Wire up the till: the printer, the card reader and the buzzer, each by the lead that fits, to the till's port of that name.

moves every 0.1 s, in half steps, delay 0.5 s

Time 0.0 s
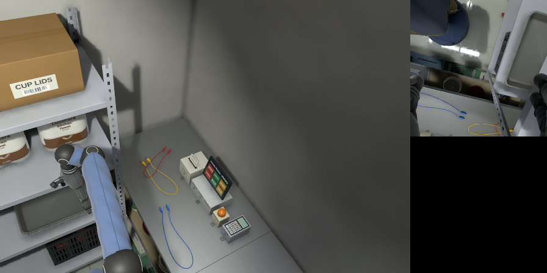C547 R403823452500600500432499573152t500408677i515590678m485590678e469773356

R499498498
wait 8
Rt500501500i500499500m500499500
R498502497t500505500i500495500m500495500
R498504497
Rt500504500i500496500m500496500e498502505
Rt500504500i500496500m500496500
Ri500496500m500496500
Rt500503500i500496500m500496500
Rt500503499i500497499m500497499
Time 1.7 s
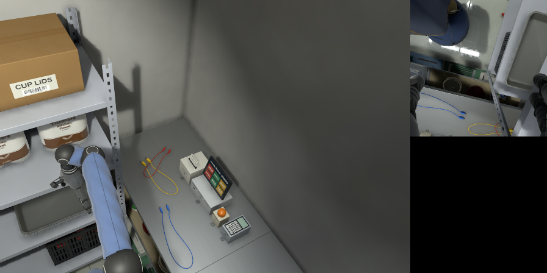C547 R403823452499600500432499573152t500412677i515586679m485586679e469773355

Ri500497499m500497499
R498498497t500503500i500496500m500496500
Rt500503500i500495500m500495500
R498498497t500504500i500495500m500495500
Rt500504500i500495500m500495500
R496498498t500503500i500495500m500495500
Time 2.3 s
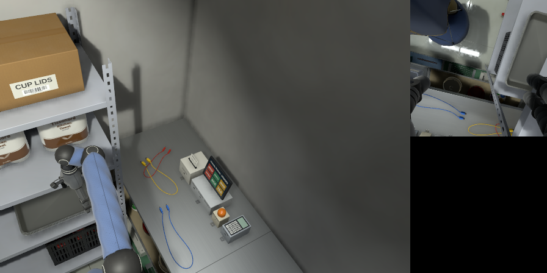C547 R403823452500600500432499573136t500419676i515578678m485578678e469773356

Rt500503500i500495500m500495500
Rt500503500i500495500m500495500
R499494498t500504500i500495500m500495500
R499486498t500504500i500495500m500495500e503490501
R499480498t500504500i500495500m500495500e499480498
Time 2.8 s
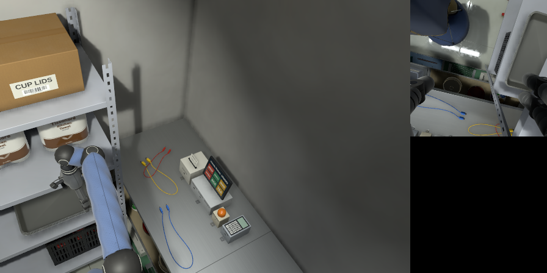C547 R403823452499600500432500573124t500425677i515571678m485571678e469773356

R498474497t500504500i500495500m500495500e497472499
R498468497t500504500i500495500m500495500e498468501
R499460498t500504500i500495500m500495500e500462500
R499456498t500505500i500495500m500495500e504460502
R498450497t500505500i500495500m500495500e508460507
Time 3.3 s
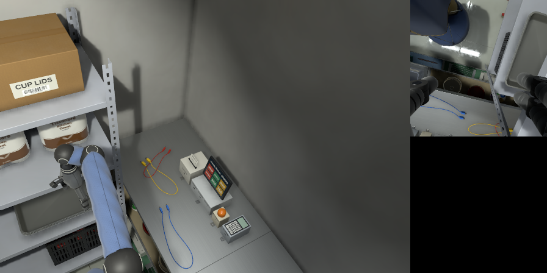C547 R403821452499600500432500573111t500430677i515563678m485563678e469771356

R499446498t500505500i500495500m500495500e511460507
R499450498t500504500i500495500m500495500e507460505
R498456497t500504500i500495500m500495500e501460502
R498458497t500504500i500495500m500495500e497458499
R496458498t500504500i500495500m500495500e497458499
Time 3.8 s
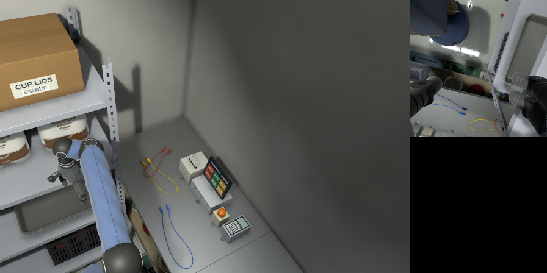C547 R403810452500600500432500573097t500437677i515556678m485556678e470761357

R499456498t500504500i500495498m500495498e501458502
R499456498t500505500i500495496m500495496e501458502
R499454498t500505500i500494492m500494492e501458502
R498456497t500505500i500495492m500495492e500458500
R498456497t500505500i500496493m500496493e501460502
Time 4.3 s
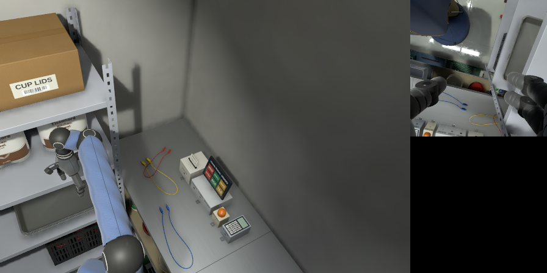C547 R403798452500600500432500573083t500443677i515549678m485549678e471749357

R498456497t500505497i500496492m500496492e501460502
R499458498t500505495i500495492m500495492e500458500
R499460498t500505492i500495494m500495494e497458499
R496456498t500504493i500495497m500495497e501460502
R496454498t500506490i500496499m500496499e502460503
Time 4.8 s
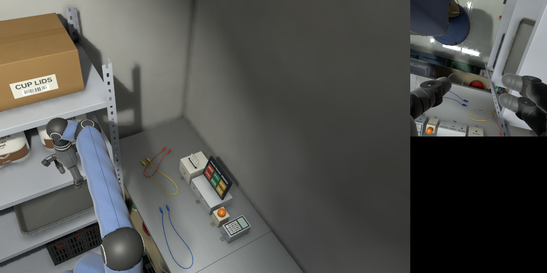C547 R403786452500600500432500573066t500450677i515539668m485539668e471738357

R499458498t500505492i500495500m500495500e501458502
R499456498t500505493i500495500m500495500e501458502
R498456497t500503496i500495500m500495500e500458500
R498454497t500504498i500495500m500495500e501458502
R498458497t500504500i500495500m500495500e498458501
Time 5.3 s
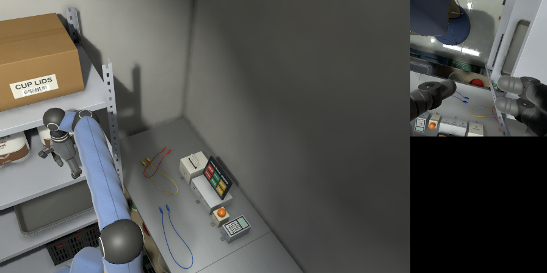C547 R403775452500600500432500573050t500459666i515532660m485532660e471727357

R499458498i500495500m500495500e500458500
R499456498t500506500i500495500m500495500e501460502
R498456497t500506500i500495500m500495500e501458502
R498456497t500506500i500495500m500495500e501458502
R498456497t500505500i500495500m500495500e501458502
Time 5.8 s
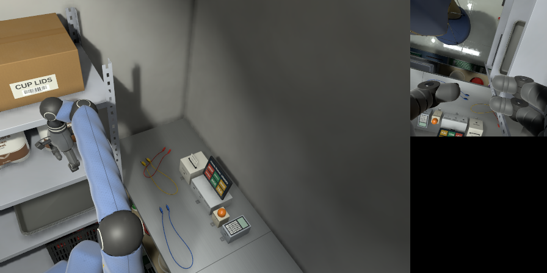C547 R403764452499600500432499573035t500466658i515524660m485524660e471715357

R499454498t500505500i500495500m500495500e501458502
R499454498t500505499i500495500m500495500e501458502
R498456497t500505499i500495500m500495500e500458500
R498456497t500505500i500495500m500495500e500458500
R498458497t500505500i500495500m500495500e498458501
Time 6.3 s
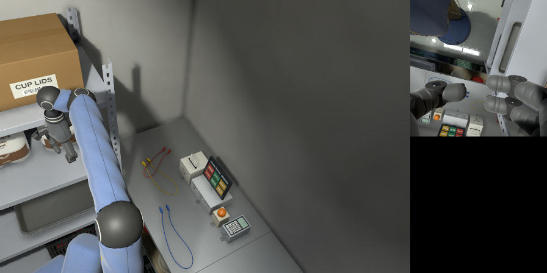C547 R403752452500600500432500573020t500474659i515517660m485517660e471704357

R498456497t500505500i500495500m500495500e499458503
R497458499t500505500i500497500m500497500e497458499
R497462499t500505500e495458498
R498470497t500505500e490458494
R498476497t500505500e493470495
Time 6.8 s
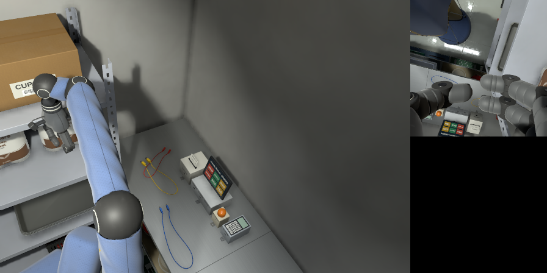C547 R403741452499600500432499573005t500482659i515510660m485510660e471692357

R498484497t500501499i500499499m500499499e500484500
R498492497t500503497i500496498m500496498e503496505
R499494498t500507495i500493496m500493496e504498502
R499496498t500510494i500491495m500491495e503500501
Rt500507496i500494497m500494497e503500501
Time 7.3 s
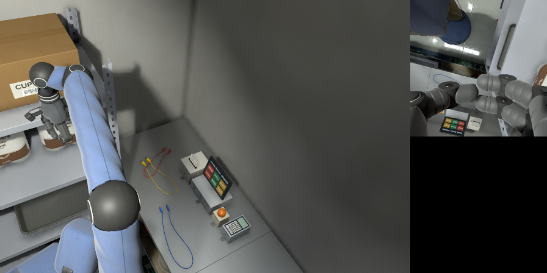C547 R403732452499600500432499573000t500490659i515507660m485507660e469681356

Rt500502499i500498499m500498499
Rt500499501i500501501m500501501
Rt500497501i500502501m500502501
R513500495495518507500t500498501i500502501m500502501
R534504490486544520500t500500501i500501500m500501500
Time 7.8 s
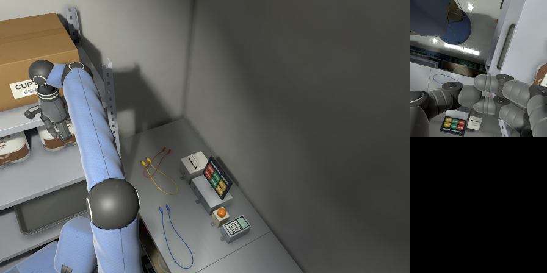C547 R403731452499600500432500573000t500493656i515503658m485503658e469680356

R551506489478560526500
R558508493476564527500t500505497i500496498m500496498
R558512497475566525500t500508495i500493496m500493496
R554516497472564523500
R550520499470564519500t500502499i500498499m500498499
R553524504467564519500t500498501i500501501m500501501
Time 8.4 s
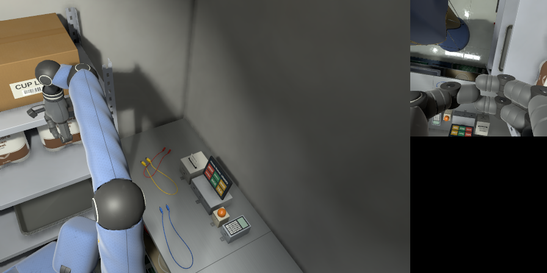C547 R407732451490599494449500586000t500491658i515505659m485505659e482680356

R556528505467562519500t500498501i500502501m500502501
R560534505464562518500
R560538505462560515500
R560542505461560513500
R559548506460558511500
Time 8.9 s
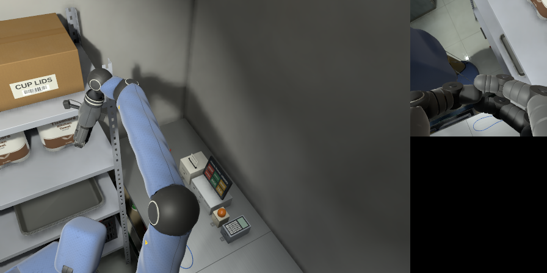C547 R422737451462591483506520598000t500493657i515504659m485504658e512683355

R558554504458558510500
R558560504457556509500
R561566502454556508500
R555566503455554505500
R546562508457552501500
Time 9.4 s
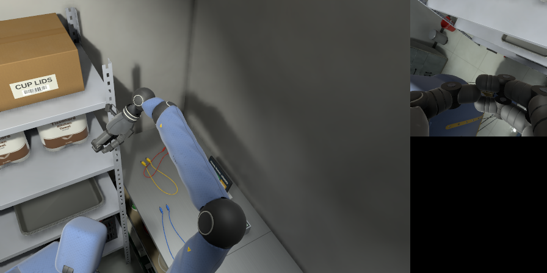C547 R439747452438577482550556566000t500491657i515506659m485506659e541693352

R538560515458552499500
R535556521460554498500e531518482
R535556521460554495500
R539556519460552495500
R542562518460552495500
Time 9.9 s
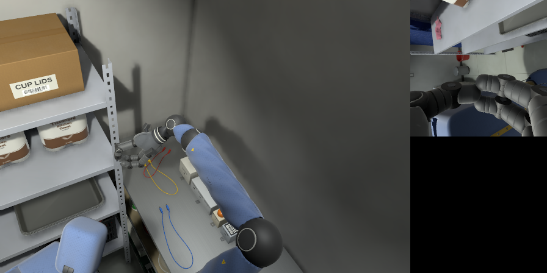C547 R456764454424564488564577506000t500491657i515506659m485506659e563705348

R546566516460552495500
R545566511462552494500e517510481
R546568508462550494500e512506481
R547570501462550494500e513506483
R550572499462552494500e515506482
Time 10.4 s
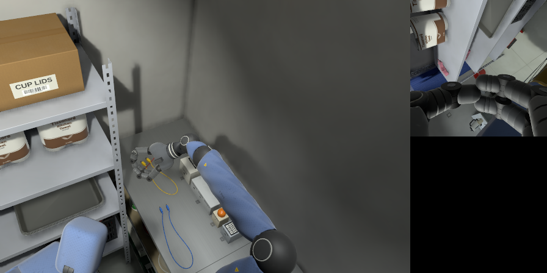C547 R467781459422563501553566447000t500491657i515506659m485506659e571710344

R554574494464552493500e515506482
R555576492464550493500e512506484
R557578486464550493500e510506485
R556578482464550493500e508504486
R558576476466550492500e506502487
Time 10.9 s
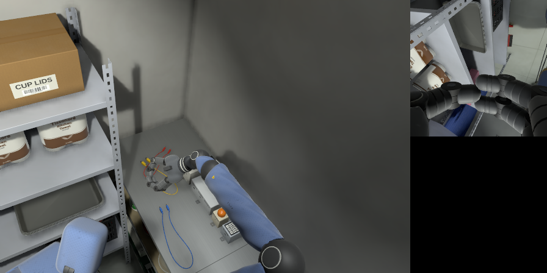C547 R481800461428568513519537409000t500491657i515506659m485506659e576713339

R559578471466550489500e505502488
R559578466466550489500e511508487
R560576464469550490500m500499500e529528486
R563574457471550489500e529526486
R565574452470548487500i500499500e530530488
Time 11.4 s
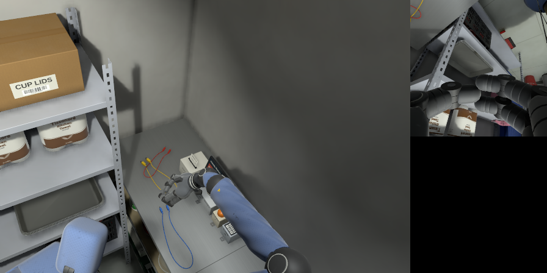C547 R498822458439576520474504404000t500491657i515506659m485506659e579715335

R563570448470548487500e530532488
R561570445472548486500e525528491
R561566442472548484500e532536487
R560564436474546483500
R563562432476546482500e521526488
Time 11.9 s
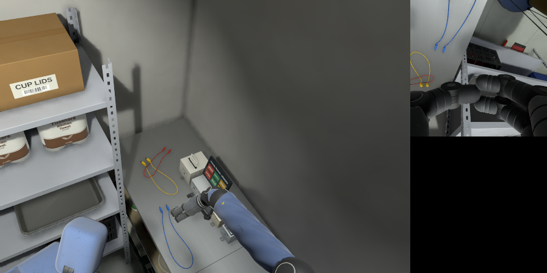C547 R516844448454586521432482429000t500491657i515506659m485505659e586722331

R564556430477546481500e527532487
R563554428477544481500e524530489
R561550424479544480500e527540487
R560546423481544479500e523534487
R560542420483542478500e526540485
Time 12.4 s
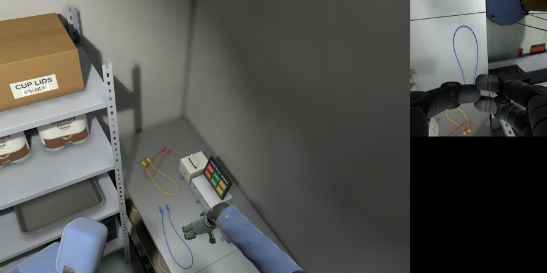C547 R535863431473595515407478471000t500491657i515505659m485505659e594730326

R543526441487530482500e524538489
R516512472492512491500e513524499
Re502506508
R495496503498500497500
R495496503499500498500
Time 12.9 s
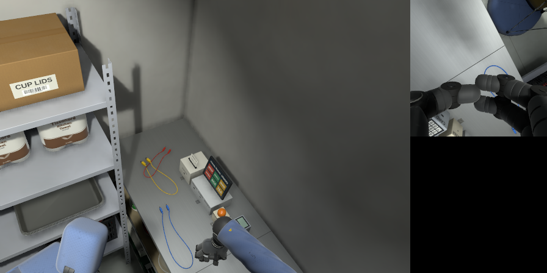C547 R553877410494600504401493515000t500491657i515505659m485505659e601740320

hold
R497498499
hold
hold
hold
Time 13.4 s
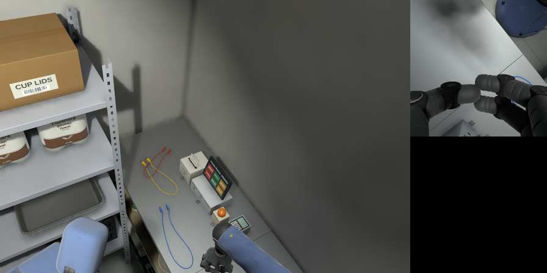C547 R557880404500600500403500525000t500491657i515505659m485505659e603743321

hold
hold
hold
hold
hold
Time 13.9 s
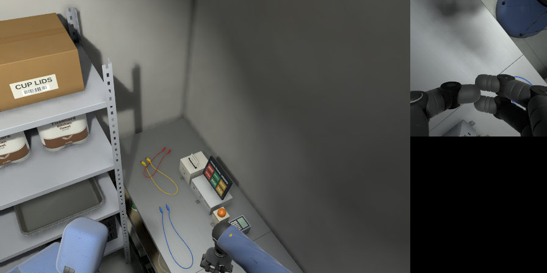C547 R557880404500600500403500525000t500491658i515505659m485505659e603743321

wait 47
B502500505
B507501515
B513502529
B518503542
B523503553
B527504563
B530505570
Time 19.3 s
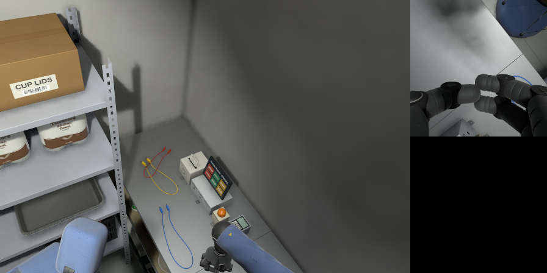C547 R556880407500600500403500523000t500491657i515505659m485505659e604743326

B531506573
B532506574
B531505573
B529505567
B526504560
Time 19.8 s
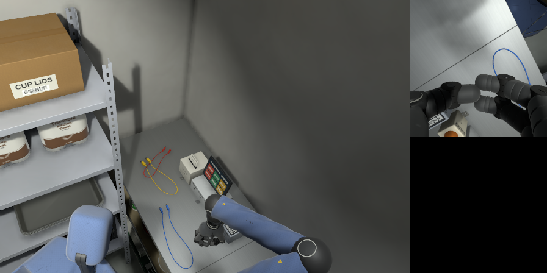C547 R546880444500600500400500502000t500491658i515505659m485505659e609743373

B522503550
B517503538
B511502525
hold
hold
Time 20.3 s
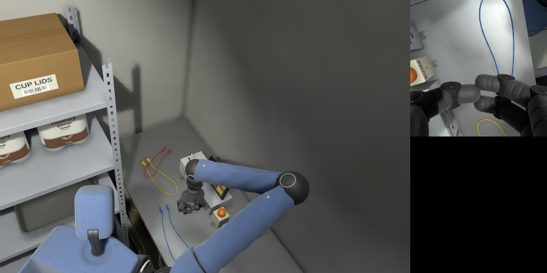C547 R523880484500600500403500476000t500491657i515505659m485505659e602742431

hold
hold
hold
hold
hold
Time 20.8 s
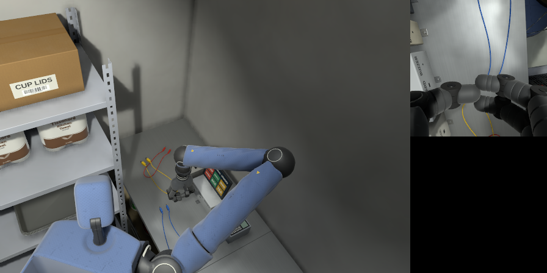C547 R514880495500600500405500469000t500491657i515505659m485505659e597742448

hold
hold
R495522496491494500500
R493546495482486501500
R491560496475482500500
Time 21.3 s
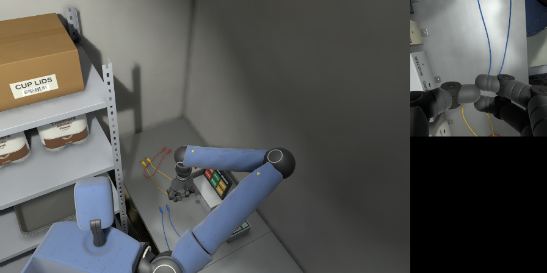C547 R514880495500600500405500469000t500491657i515505659m485505659e597743449

R491562496474480499500
R492564493474480499500e475564565
R491562492476480498500e476574564
R492564491476478498500e460562567
R491564492475478496500
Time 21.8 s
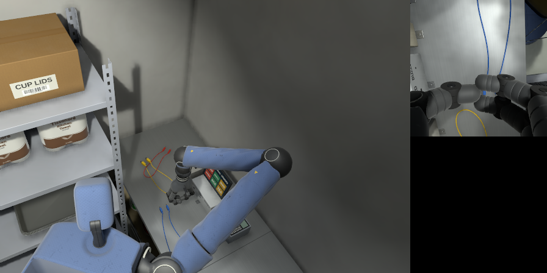C547 R513889494500599488408495461000t500491657i515505659m485505659e594748456

R489564493475478493500
R489562493476478495500
R492552493481482495500
R494538494486486496500
R495520496494492497500
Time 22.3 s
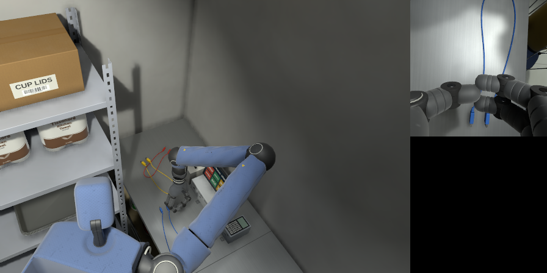C547 R512907492506593465417485446000t500491658i515505659m485505659e583764475

hold
hold
hold
hold
R497498502
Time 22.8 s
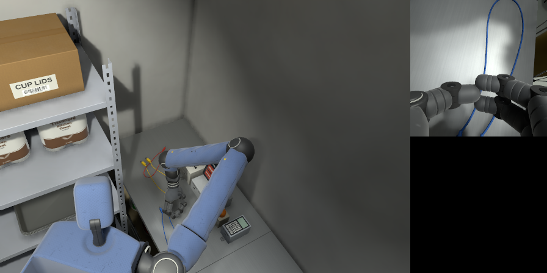C547 R511919490516586452425479437000t500491658i515505659m485505659e568773488

R495496503
hold
hold
hold
hold
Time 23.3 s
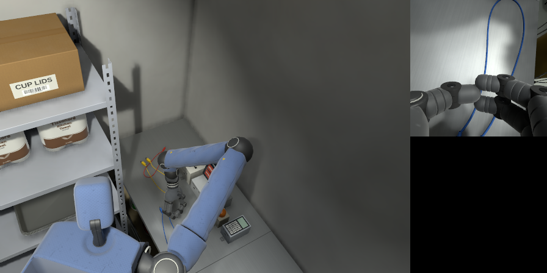C547 R511919490516586452425479437000t500491657i515505659m485505659e568773488

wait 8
R480510521e473510518
R462522542500498500500e447518532
R450528554
R451528555
R461528545
R474526531
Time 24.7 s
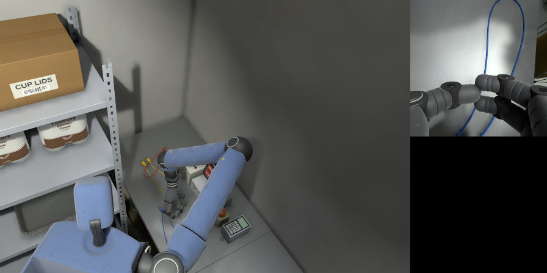C547 R509920492516587453425479437000t500491657i515505659m485505659e566774489

R487520517
R494516510
R504512507
R511506507
R517506509t500501500i500499499m500499499
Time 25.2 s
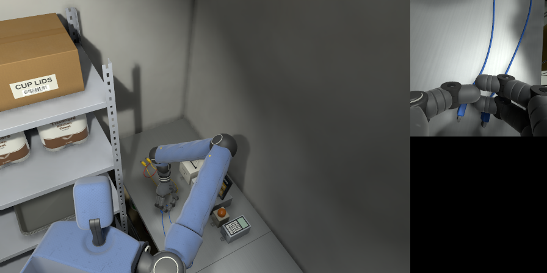C547 R499928506517586452426479436000t500491658i515505659m485505659e552781498

R519508510t500505498i500495497m500495497
R523510512t500508496i500490495m500490495
R532510516
R539510519t500505498i500492497
R537504516t500503499i500495498m500492498
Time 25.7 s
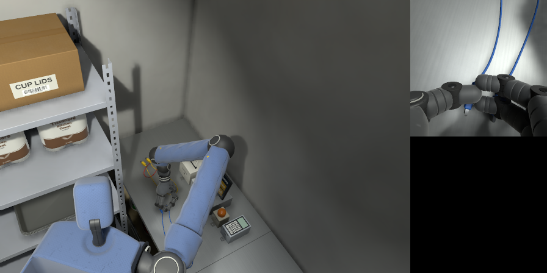C547 R501931508517586453426479436000t500493656i515505659m485505659e551783498

R521476500499504498500t500500501i500500499m500499499e511480491
R507454480499508498500t500499501i500501499m500500499
R504454466500518500500t500501500i500499499
R506466462500526500500t500504498i500496497m500496497
R507476468500524500500t500505497i500495497m500495496
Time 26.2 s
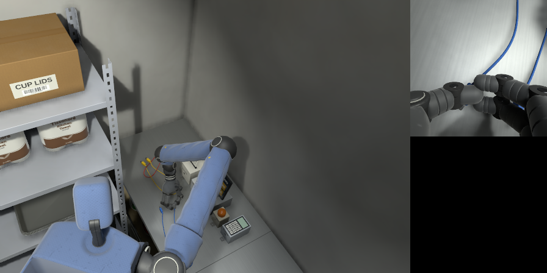C547 R509933513516586452426479436000t500494656i515503659m485503659e554784497

R505484476499518498500t500504498m500495497
R500490488499510498500t500504498
R497496495498504501500i500496498m500496498
R496498498t500501500i500498499m500498499
Rt500497501i500501500m500501500
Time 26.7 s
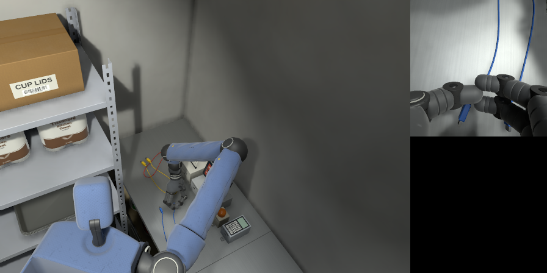C547 R511923505509587451417479449000t500494656i515504659m485504659e567779490

Rt500496502i500502501m500502500
hold
Rt500499501i500501500
R498498497m500499500
Rt500505498i500496498m500496498
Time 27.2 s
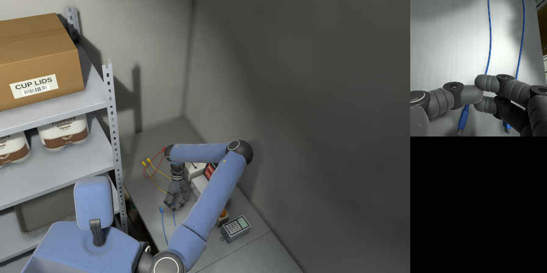C547 R511923504506586450414479453000t500493656i515505659m485505659e570779489

Rt500509495i500493496m500492496
Ri500492496
Rt500502499i500497499m500497499
Rt500498501i500501500m500501500
Rt500497502i500502501m500502501
R496502509502502499500t500498501
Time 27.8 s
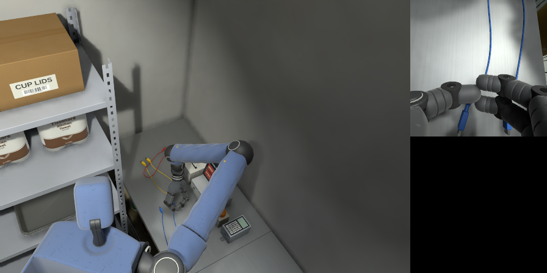C547 R511923504506586450414479453000t500493657i515505659m485505659e570779489

R490512535502504499500t500500501i500499500m500499500
R486520552499506498500i500499500m500499500e462524526
R487524542e461520524
R491524521e477518516
R496518505i500500499m500500499e495520507
R497508499e498512504
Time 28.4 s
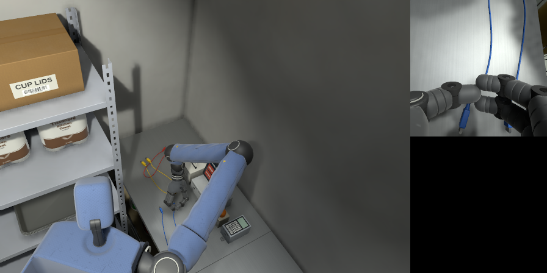C547 R511924507505587450414479454000t500491658i515506660m485506660e568781490

Re501510502
R497502499
hold
hold
R493502495
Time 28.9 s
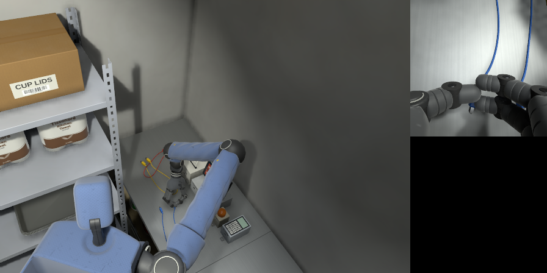C547 R509929513505586449413479456000t500492658i515506660m485506659e563784494

R490504494
R487504494
R485504494m500500502
R487506494500500500500
R490506494i500497500m500497502
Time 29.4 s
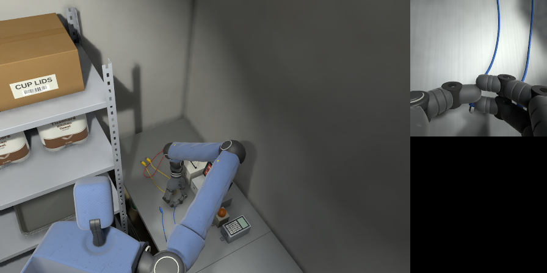C547 R509930513505586450413480456000t500492658i515506659m485505658e563785494

R493506495t500501499i500496499m500496500
R492504498i500496499m500496499
R495506498t500502498
R496506498503500501500t500503498i500497498m500497498
R498504497510504506500t500502499i500498499m500498499
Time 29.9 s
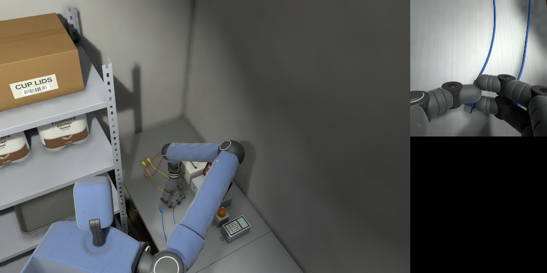C547 R506931512505586450413480456000t500492658i515506660m485505659e562787494

R498502497520508511500e567498464
R500502496527512515500t500500501i500501500m500501500
R501502497527512515500t500501501
R501500497527512515500t500501500i500500499m500500499
R498502497527512515500t500502500i500498499m500498499
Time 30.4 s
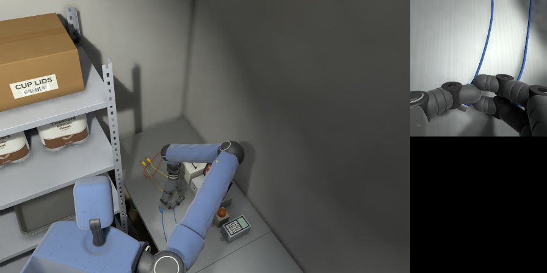C547 R505933512503588453412479456000t500492657i515504659m485503659e565788493

R498500497528512516500t500502499i500497498
R500500496528512516500m500497499
R502500495527512515500t500501499i500498499m500498499
R500500496526514513500t500501500
R502500499517522509500t500503498i500497498m500497498e551520453
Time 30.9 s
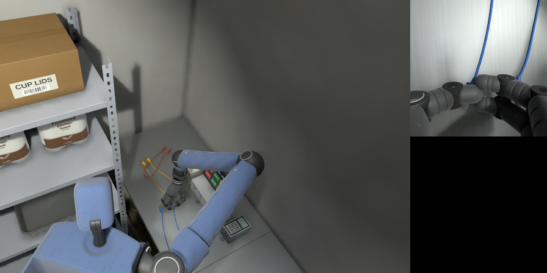C547 R505933513488596476411479460000t500493657i515505659m485505659e587788479

R505500502506530503500i500496498
R506500503501534502500t500503499m500497499
R505500502500534500500t500500501i500499500m500499500
R503500498495526496500t500498502i500501501m500501501
R501500497491516492500t500499501i500501500
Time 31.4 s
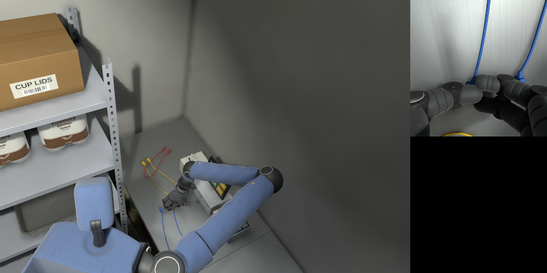C547 R505933513475597500408477467000t500493656i515505659m485505659e604793465

R497500499487512489500t500503498i500497498m500497498
R497502499487510489500t500507496i500493496m500493496
Ri500493496m500493496
R498498497498502497500m500493497
Rm500495497
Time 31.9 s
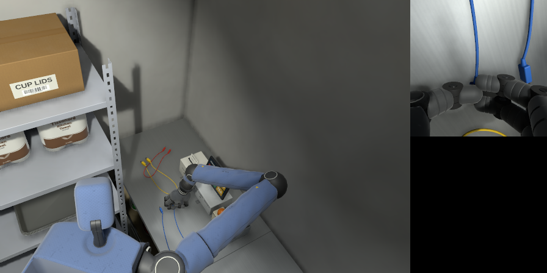C547 R507933514478598503403479492000t500493656i515505659m485505659e606794464

R498498497500500500500t500504498i500496498m500496498
R499500498499500498500t500502499i500498499m500498499e498496504
R511500499497500490500t500499500i500501500m500501500
R521500497495500482500t500493502i500507501m500507501
R511498496495500482500t500489502i500511501m500511501
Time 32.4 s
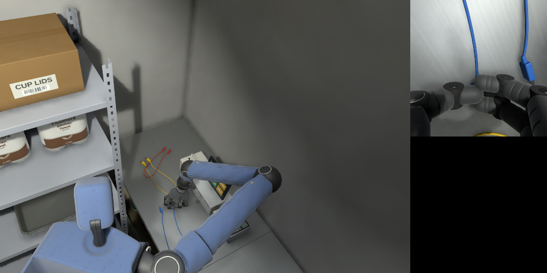C547 R507934513483599498401483498000t500494656i515504658m485504658e601793468

R498498497498500488500t500490502i500510501m500511502
Rm500510503
Rm500508503
R497498499499500498500
hold
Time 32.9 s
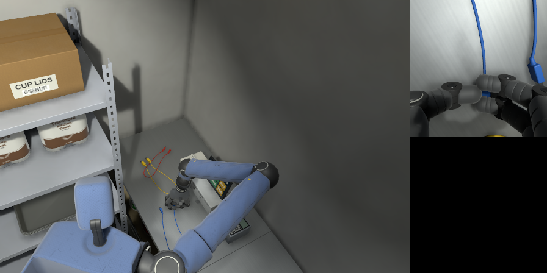C547 R511934513492600495400492499000t500488657i515510659m485509658e596790472

Rm500505503
Rm500504503
hold
Rm500503503
Rm500503504
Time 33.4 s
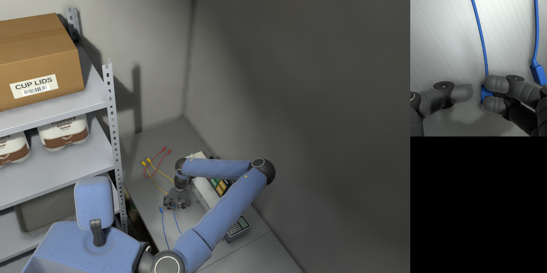C547 R510933513495600495400495499011t500482658i515516660m485517659e594789474

R499500498500498500500
R495502498500496509500
R489504497499494519500
R486504496498494517500
R486504496m500504504
R485502497
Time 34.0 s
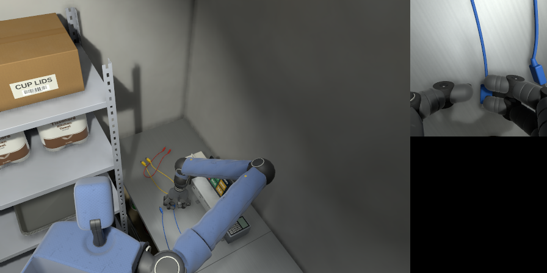C547 R510933513495600495400495498012t500482658i515516660m485517660e594789474

R483504498
R485506497499500494500m500506504e477498520
R489510497499500487500m500505504
R490508499500500484500m500500499
R493504499502500483500m500497498
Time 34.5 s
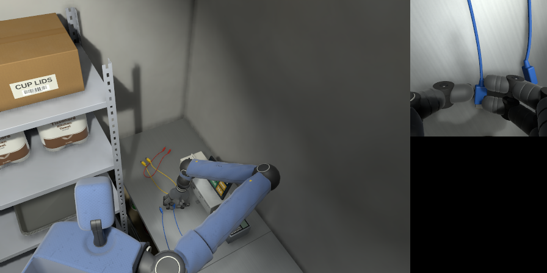C547 R508934513485599495401485495011t500482658i515516660m485515659e599792470

R496504498502500487500
R499502498t500501501m500498500
R501500497499500498500m500498500
hold
Rm500497500
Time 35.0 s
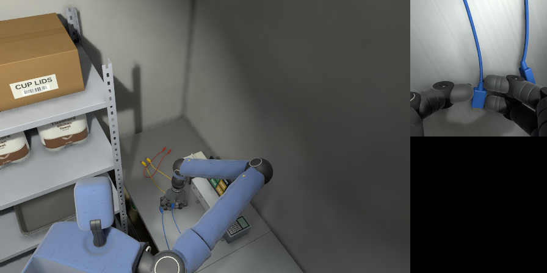C547 R506935513496600495400495495013t500482658i515516660m485518660e590790477

Rt500499500i500495500m500499500
hold
Ri500500499
Rt500505498i500498498m500496499
Rt500509496i500495496m500493497
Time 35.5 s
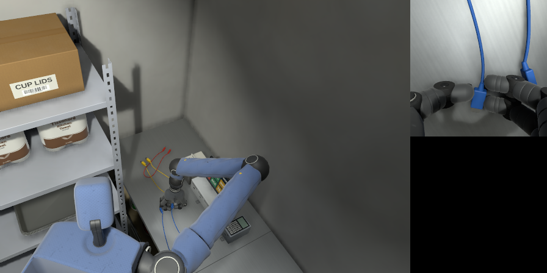C547 R506936513498600495400498495011t500483659i515516660m485517660e588790479

Rt500512494i500491496m500490496
Ri500491496
hold
R498498501
hold
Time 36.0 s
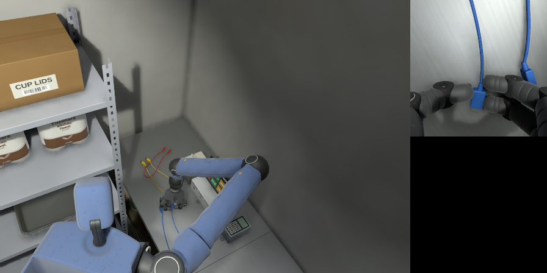C547 R506936513498600495400498495009t500483658i515514659m485517659e588790479

Rt500511495m500490496
R499498498
R499494498
R499488498
R497474499
R496458498
R496458498
R496476498e496484498
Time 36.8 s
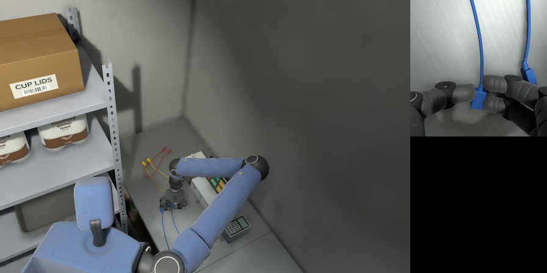C547 R506936513498600495400498495008t500484658i515514660m485516660e588790479

Re500494500
hold
hold
hold
hold
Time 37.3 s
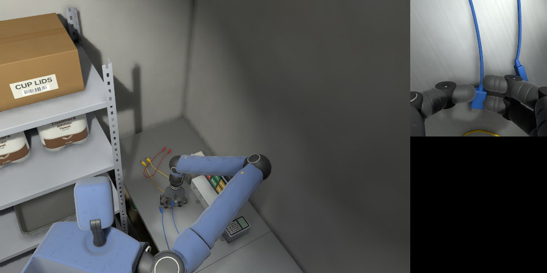C547 R506928512498600495400498495008t500485658i515514660m485517660e589784477

R497496499
hold
hold
hold
R519478480502510499500
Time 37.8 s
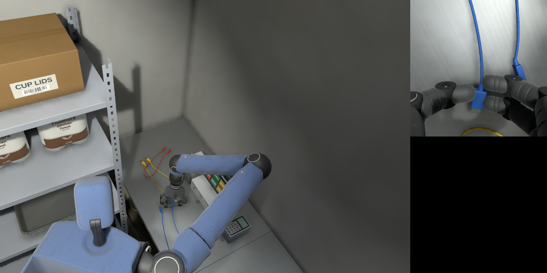C547 R506928513498600495400498495008t500485658i515514660m485517660e589784477

R541456458502522499500
R556450445504528500500e573474426
R562456439504530500500e574476419
R564468438504532500500e573490417
R565482440503534498500e571502418
R566494437502534499500e567508416
R566496437503534498500
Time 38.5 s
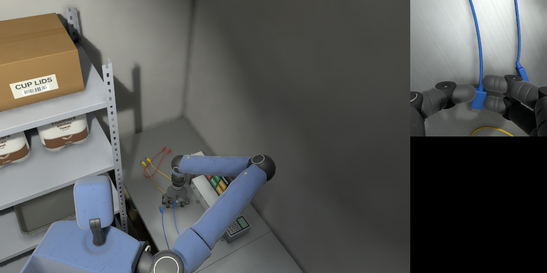C547 R512922507498600497400498506008t500485658i515514660m485517660e599780467

R566496437503532498500
R566500435502534496500
R567504436502534496500e553516408
R566508437502534496500e549518408
R566516437502532496500e547528404
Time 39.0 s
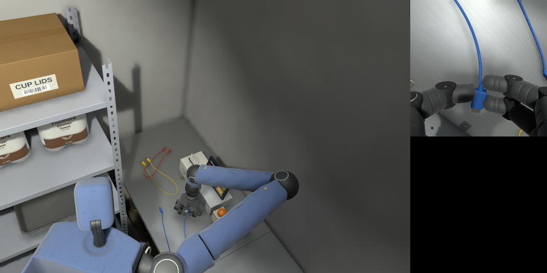C547 R530917491497600502407497536008t500485658i515514660m485517660e618779444

R566526437502532496500e545542401
R565530445502528496500e546572391
R564526455502522496500e543586386
R559520478502514496500e527564414
R545514502501506497500e514526451
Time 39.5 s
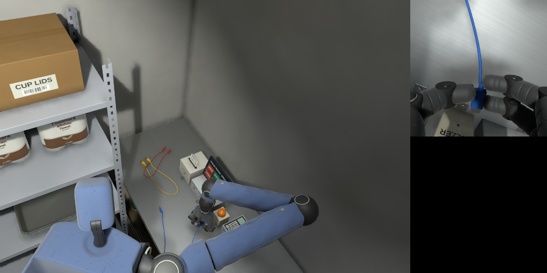C547 R548918474500600506423496563008t500485658i515514660m485517660e632785419

R521506509e504510482
hold
hold
hold
hold
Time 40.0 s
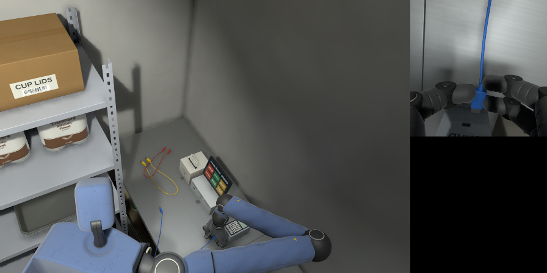C547 R566926463503600508437496577008t500485658i515514660m485517660e641800396

R502498499
R505498502503500501500
R508496502504502502500
R508496502
R507496505501500502500
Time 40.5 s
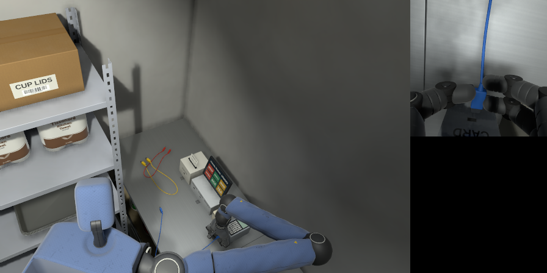C547 R568926464504600508437497578008t500485658i515514660m485517660e641800395

R506498506
R506498506
R505496504
R505496502
R506496503
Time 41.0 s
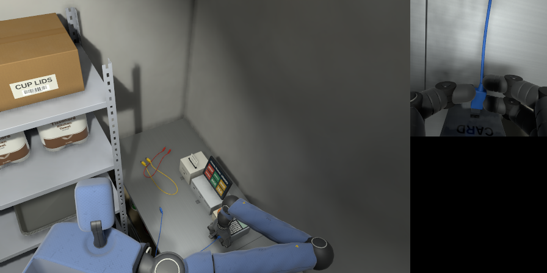C547 R570926465503600509438495578008t500485658i515514660m485517660e642801391

R507496505
R508496507
R508498507
R508498507
R508498507
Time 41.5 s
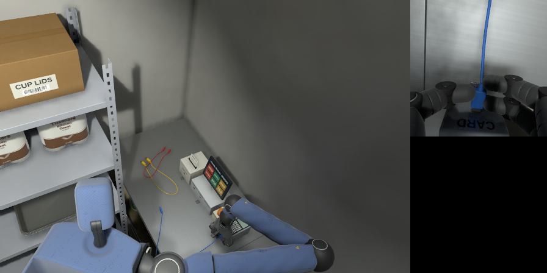C547 R572926466502600509437494578008t500485658i515514660m485517660e642801390

hold
R504496502
hold
hold
R497498499
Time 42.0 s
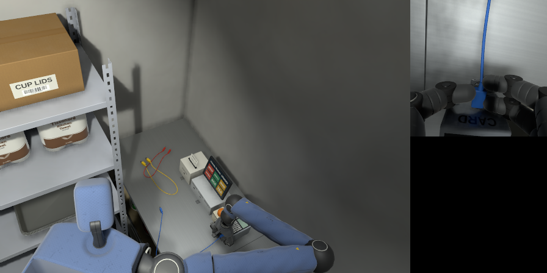C547 R573926467502600509437494578008t500485658i515514660m485517661e642801389

hold
hold
R499496498
R497496499
hold
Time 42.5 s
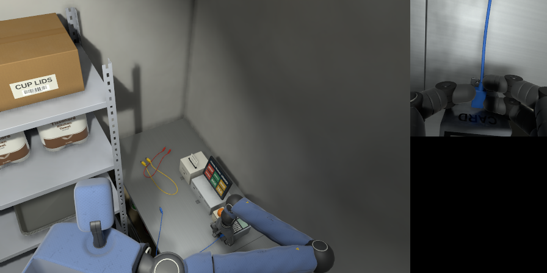C547 R573926467503600509437494578008t500485658i515514660m485517661e642801389

hold
hold
hold
hold
hold
hold
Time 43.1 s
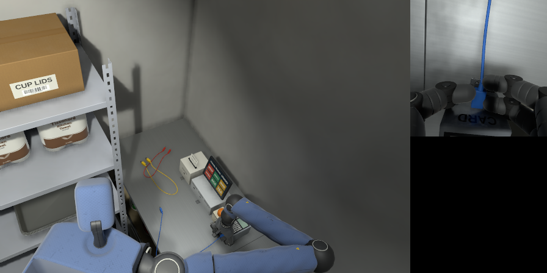C547 R573926467502600509437494578008t500485658i515514660m485517661e642801389

hold
Rt500509495i500492496m500490495
Rt500503497i500498498m500495497
Rt500496500i500504500m500501499
Rt500494501i500506501m500504500
Rt500494501i500507501
Ri500504501m500503500
Ri500501500m500501500
Rt500500501
R497490499t500501500
R500480500t500501500
R496462498
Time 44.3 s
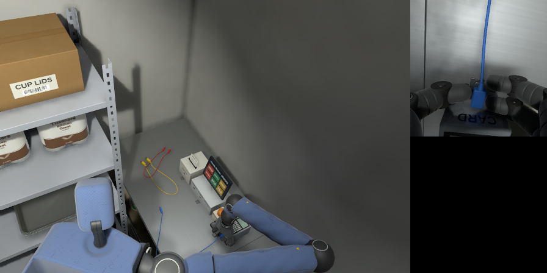C547 R573926467502600509437494578020t500478659i515521661m485521661e642801389

R485442490
R473430485
R470432483e497474495
R474450483
R486476492
hold
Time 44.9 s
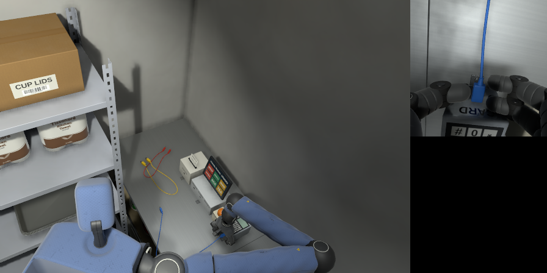C547 R573921467502600509437494578020t500478659i515521660m485521660e642799387

hold
hold
R460498514495476507500t500505500i500495500m500494500
R421500531490450515500
R401504545485438518500i500495500m500494500e479482604
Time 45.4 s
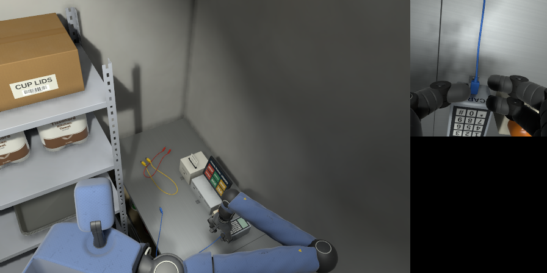C547 R568909464502600510437494578020t500478659i515521660m485521660e642795387

R396508548483434519500t500503500i500495500m500494500e468480622
R399512546483436519500t500503500i500495500m500494500e457486628
R405512540482438517500t500504500i500495500m500494500e448492631
R414510535482444513500t500504500i500494500m500495500e441506630
R416510534483448510500t500504500e432512631
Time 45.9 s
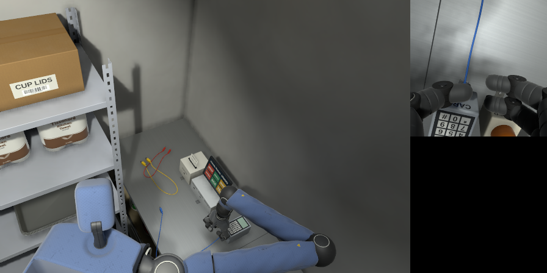C547 R558909468494600504421493561011t500482659i515516660m485516661e638792402

R419512532483450507500t500505499m500498499
R424512532484452504500t500501499i500499499m500498499
R427514530483454503500t500503497i500496498m500496498
R428514527485454502500t500507495i500493496m500493496e395500615
R426516528487456501500t500510494i500491495m500491495e387498610
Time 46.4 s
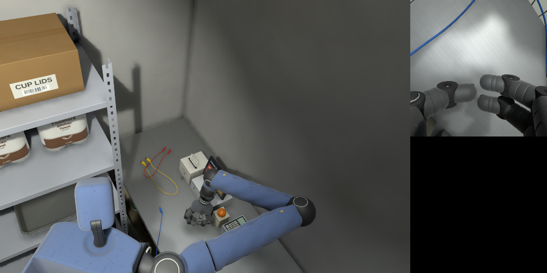C547 R533913479485597480401487511000t500487659i515509661m485508661e623790440

R426516528486458499500t500507496i500494497m500494497e378502606
R426518528485460497500t500502499i500498499m500499499e379516599
R429520524489464497500t500498501i500501501m500502501e374506585
R437518522491468496500t500498502i500502501e379486571
R458510515494480497500t500499501e411486546
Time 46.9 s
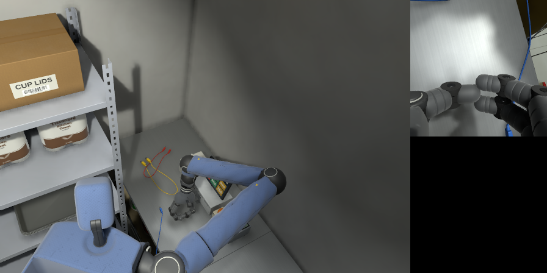C547 R513917488496592460406482469000t500492656i515504659m485504659e595790473

R480502505499492498500
hold
hold
hold
hold
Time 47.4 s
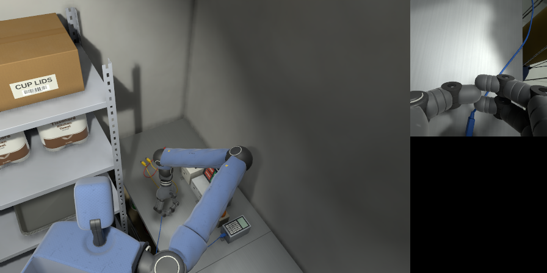C547 R496922495513586451421479442000t500491657i515505659m485505659e564789494

R484512528e467486514
R476524551e440486525
R478526547i500499500e448502522
R485526527e477516513
R494520510503500501500e488514507
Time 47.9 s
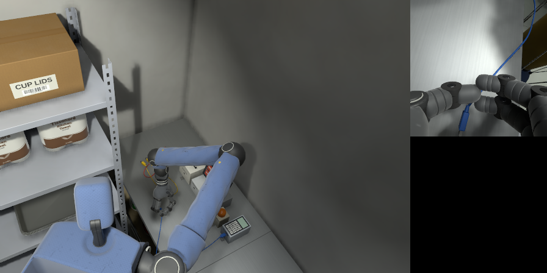C547 R495923495514586451422479441000t500491657i515506659m485505659e563789494

R498512501e499514503
R499506498e503510501
hold
hold
hold
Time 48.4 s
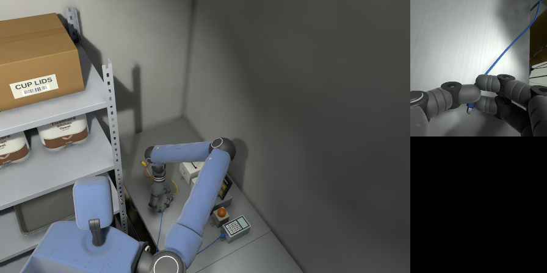C547 R491929504514586451422479441000t500491658i515505660m485505659e553789499

R494504494
R489504493
R486504492
R486506492
R489506493m500498502
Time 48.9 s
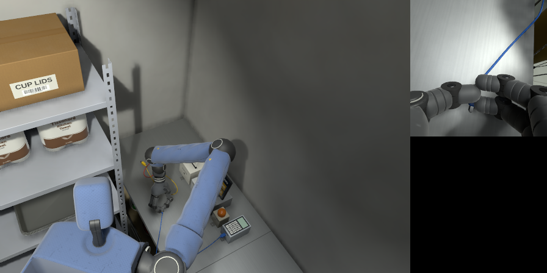C547 R491930505514587452422479441000t500491658i515505660m485505658e553789499

R492506493t500501500i500498499m500497501
R493506492i500499499m500499500
R493506495i500498499m500498499
R494506497i500500499m500500499
R496506498501500502500t500502499i500499499
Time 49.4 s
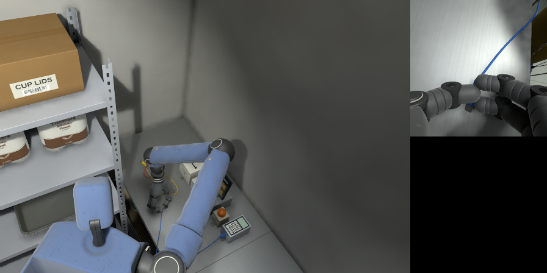C547 R489930504514587452422479441000t500491657i515505660m485506658e552790499

R498504497509504508500t500502499m500499499
R498504497518508515500t500503499i500498499m500498499
R501504497523512519500i500497499m500497499
R501502497523512519500
R500502496523512519500t500503499i500496498
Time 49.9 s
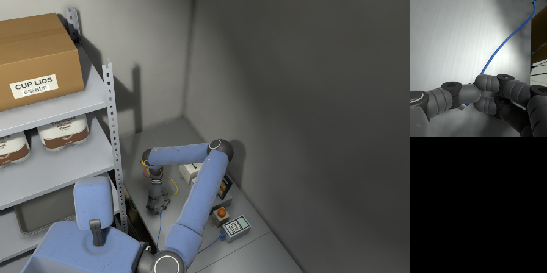C547 R488932503514586452422479441000t500492657i515505659m485505659e552792500

R498502497524512518500m500496499e589510450
R500502496525512520500
R500502496525512520500m500496498
R502502495523512519500t500502499i500498499m500498499
R502502496522514518500i500497498m500497498
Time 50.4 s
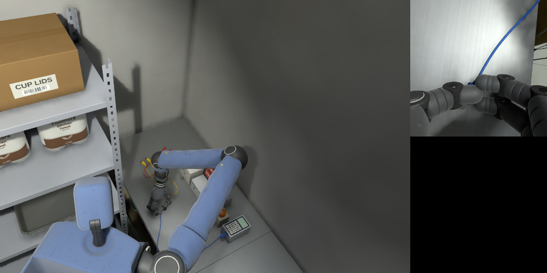C547 R487933503498594467420478444000t500493656i515505659m485505659e574794489

R503502498516522512500t500503498
R505500502506530506500i500496498m500496498
R505500504501536502500t500501499i500498499m500498499e528512477
R505502504500536500500t500498501i500501500m500501500
R503502501495526496500t500497502i500502501m500502501
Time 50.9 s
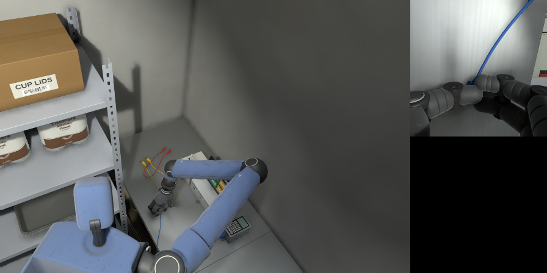C547 R487933503479597489418477447000t500494656i515504659m485504659e594798475

R502502499491516489500t500499501i500501500m500501500
R499502498490512487500t500503499i500496498m500496498
R499502498489510488500t500507496i500492496m500492496
R499502498493506492500t500507496
hold
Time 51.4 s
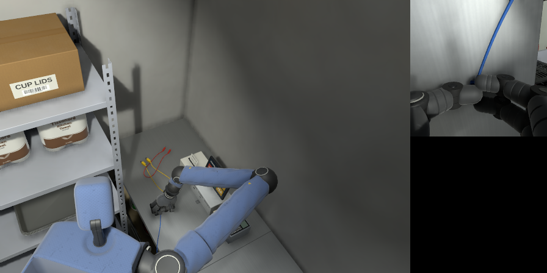C547 R489933504475597501407476471000t500493655i515505659m485505658e599800471

Rt500507497
Ri500494497
hold
R506500499498500492500t500504498i500496497m500496498
R520500498496500484500t500497500i500503499m500503500
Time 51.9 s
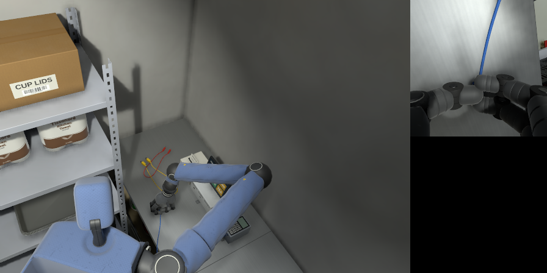C547 R489934504483598495403483481000t500494655i515504658m485504657e593799476

R518500499496500481500t500490503i500510501m500510502
R503500498500500484500t500489503i500512502m500512503
R495500498501500490500i500509502m500512503
Rm500510504
Rm500509504
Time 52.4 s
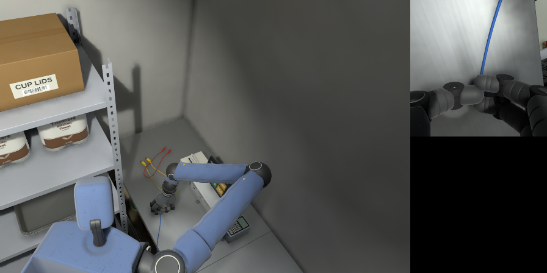C547 R491934504487599495403486481000t500494655i515504658m485504658e590797478

R498500497m500508504
Rm500508504
Rm500507504
Rm500506505
hold
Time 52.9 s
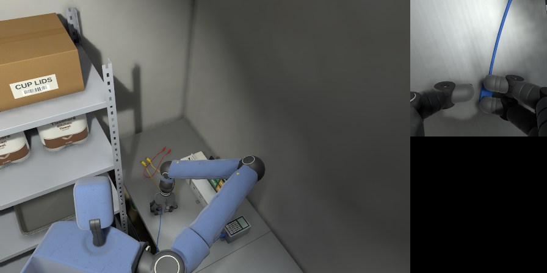C547 R493934504495600494402494481009t500483658i515516660m485514658e586795482

Rm500505505
Rm500505505
R492502498498504504500m500505505
R489504497496510509500m500505506e522516485
R488504495498514513500e531520478
R490504494498514513500e536522475
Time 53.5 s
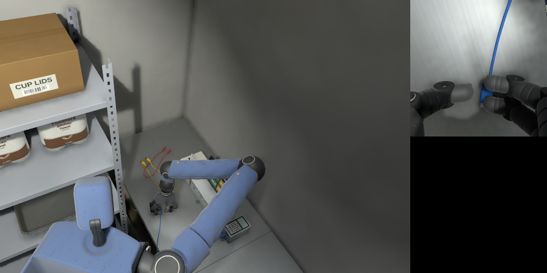C547 R493934504495600494402494481011t500483658i515516660m485517659e586795482

R488504495498508508500m500507506
R486506496498504504500m500508506
R482506496
R484506495
R488510495500498491500m500507505
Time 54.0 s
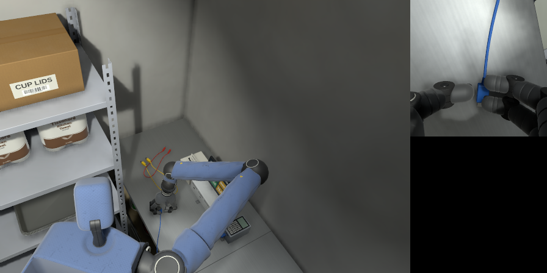C547 R491934504487599494401486490010t500483658i515516660m485515659e591798478

R489506497501500486500m500497497
R489506497502500483500m500495496
R494506497502500483500
R498504497500500488500m500496498
hold
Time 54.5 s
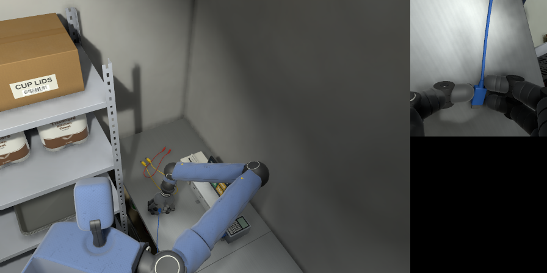C547 R488935504487599494401486492013t500483658i515516660m485521664e589799480

Rt500500501
R501502497499500498500m500497500
Rt500500501i500499499m500499500
Rt500504498i500496498m500496499
Rt500508496i500493497m500493497
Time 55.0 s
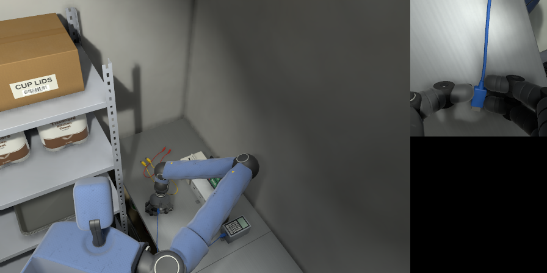C547 R487936504497600495400497492011t500483658i515516660m485517660e580797486

Rt500511494i500491496m500491496
Ri500491496
hold
hold
hold
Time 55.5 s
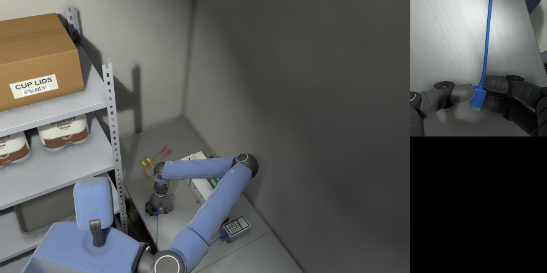C547 R487936504498600495400497492010t500484657i515515659m485517659e579797486

R499498498
hold
hold
R499492498
R499482498
R499466498
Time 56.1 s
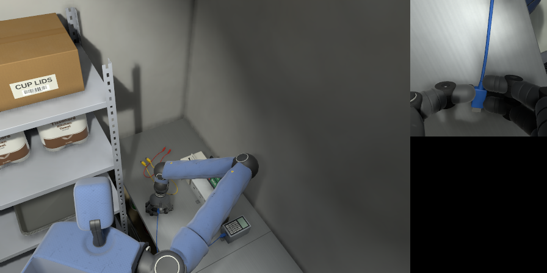C547 R487936504498600495400497492008t500485657i515514659m485517659e579797486

R499454498e507466492
R497466499
R497486499
hold
hold
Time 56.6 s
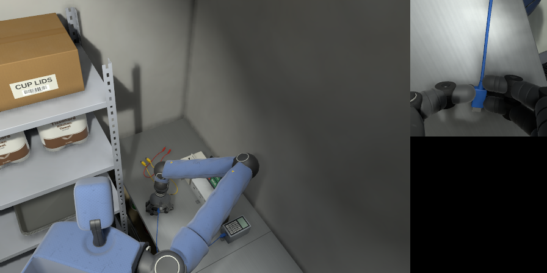C547 R487932503498600494400497492008t500485657i515514659m485517659e580795485

hold
hold
R528470509503522501500
R560444521504546502500
R584442526504560502500e587474426
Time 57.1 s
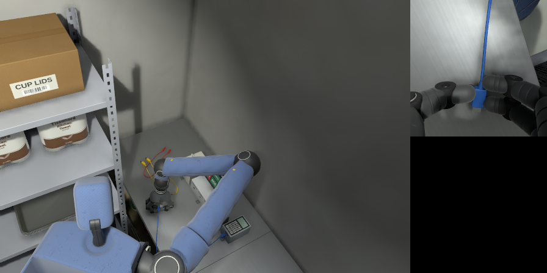C547 R487928503498600494400497492008t500485657i515514659m485517659e580791485

R592460528505568502500e584486425
R594484532505572502500e577506429
R596508535506572499500
R596530535506566499500
R591538536506558499500
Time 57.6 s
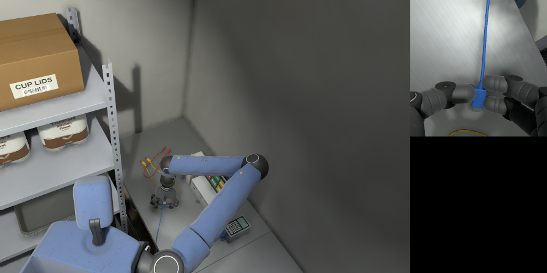C547 R499920507495600498402496520008t500485657i515514659m485517659e593787475

R578532532503538498500e537526463
R559520526503518498500e521512477
R528508516502506499500
hold
hold
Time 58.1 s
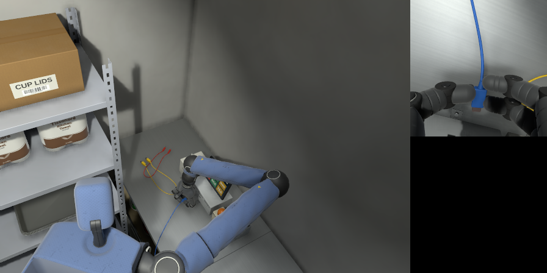C547 R525923517495600506433492574008t500485657i515514659m485517659e610793458

hold
R499498498502500499500
R504498500
R507498501503500498500
R508496502
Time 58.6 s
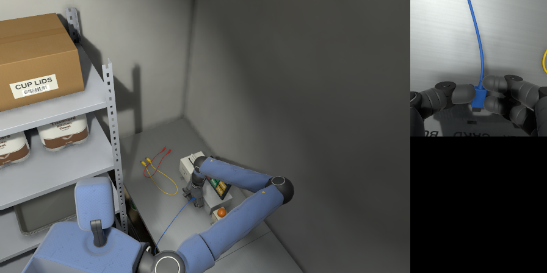C547 R533926521496600507439492579008t500485657i515514659m485517659e613794455

R508496502503502498500
R508498502503502498500
R506498503
R506498503
R506496503
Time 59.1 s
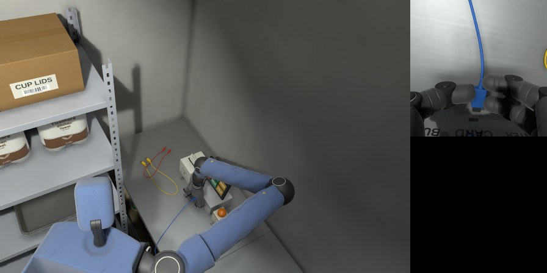C547 R535926521497600509439491579008t500485657i515514659m485517659e614794454

R506496503
R505496504
R505498504
R507498505
R510496506
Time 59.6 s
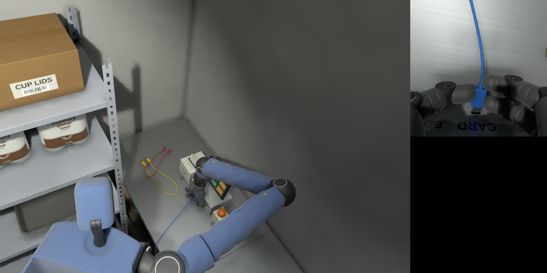C547 R537926523498599510440490579008t500485657i515514659m485517659e615794453

R510496506
R511498507502500499500
R511498507
hold
hold
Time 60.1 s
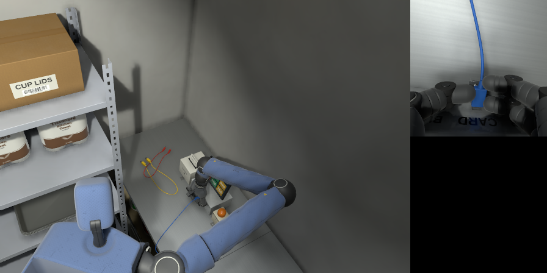C547 R539926524498599510440490579008t500485657i515514659m485517660e615794453

R497498499
R497498499500500500500
hold
hold
hold
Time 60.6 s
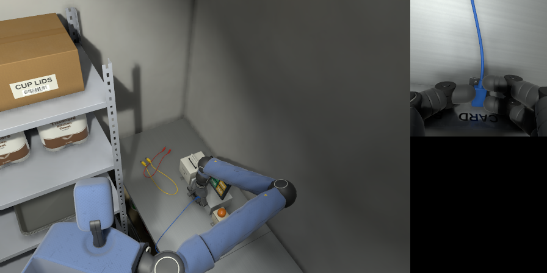C547 R540926524498599511439490579008t500485657i515514659m485517660e615794452

R497496499
hold
hold
hold
hold
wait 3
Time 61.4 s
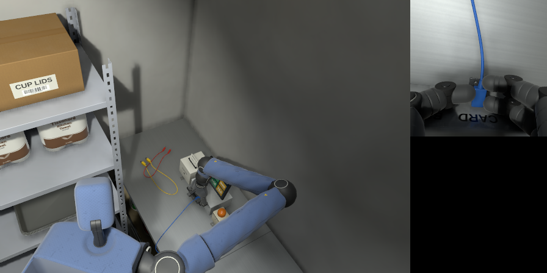C547 R539926524498599511439490579008t500485657i515514659m485517660e615794452

Rm500490495
Rt500505498i500496498m500494497
Rt500498500i500503500m500499499
Rt500494502i500507501m500503501
Rt500494502i500507501m500504501
Rt500495502m500504500
Rt500498500i500502500
hold
R499496498
R502484499
R502470499
R493448495
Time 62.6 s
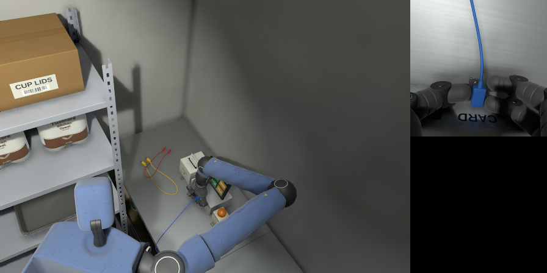C547 R539926524498599511439490579020t500478659i515521660m485521660e615794452

R481432490m500499500
R472426484e500460491
R470440480m500499500e497464495
R480464489m500499500
hold
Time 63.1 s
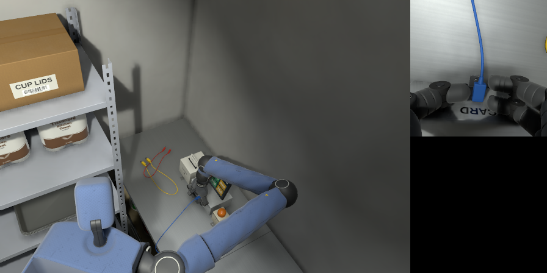C547 R539921524498599511439490579021t500478658i515521660m485522660e616792451

R497498499498500501500
hold
B501501501
B508507508
B519516519
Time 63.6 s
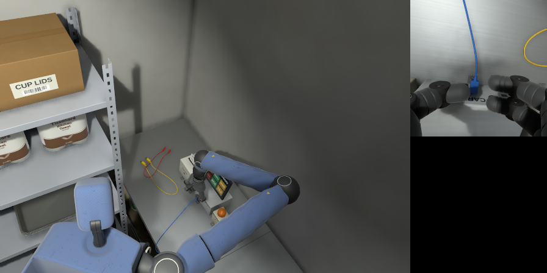C547 R534909521498599511439490579021t500478658i515521660m485521660e615784450

B528524529
B532529534
B531528533
R501494493 B525522526
B515513515
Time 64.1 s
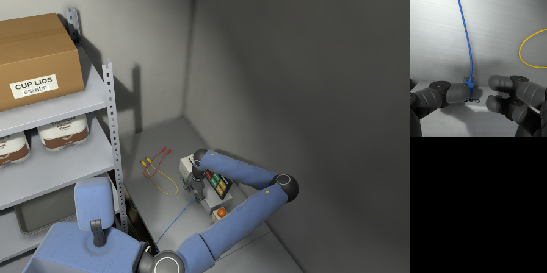C547 R528908527497599511437489577021t500478658i515521660m485521660e610785460

hold
hold
hold
hold
hold
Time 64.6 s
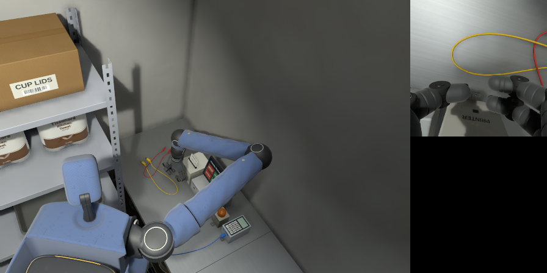C547 R502909553497599510430491571021t500478658i515521660m485521660e592784491

hold
hold
hold
hold
R494498501500496500500t500499500i500501500m500501500
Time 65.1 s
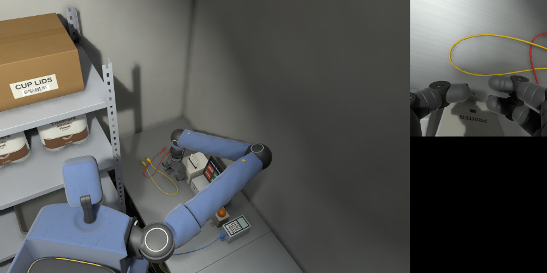C547 R502909552496599510430490571021t500478658i515521660m485521660e591785492

R480500518500476500500t500498500i500502500m500503500
R465502536501454502500
R454504544500440504500e469504531
R450506549500434504500t500499500i500501500e462498535
R448508550500432504500
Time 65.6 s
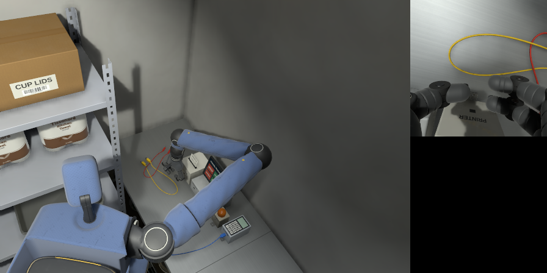C547 R502909552496599510429490570021t500477658i515521660m485521660e591785492

R450512549500434504500
R450516549500434504500
R450520549498432504500e433500552
R450524549498432504500e423500555
R447526553499432503500e415508557
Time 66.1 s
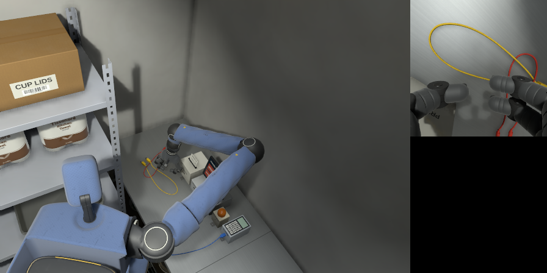C547 R491911564489599505403488523025t500475658i515523660m485524660e581784501

R446532551499434503500e408512557
R446532551499436503500e398508555
R454530544501448502500
R461524536500460500500
R479512519500478500500
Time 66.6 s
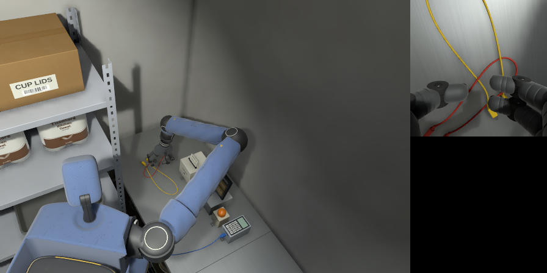C547 R478918578485599494409484462026t500475658i515523660m485524660e562785516

R493502504
hold
hold
R488510511502500499500
R480524521
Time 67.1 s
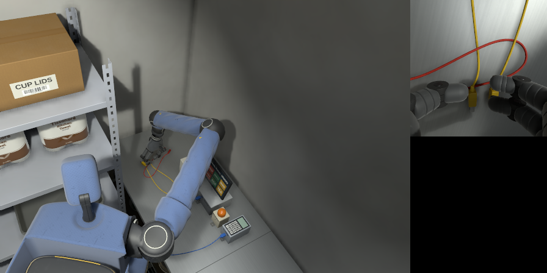C547 R467925589488598486434482427026t500475658i515523660m485524660e540787527

R479530519
R484526512
R492520502
R497512499
R499506498
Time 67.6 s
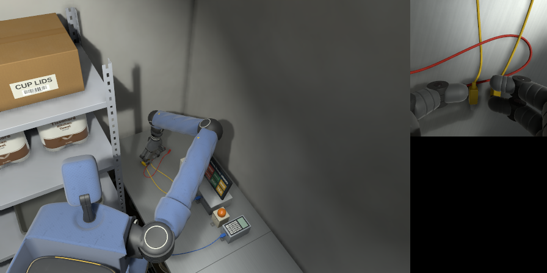C547 R466928592488598487434483427026t500475658i515523660m485524660e537789528

hold
hold
hold
Rt500505500i500495500m500495500
hold
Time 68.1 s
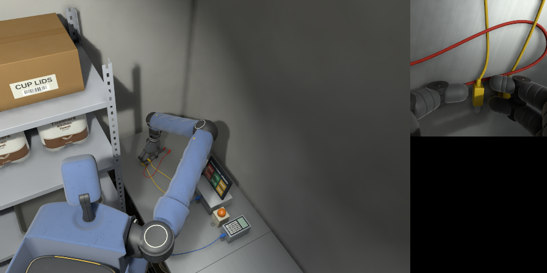C547 R464933594489599487434483427026t500475658i515523660m485524660e534793530

Rt500505500i500495500m500495500
Rt500503500i500495500m500495500
Rt500502500i500495500m500495500
Rt500503500i500495500m500495500
Rt500503500i500495500m500495500
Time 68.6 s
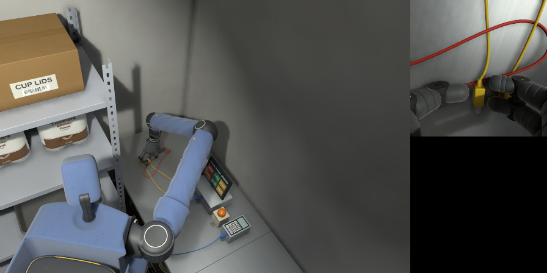C547 R464934594489599487434483427019t500479658i515520660m485520660e534793530

Rt500499500i500495500m500500499
Ri500495500m500501499
Rt500500499i500498500m500499500
Rt500505497i500498498m500495498
Rt500510495i500495496m500491496
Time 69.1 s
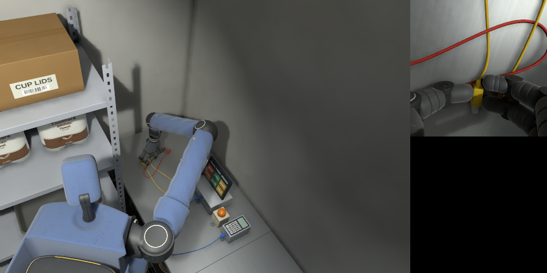C547 R464933594489599487434483427009t500482659i515513660m485515661e534793530

Rt500513494i500492495m500489495
hold
Ri500491495
Rt500513493m500489495
hold
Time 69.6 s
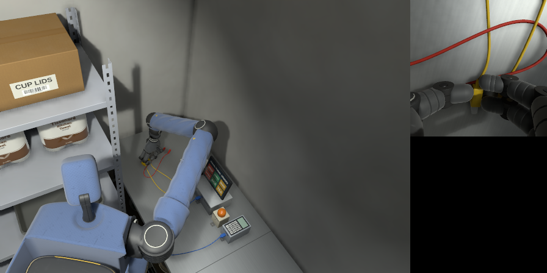C547 R464934594489599487434483427006t500482658i515510660m485513660e534793530

hold
R498482497502502499500
R502470495502510499500
R507472492503530498500e525496491
R509486488502550496500e539510487
R511494487503564494500e543524487
R513498486502568492500e535526489
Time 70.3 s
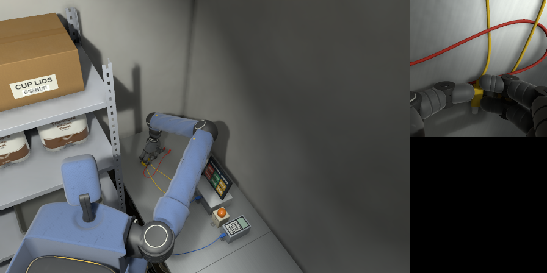C547 R464932594489599488433483427006t500483659i515510660m485513660e535793529

R511500487502568492500e527524491
R511502487502568492500e519524494
R509500488500568491500
R511500487498568492500
R510498490498568492500
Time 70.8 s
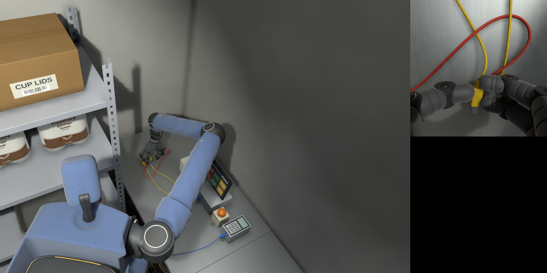C547 R467929591489599496407489465005t500483659i515510660m485513660e545794526

R511502487498566492500e499522503
R507506489498556492500e496520505
R504510491497542495500e490518506
R501516493498524497500e491520505
R501512497
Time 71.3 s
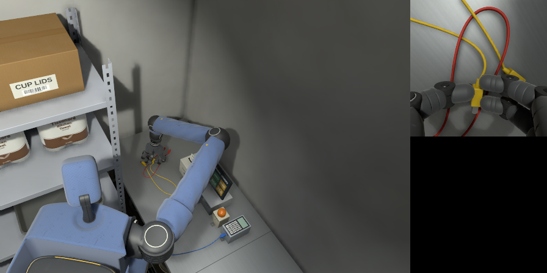C547 R470930588496600501404495528005t500483659i515510660m485513660e550800524

R500504500
hold
hold
R496500498t500511493i500492495m500491495
Rt500504497i500500498m500498498
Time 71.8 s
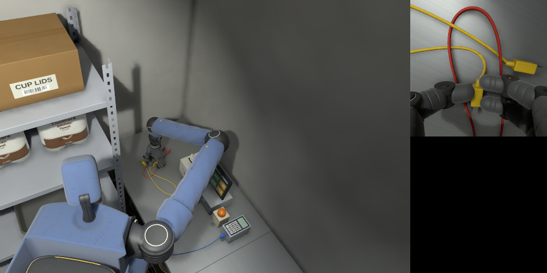C547 R472933587500600500418500558005t500483659i515510660m485513660e549803525

R496494498t500497499i500509500m500506500
R496488498t500494500i500512501m500509501
R497472499t500493500i500511501m500508500
R497460495i500505500
R487460482t500498500m500501500
R478470469
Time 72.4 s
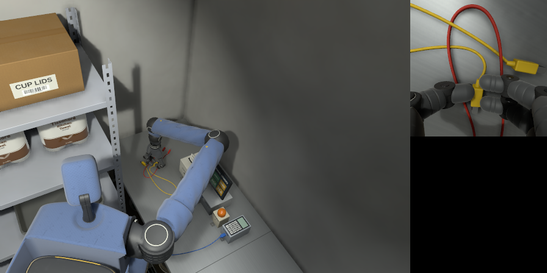C547 R472934587500600500418500557006t500483658i515511659m485514660e549803525

R482482476
Rt500501500
hold
hold
hold
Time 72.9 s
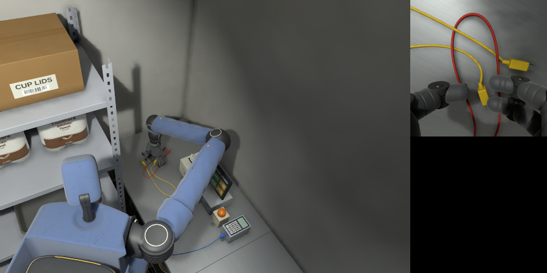C547 R471926584500600501418499557023t500476658i515522660m485522660e551799524

R502496495 B501501501
R507496489499502498500 B504503502
R512498484 B506505502
R515500482e522500490 B508506503
R521498477e529498486 B509507504
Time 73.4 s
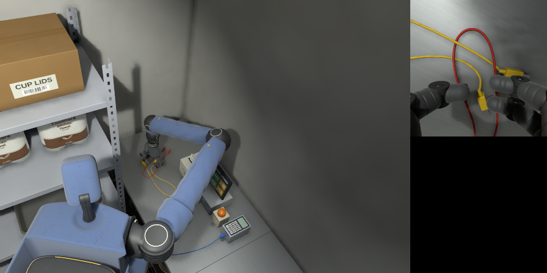C547 R469925583500600500418500557022t500477658i515522660m485522660e551799524

R524496473500502500500e532500484 B510508504
R524498470e530498483 B511509504
R524496473500502500500e528498484 B512509505
R522496474 B511508505
R523496476500502500500 B510508504
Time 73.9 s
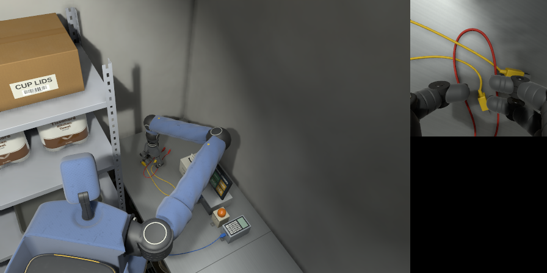C547 R469925583500600500418500557022t500477658i515522660m485522660e551798527

R520500475 B509507503
R512496481 B507505503
R507496489 B504503502
R503498494 B502502501
hold
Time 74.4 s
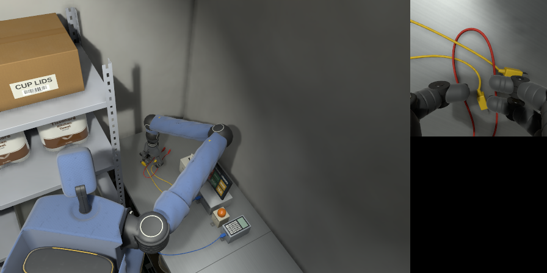C547 R469925583500600500418500557022t500477658i515522660m485522660e554797530

hold
R501494497487482514500t500502501i500498501m500497500
R504490495473464529500t500505501i500496501m500495500
R508490498464454534500i500495500m500495500
R503490498460450534500t500504500i500494500m500495500
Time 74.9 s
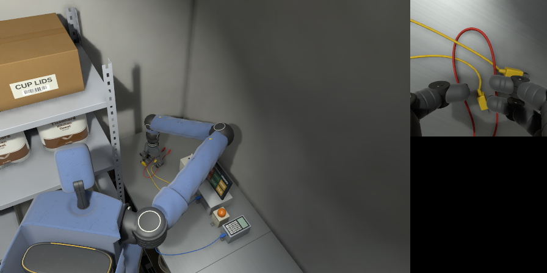C547 R469925583500600500418500557022t500477658i515522660m485522660e554798532

R499490498457450529500t500503500i500495500m500495500e430504542
R496492498457452525500t500503500i500495500m500495500e393496558
R495492498462458519500t500504500i500495500m500495500e367486562
R496492498468464513500t500504500i500495500m500495500e353472558
R498492497477474508500t500505500i500495500m500495500e372482545
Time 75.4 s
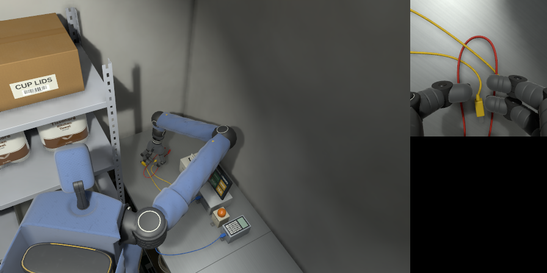C547 R470924581484596478406492534013t500481659i515518660m485517660e555801531

R497494499t500505500i500496500e424494525
Rt500502499i500499499m500500499e465500511
Rt500502498i500497499m500497499
Rt500506496i500494497m500494497
Rt500510493i500491495m500491495
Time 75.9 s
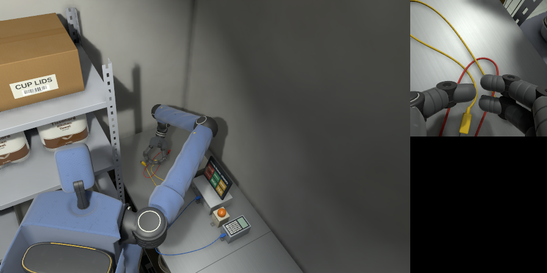C547 R470922580483579441402479501001t500487659i515510660m485510660e526796544

Rt500510494i500492495m500492495
Rt500505497i500496498m500496498
R497498495t500501500i500499500m500499500
Rt500498501i500501501m500501501
Rt500498501i500501501m500501501
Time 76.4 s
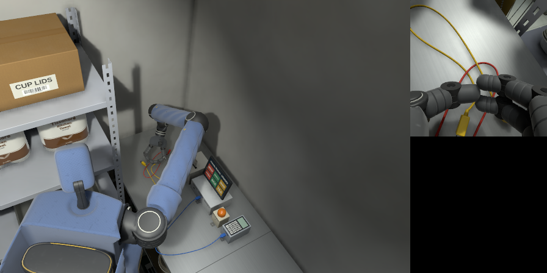C547 R470922580484577438402479499000t500492657i515505659m485505659e523795545

hold
hold
Rt500501500
R497498499
R503508521499498498500e449502515
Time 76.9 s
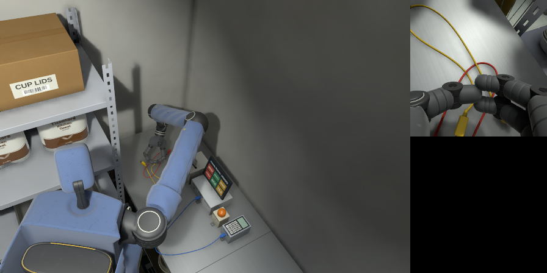C547 R470922580484577438402479499000t500492657i515505659m485505659e523795545

R511522547e404502525
R508526551e403506523
R504524532t500499500
R502518512t500499500
R503514501t500500501
Rt500501500
R500506496
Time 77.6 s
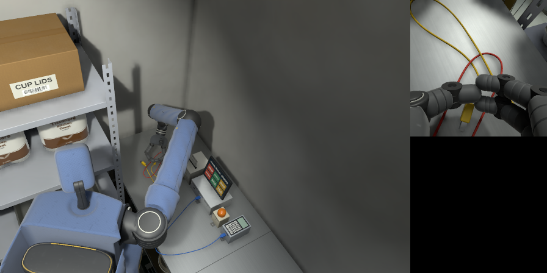C547 R472926588485577437402479498000t500492658i515505660m485505659e509795549

R498506497
hold
hold
R495504496
R489504497
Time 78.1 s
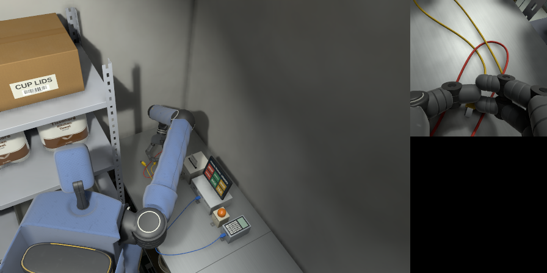C547 R473929590485577438402479498000t500492658i515505660m485506658e507797549

R486504496
R485504497
R486504496
R489504497i500498499m500498501
R491506496t500501500i500499499m500498500
R491508496i500498499
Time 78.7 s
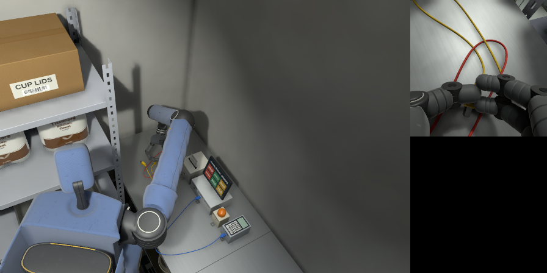C547 R471929590485577438402480498000t500492658i515505660m485505658e506798549

R492508498t500502499i500497499m500497499
R494504497t500501499i500499499m500499499
R498504492510502501500t500503498i500497498m500497498e536500491
R501502493522506502500t500502499i500499499m500498499e592484480
R502500492529510502500t500503499i500496498m500496498
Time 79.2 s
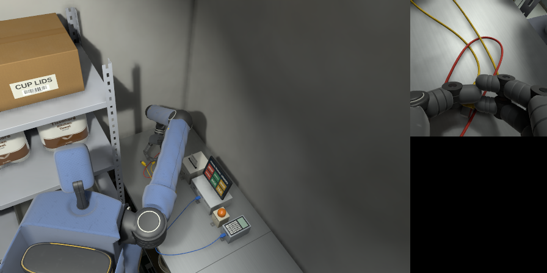C547 R469930591485577438402480498000t500492657i515505659m485505659e504799550

R501500493531512503500
R500498496534512504500t500504499m500495498
R498498497536514503500t500504499i500495498
R498498497538514502500m500494498
R500498496538514502500m500494497
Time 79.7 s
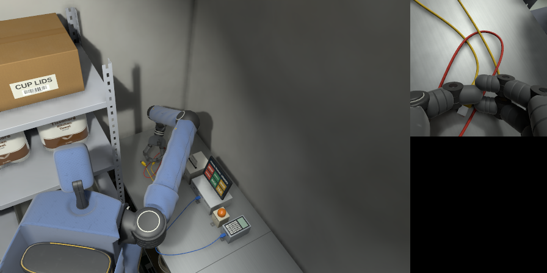C547 R468932591483584449402479499000t500493656i515505659m485505659e520796546

R499498494536514503500t500505497i500494497
R499498494535514501500t500506497m500493497
R499498494535514501500i500494496m500493496
R497498495535512501500t500507496i500493496
R500498496531518501500m500493496
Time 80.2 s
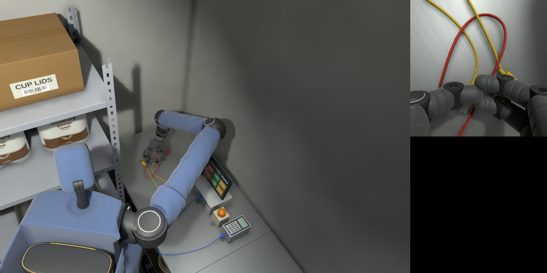C547 R468932591478596480402478503000t500494656i515504659m485504659e549795534

R502498496518528499500t500501500i500500499m500500499
R508498498507536501500
R506498499503538501500t500502499i500499499m500499499e507512496
R506498499497534499500t500505497i500495497m500495497
R502498499492524498500
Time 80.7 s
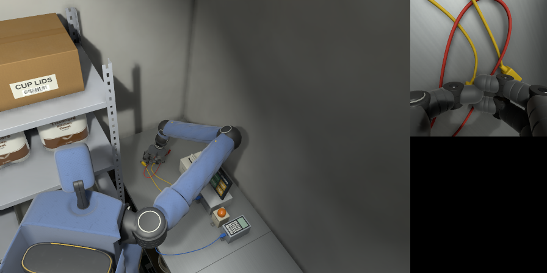C547 R468932591478597513403477509000t500494656i515504659m485504659e565797525

R501500497486514496500t500504498
R498500497484510495500t500501500i500498499m500498499
R498498497486508496500t500498501i500501500m500501500
R498498497492506498500t500501500i500499499m500499499
R498498497497502499500t500505497i500495497m500495497
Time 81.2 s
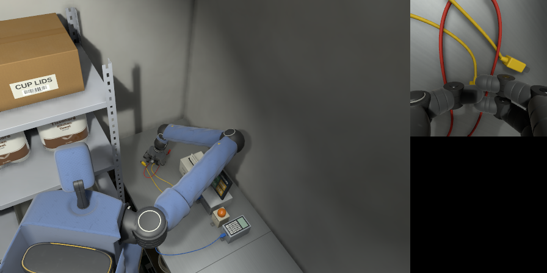C547 R470932591483597519410477537000t500495656i515505659m485505659e566798524

hold
R497498499t500503498i500496498m500496498
R497498499t500500501i500499500m500499500
hold
R500498500t500501500
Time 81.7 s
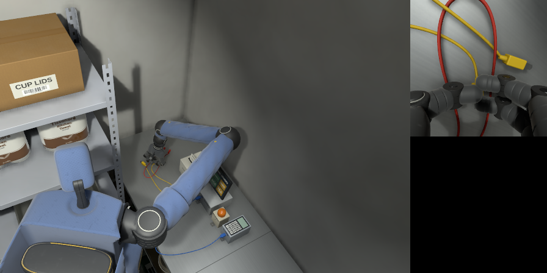C547 R471932590486598511412483545000t500494656i515505659m485505659e562798527

Ri500498499m500498499
hold
hold
R509500492488498495500t500501500i500499499m500499499
R519500485476498490500t500496501i500503500m500503500
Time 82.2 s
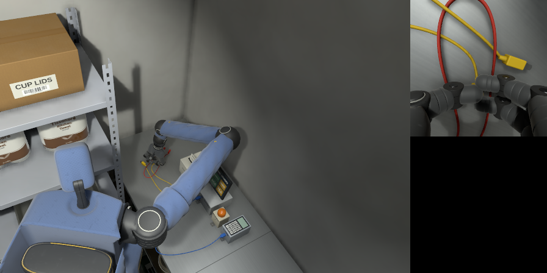C547 R471932591486598511412483544000t500494657i515505659m485505659e562798527

R508498491481498490500t500491502i500509501m500509501
R499498498491500492500t500488502i500511501m500511501
R496498500496500493500m500511502
Rm500509502
Rm500507502
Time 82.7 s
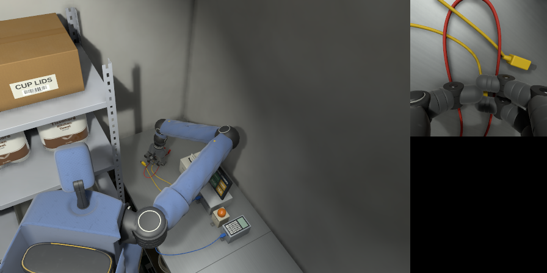C547 R473932589489599502411489545000t500493657i515506659m485505659e559797529

R496498498m500506502
hold
Rm500504503
hold
Rm500502503
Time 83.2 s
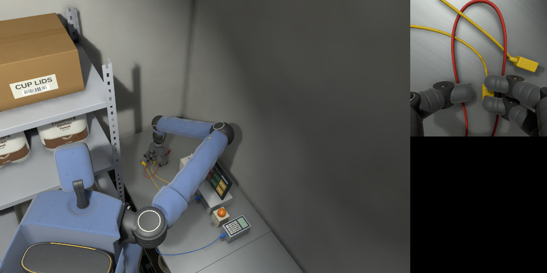C547 R474932589494600498411495545012t500482659i515516660m485517659e554796532

hold
R496500500500498504500
R494502501503492510500m500502503
R494502501505488513500m500502503
R493502499506488515500
R489502501506490515500
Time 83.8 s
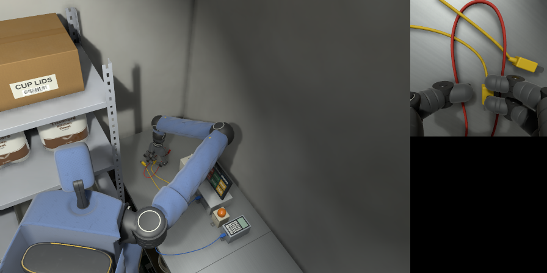C547 R473932589494600498411495545013t500481659i515517660m485518660e554796532

R488502502505494513500
R488502502502498508500
R488502502e501506502
R488506502499500498500e484500512
R489508501496500489500
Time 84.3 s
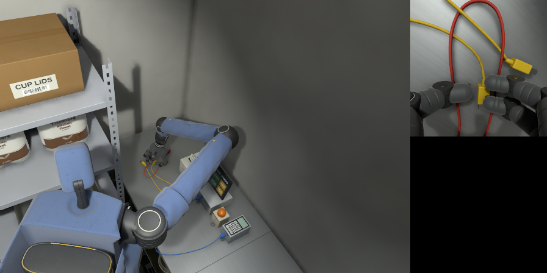C547 R472932590483599501408484536012t500481659i515517660m485516660e561799527

R488508500492500482500
R491506500492500477500m500498499
R495506498493500479500m500497498
Rm500497498
Rm500497499
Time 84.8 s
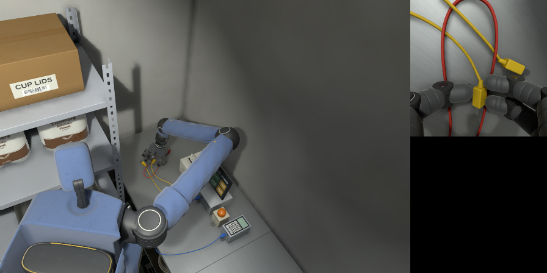C547 R469934591483599501408484536014t500481659i515517660m485520662e558799529

Ri500501500
hold
Ri500496500m500495499
Rm500495500
Ri500496501m500495500
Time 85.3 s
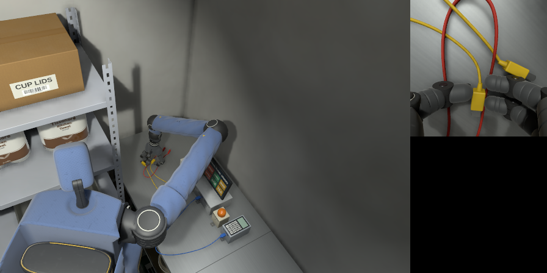C547 R469935591495600496407497536013t500481659i515516660m485518660e547797536

R499500498i500496501m500500499
Ri500495500m500501499
Ri500495500
Rt500503498i500499499m500497499
Rt500508496i500496498m500493498
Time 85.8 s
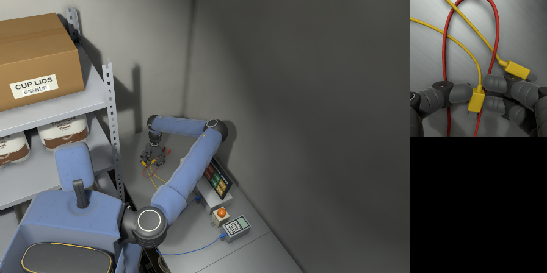C547 R469935591495600496407497536011t500481659i515513660m485515661e547797536

Rt500512494i500492496m500490496
Rt500512493i500491495m500490495
Rt500512494m500489495
hold
hold
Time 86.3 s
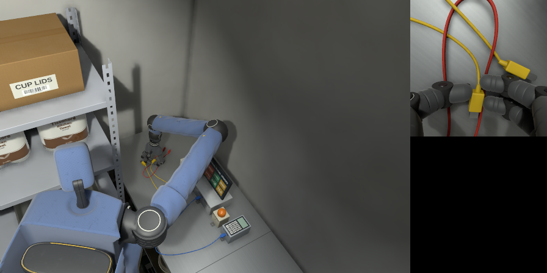C547 R469935591495600496407497536009t500481658i515511660m485516660e547797536

hold
Ri500491495
hold
R498496497
R498490497
R497482499
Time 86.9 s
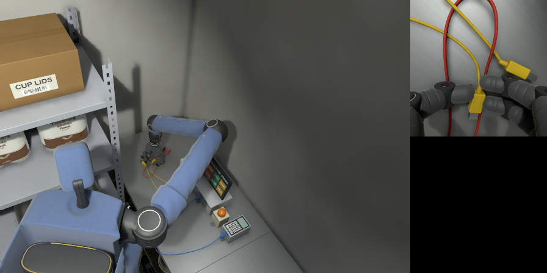C547 R469935591495600496407497536007t500483658i515510659m485515660e547797536

R497464499
R499454498
R499466498499500498500
hold
hold
hold
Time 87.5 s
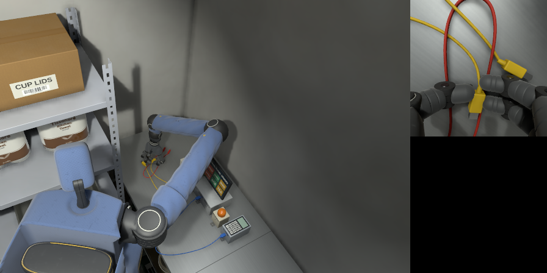C547 R469932591495600496407497536007t500484658i515510659m485516660e548795535

hold
R520482475504510502500e542494476
R542470453506518506500e581490452
R559466437507524508500e600490434
R561472433508526509500
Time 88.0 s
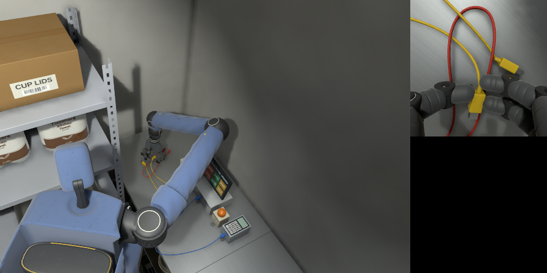C547 R469928591496600496407498536007t500484658i515510659m485516660e548793535

R563484432508528509500
R563494432507530508500
R562504431508530507500e592520415
R561510433508526507500e588522411
R562514439507524505500e582526410
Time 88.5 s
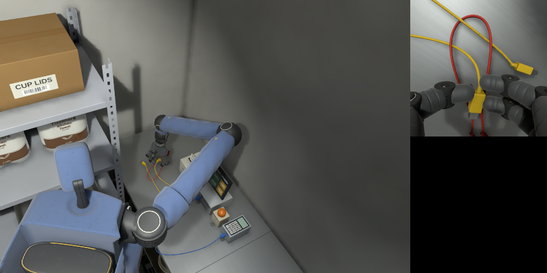C547 R480922579490600502414491551006t500484658i515510659m485516660e568790521

R564516450506520503500e568528418
R554512478504512502500e550518437
R542510501e528510464
R523506508500502500500
hold
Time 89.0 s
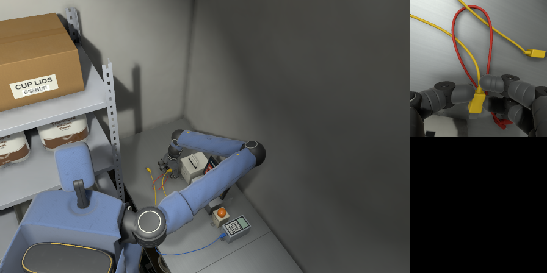C547 R497924562486598513431480570006t500484658i515510659m485515660e592796498

hold
hold
hold
hold
hold
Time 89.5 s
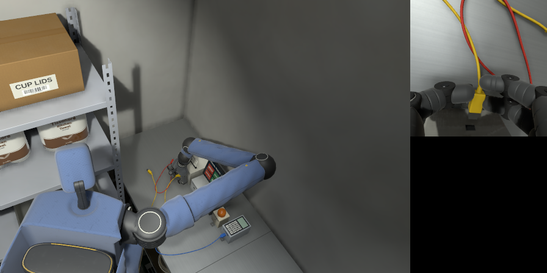C547 R507927560485598516436478573006t500484658i515510659m485515660e599798489

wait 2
R500496500
R502496503
R505498504501498497500
R505498504
R507496505
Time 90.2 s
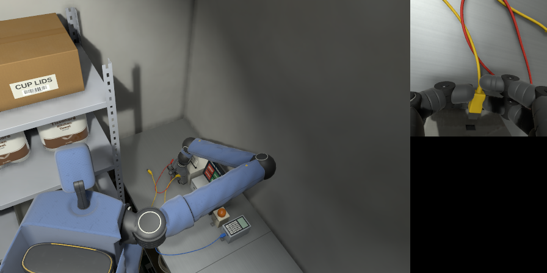C547 R507927560485598516436478573006t500484658i515510659m485515660e599798489

R507496505
R506498503
R506498503
R506496503
R506496503
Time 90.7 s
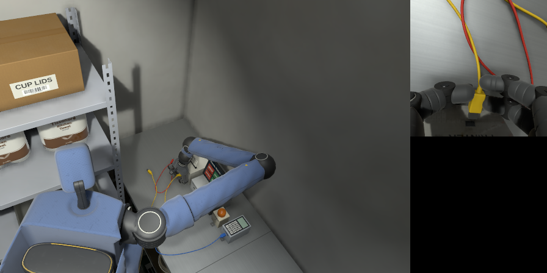C547 R508927562486598516435479573006t500484658i515510659m485515660e599798489

R506496503
R507496505
R507498505
R507498505
R508496507
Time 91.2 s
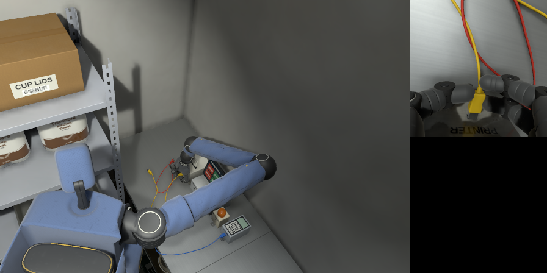C547 R511927563486598516435479573006t500484658i515510659m485515660e600798488

R511496507
R511496507
hold
hold
R499496498
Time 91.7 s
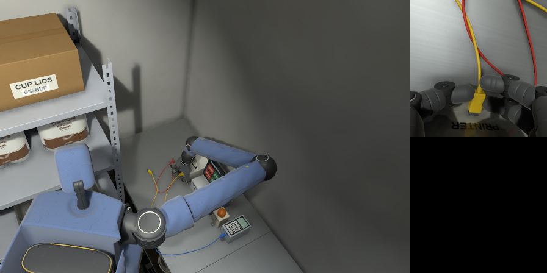C547 R512927564486598516435479573006t500484658i515510660m485515660e600798488

hold
hold
hold
hold
R498496497
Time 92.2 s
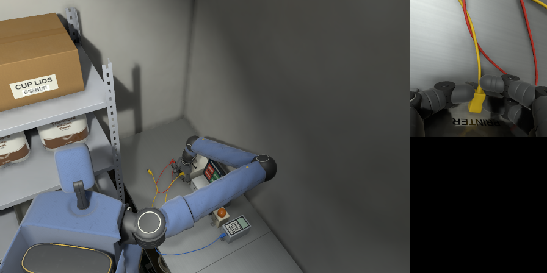C547 R513926564486598516435479573006t500484658i515510660m485515660e600798487

hold
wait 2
Ri500491496
Rt500505497i500497498m500495497
Rt500498500i500506500m500502499
Rt500495501i500510500m500505500
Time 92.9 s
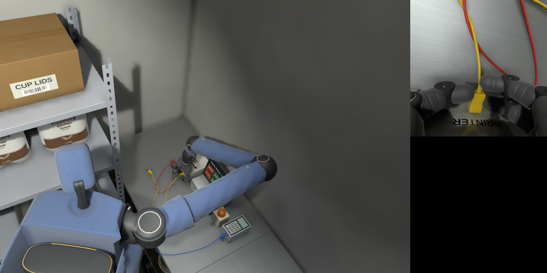C547 R513926564486598516435479573007t500483658i515510660m485515660e600798487

R497498499t500494501i500510501m500505500
hold
Rt500498500i500502500m500501500
hold
R499492498t500501500
R501482502
R497466499
R487446494
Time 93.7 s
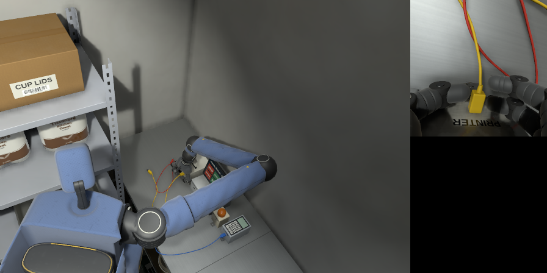C547 R513927564486598516435479573021t500477659i515521660m485521660e600798487

R476432486e501468493
R469430481
R471442482
R483470491
R494492497
hold
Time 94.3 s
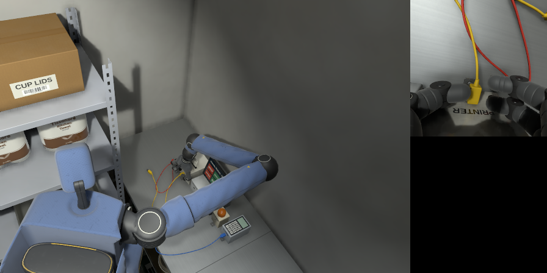C547 R512918564486598517435478573020t500478659i515521660m485521660e601793486

hold
hold
hold
R498496497
R498496497
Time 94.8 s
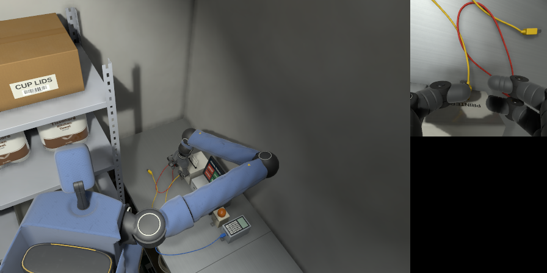C547 R507909561486598517435478573020t500478659i515521660m485521660e600790486

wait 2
R478498506498490497500t500493500i500507500m500506500
R458500515495478496500t500485501i500515502m500515501
R446502522494472494500t500484507i500516508m500517508e455490562
R443502521494470494500t500487510m500512508e452484562
R442502519497470495500i500508507m500508507e446490563
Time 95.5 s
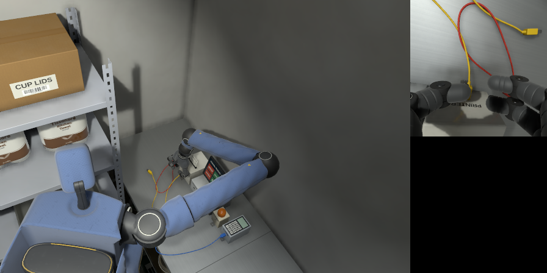C547 R507909561486598516435479573020t500478659i515521660m485521660e600790486

R445504520497470495500i500505504m500504504e445496561
R447508521497470495500t500498501e443492558
R451510523496470493500t500497501e442494556
R465512531498468492500t500500499
R481514543499470494500
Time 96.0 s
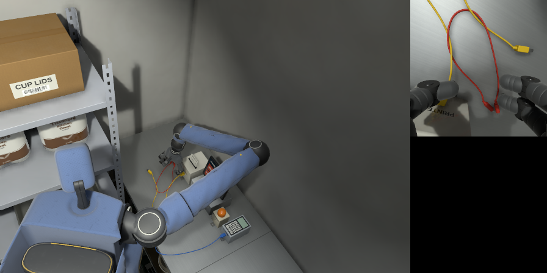C547 R494910566488599509418485555057t500459668i515539668m485539669e588787502

R497518552499470494500t500500499
R508518555499470494500t500499501
R510516550499476494500t500499501e462500531
R507514540500482496500
R501506522502490496500
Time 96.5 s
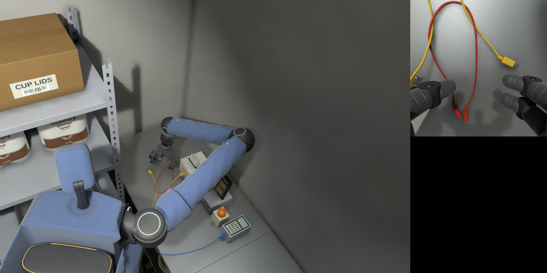C547 R485914575492600503405492529061t500458669i515542671m485542671e573785516

R500500504
hold
hold
R504528516500500500500
R509556532500498500500
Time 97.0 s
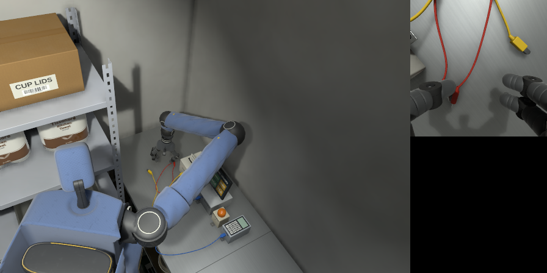C547 R487919587496600500401497510062t500457670i515542671m485542671e564785524

R508558526
R502540512e492524509
R498522504
R492512502
R485504511
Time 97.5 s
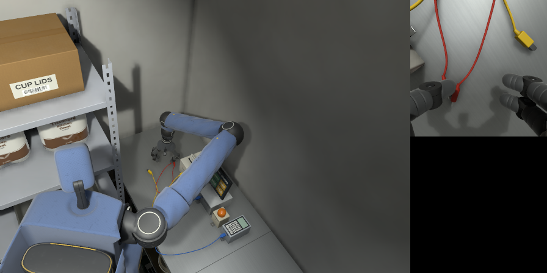C547 R488925590497600500400497509062t500457670i515542671m485542671e562789525

R480500521
R471498526
R461498529
R448498530
R444494527e450504529
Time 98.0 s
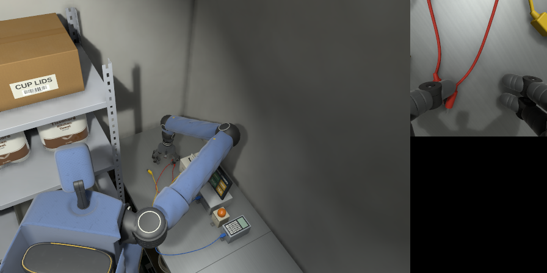C547 R488932593497600500400497509062t500457670i515542671m485542671e559793528

R465476506500500500500
R489458488
R505454468
R509462458
R504478470
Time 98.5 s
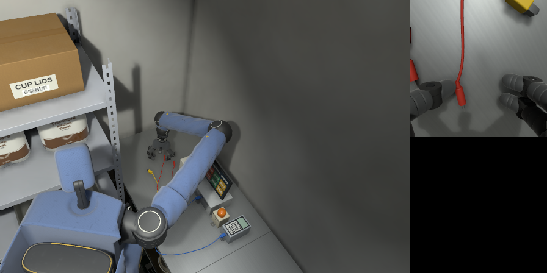C547 R477932601497600500400497509062t500457670i515542671m485542671e549794535

hold
hold
hold
hold
hold
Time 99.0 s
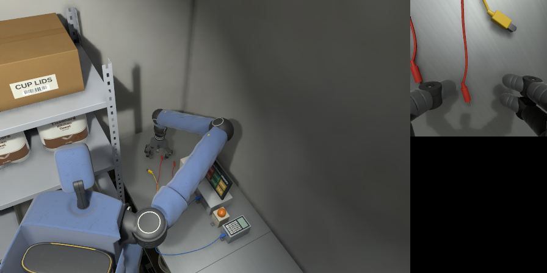C547 R477923595497600501400497509062t500457670i515542671m485542671e553789531

hold
R499496498
hold
hold
hold
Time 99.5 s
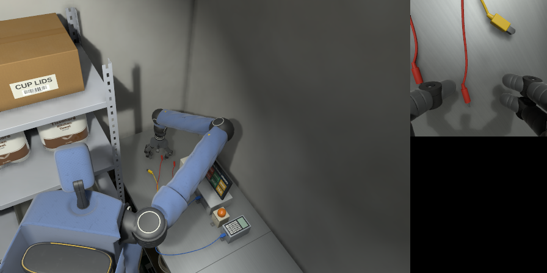C547 R477923595497600500400497509062t500457670i515542671m485542671e553789531

R510498497501494497500t500505495i500491490m500492489
R521500493500490496500t500512489i500488489m500488489
R527500491500488496500t500511490i500489492m500489492
R530502492500486496500i500491497m500491497e505494497
R532502491502484495500t500503498i500489499m500489499e502488496
R530502492502484495500t500502500i500495500m500495500e504492495
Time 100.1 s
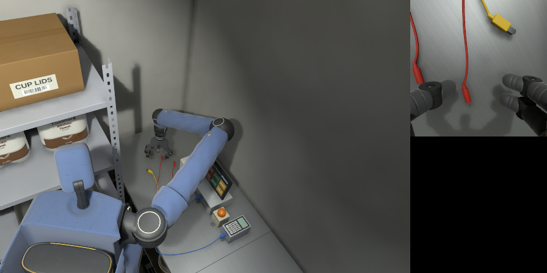C547 R478923595497600500400497507058t500458669i515539668m485539668e553789531

R530502492501486493500t500505500i500495500m500495500e505502497
R531498494501486493500t500506500i500497500m500497500e507498496
R530502492502484495500m500497500e507498496
R529502490502484495500t500504500e506494494
R529500490502486495500t500504500e506496494
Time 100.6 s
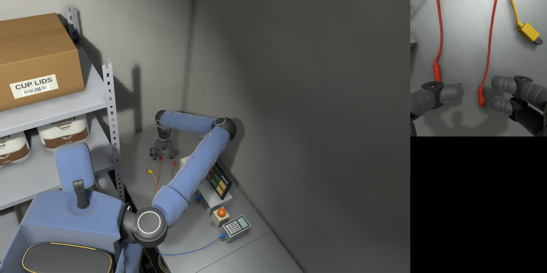C547 R486924593502600500400502494030t500470658i515523660m485523660e555786529

R530500492502486495500t500502499i500498499m500497499e509502495
R528502493502488495500t500502500i500499500m500499500e513512495
R523504492502490495500t500502499i500498499m500498499e517518493
R518508487501494497500t500501501i500501501m500501501e518526492
R514508488e522526490
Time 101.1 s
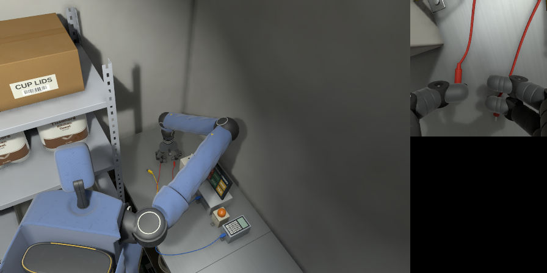C547 R495925591507600502402507480020t500477659i515520660m485520660e558783527

R509508488i500501501e515522494
R508506491m500501500e508516498
R507506492
R505504493
hold
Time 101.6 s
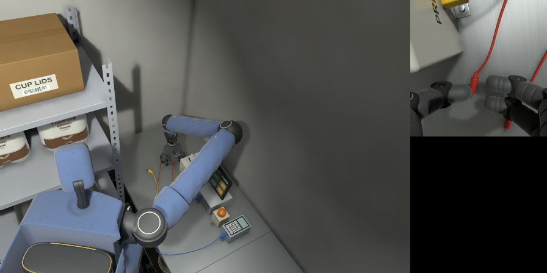C547 R502927589509600503404510473017t500479659i515519660m485519660e563787524

R500498496
hold
hold
R497496499
hold
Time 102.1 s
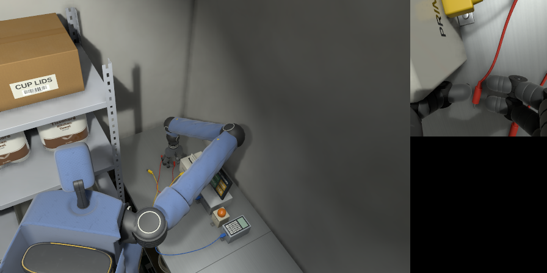C547 R504929588509600503404510473017t500479659i515519660m485519660e565789523

R497496499
R496498500
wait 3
R500514500
R501530502501498497500
R501528502
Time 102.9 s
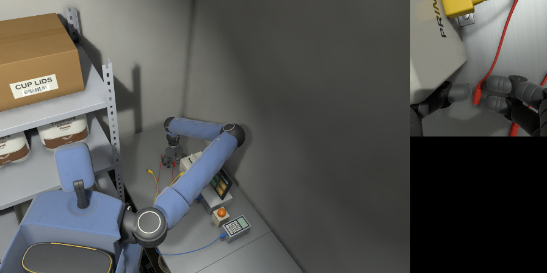C547 R504929588509600503404510473017t500479659i515519660m485519660e565789524

R498514501
R499504498
hold
hold
Rt500501500m500499500
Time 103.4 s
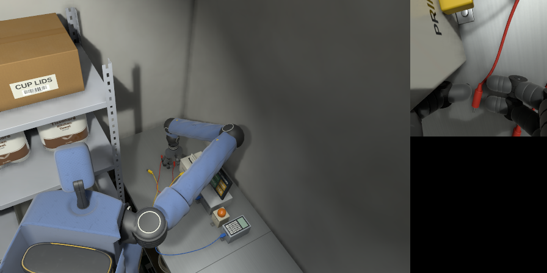C547 R504934588510599503405511472017t500479659i515519660m485519660e564792525

Rt500505500i500496501m500495500
R499502498
Rt500505500i500496501m500495500
Rt500504500i500497502m500495500
R501500497t500504500i500497502m500495500
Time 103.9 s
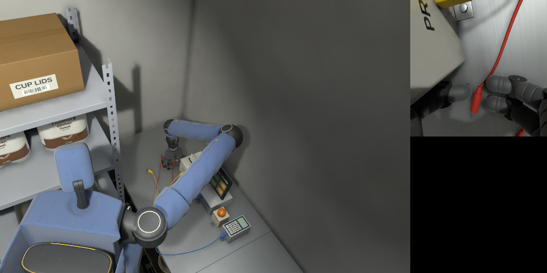C547 R504935588510599503405511472017t500479659i515519659m485519660e564792525

Rt500498500i500497502m500495500
Ri500496501m500500499
Rt500504497i500499499m500497498
hold
hold
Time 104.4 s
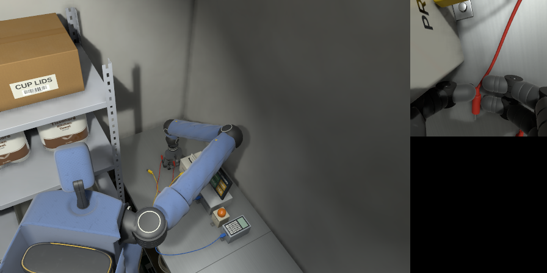C547 R504935588510599503405511472004t500486659i515513659m485513660e563793525

hold
hold
hold
hold
hold
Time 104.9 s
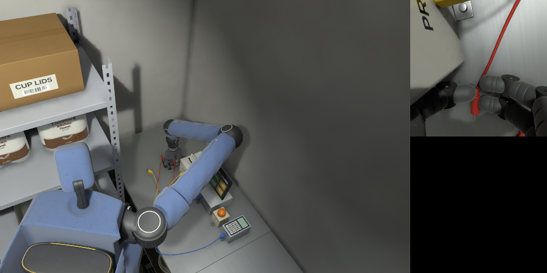C547 R504935588511599503405511472002t500486658i515511658m485511660e564793525

hold
R498492497
R498484497
R499468498i500499500
R499454498i500498500m500497499e503476494
R496458498t500504498e502478495
R496478498m500496499e501490497
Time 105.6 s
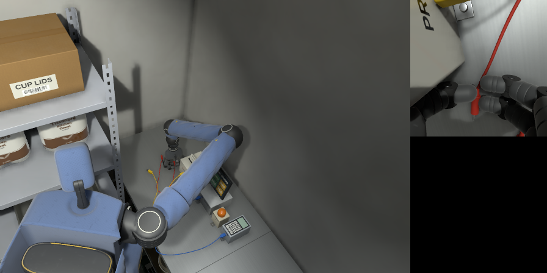C547 R504935588511599503405511472002t500487658i515511659m485511660e564792525

Rt500505497i500498499m500495498
Rt500505497i500498499
Rt500506497i500497499m500494497
hold
R493490495500502500500t500507496i500498499m500493497
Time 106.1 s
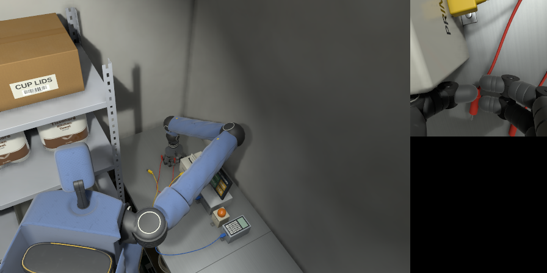C547 R504927588510599504405511472000t500487658i515510659m485511660e565787523

R471470482500510500500t500507496i500498500m500492497
R450452464498520501500
R443448447499526503500t500508495i500498499m500491496
R452454435499528503500
R475470420499532503500t500510494i500498499m500489495e521492481
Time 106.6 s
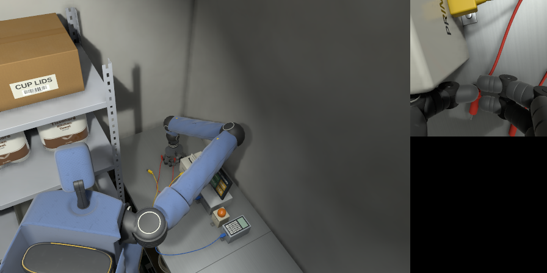C547 R504927588510599503405511472000t500488658i515507657m485511660e565787523

R496486408499534503500e539502471
R514494403499534503500t500510494i500497499m500488494e555512460
R528498399498534504500e563510448
R541498401498534504500t500511493i500497499m500487494
R548496406499532503500
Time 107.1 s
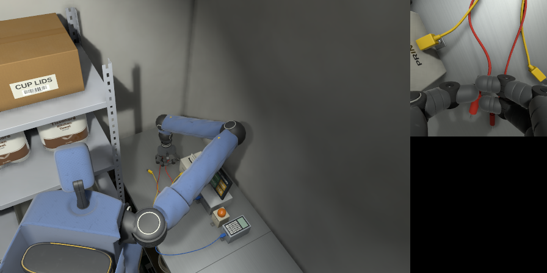C547 R492916573509600501400509496000t500489658i515505657m485511661e566783521

R553498408499532503500t500512492i500497498m500486493
R557500410499534503500e574516416
R558498412499534503500t500513491i500496498m500485492e572514411
R556498413501532502500e570518405
R556502413501532502500t500514491i500495498m500484492e567524400
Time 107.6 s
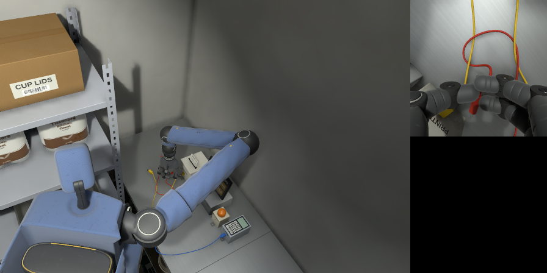C547 R500915547506600500404505527000t500490659i515503657m485511661e583785506

R559508414501532502500e565530392
R559516414499530503500t500515490i500495497m500483491
R558522416500528500500t500516489i500494496m500482490
R559526425500524500500
R558528440500518500500
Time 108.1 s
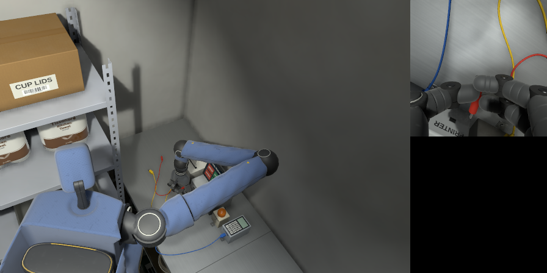C547 R516916524503600500417502555000t500490659i515502657m485511661e603789481

R552522470500510500500
R542512497499504498500e515512450
R522504506499502498500
R504500502
hold
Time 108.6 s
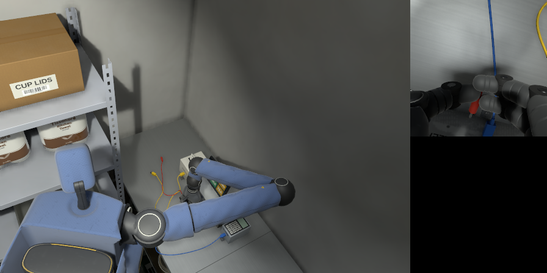C547 R533923503501600501433500574000t500491659i515502657m485512662e617800451

hold
hold
hold
R499498498504494495500
R499498498507486492500
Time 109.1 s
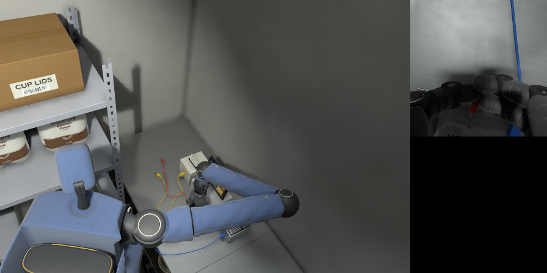C547 R538925503501600500434500575000t500491659i515502657m485512662e619801445

R501498497504486491500
R501498497505488493500
hold
hold
hold
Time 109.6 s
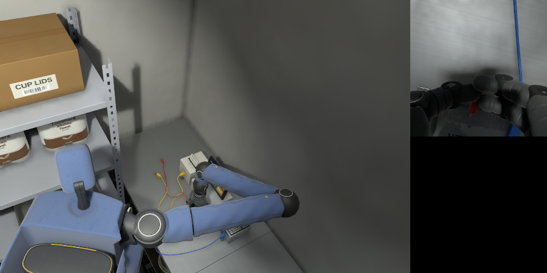C547 R539925503504600503431501572000t500491659i515502657m485512662e619801446

hold
hold
R496498498
hold
hold
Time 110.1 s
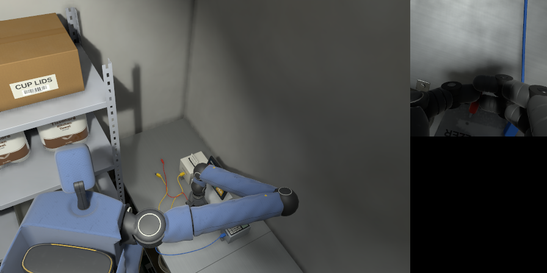C547 R539925503507600505427501568000t500491659i515502657m485512662e618801447

hold
R500498500
R505498502499500498500
R506496503
R506496503499498498500
R509496504
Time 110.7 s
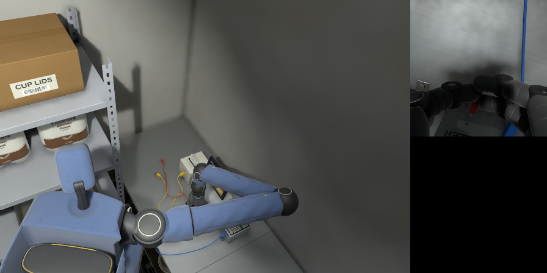C547 R539925503507600505427501568000t500491659i515502657m485512662e618801447

R507498505
R506498503
R505496502
R505496502
R505496504
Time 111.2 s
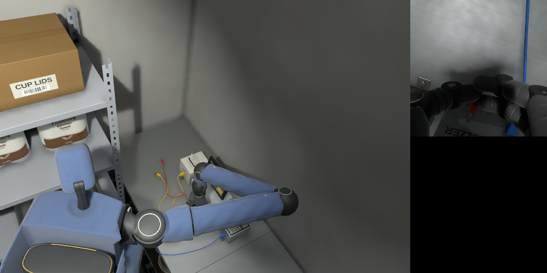C547 R541925504507600504426503568000t500491659i515502657m485512662e618801447

R505498504
R507498505
R510496506
R509496504
R508498507
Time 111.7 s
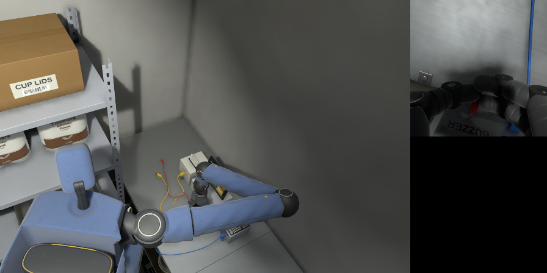C547 R543925505507600504426503568000t500491659i515502657m485512662e619802446

R511498507
R512496509
hold
R507496505
hold
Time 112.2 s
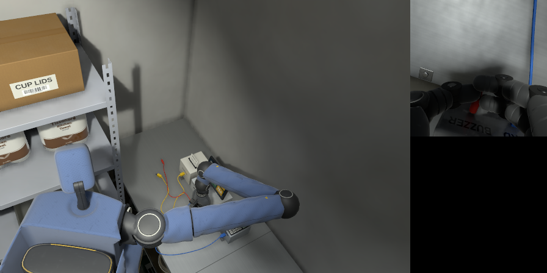C547 R545925506507600504426503567000t500491659i515502657m485512662e619802444

hold
Rt500516488i500493495m500480489
R499498498
hold
hold
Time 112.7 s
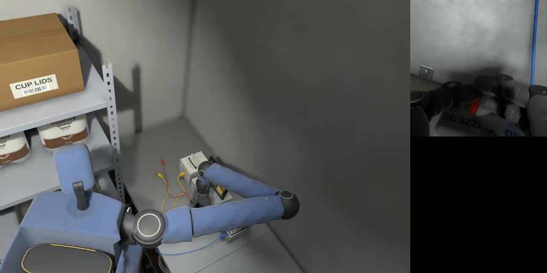C547 R546925507507600504426503567000t500492659i515502657m485512662e619802444

hold
R496496498
hold
hold
hold
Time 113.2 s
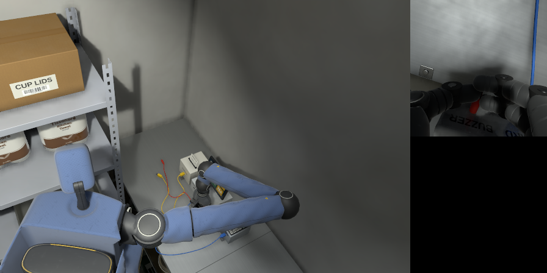C547 R546925507508600504426503568000t500492659i515502657m485512662e619802444

Rm500482490
Rt500513490i500496497m500483491
Rt500502495i500505500m500494495
Rt500490499i500513502m500505498
Rt500487501i500517503m500509498
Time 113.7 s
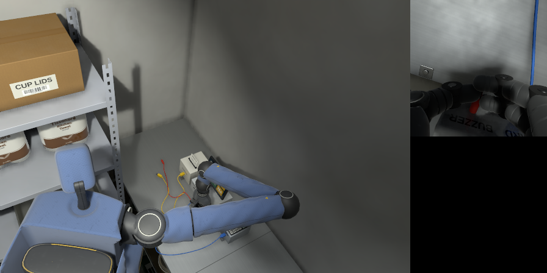C547 R545925507508600504426503568000t500491659i515502657m485512662e619802444

Rt500486502m500510500
Rt500494500
Rm500502500
hold
R500490500m500499500
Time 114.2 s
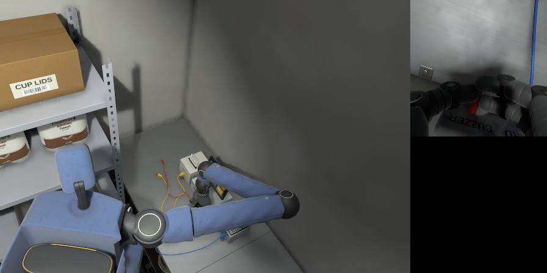C547 R545925507508600504426503568003t500486658i515510658m485514660e619802444

R504478502
R497458499
R483440491
R475432484
R469434481
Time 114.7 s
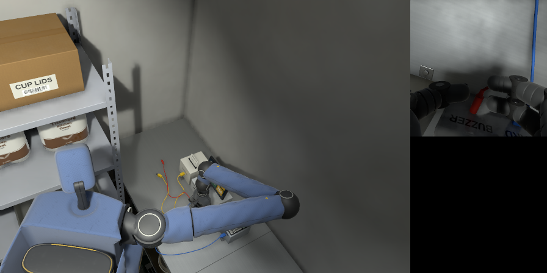C547 R546925507508600504426503568020t500477658i515520660m485521660e619802444

R475452484e497482502
R486478492
hold
hold
R495498503498498501500t500501500i500499500m500499500
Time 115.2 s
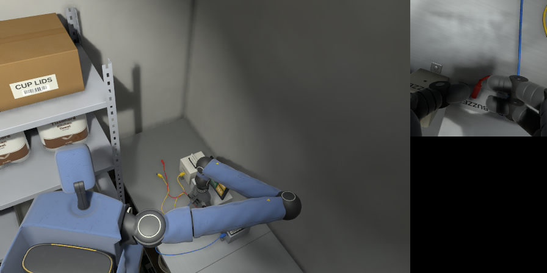C547 R542910504507600505426502568020t500478658i515520660m485521660e619799442

R476498518495478507500t500505500i500495500m500495500
R455498535490456515500
R443500546485444518500t500504500i500495500m500495500
R440502552482438517500t500503500i500495500m500495500e474478579
R438506553481436515500t500503500i500495500m500495500e459472602
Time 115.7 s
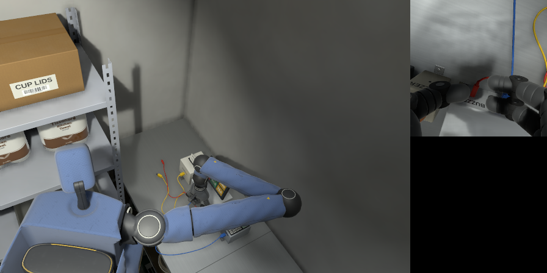C547 R540908504507600504426503567020t500478658i515520660m485521660e619797443

R437506552480436514500t500503500i500495500m500495500
R436508550478438510500t500504500i500495500m500495500
R440508548477440508500t500504500i500496500m500495500
R444508548478442506500t500504500i500497500e418500627
R449510547480444502500t500504500e411500622
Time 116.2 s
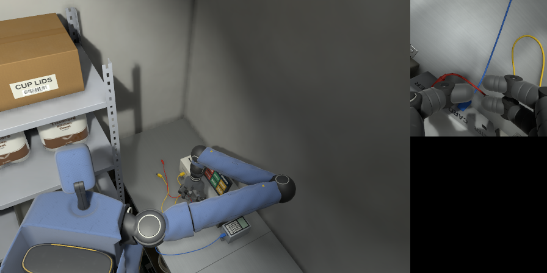C547 R526909516495599490403497522006t500484658i515512660m485513660e612791464

R454510549481446499500t500500499i500499499m500499499e401494618
R460508550482448496500t500504498i500496498m500496498e391490612
R462510551482448496500t500507495i500493496m500493496e385488605
R465512548484450495500t500510494i500491495m500491495e380488596
R468510546486454492500t500506496i500495497m500495497e375480587
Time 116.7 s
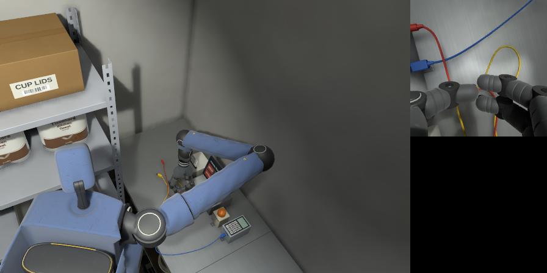C547 R512912529501594467406490468000t500490658i515507660m485507660e590788499

R468512546488456491500t500502500i500499500m500499500e366474580
R467514544488456491500t500498501i500502501m500502501e360476573
R467514544490456490500t500498501e359486564
R468514546491456489500e363494555
R468516546491458489500e365498546
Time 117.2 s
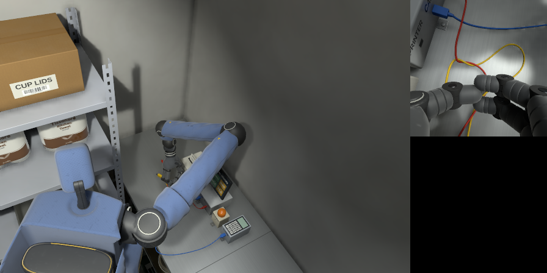C547 R503916543523587457430484431000t500493656i515503658m485503658e558784527

R467518544494462490500e374502537
R476512530496474493500e410506524
R488502511
R498496501502498499500
hold
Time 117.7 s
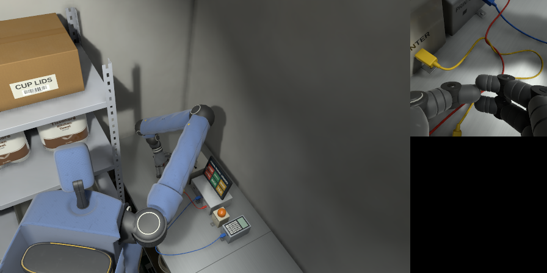C547 R496920556547579461461479410000t500491657i515505659m485505659e521779543

hold
R479508507502500499500e465500506
R456522520502498499500e419494511
R454526524e407494511
R468524516503498501500e438504508
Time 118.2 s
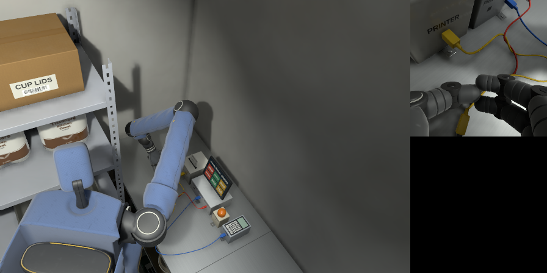C547 R493922561554577465471479407000t500491657i515505659m485505659e510779546

R485520506
R497516499
R499508498
hold
hold
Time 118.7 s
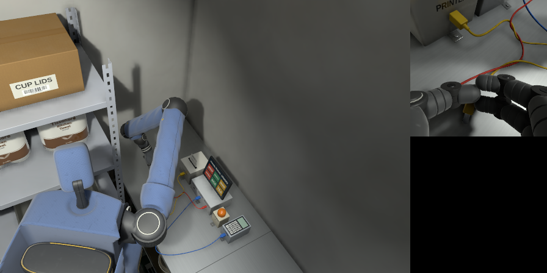C547 R485927565555577467471480406000t500491657i515505659m485505659e494778548

R495504496t500501500
R494504490
R492504486
R492504486
R493506488
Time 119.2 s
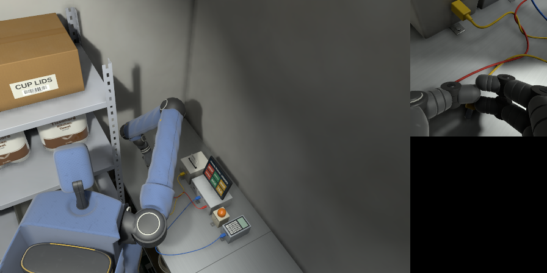C547 R485929565554578468472480406000t500491657i515505659m485506657e494779548

R494506490i500498500m500498502
R494508490i500497500m500497501
R495510491
R498506492i500499499m500499499
R497502495500502500500t500502499i500498498m500497498
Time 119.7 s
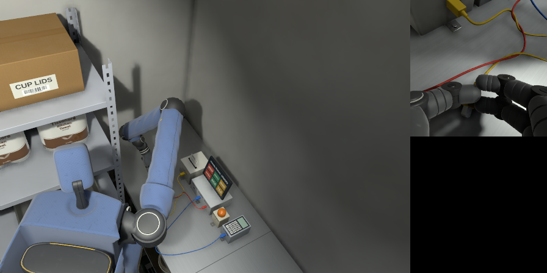C547 R484929563554578468472480406000t500492657i515506659m485506658e494779548

R500504496502506512500i500497498
R502502496506510527500i500499499m500498499
R505502497510512534500t500502500i500498499
R505500497511512535500t500503500m500498499
R502500496509512536500t500503499i500496498m500496498e627494465
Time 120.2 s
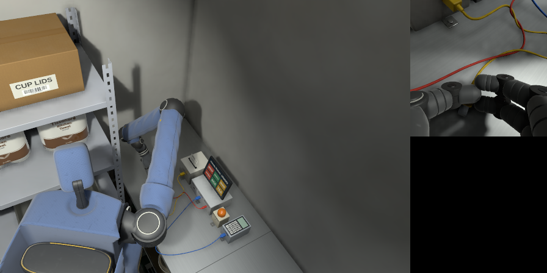C547 R483931562554578467472480406000t500492657i515504659m485504659e494781548

R501498497508512535500i500495498m500495498
R501498497510512534500t500503499
R501498497511514535500t500504498m500494497
R503498498511514535500i500495497
R503498498511512535500t500505497i500494497m500494497
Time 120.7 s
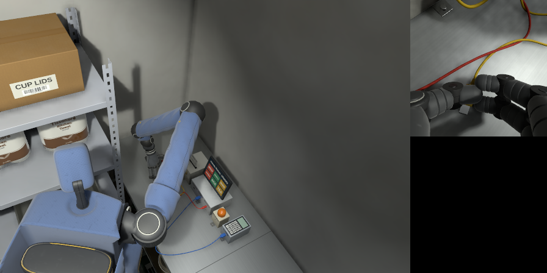C547 R483932562527592470468479407000t500493656i515504659m485505659e524777542

R501498497511512535500e628550430
R502498499512516533500t500506497i500494497m500493497e629570423
R503498501507526521500t500502500i500499499m500499499e605580434
R503498505503534510500e572568452
R500498509502538503500i500499499
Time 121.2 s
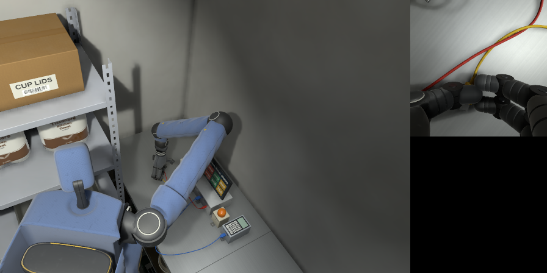C547 R483932562495597478465477409000t500493656i515503659m485504659e555780528

R499498507500536500500t500503498i500497498m500497498
R499498503501526493500t500503498
R500500500499518487500
R497498499498512485500t500502499i500498498m500498498
R499498498498510485500t500500501i500499500m500499500
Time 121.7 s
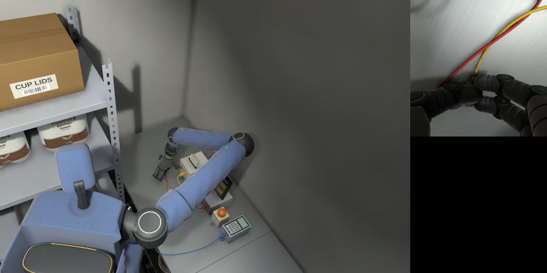C547 R483932563475596488447476419000t500494656i515505659m485505659e578795514

R499500498t500498502i500501501m500501501
R499500498500502496500t500499501i500499500m500499500
Rt500502499i500497498m500497498
Rt500506497i500494497m500494497
Ri500495497
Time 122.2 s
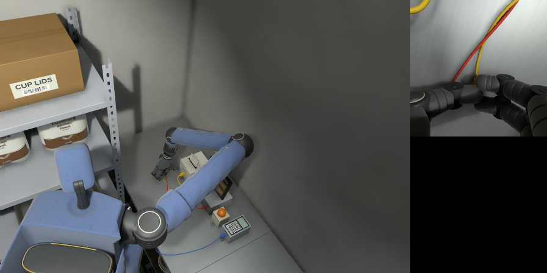C547 R484932564484598491432482429000t500494656i515505659m485505659e575795516

R505498504500500491500t500503498i500497498m500497498
R513498511500498479500t500496500i500504499m500504499
R511498512502498476500t500489502i500511501m500511501
R501498502505500484500t500488503i500512502m500512502
R495496496505500493500i500509501m500510502
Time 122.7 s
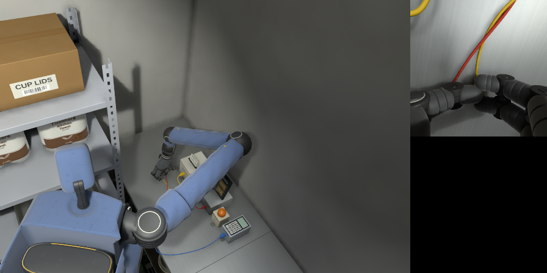C547 R484933564485599491431483430000t500494656i515504659m485504659e574795517

Rm500508502
R498498497t500499500m500506502
hold
hold
hold
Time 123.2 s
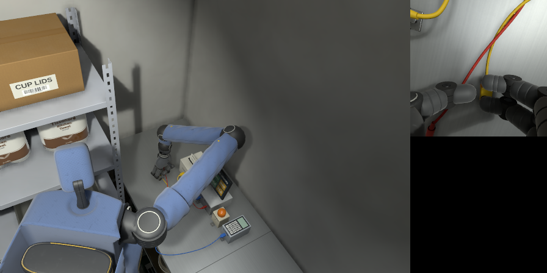C547 R486932566499600493429495430009t500483659i515515660m485514659e566791523

hold
hold
R495502496491496508500e500504500
R493504492481492515500
R493502492484494516500m500502502
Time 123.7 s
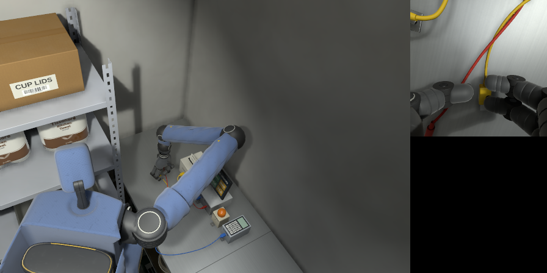C547 R486932566499600493429495429013t500482659i515517660m485518660e566791523

R492502491490498510500m500502503
R490502490
R490502490
R491506492506500494500
R492508491514500488500m500499500
R493508492518500483500m500498498
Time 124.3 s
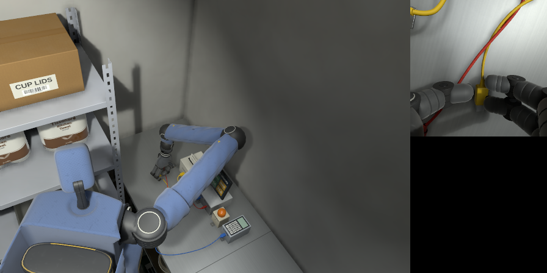C547 R485933565491598484433482428013t500482659i515517660m485518659e568793522

R495506496518500483500m500497498
R496504498512500489500
hold
hold
hold
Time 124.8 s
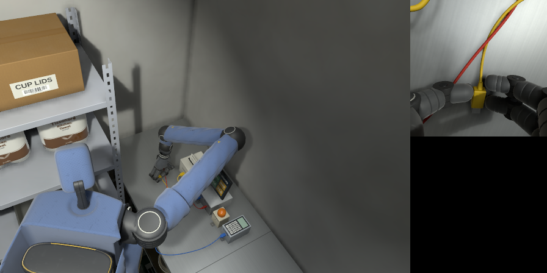C547 R484935563496599489432489427014t500482659i515517660m485519662e565793524

Ri500495500
hold
Rt500499500m500500501
Rt500502499i500499499m500498499
Rt500507497i500496498m500494498
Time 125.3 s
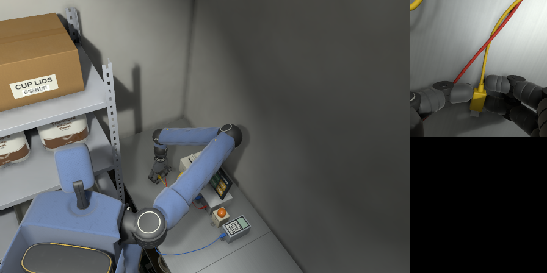C547 R483936563502600496432498427013t500482658i515517660m485517660e563792525

Rt500511495i500492496m500491496
Rt500512494i500491495m500490496
hold
hold
hold
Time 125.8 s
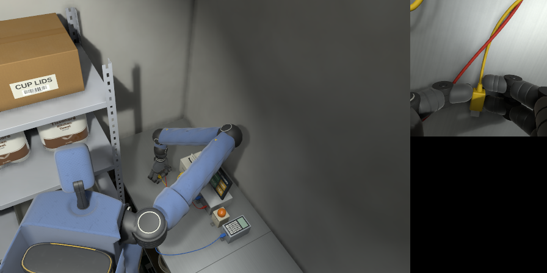C547 R483936563502600496432498427011t500481658i515514660m485517660e563792525

R499496498
hold
R496494498
R496488498
R497478499
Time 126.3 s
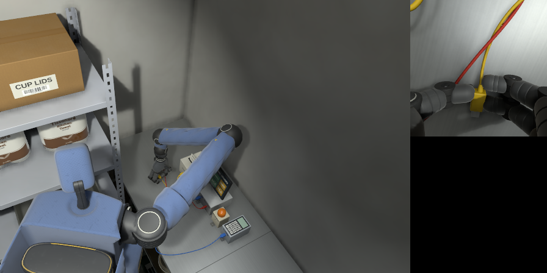C547 R483936563502600496432498427008t500484658i515513659m485516660e563792525

R499464498
R498456497
R496468498
Re500494500
hold
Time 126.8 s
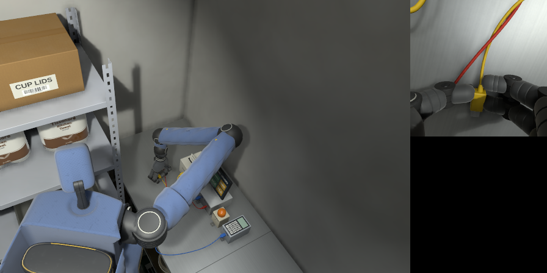C547 R483934563502600496432498427008t500484658i515513659m485516660e563791525

hold
R499498498
R501494497
R510482485500518500500
R524468470501542502500
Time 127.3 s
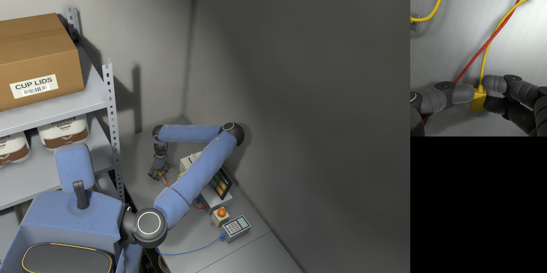C547 R483928563502600496432498427008t500484658i515513659m485516660e564787524

R536460461502556503500e565492445
R542458456502564503500
R542466456501566502500
R540474457501566502500
R538486458501566502500e560510440
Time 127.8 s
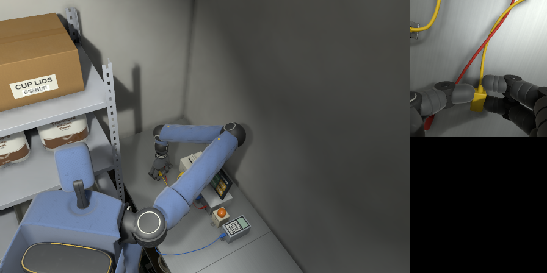C547 R486925560501600496422498438008t500484658i515513659m485516660e569787520

R540496457503566501500e558510440
R543502457503564501500e553518440
R544508456503564501500e551524439
R545514458503566498500e548526443
R545520461503566498500e545528445
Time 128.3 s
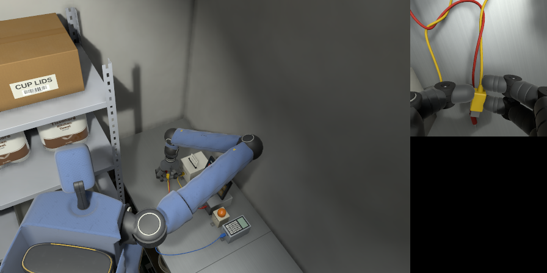C547 R497917548496600499400496494008t500484658i515513659m485516660e587787503

R549524465503562498500e542528444
R555526467503558498500e537526444
R555522483503542498500
R547516501502520499500
R529508507499508498500
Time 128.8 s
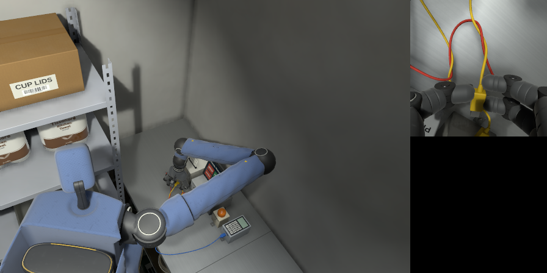C547 R510921537497600505415495553008t500484658i515513659m485516660e599792488

hold
hold
R497496499502498499500
hold
hold
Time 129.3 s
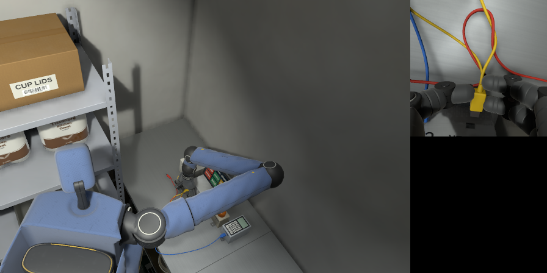C547 R523926534500600507437494577008t500484658i515513659m485516660e606797477

hold
R498500501502502499500
R502500503502504496500
R505500504504504495500
R505500504
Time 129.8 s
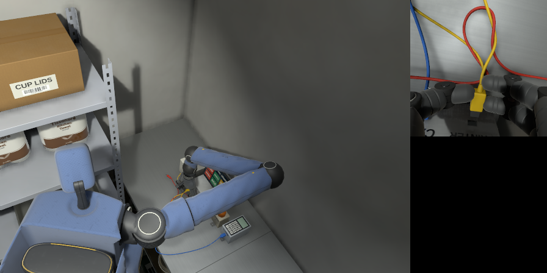C547 R523926535500600508436494577008t500484658i515513659m485516660e606797477

R506500503
R509498504
R506498503
R505496504
R506496503
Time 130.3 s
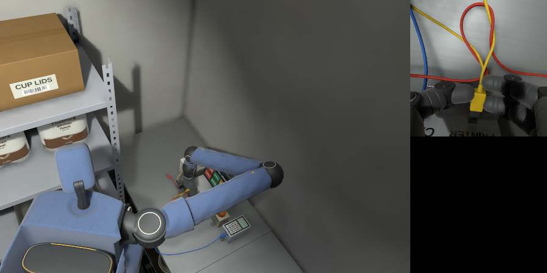C547 R524927536502599510438494578008t500484658i515513659m485516660e606797478

R506498503
R506498503
R506498503
R507498505
R507498505
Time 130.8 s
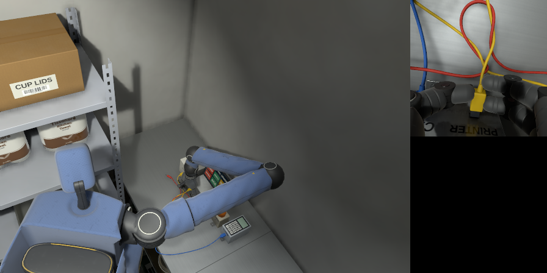C547 R527927537502599510438494578008t500484658i515513659m485516660e607797476

R510498506
R511498507
R511498507e502496495
R507498505
hold
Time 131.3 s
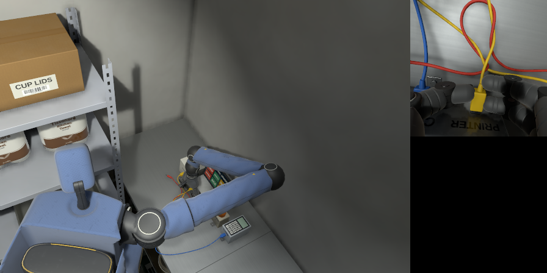C547 R528927538503599510438494578008t500484658i515513659m485516660e607798475

hold
R499498498
hold
hold
hold
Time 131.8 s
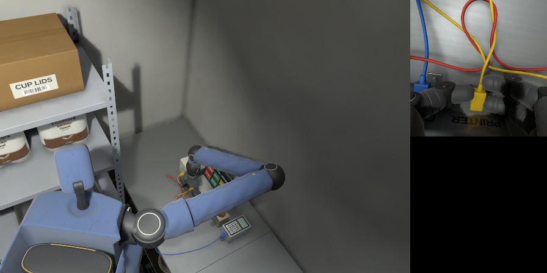C547 R529927539503599510438494578008t500484657i515513659m485516660e607797475

R496496498
hold
hold
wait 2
Rt500510495i500492496
Rt500504497i500498498m500496497
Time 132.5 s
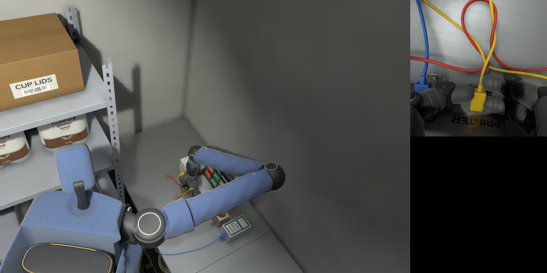C547 R529927539503599510438494578008t500484658i515513659m485516660e607797475

Rt500497500i500505500m500502499
Rt500494501i500507501m500504500
Ri500507501m500504500
Rt500496501
R499498498t500499500i500502500
hold
R500492500
R501482502
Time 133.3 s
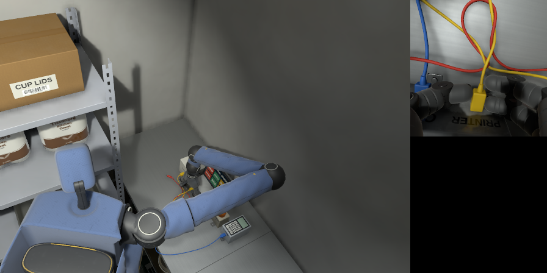C547 R529927538502599510438494578018t500479658i515519660m485520660e607797475

R497466499
R486444492
R475430484e497470495
R469432481e496466498
R472448484499500498500
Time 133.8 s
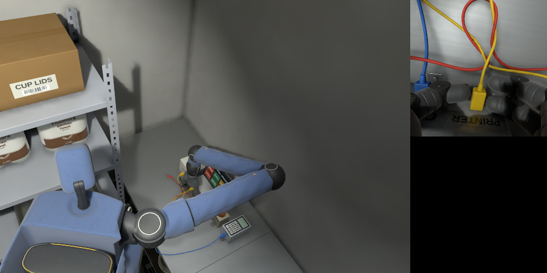C547 R530926539503599510438494578020t500478658i515521660m485521660e607796475

R486474492
R496492498
hold
hold
R482498505497476499500t500502500i500499500m500499500
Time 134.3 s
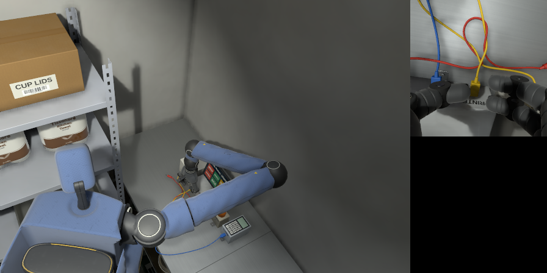C547 R524910536503599511438493578020t500478658i515521660m485521660e607789474

R468498513497452499500t500503499i500498499m500498499
R462500519496438498500t500501500i500499500m500499500e480496534
R462500519495434496500t500502499i500498499m500498499e480490537
R461502517495432496500t500499501i500500501m500500501e476488539
R461502517496432498500
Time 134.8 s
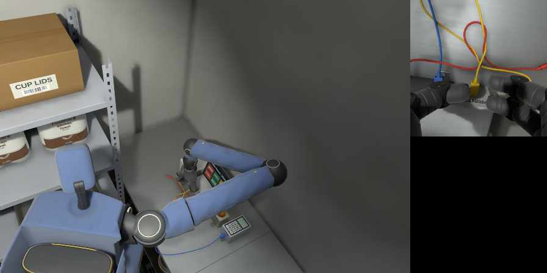C547 R523910536502600510433495574020t500478658i515521660m485521660e606788475

R461502520496432498500
R461504520497432495500
R462506522499432494500e463492548
R464506522499432494500e468488541
R471508526500434496500e470494536
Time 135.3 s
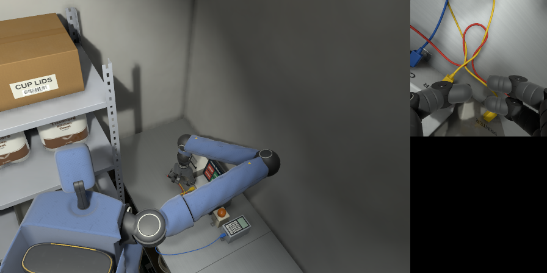C547 R513911542501600506402499522017t500480658i515520660m485520660e599785487

R478510531502434495500e474500531
R483512535502432495500e478500526
R487514537502432495500e480506525
R489514541504434495500e479506523
R487514542504436495500e481502520
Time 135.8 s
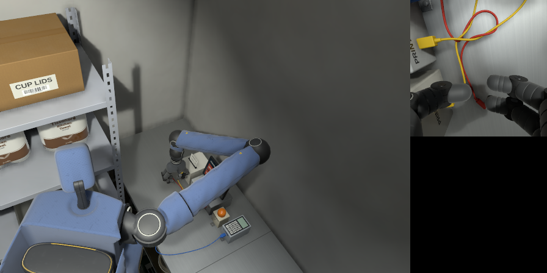C547 R504913548502600504409504459018t500479659i515520660m485520660e588783500

R490522535504448495500e487510517
R497526527503466498500e494518510
R503532517503484501500e500522504
R508536509e505530502
R506530503e509534500
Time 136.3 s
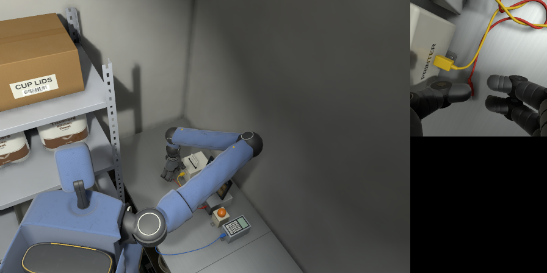C547 R501918559504600508451509413018t500479659i515520660m485520660e581782508

R505520502e511536496
R502510499502500499500e508528498
R499502498
hold
hold
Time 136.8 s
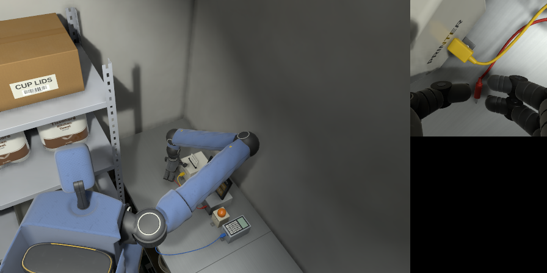C547 R502927564503600509465510407018t500479659i515520660m485520660e580788510

R492518498500504500500
R487536498498506501500
R490532499
R496516498500502500500
R498504497
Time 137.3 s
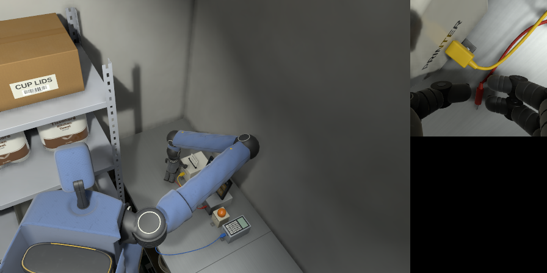C547 R503929565504599510466511407018t500479659i515520660m485520660e581791510

hold
hold
R499500498
R499502498
hold
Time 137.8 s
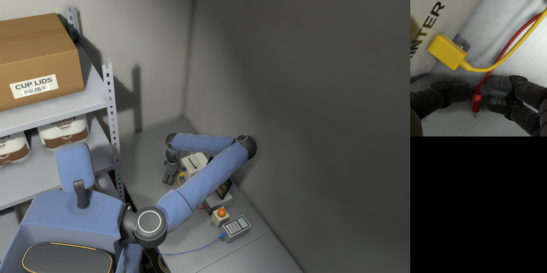C547 R501935565504600509463510408017t500479659i515519660m485519660e580795512

hold
Rt500504500i500497501m500496501
Rt500505500i500496501
R499502498t500505500i500496501m500495501
Rt500501500i500495500m500495500
Rt500498500i500496500m500495500
Ri500496501m500501501
Ri500496501m500502501
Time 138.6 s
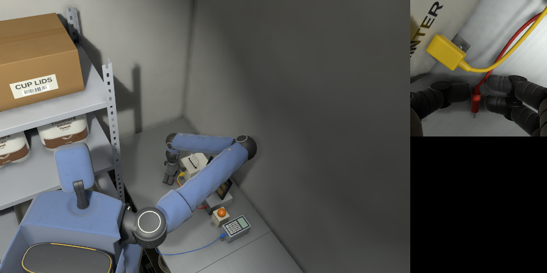C547 R501935564504600509463510408013t500481659i515517660m485517660e580795512

Ri500496501
Ri500496501
Ri500496501
Ri500495501
Rt500502500i500499501m500501501
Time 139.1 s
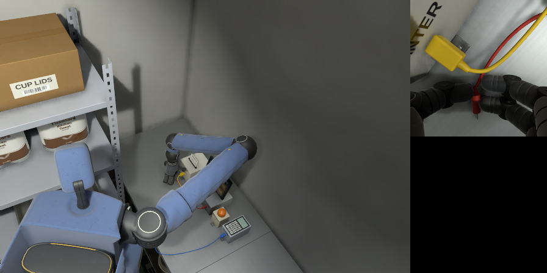C547 R501936564504600509463510408007t500482659i515511659m485512659e580795512

Rt500505498i500499499m500498500
R497502499t500506498i500499499
hold
Rm500498500
hold
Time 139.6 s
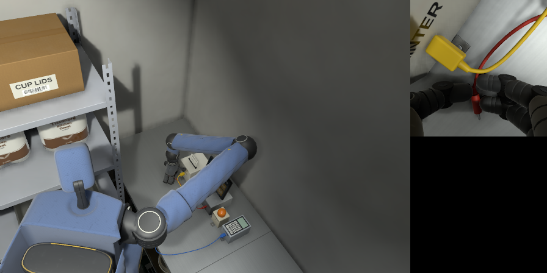C547 R501935564504600509463510408005t500481659i515505660m485512659e580795512

hold
hold
hold
R498498497
R498490497
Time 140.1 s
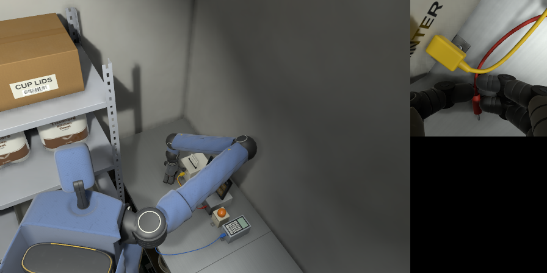C547 R501936565504600509463510408003t500483659i515506659m485512659e580796512

R497480499
R497462499t500504498m500497499e502480495
R499452498i500497498e502474492
R498466497t500505498i500496498e503484494
Rt500506497m500496499e502496496
R497498499i500495498
Rt500507496m500495498
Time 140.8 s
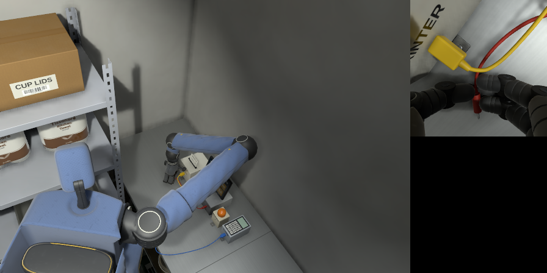C547 R501933565504600509463510408003t500484659i515506660m485512660e580793512

Ri500495497
Rt500508496i500494497m500494497
Rm500494497
R487492489498514501500t500508495m500493497
R468486477493534504500t500509495i500493496
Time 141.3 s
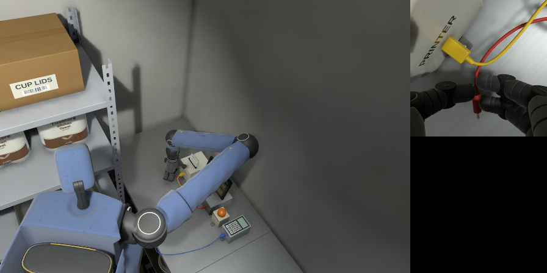C547 R501928564504600509463510408002t500484659i515505660m485512660e580790511

R458480466489550504500m500493497
R458476462488558507500t500510494i500493496m500492497e493506508
R467474459491562505500e503502498
R481474458495562503500t500511493i500493495m500491496e512500489
R490472458498562501500e516500484
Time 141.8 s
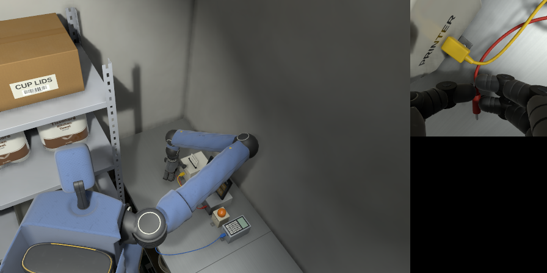C547 R499927563503600508456508411000t500485659i515504660m485511659e579790512

R492470458500562500500t500512493i500492495m500491496e518498483
R497476458500562500500e519498480
R506482458498562501500t500513492i500491495m500490495
R514484455497562499500
R518486455499564498500t500514491i500491495m500489495
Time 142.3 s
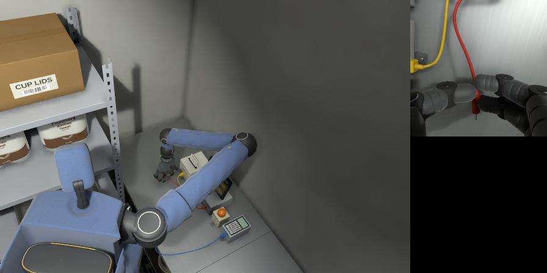C547 R491921553500600500415500447000t500485659i515503660m485510659e580790511

R517490461500556500500
R514490469500544500500t500515490i500490494m500488494e524502473
R507492480499526498500
R500496491499510498500t500516490i500490494m500487494
R496498498498502501500
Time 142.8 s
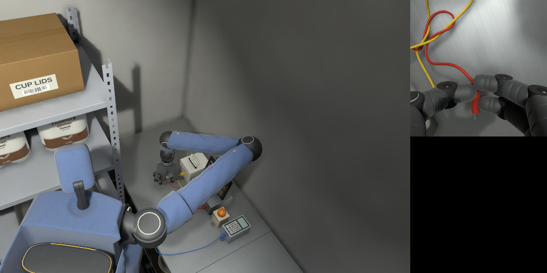C547 R493916541500600500400500503000t500486660i515502659m485510660e586790505

Rt500513492i500493496m500490495
Rt500510494i500495498m500492497
B498498499
B491492493
Rm500492496 B480482484
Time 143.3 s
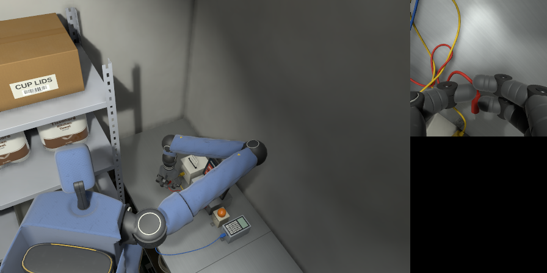C547 R496915536500600500405500531000t500486660i515502659m485510660e589790501

B470474477
B467472475
B470475477
B480483485
hold
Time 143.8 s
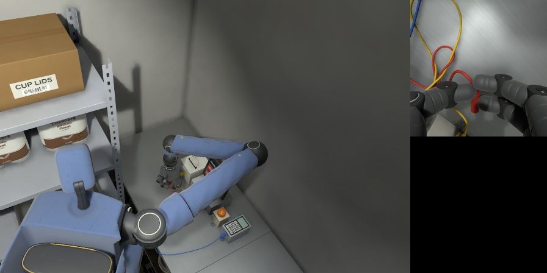C547 R500915533500600499405500533000t500485661i515502660m485509661e595790492

hold
R496500505
hold
hold
hold
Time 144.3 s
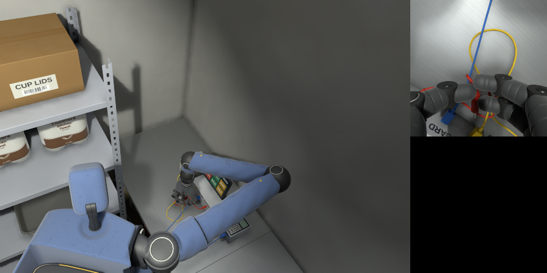C547 R520914510499600501408499539000t500485660i515502660m485510661e609790469

hold
hold
hold
hold
hold
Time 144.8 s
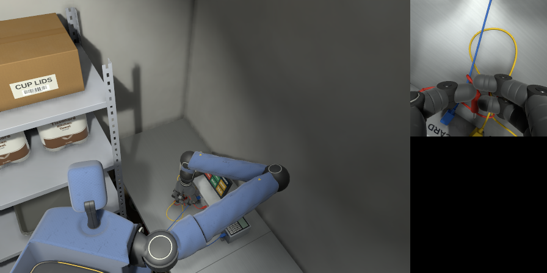C547 R520915510500600500408500539000t500486660i515502660m485510661e610790467

hold
hold
R516500479500512500500
R535502460502524499500
R546502447502532499500
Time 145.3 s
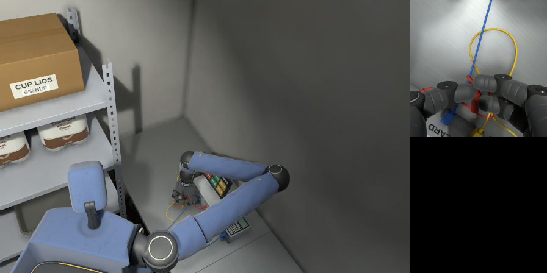C547 R520915511500600500408500539000t500486660i515502660m485509661e610790468

R549504445502534499500
R549508445501534497500t500511493i500494496e542514428
R548512443501534497500e540514424
R545516445501534497500e536520426
R544522440499534498500t500513492i500493496m500490495e536526422
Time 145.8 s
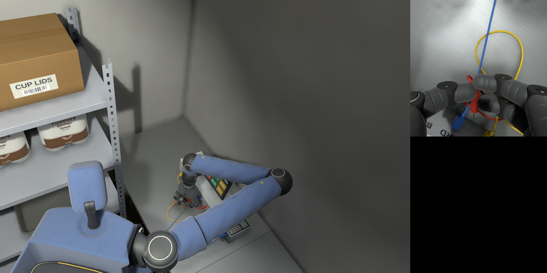C547 R525915505500600501413500550000t500486660i515502660m485509661e616792459

R546524444501530497500t500515491i500491495m500489494
R548524450501526497500t500516489i500490494m500488493
R545518474499518498500i500491494
R538514499499508498500t500512492i500493496m500491495
R520506507t500510493i500495497m500492496
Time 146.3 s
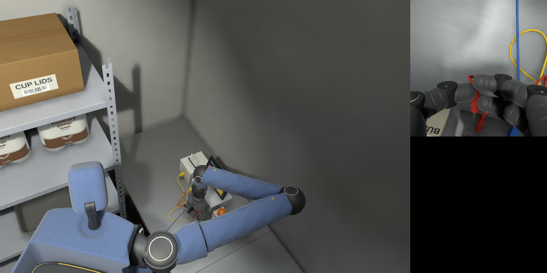C547 R538919490501600502434500575000t500486660i515502660m485509661e626797439

hold
hold
R499496498
hold
R503498501502500499500
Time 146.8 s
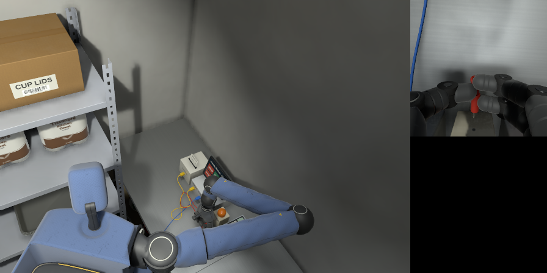C547 R550925483502600501447500585000t500486661i515502659m485510661e631802426

R505498504
R506498506502500496500
R506496506502498496500
R505496504
R506496503
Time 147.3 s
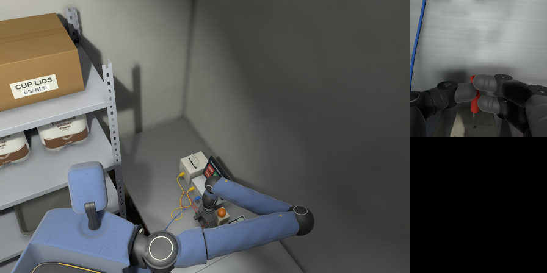C547 R551925484503600501447500585000t500486661i515502659m485510661e631802426

R506498503
R506498503
R505498504
R505496504
R506496503
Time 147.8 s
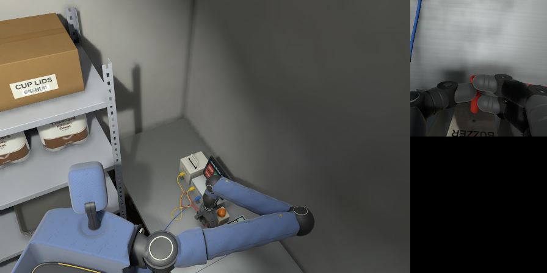C547 R553925485504600503446500584000t500486661i515502659m485510661e631802425

R506496503t500511493i500494497
R507498505t500513492i500493496m500490495
R507498505t500515490i500491495m500488493e502494492
R507496505t500516489i500490494m500487493e503498489
R510496506t500518488i500489493m500486492e504502486
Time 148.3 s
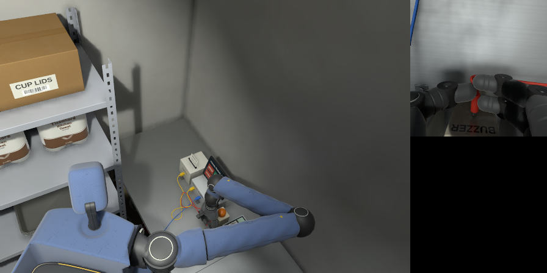C547 R555925487504600503446500584000t500486661i515502659m485510661e631802424

R513498506t500519486i500488492m500485491e504502486
R512496509
hold
R507496505
hold
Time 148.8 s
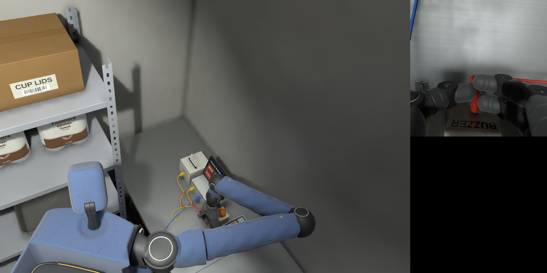C547 R557925488504600503446500584000t500486661i515502659m485510661e631802423

hold
R499498498500500500500
hold
hold
hold
R496496498
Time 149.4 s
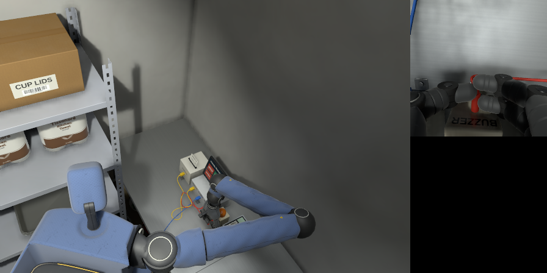C547 R558925488504600503446500584000t500486661i515502659m485510661e632801423

hold
hold
hold
hold
hold
hold
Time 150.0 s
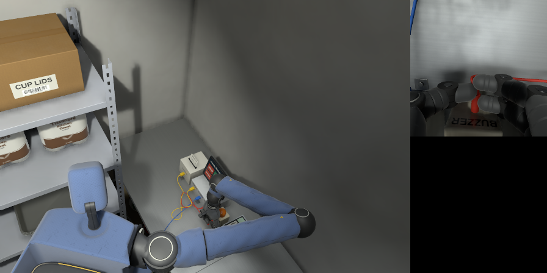C547 R558925488504600503446500584000t500486661i515502659m485510661e632801423

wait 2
Rt500518487i500489492m500486491
Rt500509492i500498496m500494495
Rt500497498i500512500m500505498
Rt500492498i500517500m500510499
Rt500491499i500518501m500511500
Ri500510501
Rt500498500m500503501
Ri500500501
R500492500
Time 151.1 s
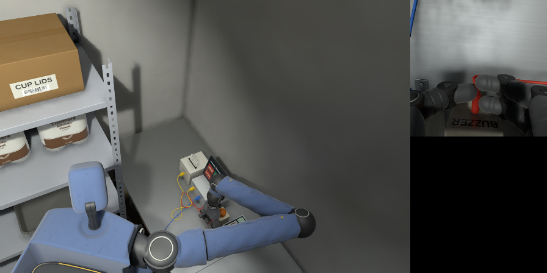C547 R557925488504600503446500584006t500484658i515511659m485514659e631801423

R504482502i500499500m500499500
R500464500
R489444493502502499500
R474428483
R461418476e496466498
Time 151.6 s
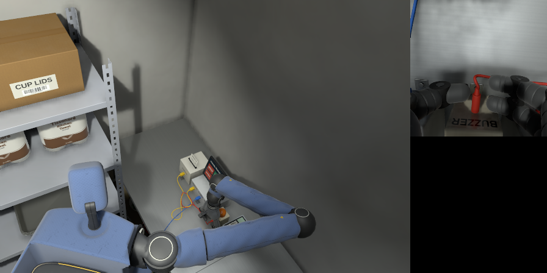C547 R558925488504600503446500584021t500478658i515521660m485521660e632801423

R460426474
R472456484497500499500
R486482492
R494492497
R494492497
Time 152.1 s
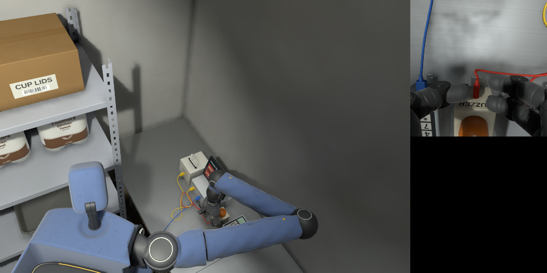C547 R553909485504600504447499585020t500478658i515521660m485521660e632796421

R493492495
R492492493
R490492494
R491492496
R494492497
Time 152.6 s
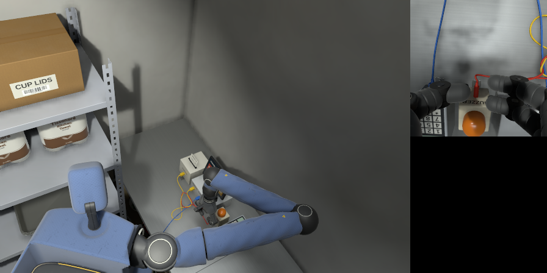C547 R550903483505600503447500585020t500478658i515521660m485521660e631792423

R493492495
R493492495
R493492495
R493492495
R493492495
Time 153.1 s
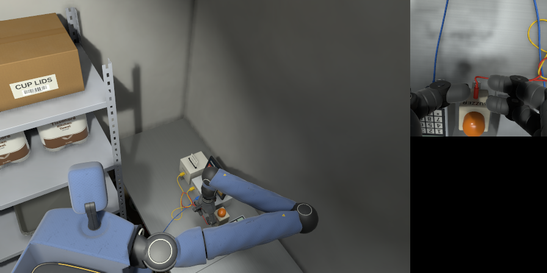C547 R548902482505600503447500585020t500478658i515521660m485521660e630792423

R493492495
R493492495
R491492496
R491490496
R486492499500498500500e497478502
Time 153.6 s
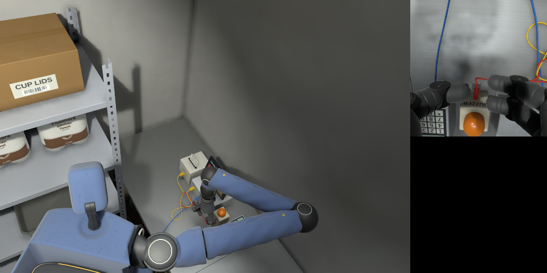C547 R547900481505600503447500585020t500478658i515521660m485521660e630791424

R478496501498496501500e489446513
R477496499e480424518
R485494497500498500500e479416507
R495490496e478414494
R507488492500502500500e476412486
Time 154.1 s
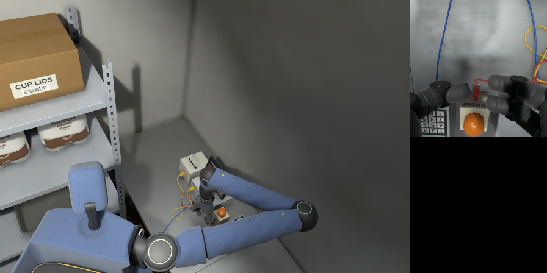C547 R545899481504600503446500584020t500478658i515521660m485521660e629788425

R511486491500504500500e480428481
Re493466483
hold
hold
hold
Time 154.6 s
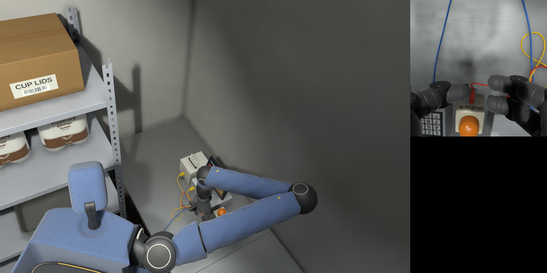C547 R543898480504600503446500584020t500478658i515521660m485521660e621764430

hold
hold
hold
hold
hold
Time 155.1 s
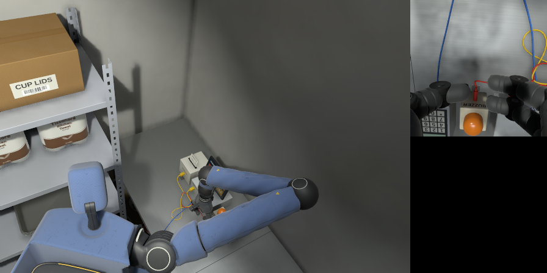C547 R544897480504600503446500584020t500478658i515521660m485521660e620758429

hold
hold
hold
hold
hold
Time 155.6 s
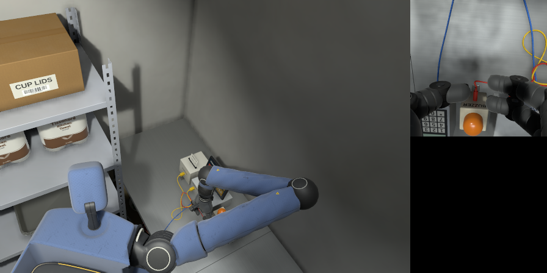C547 R544897480504600503446500584020t500478658i515521660m485521660e620758429

hold
hold
hold
hold
hold
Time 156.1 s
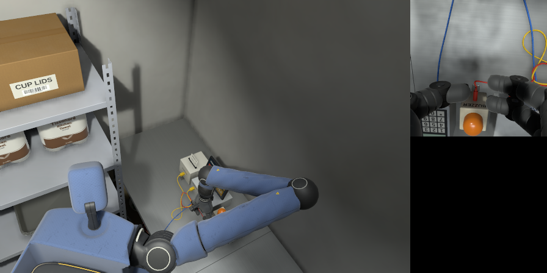C547 R544897480504600503446500584020t500478658i515521660m485521660e620758429

done
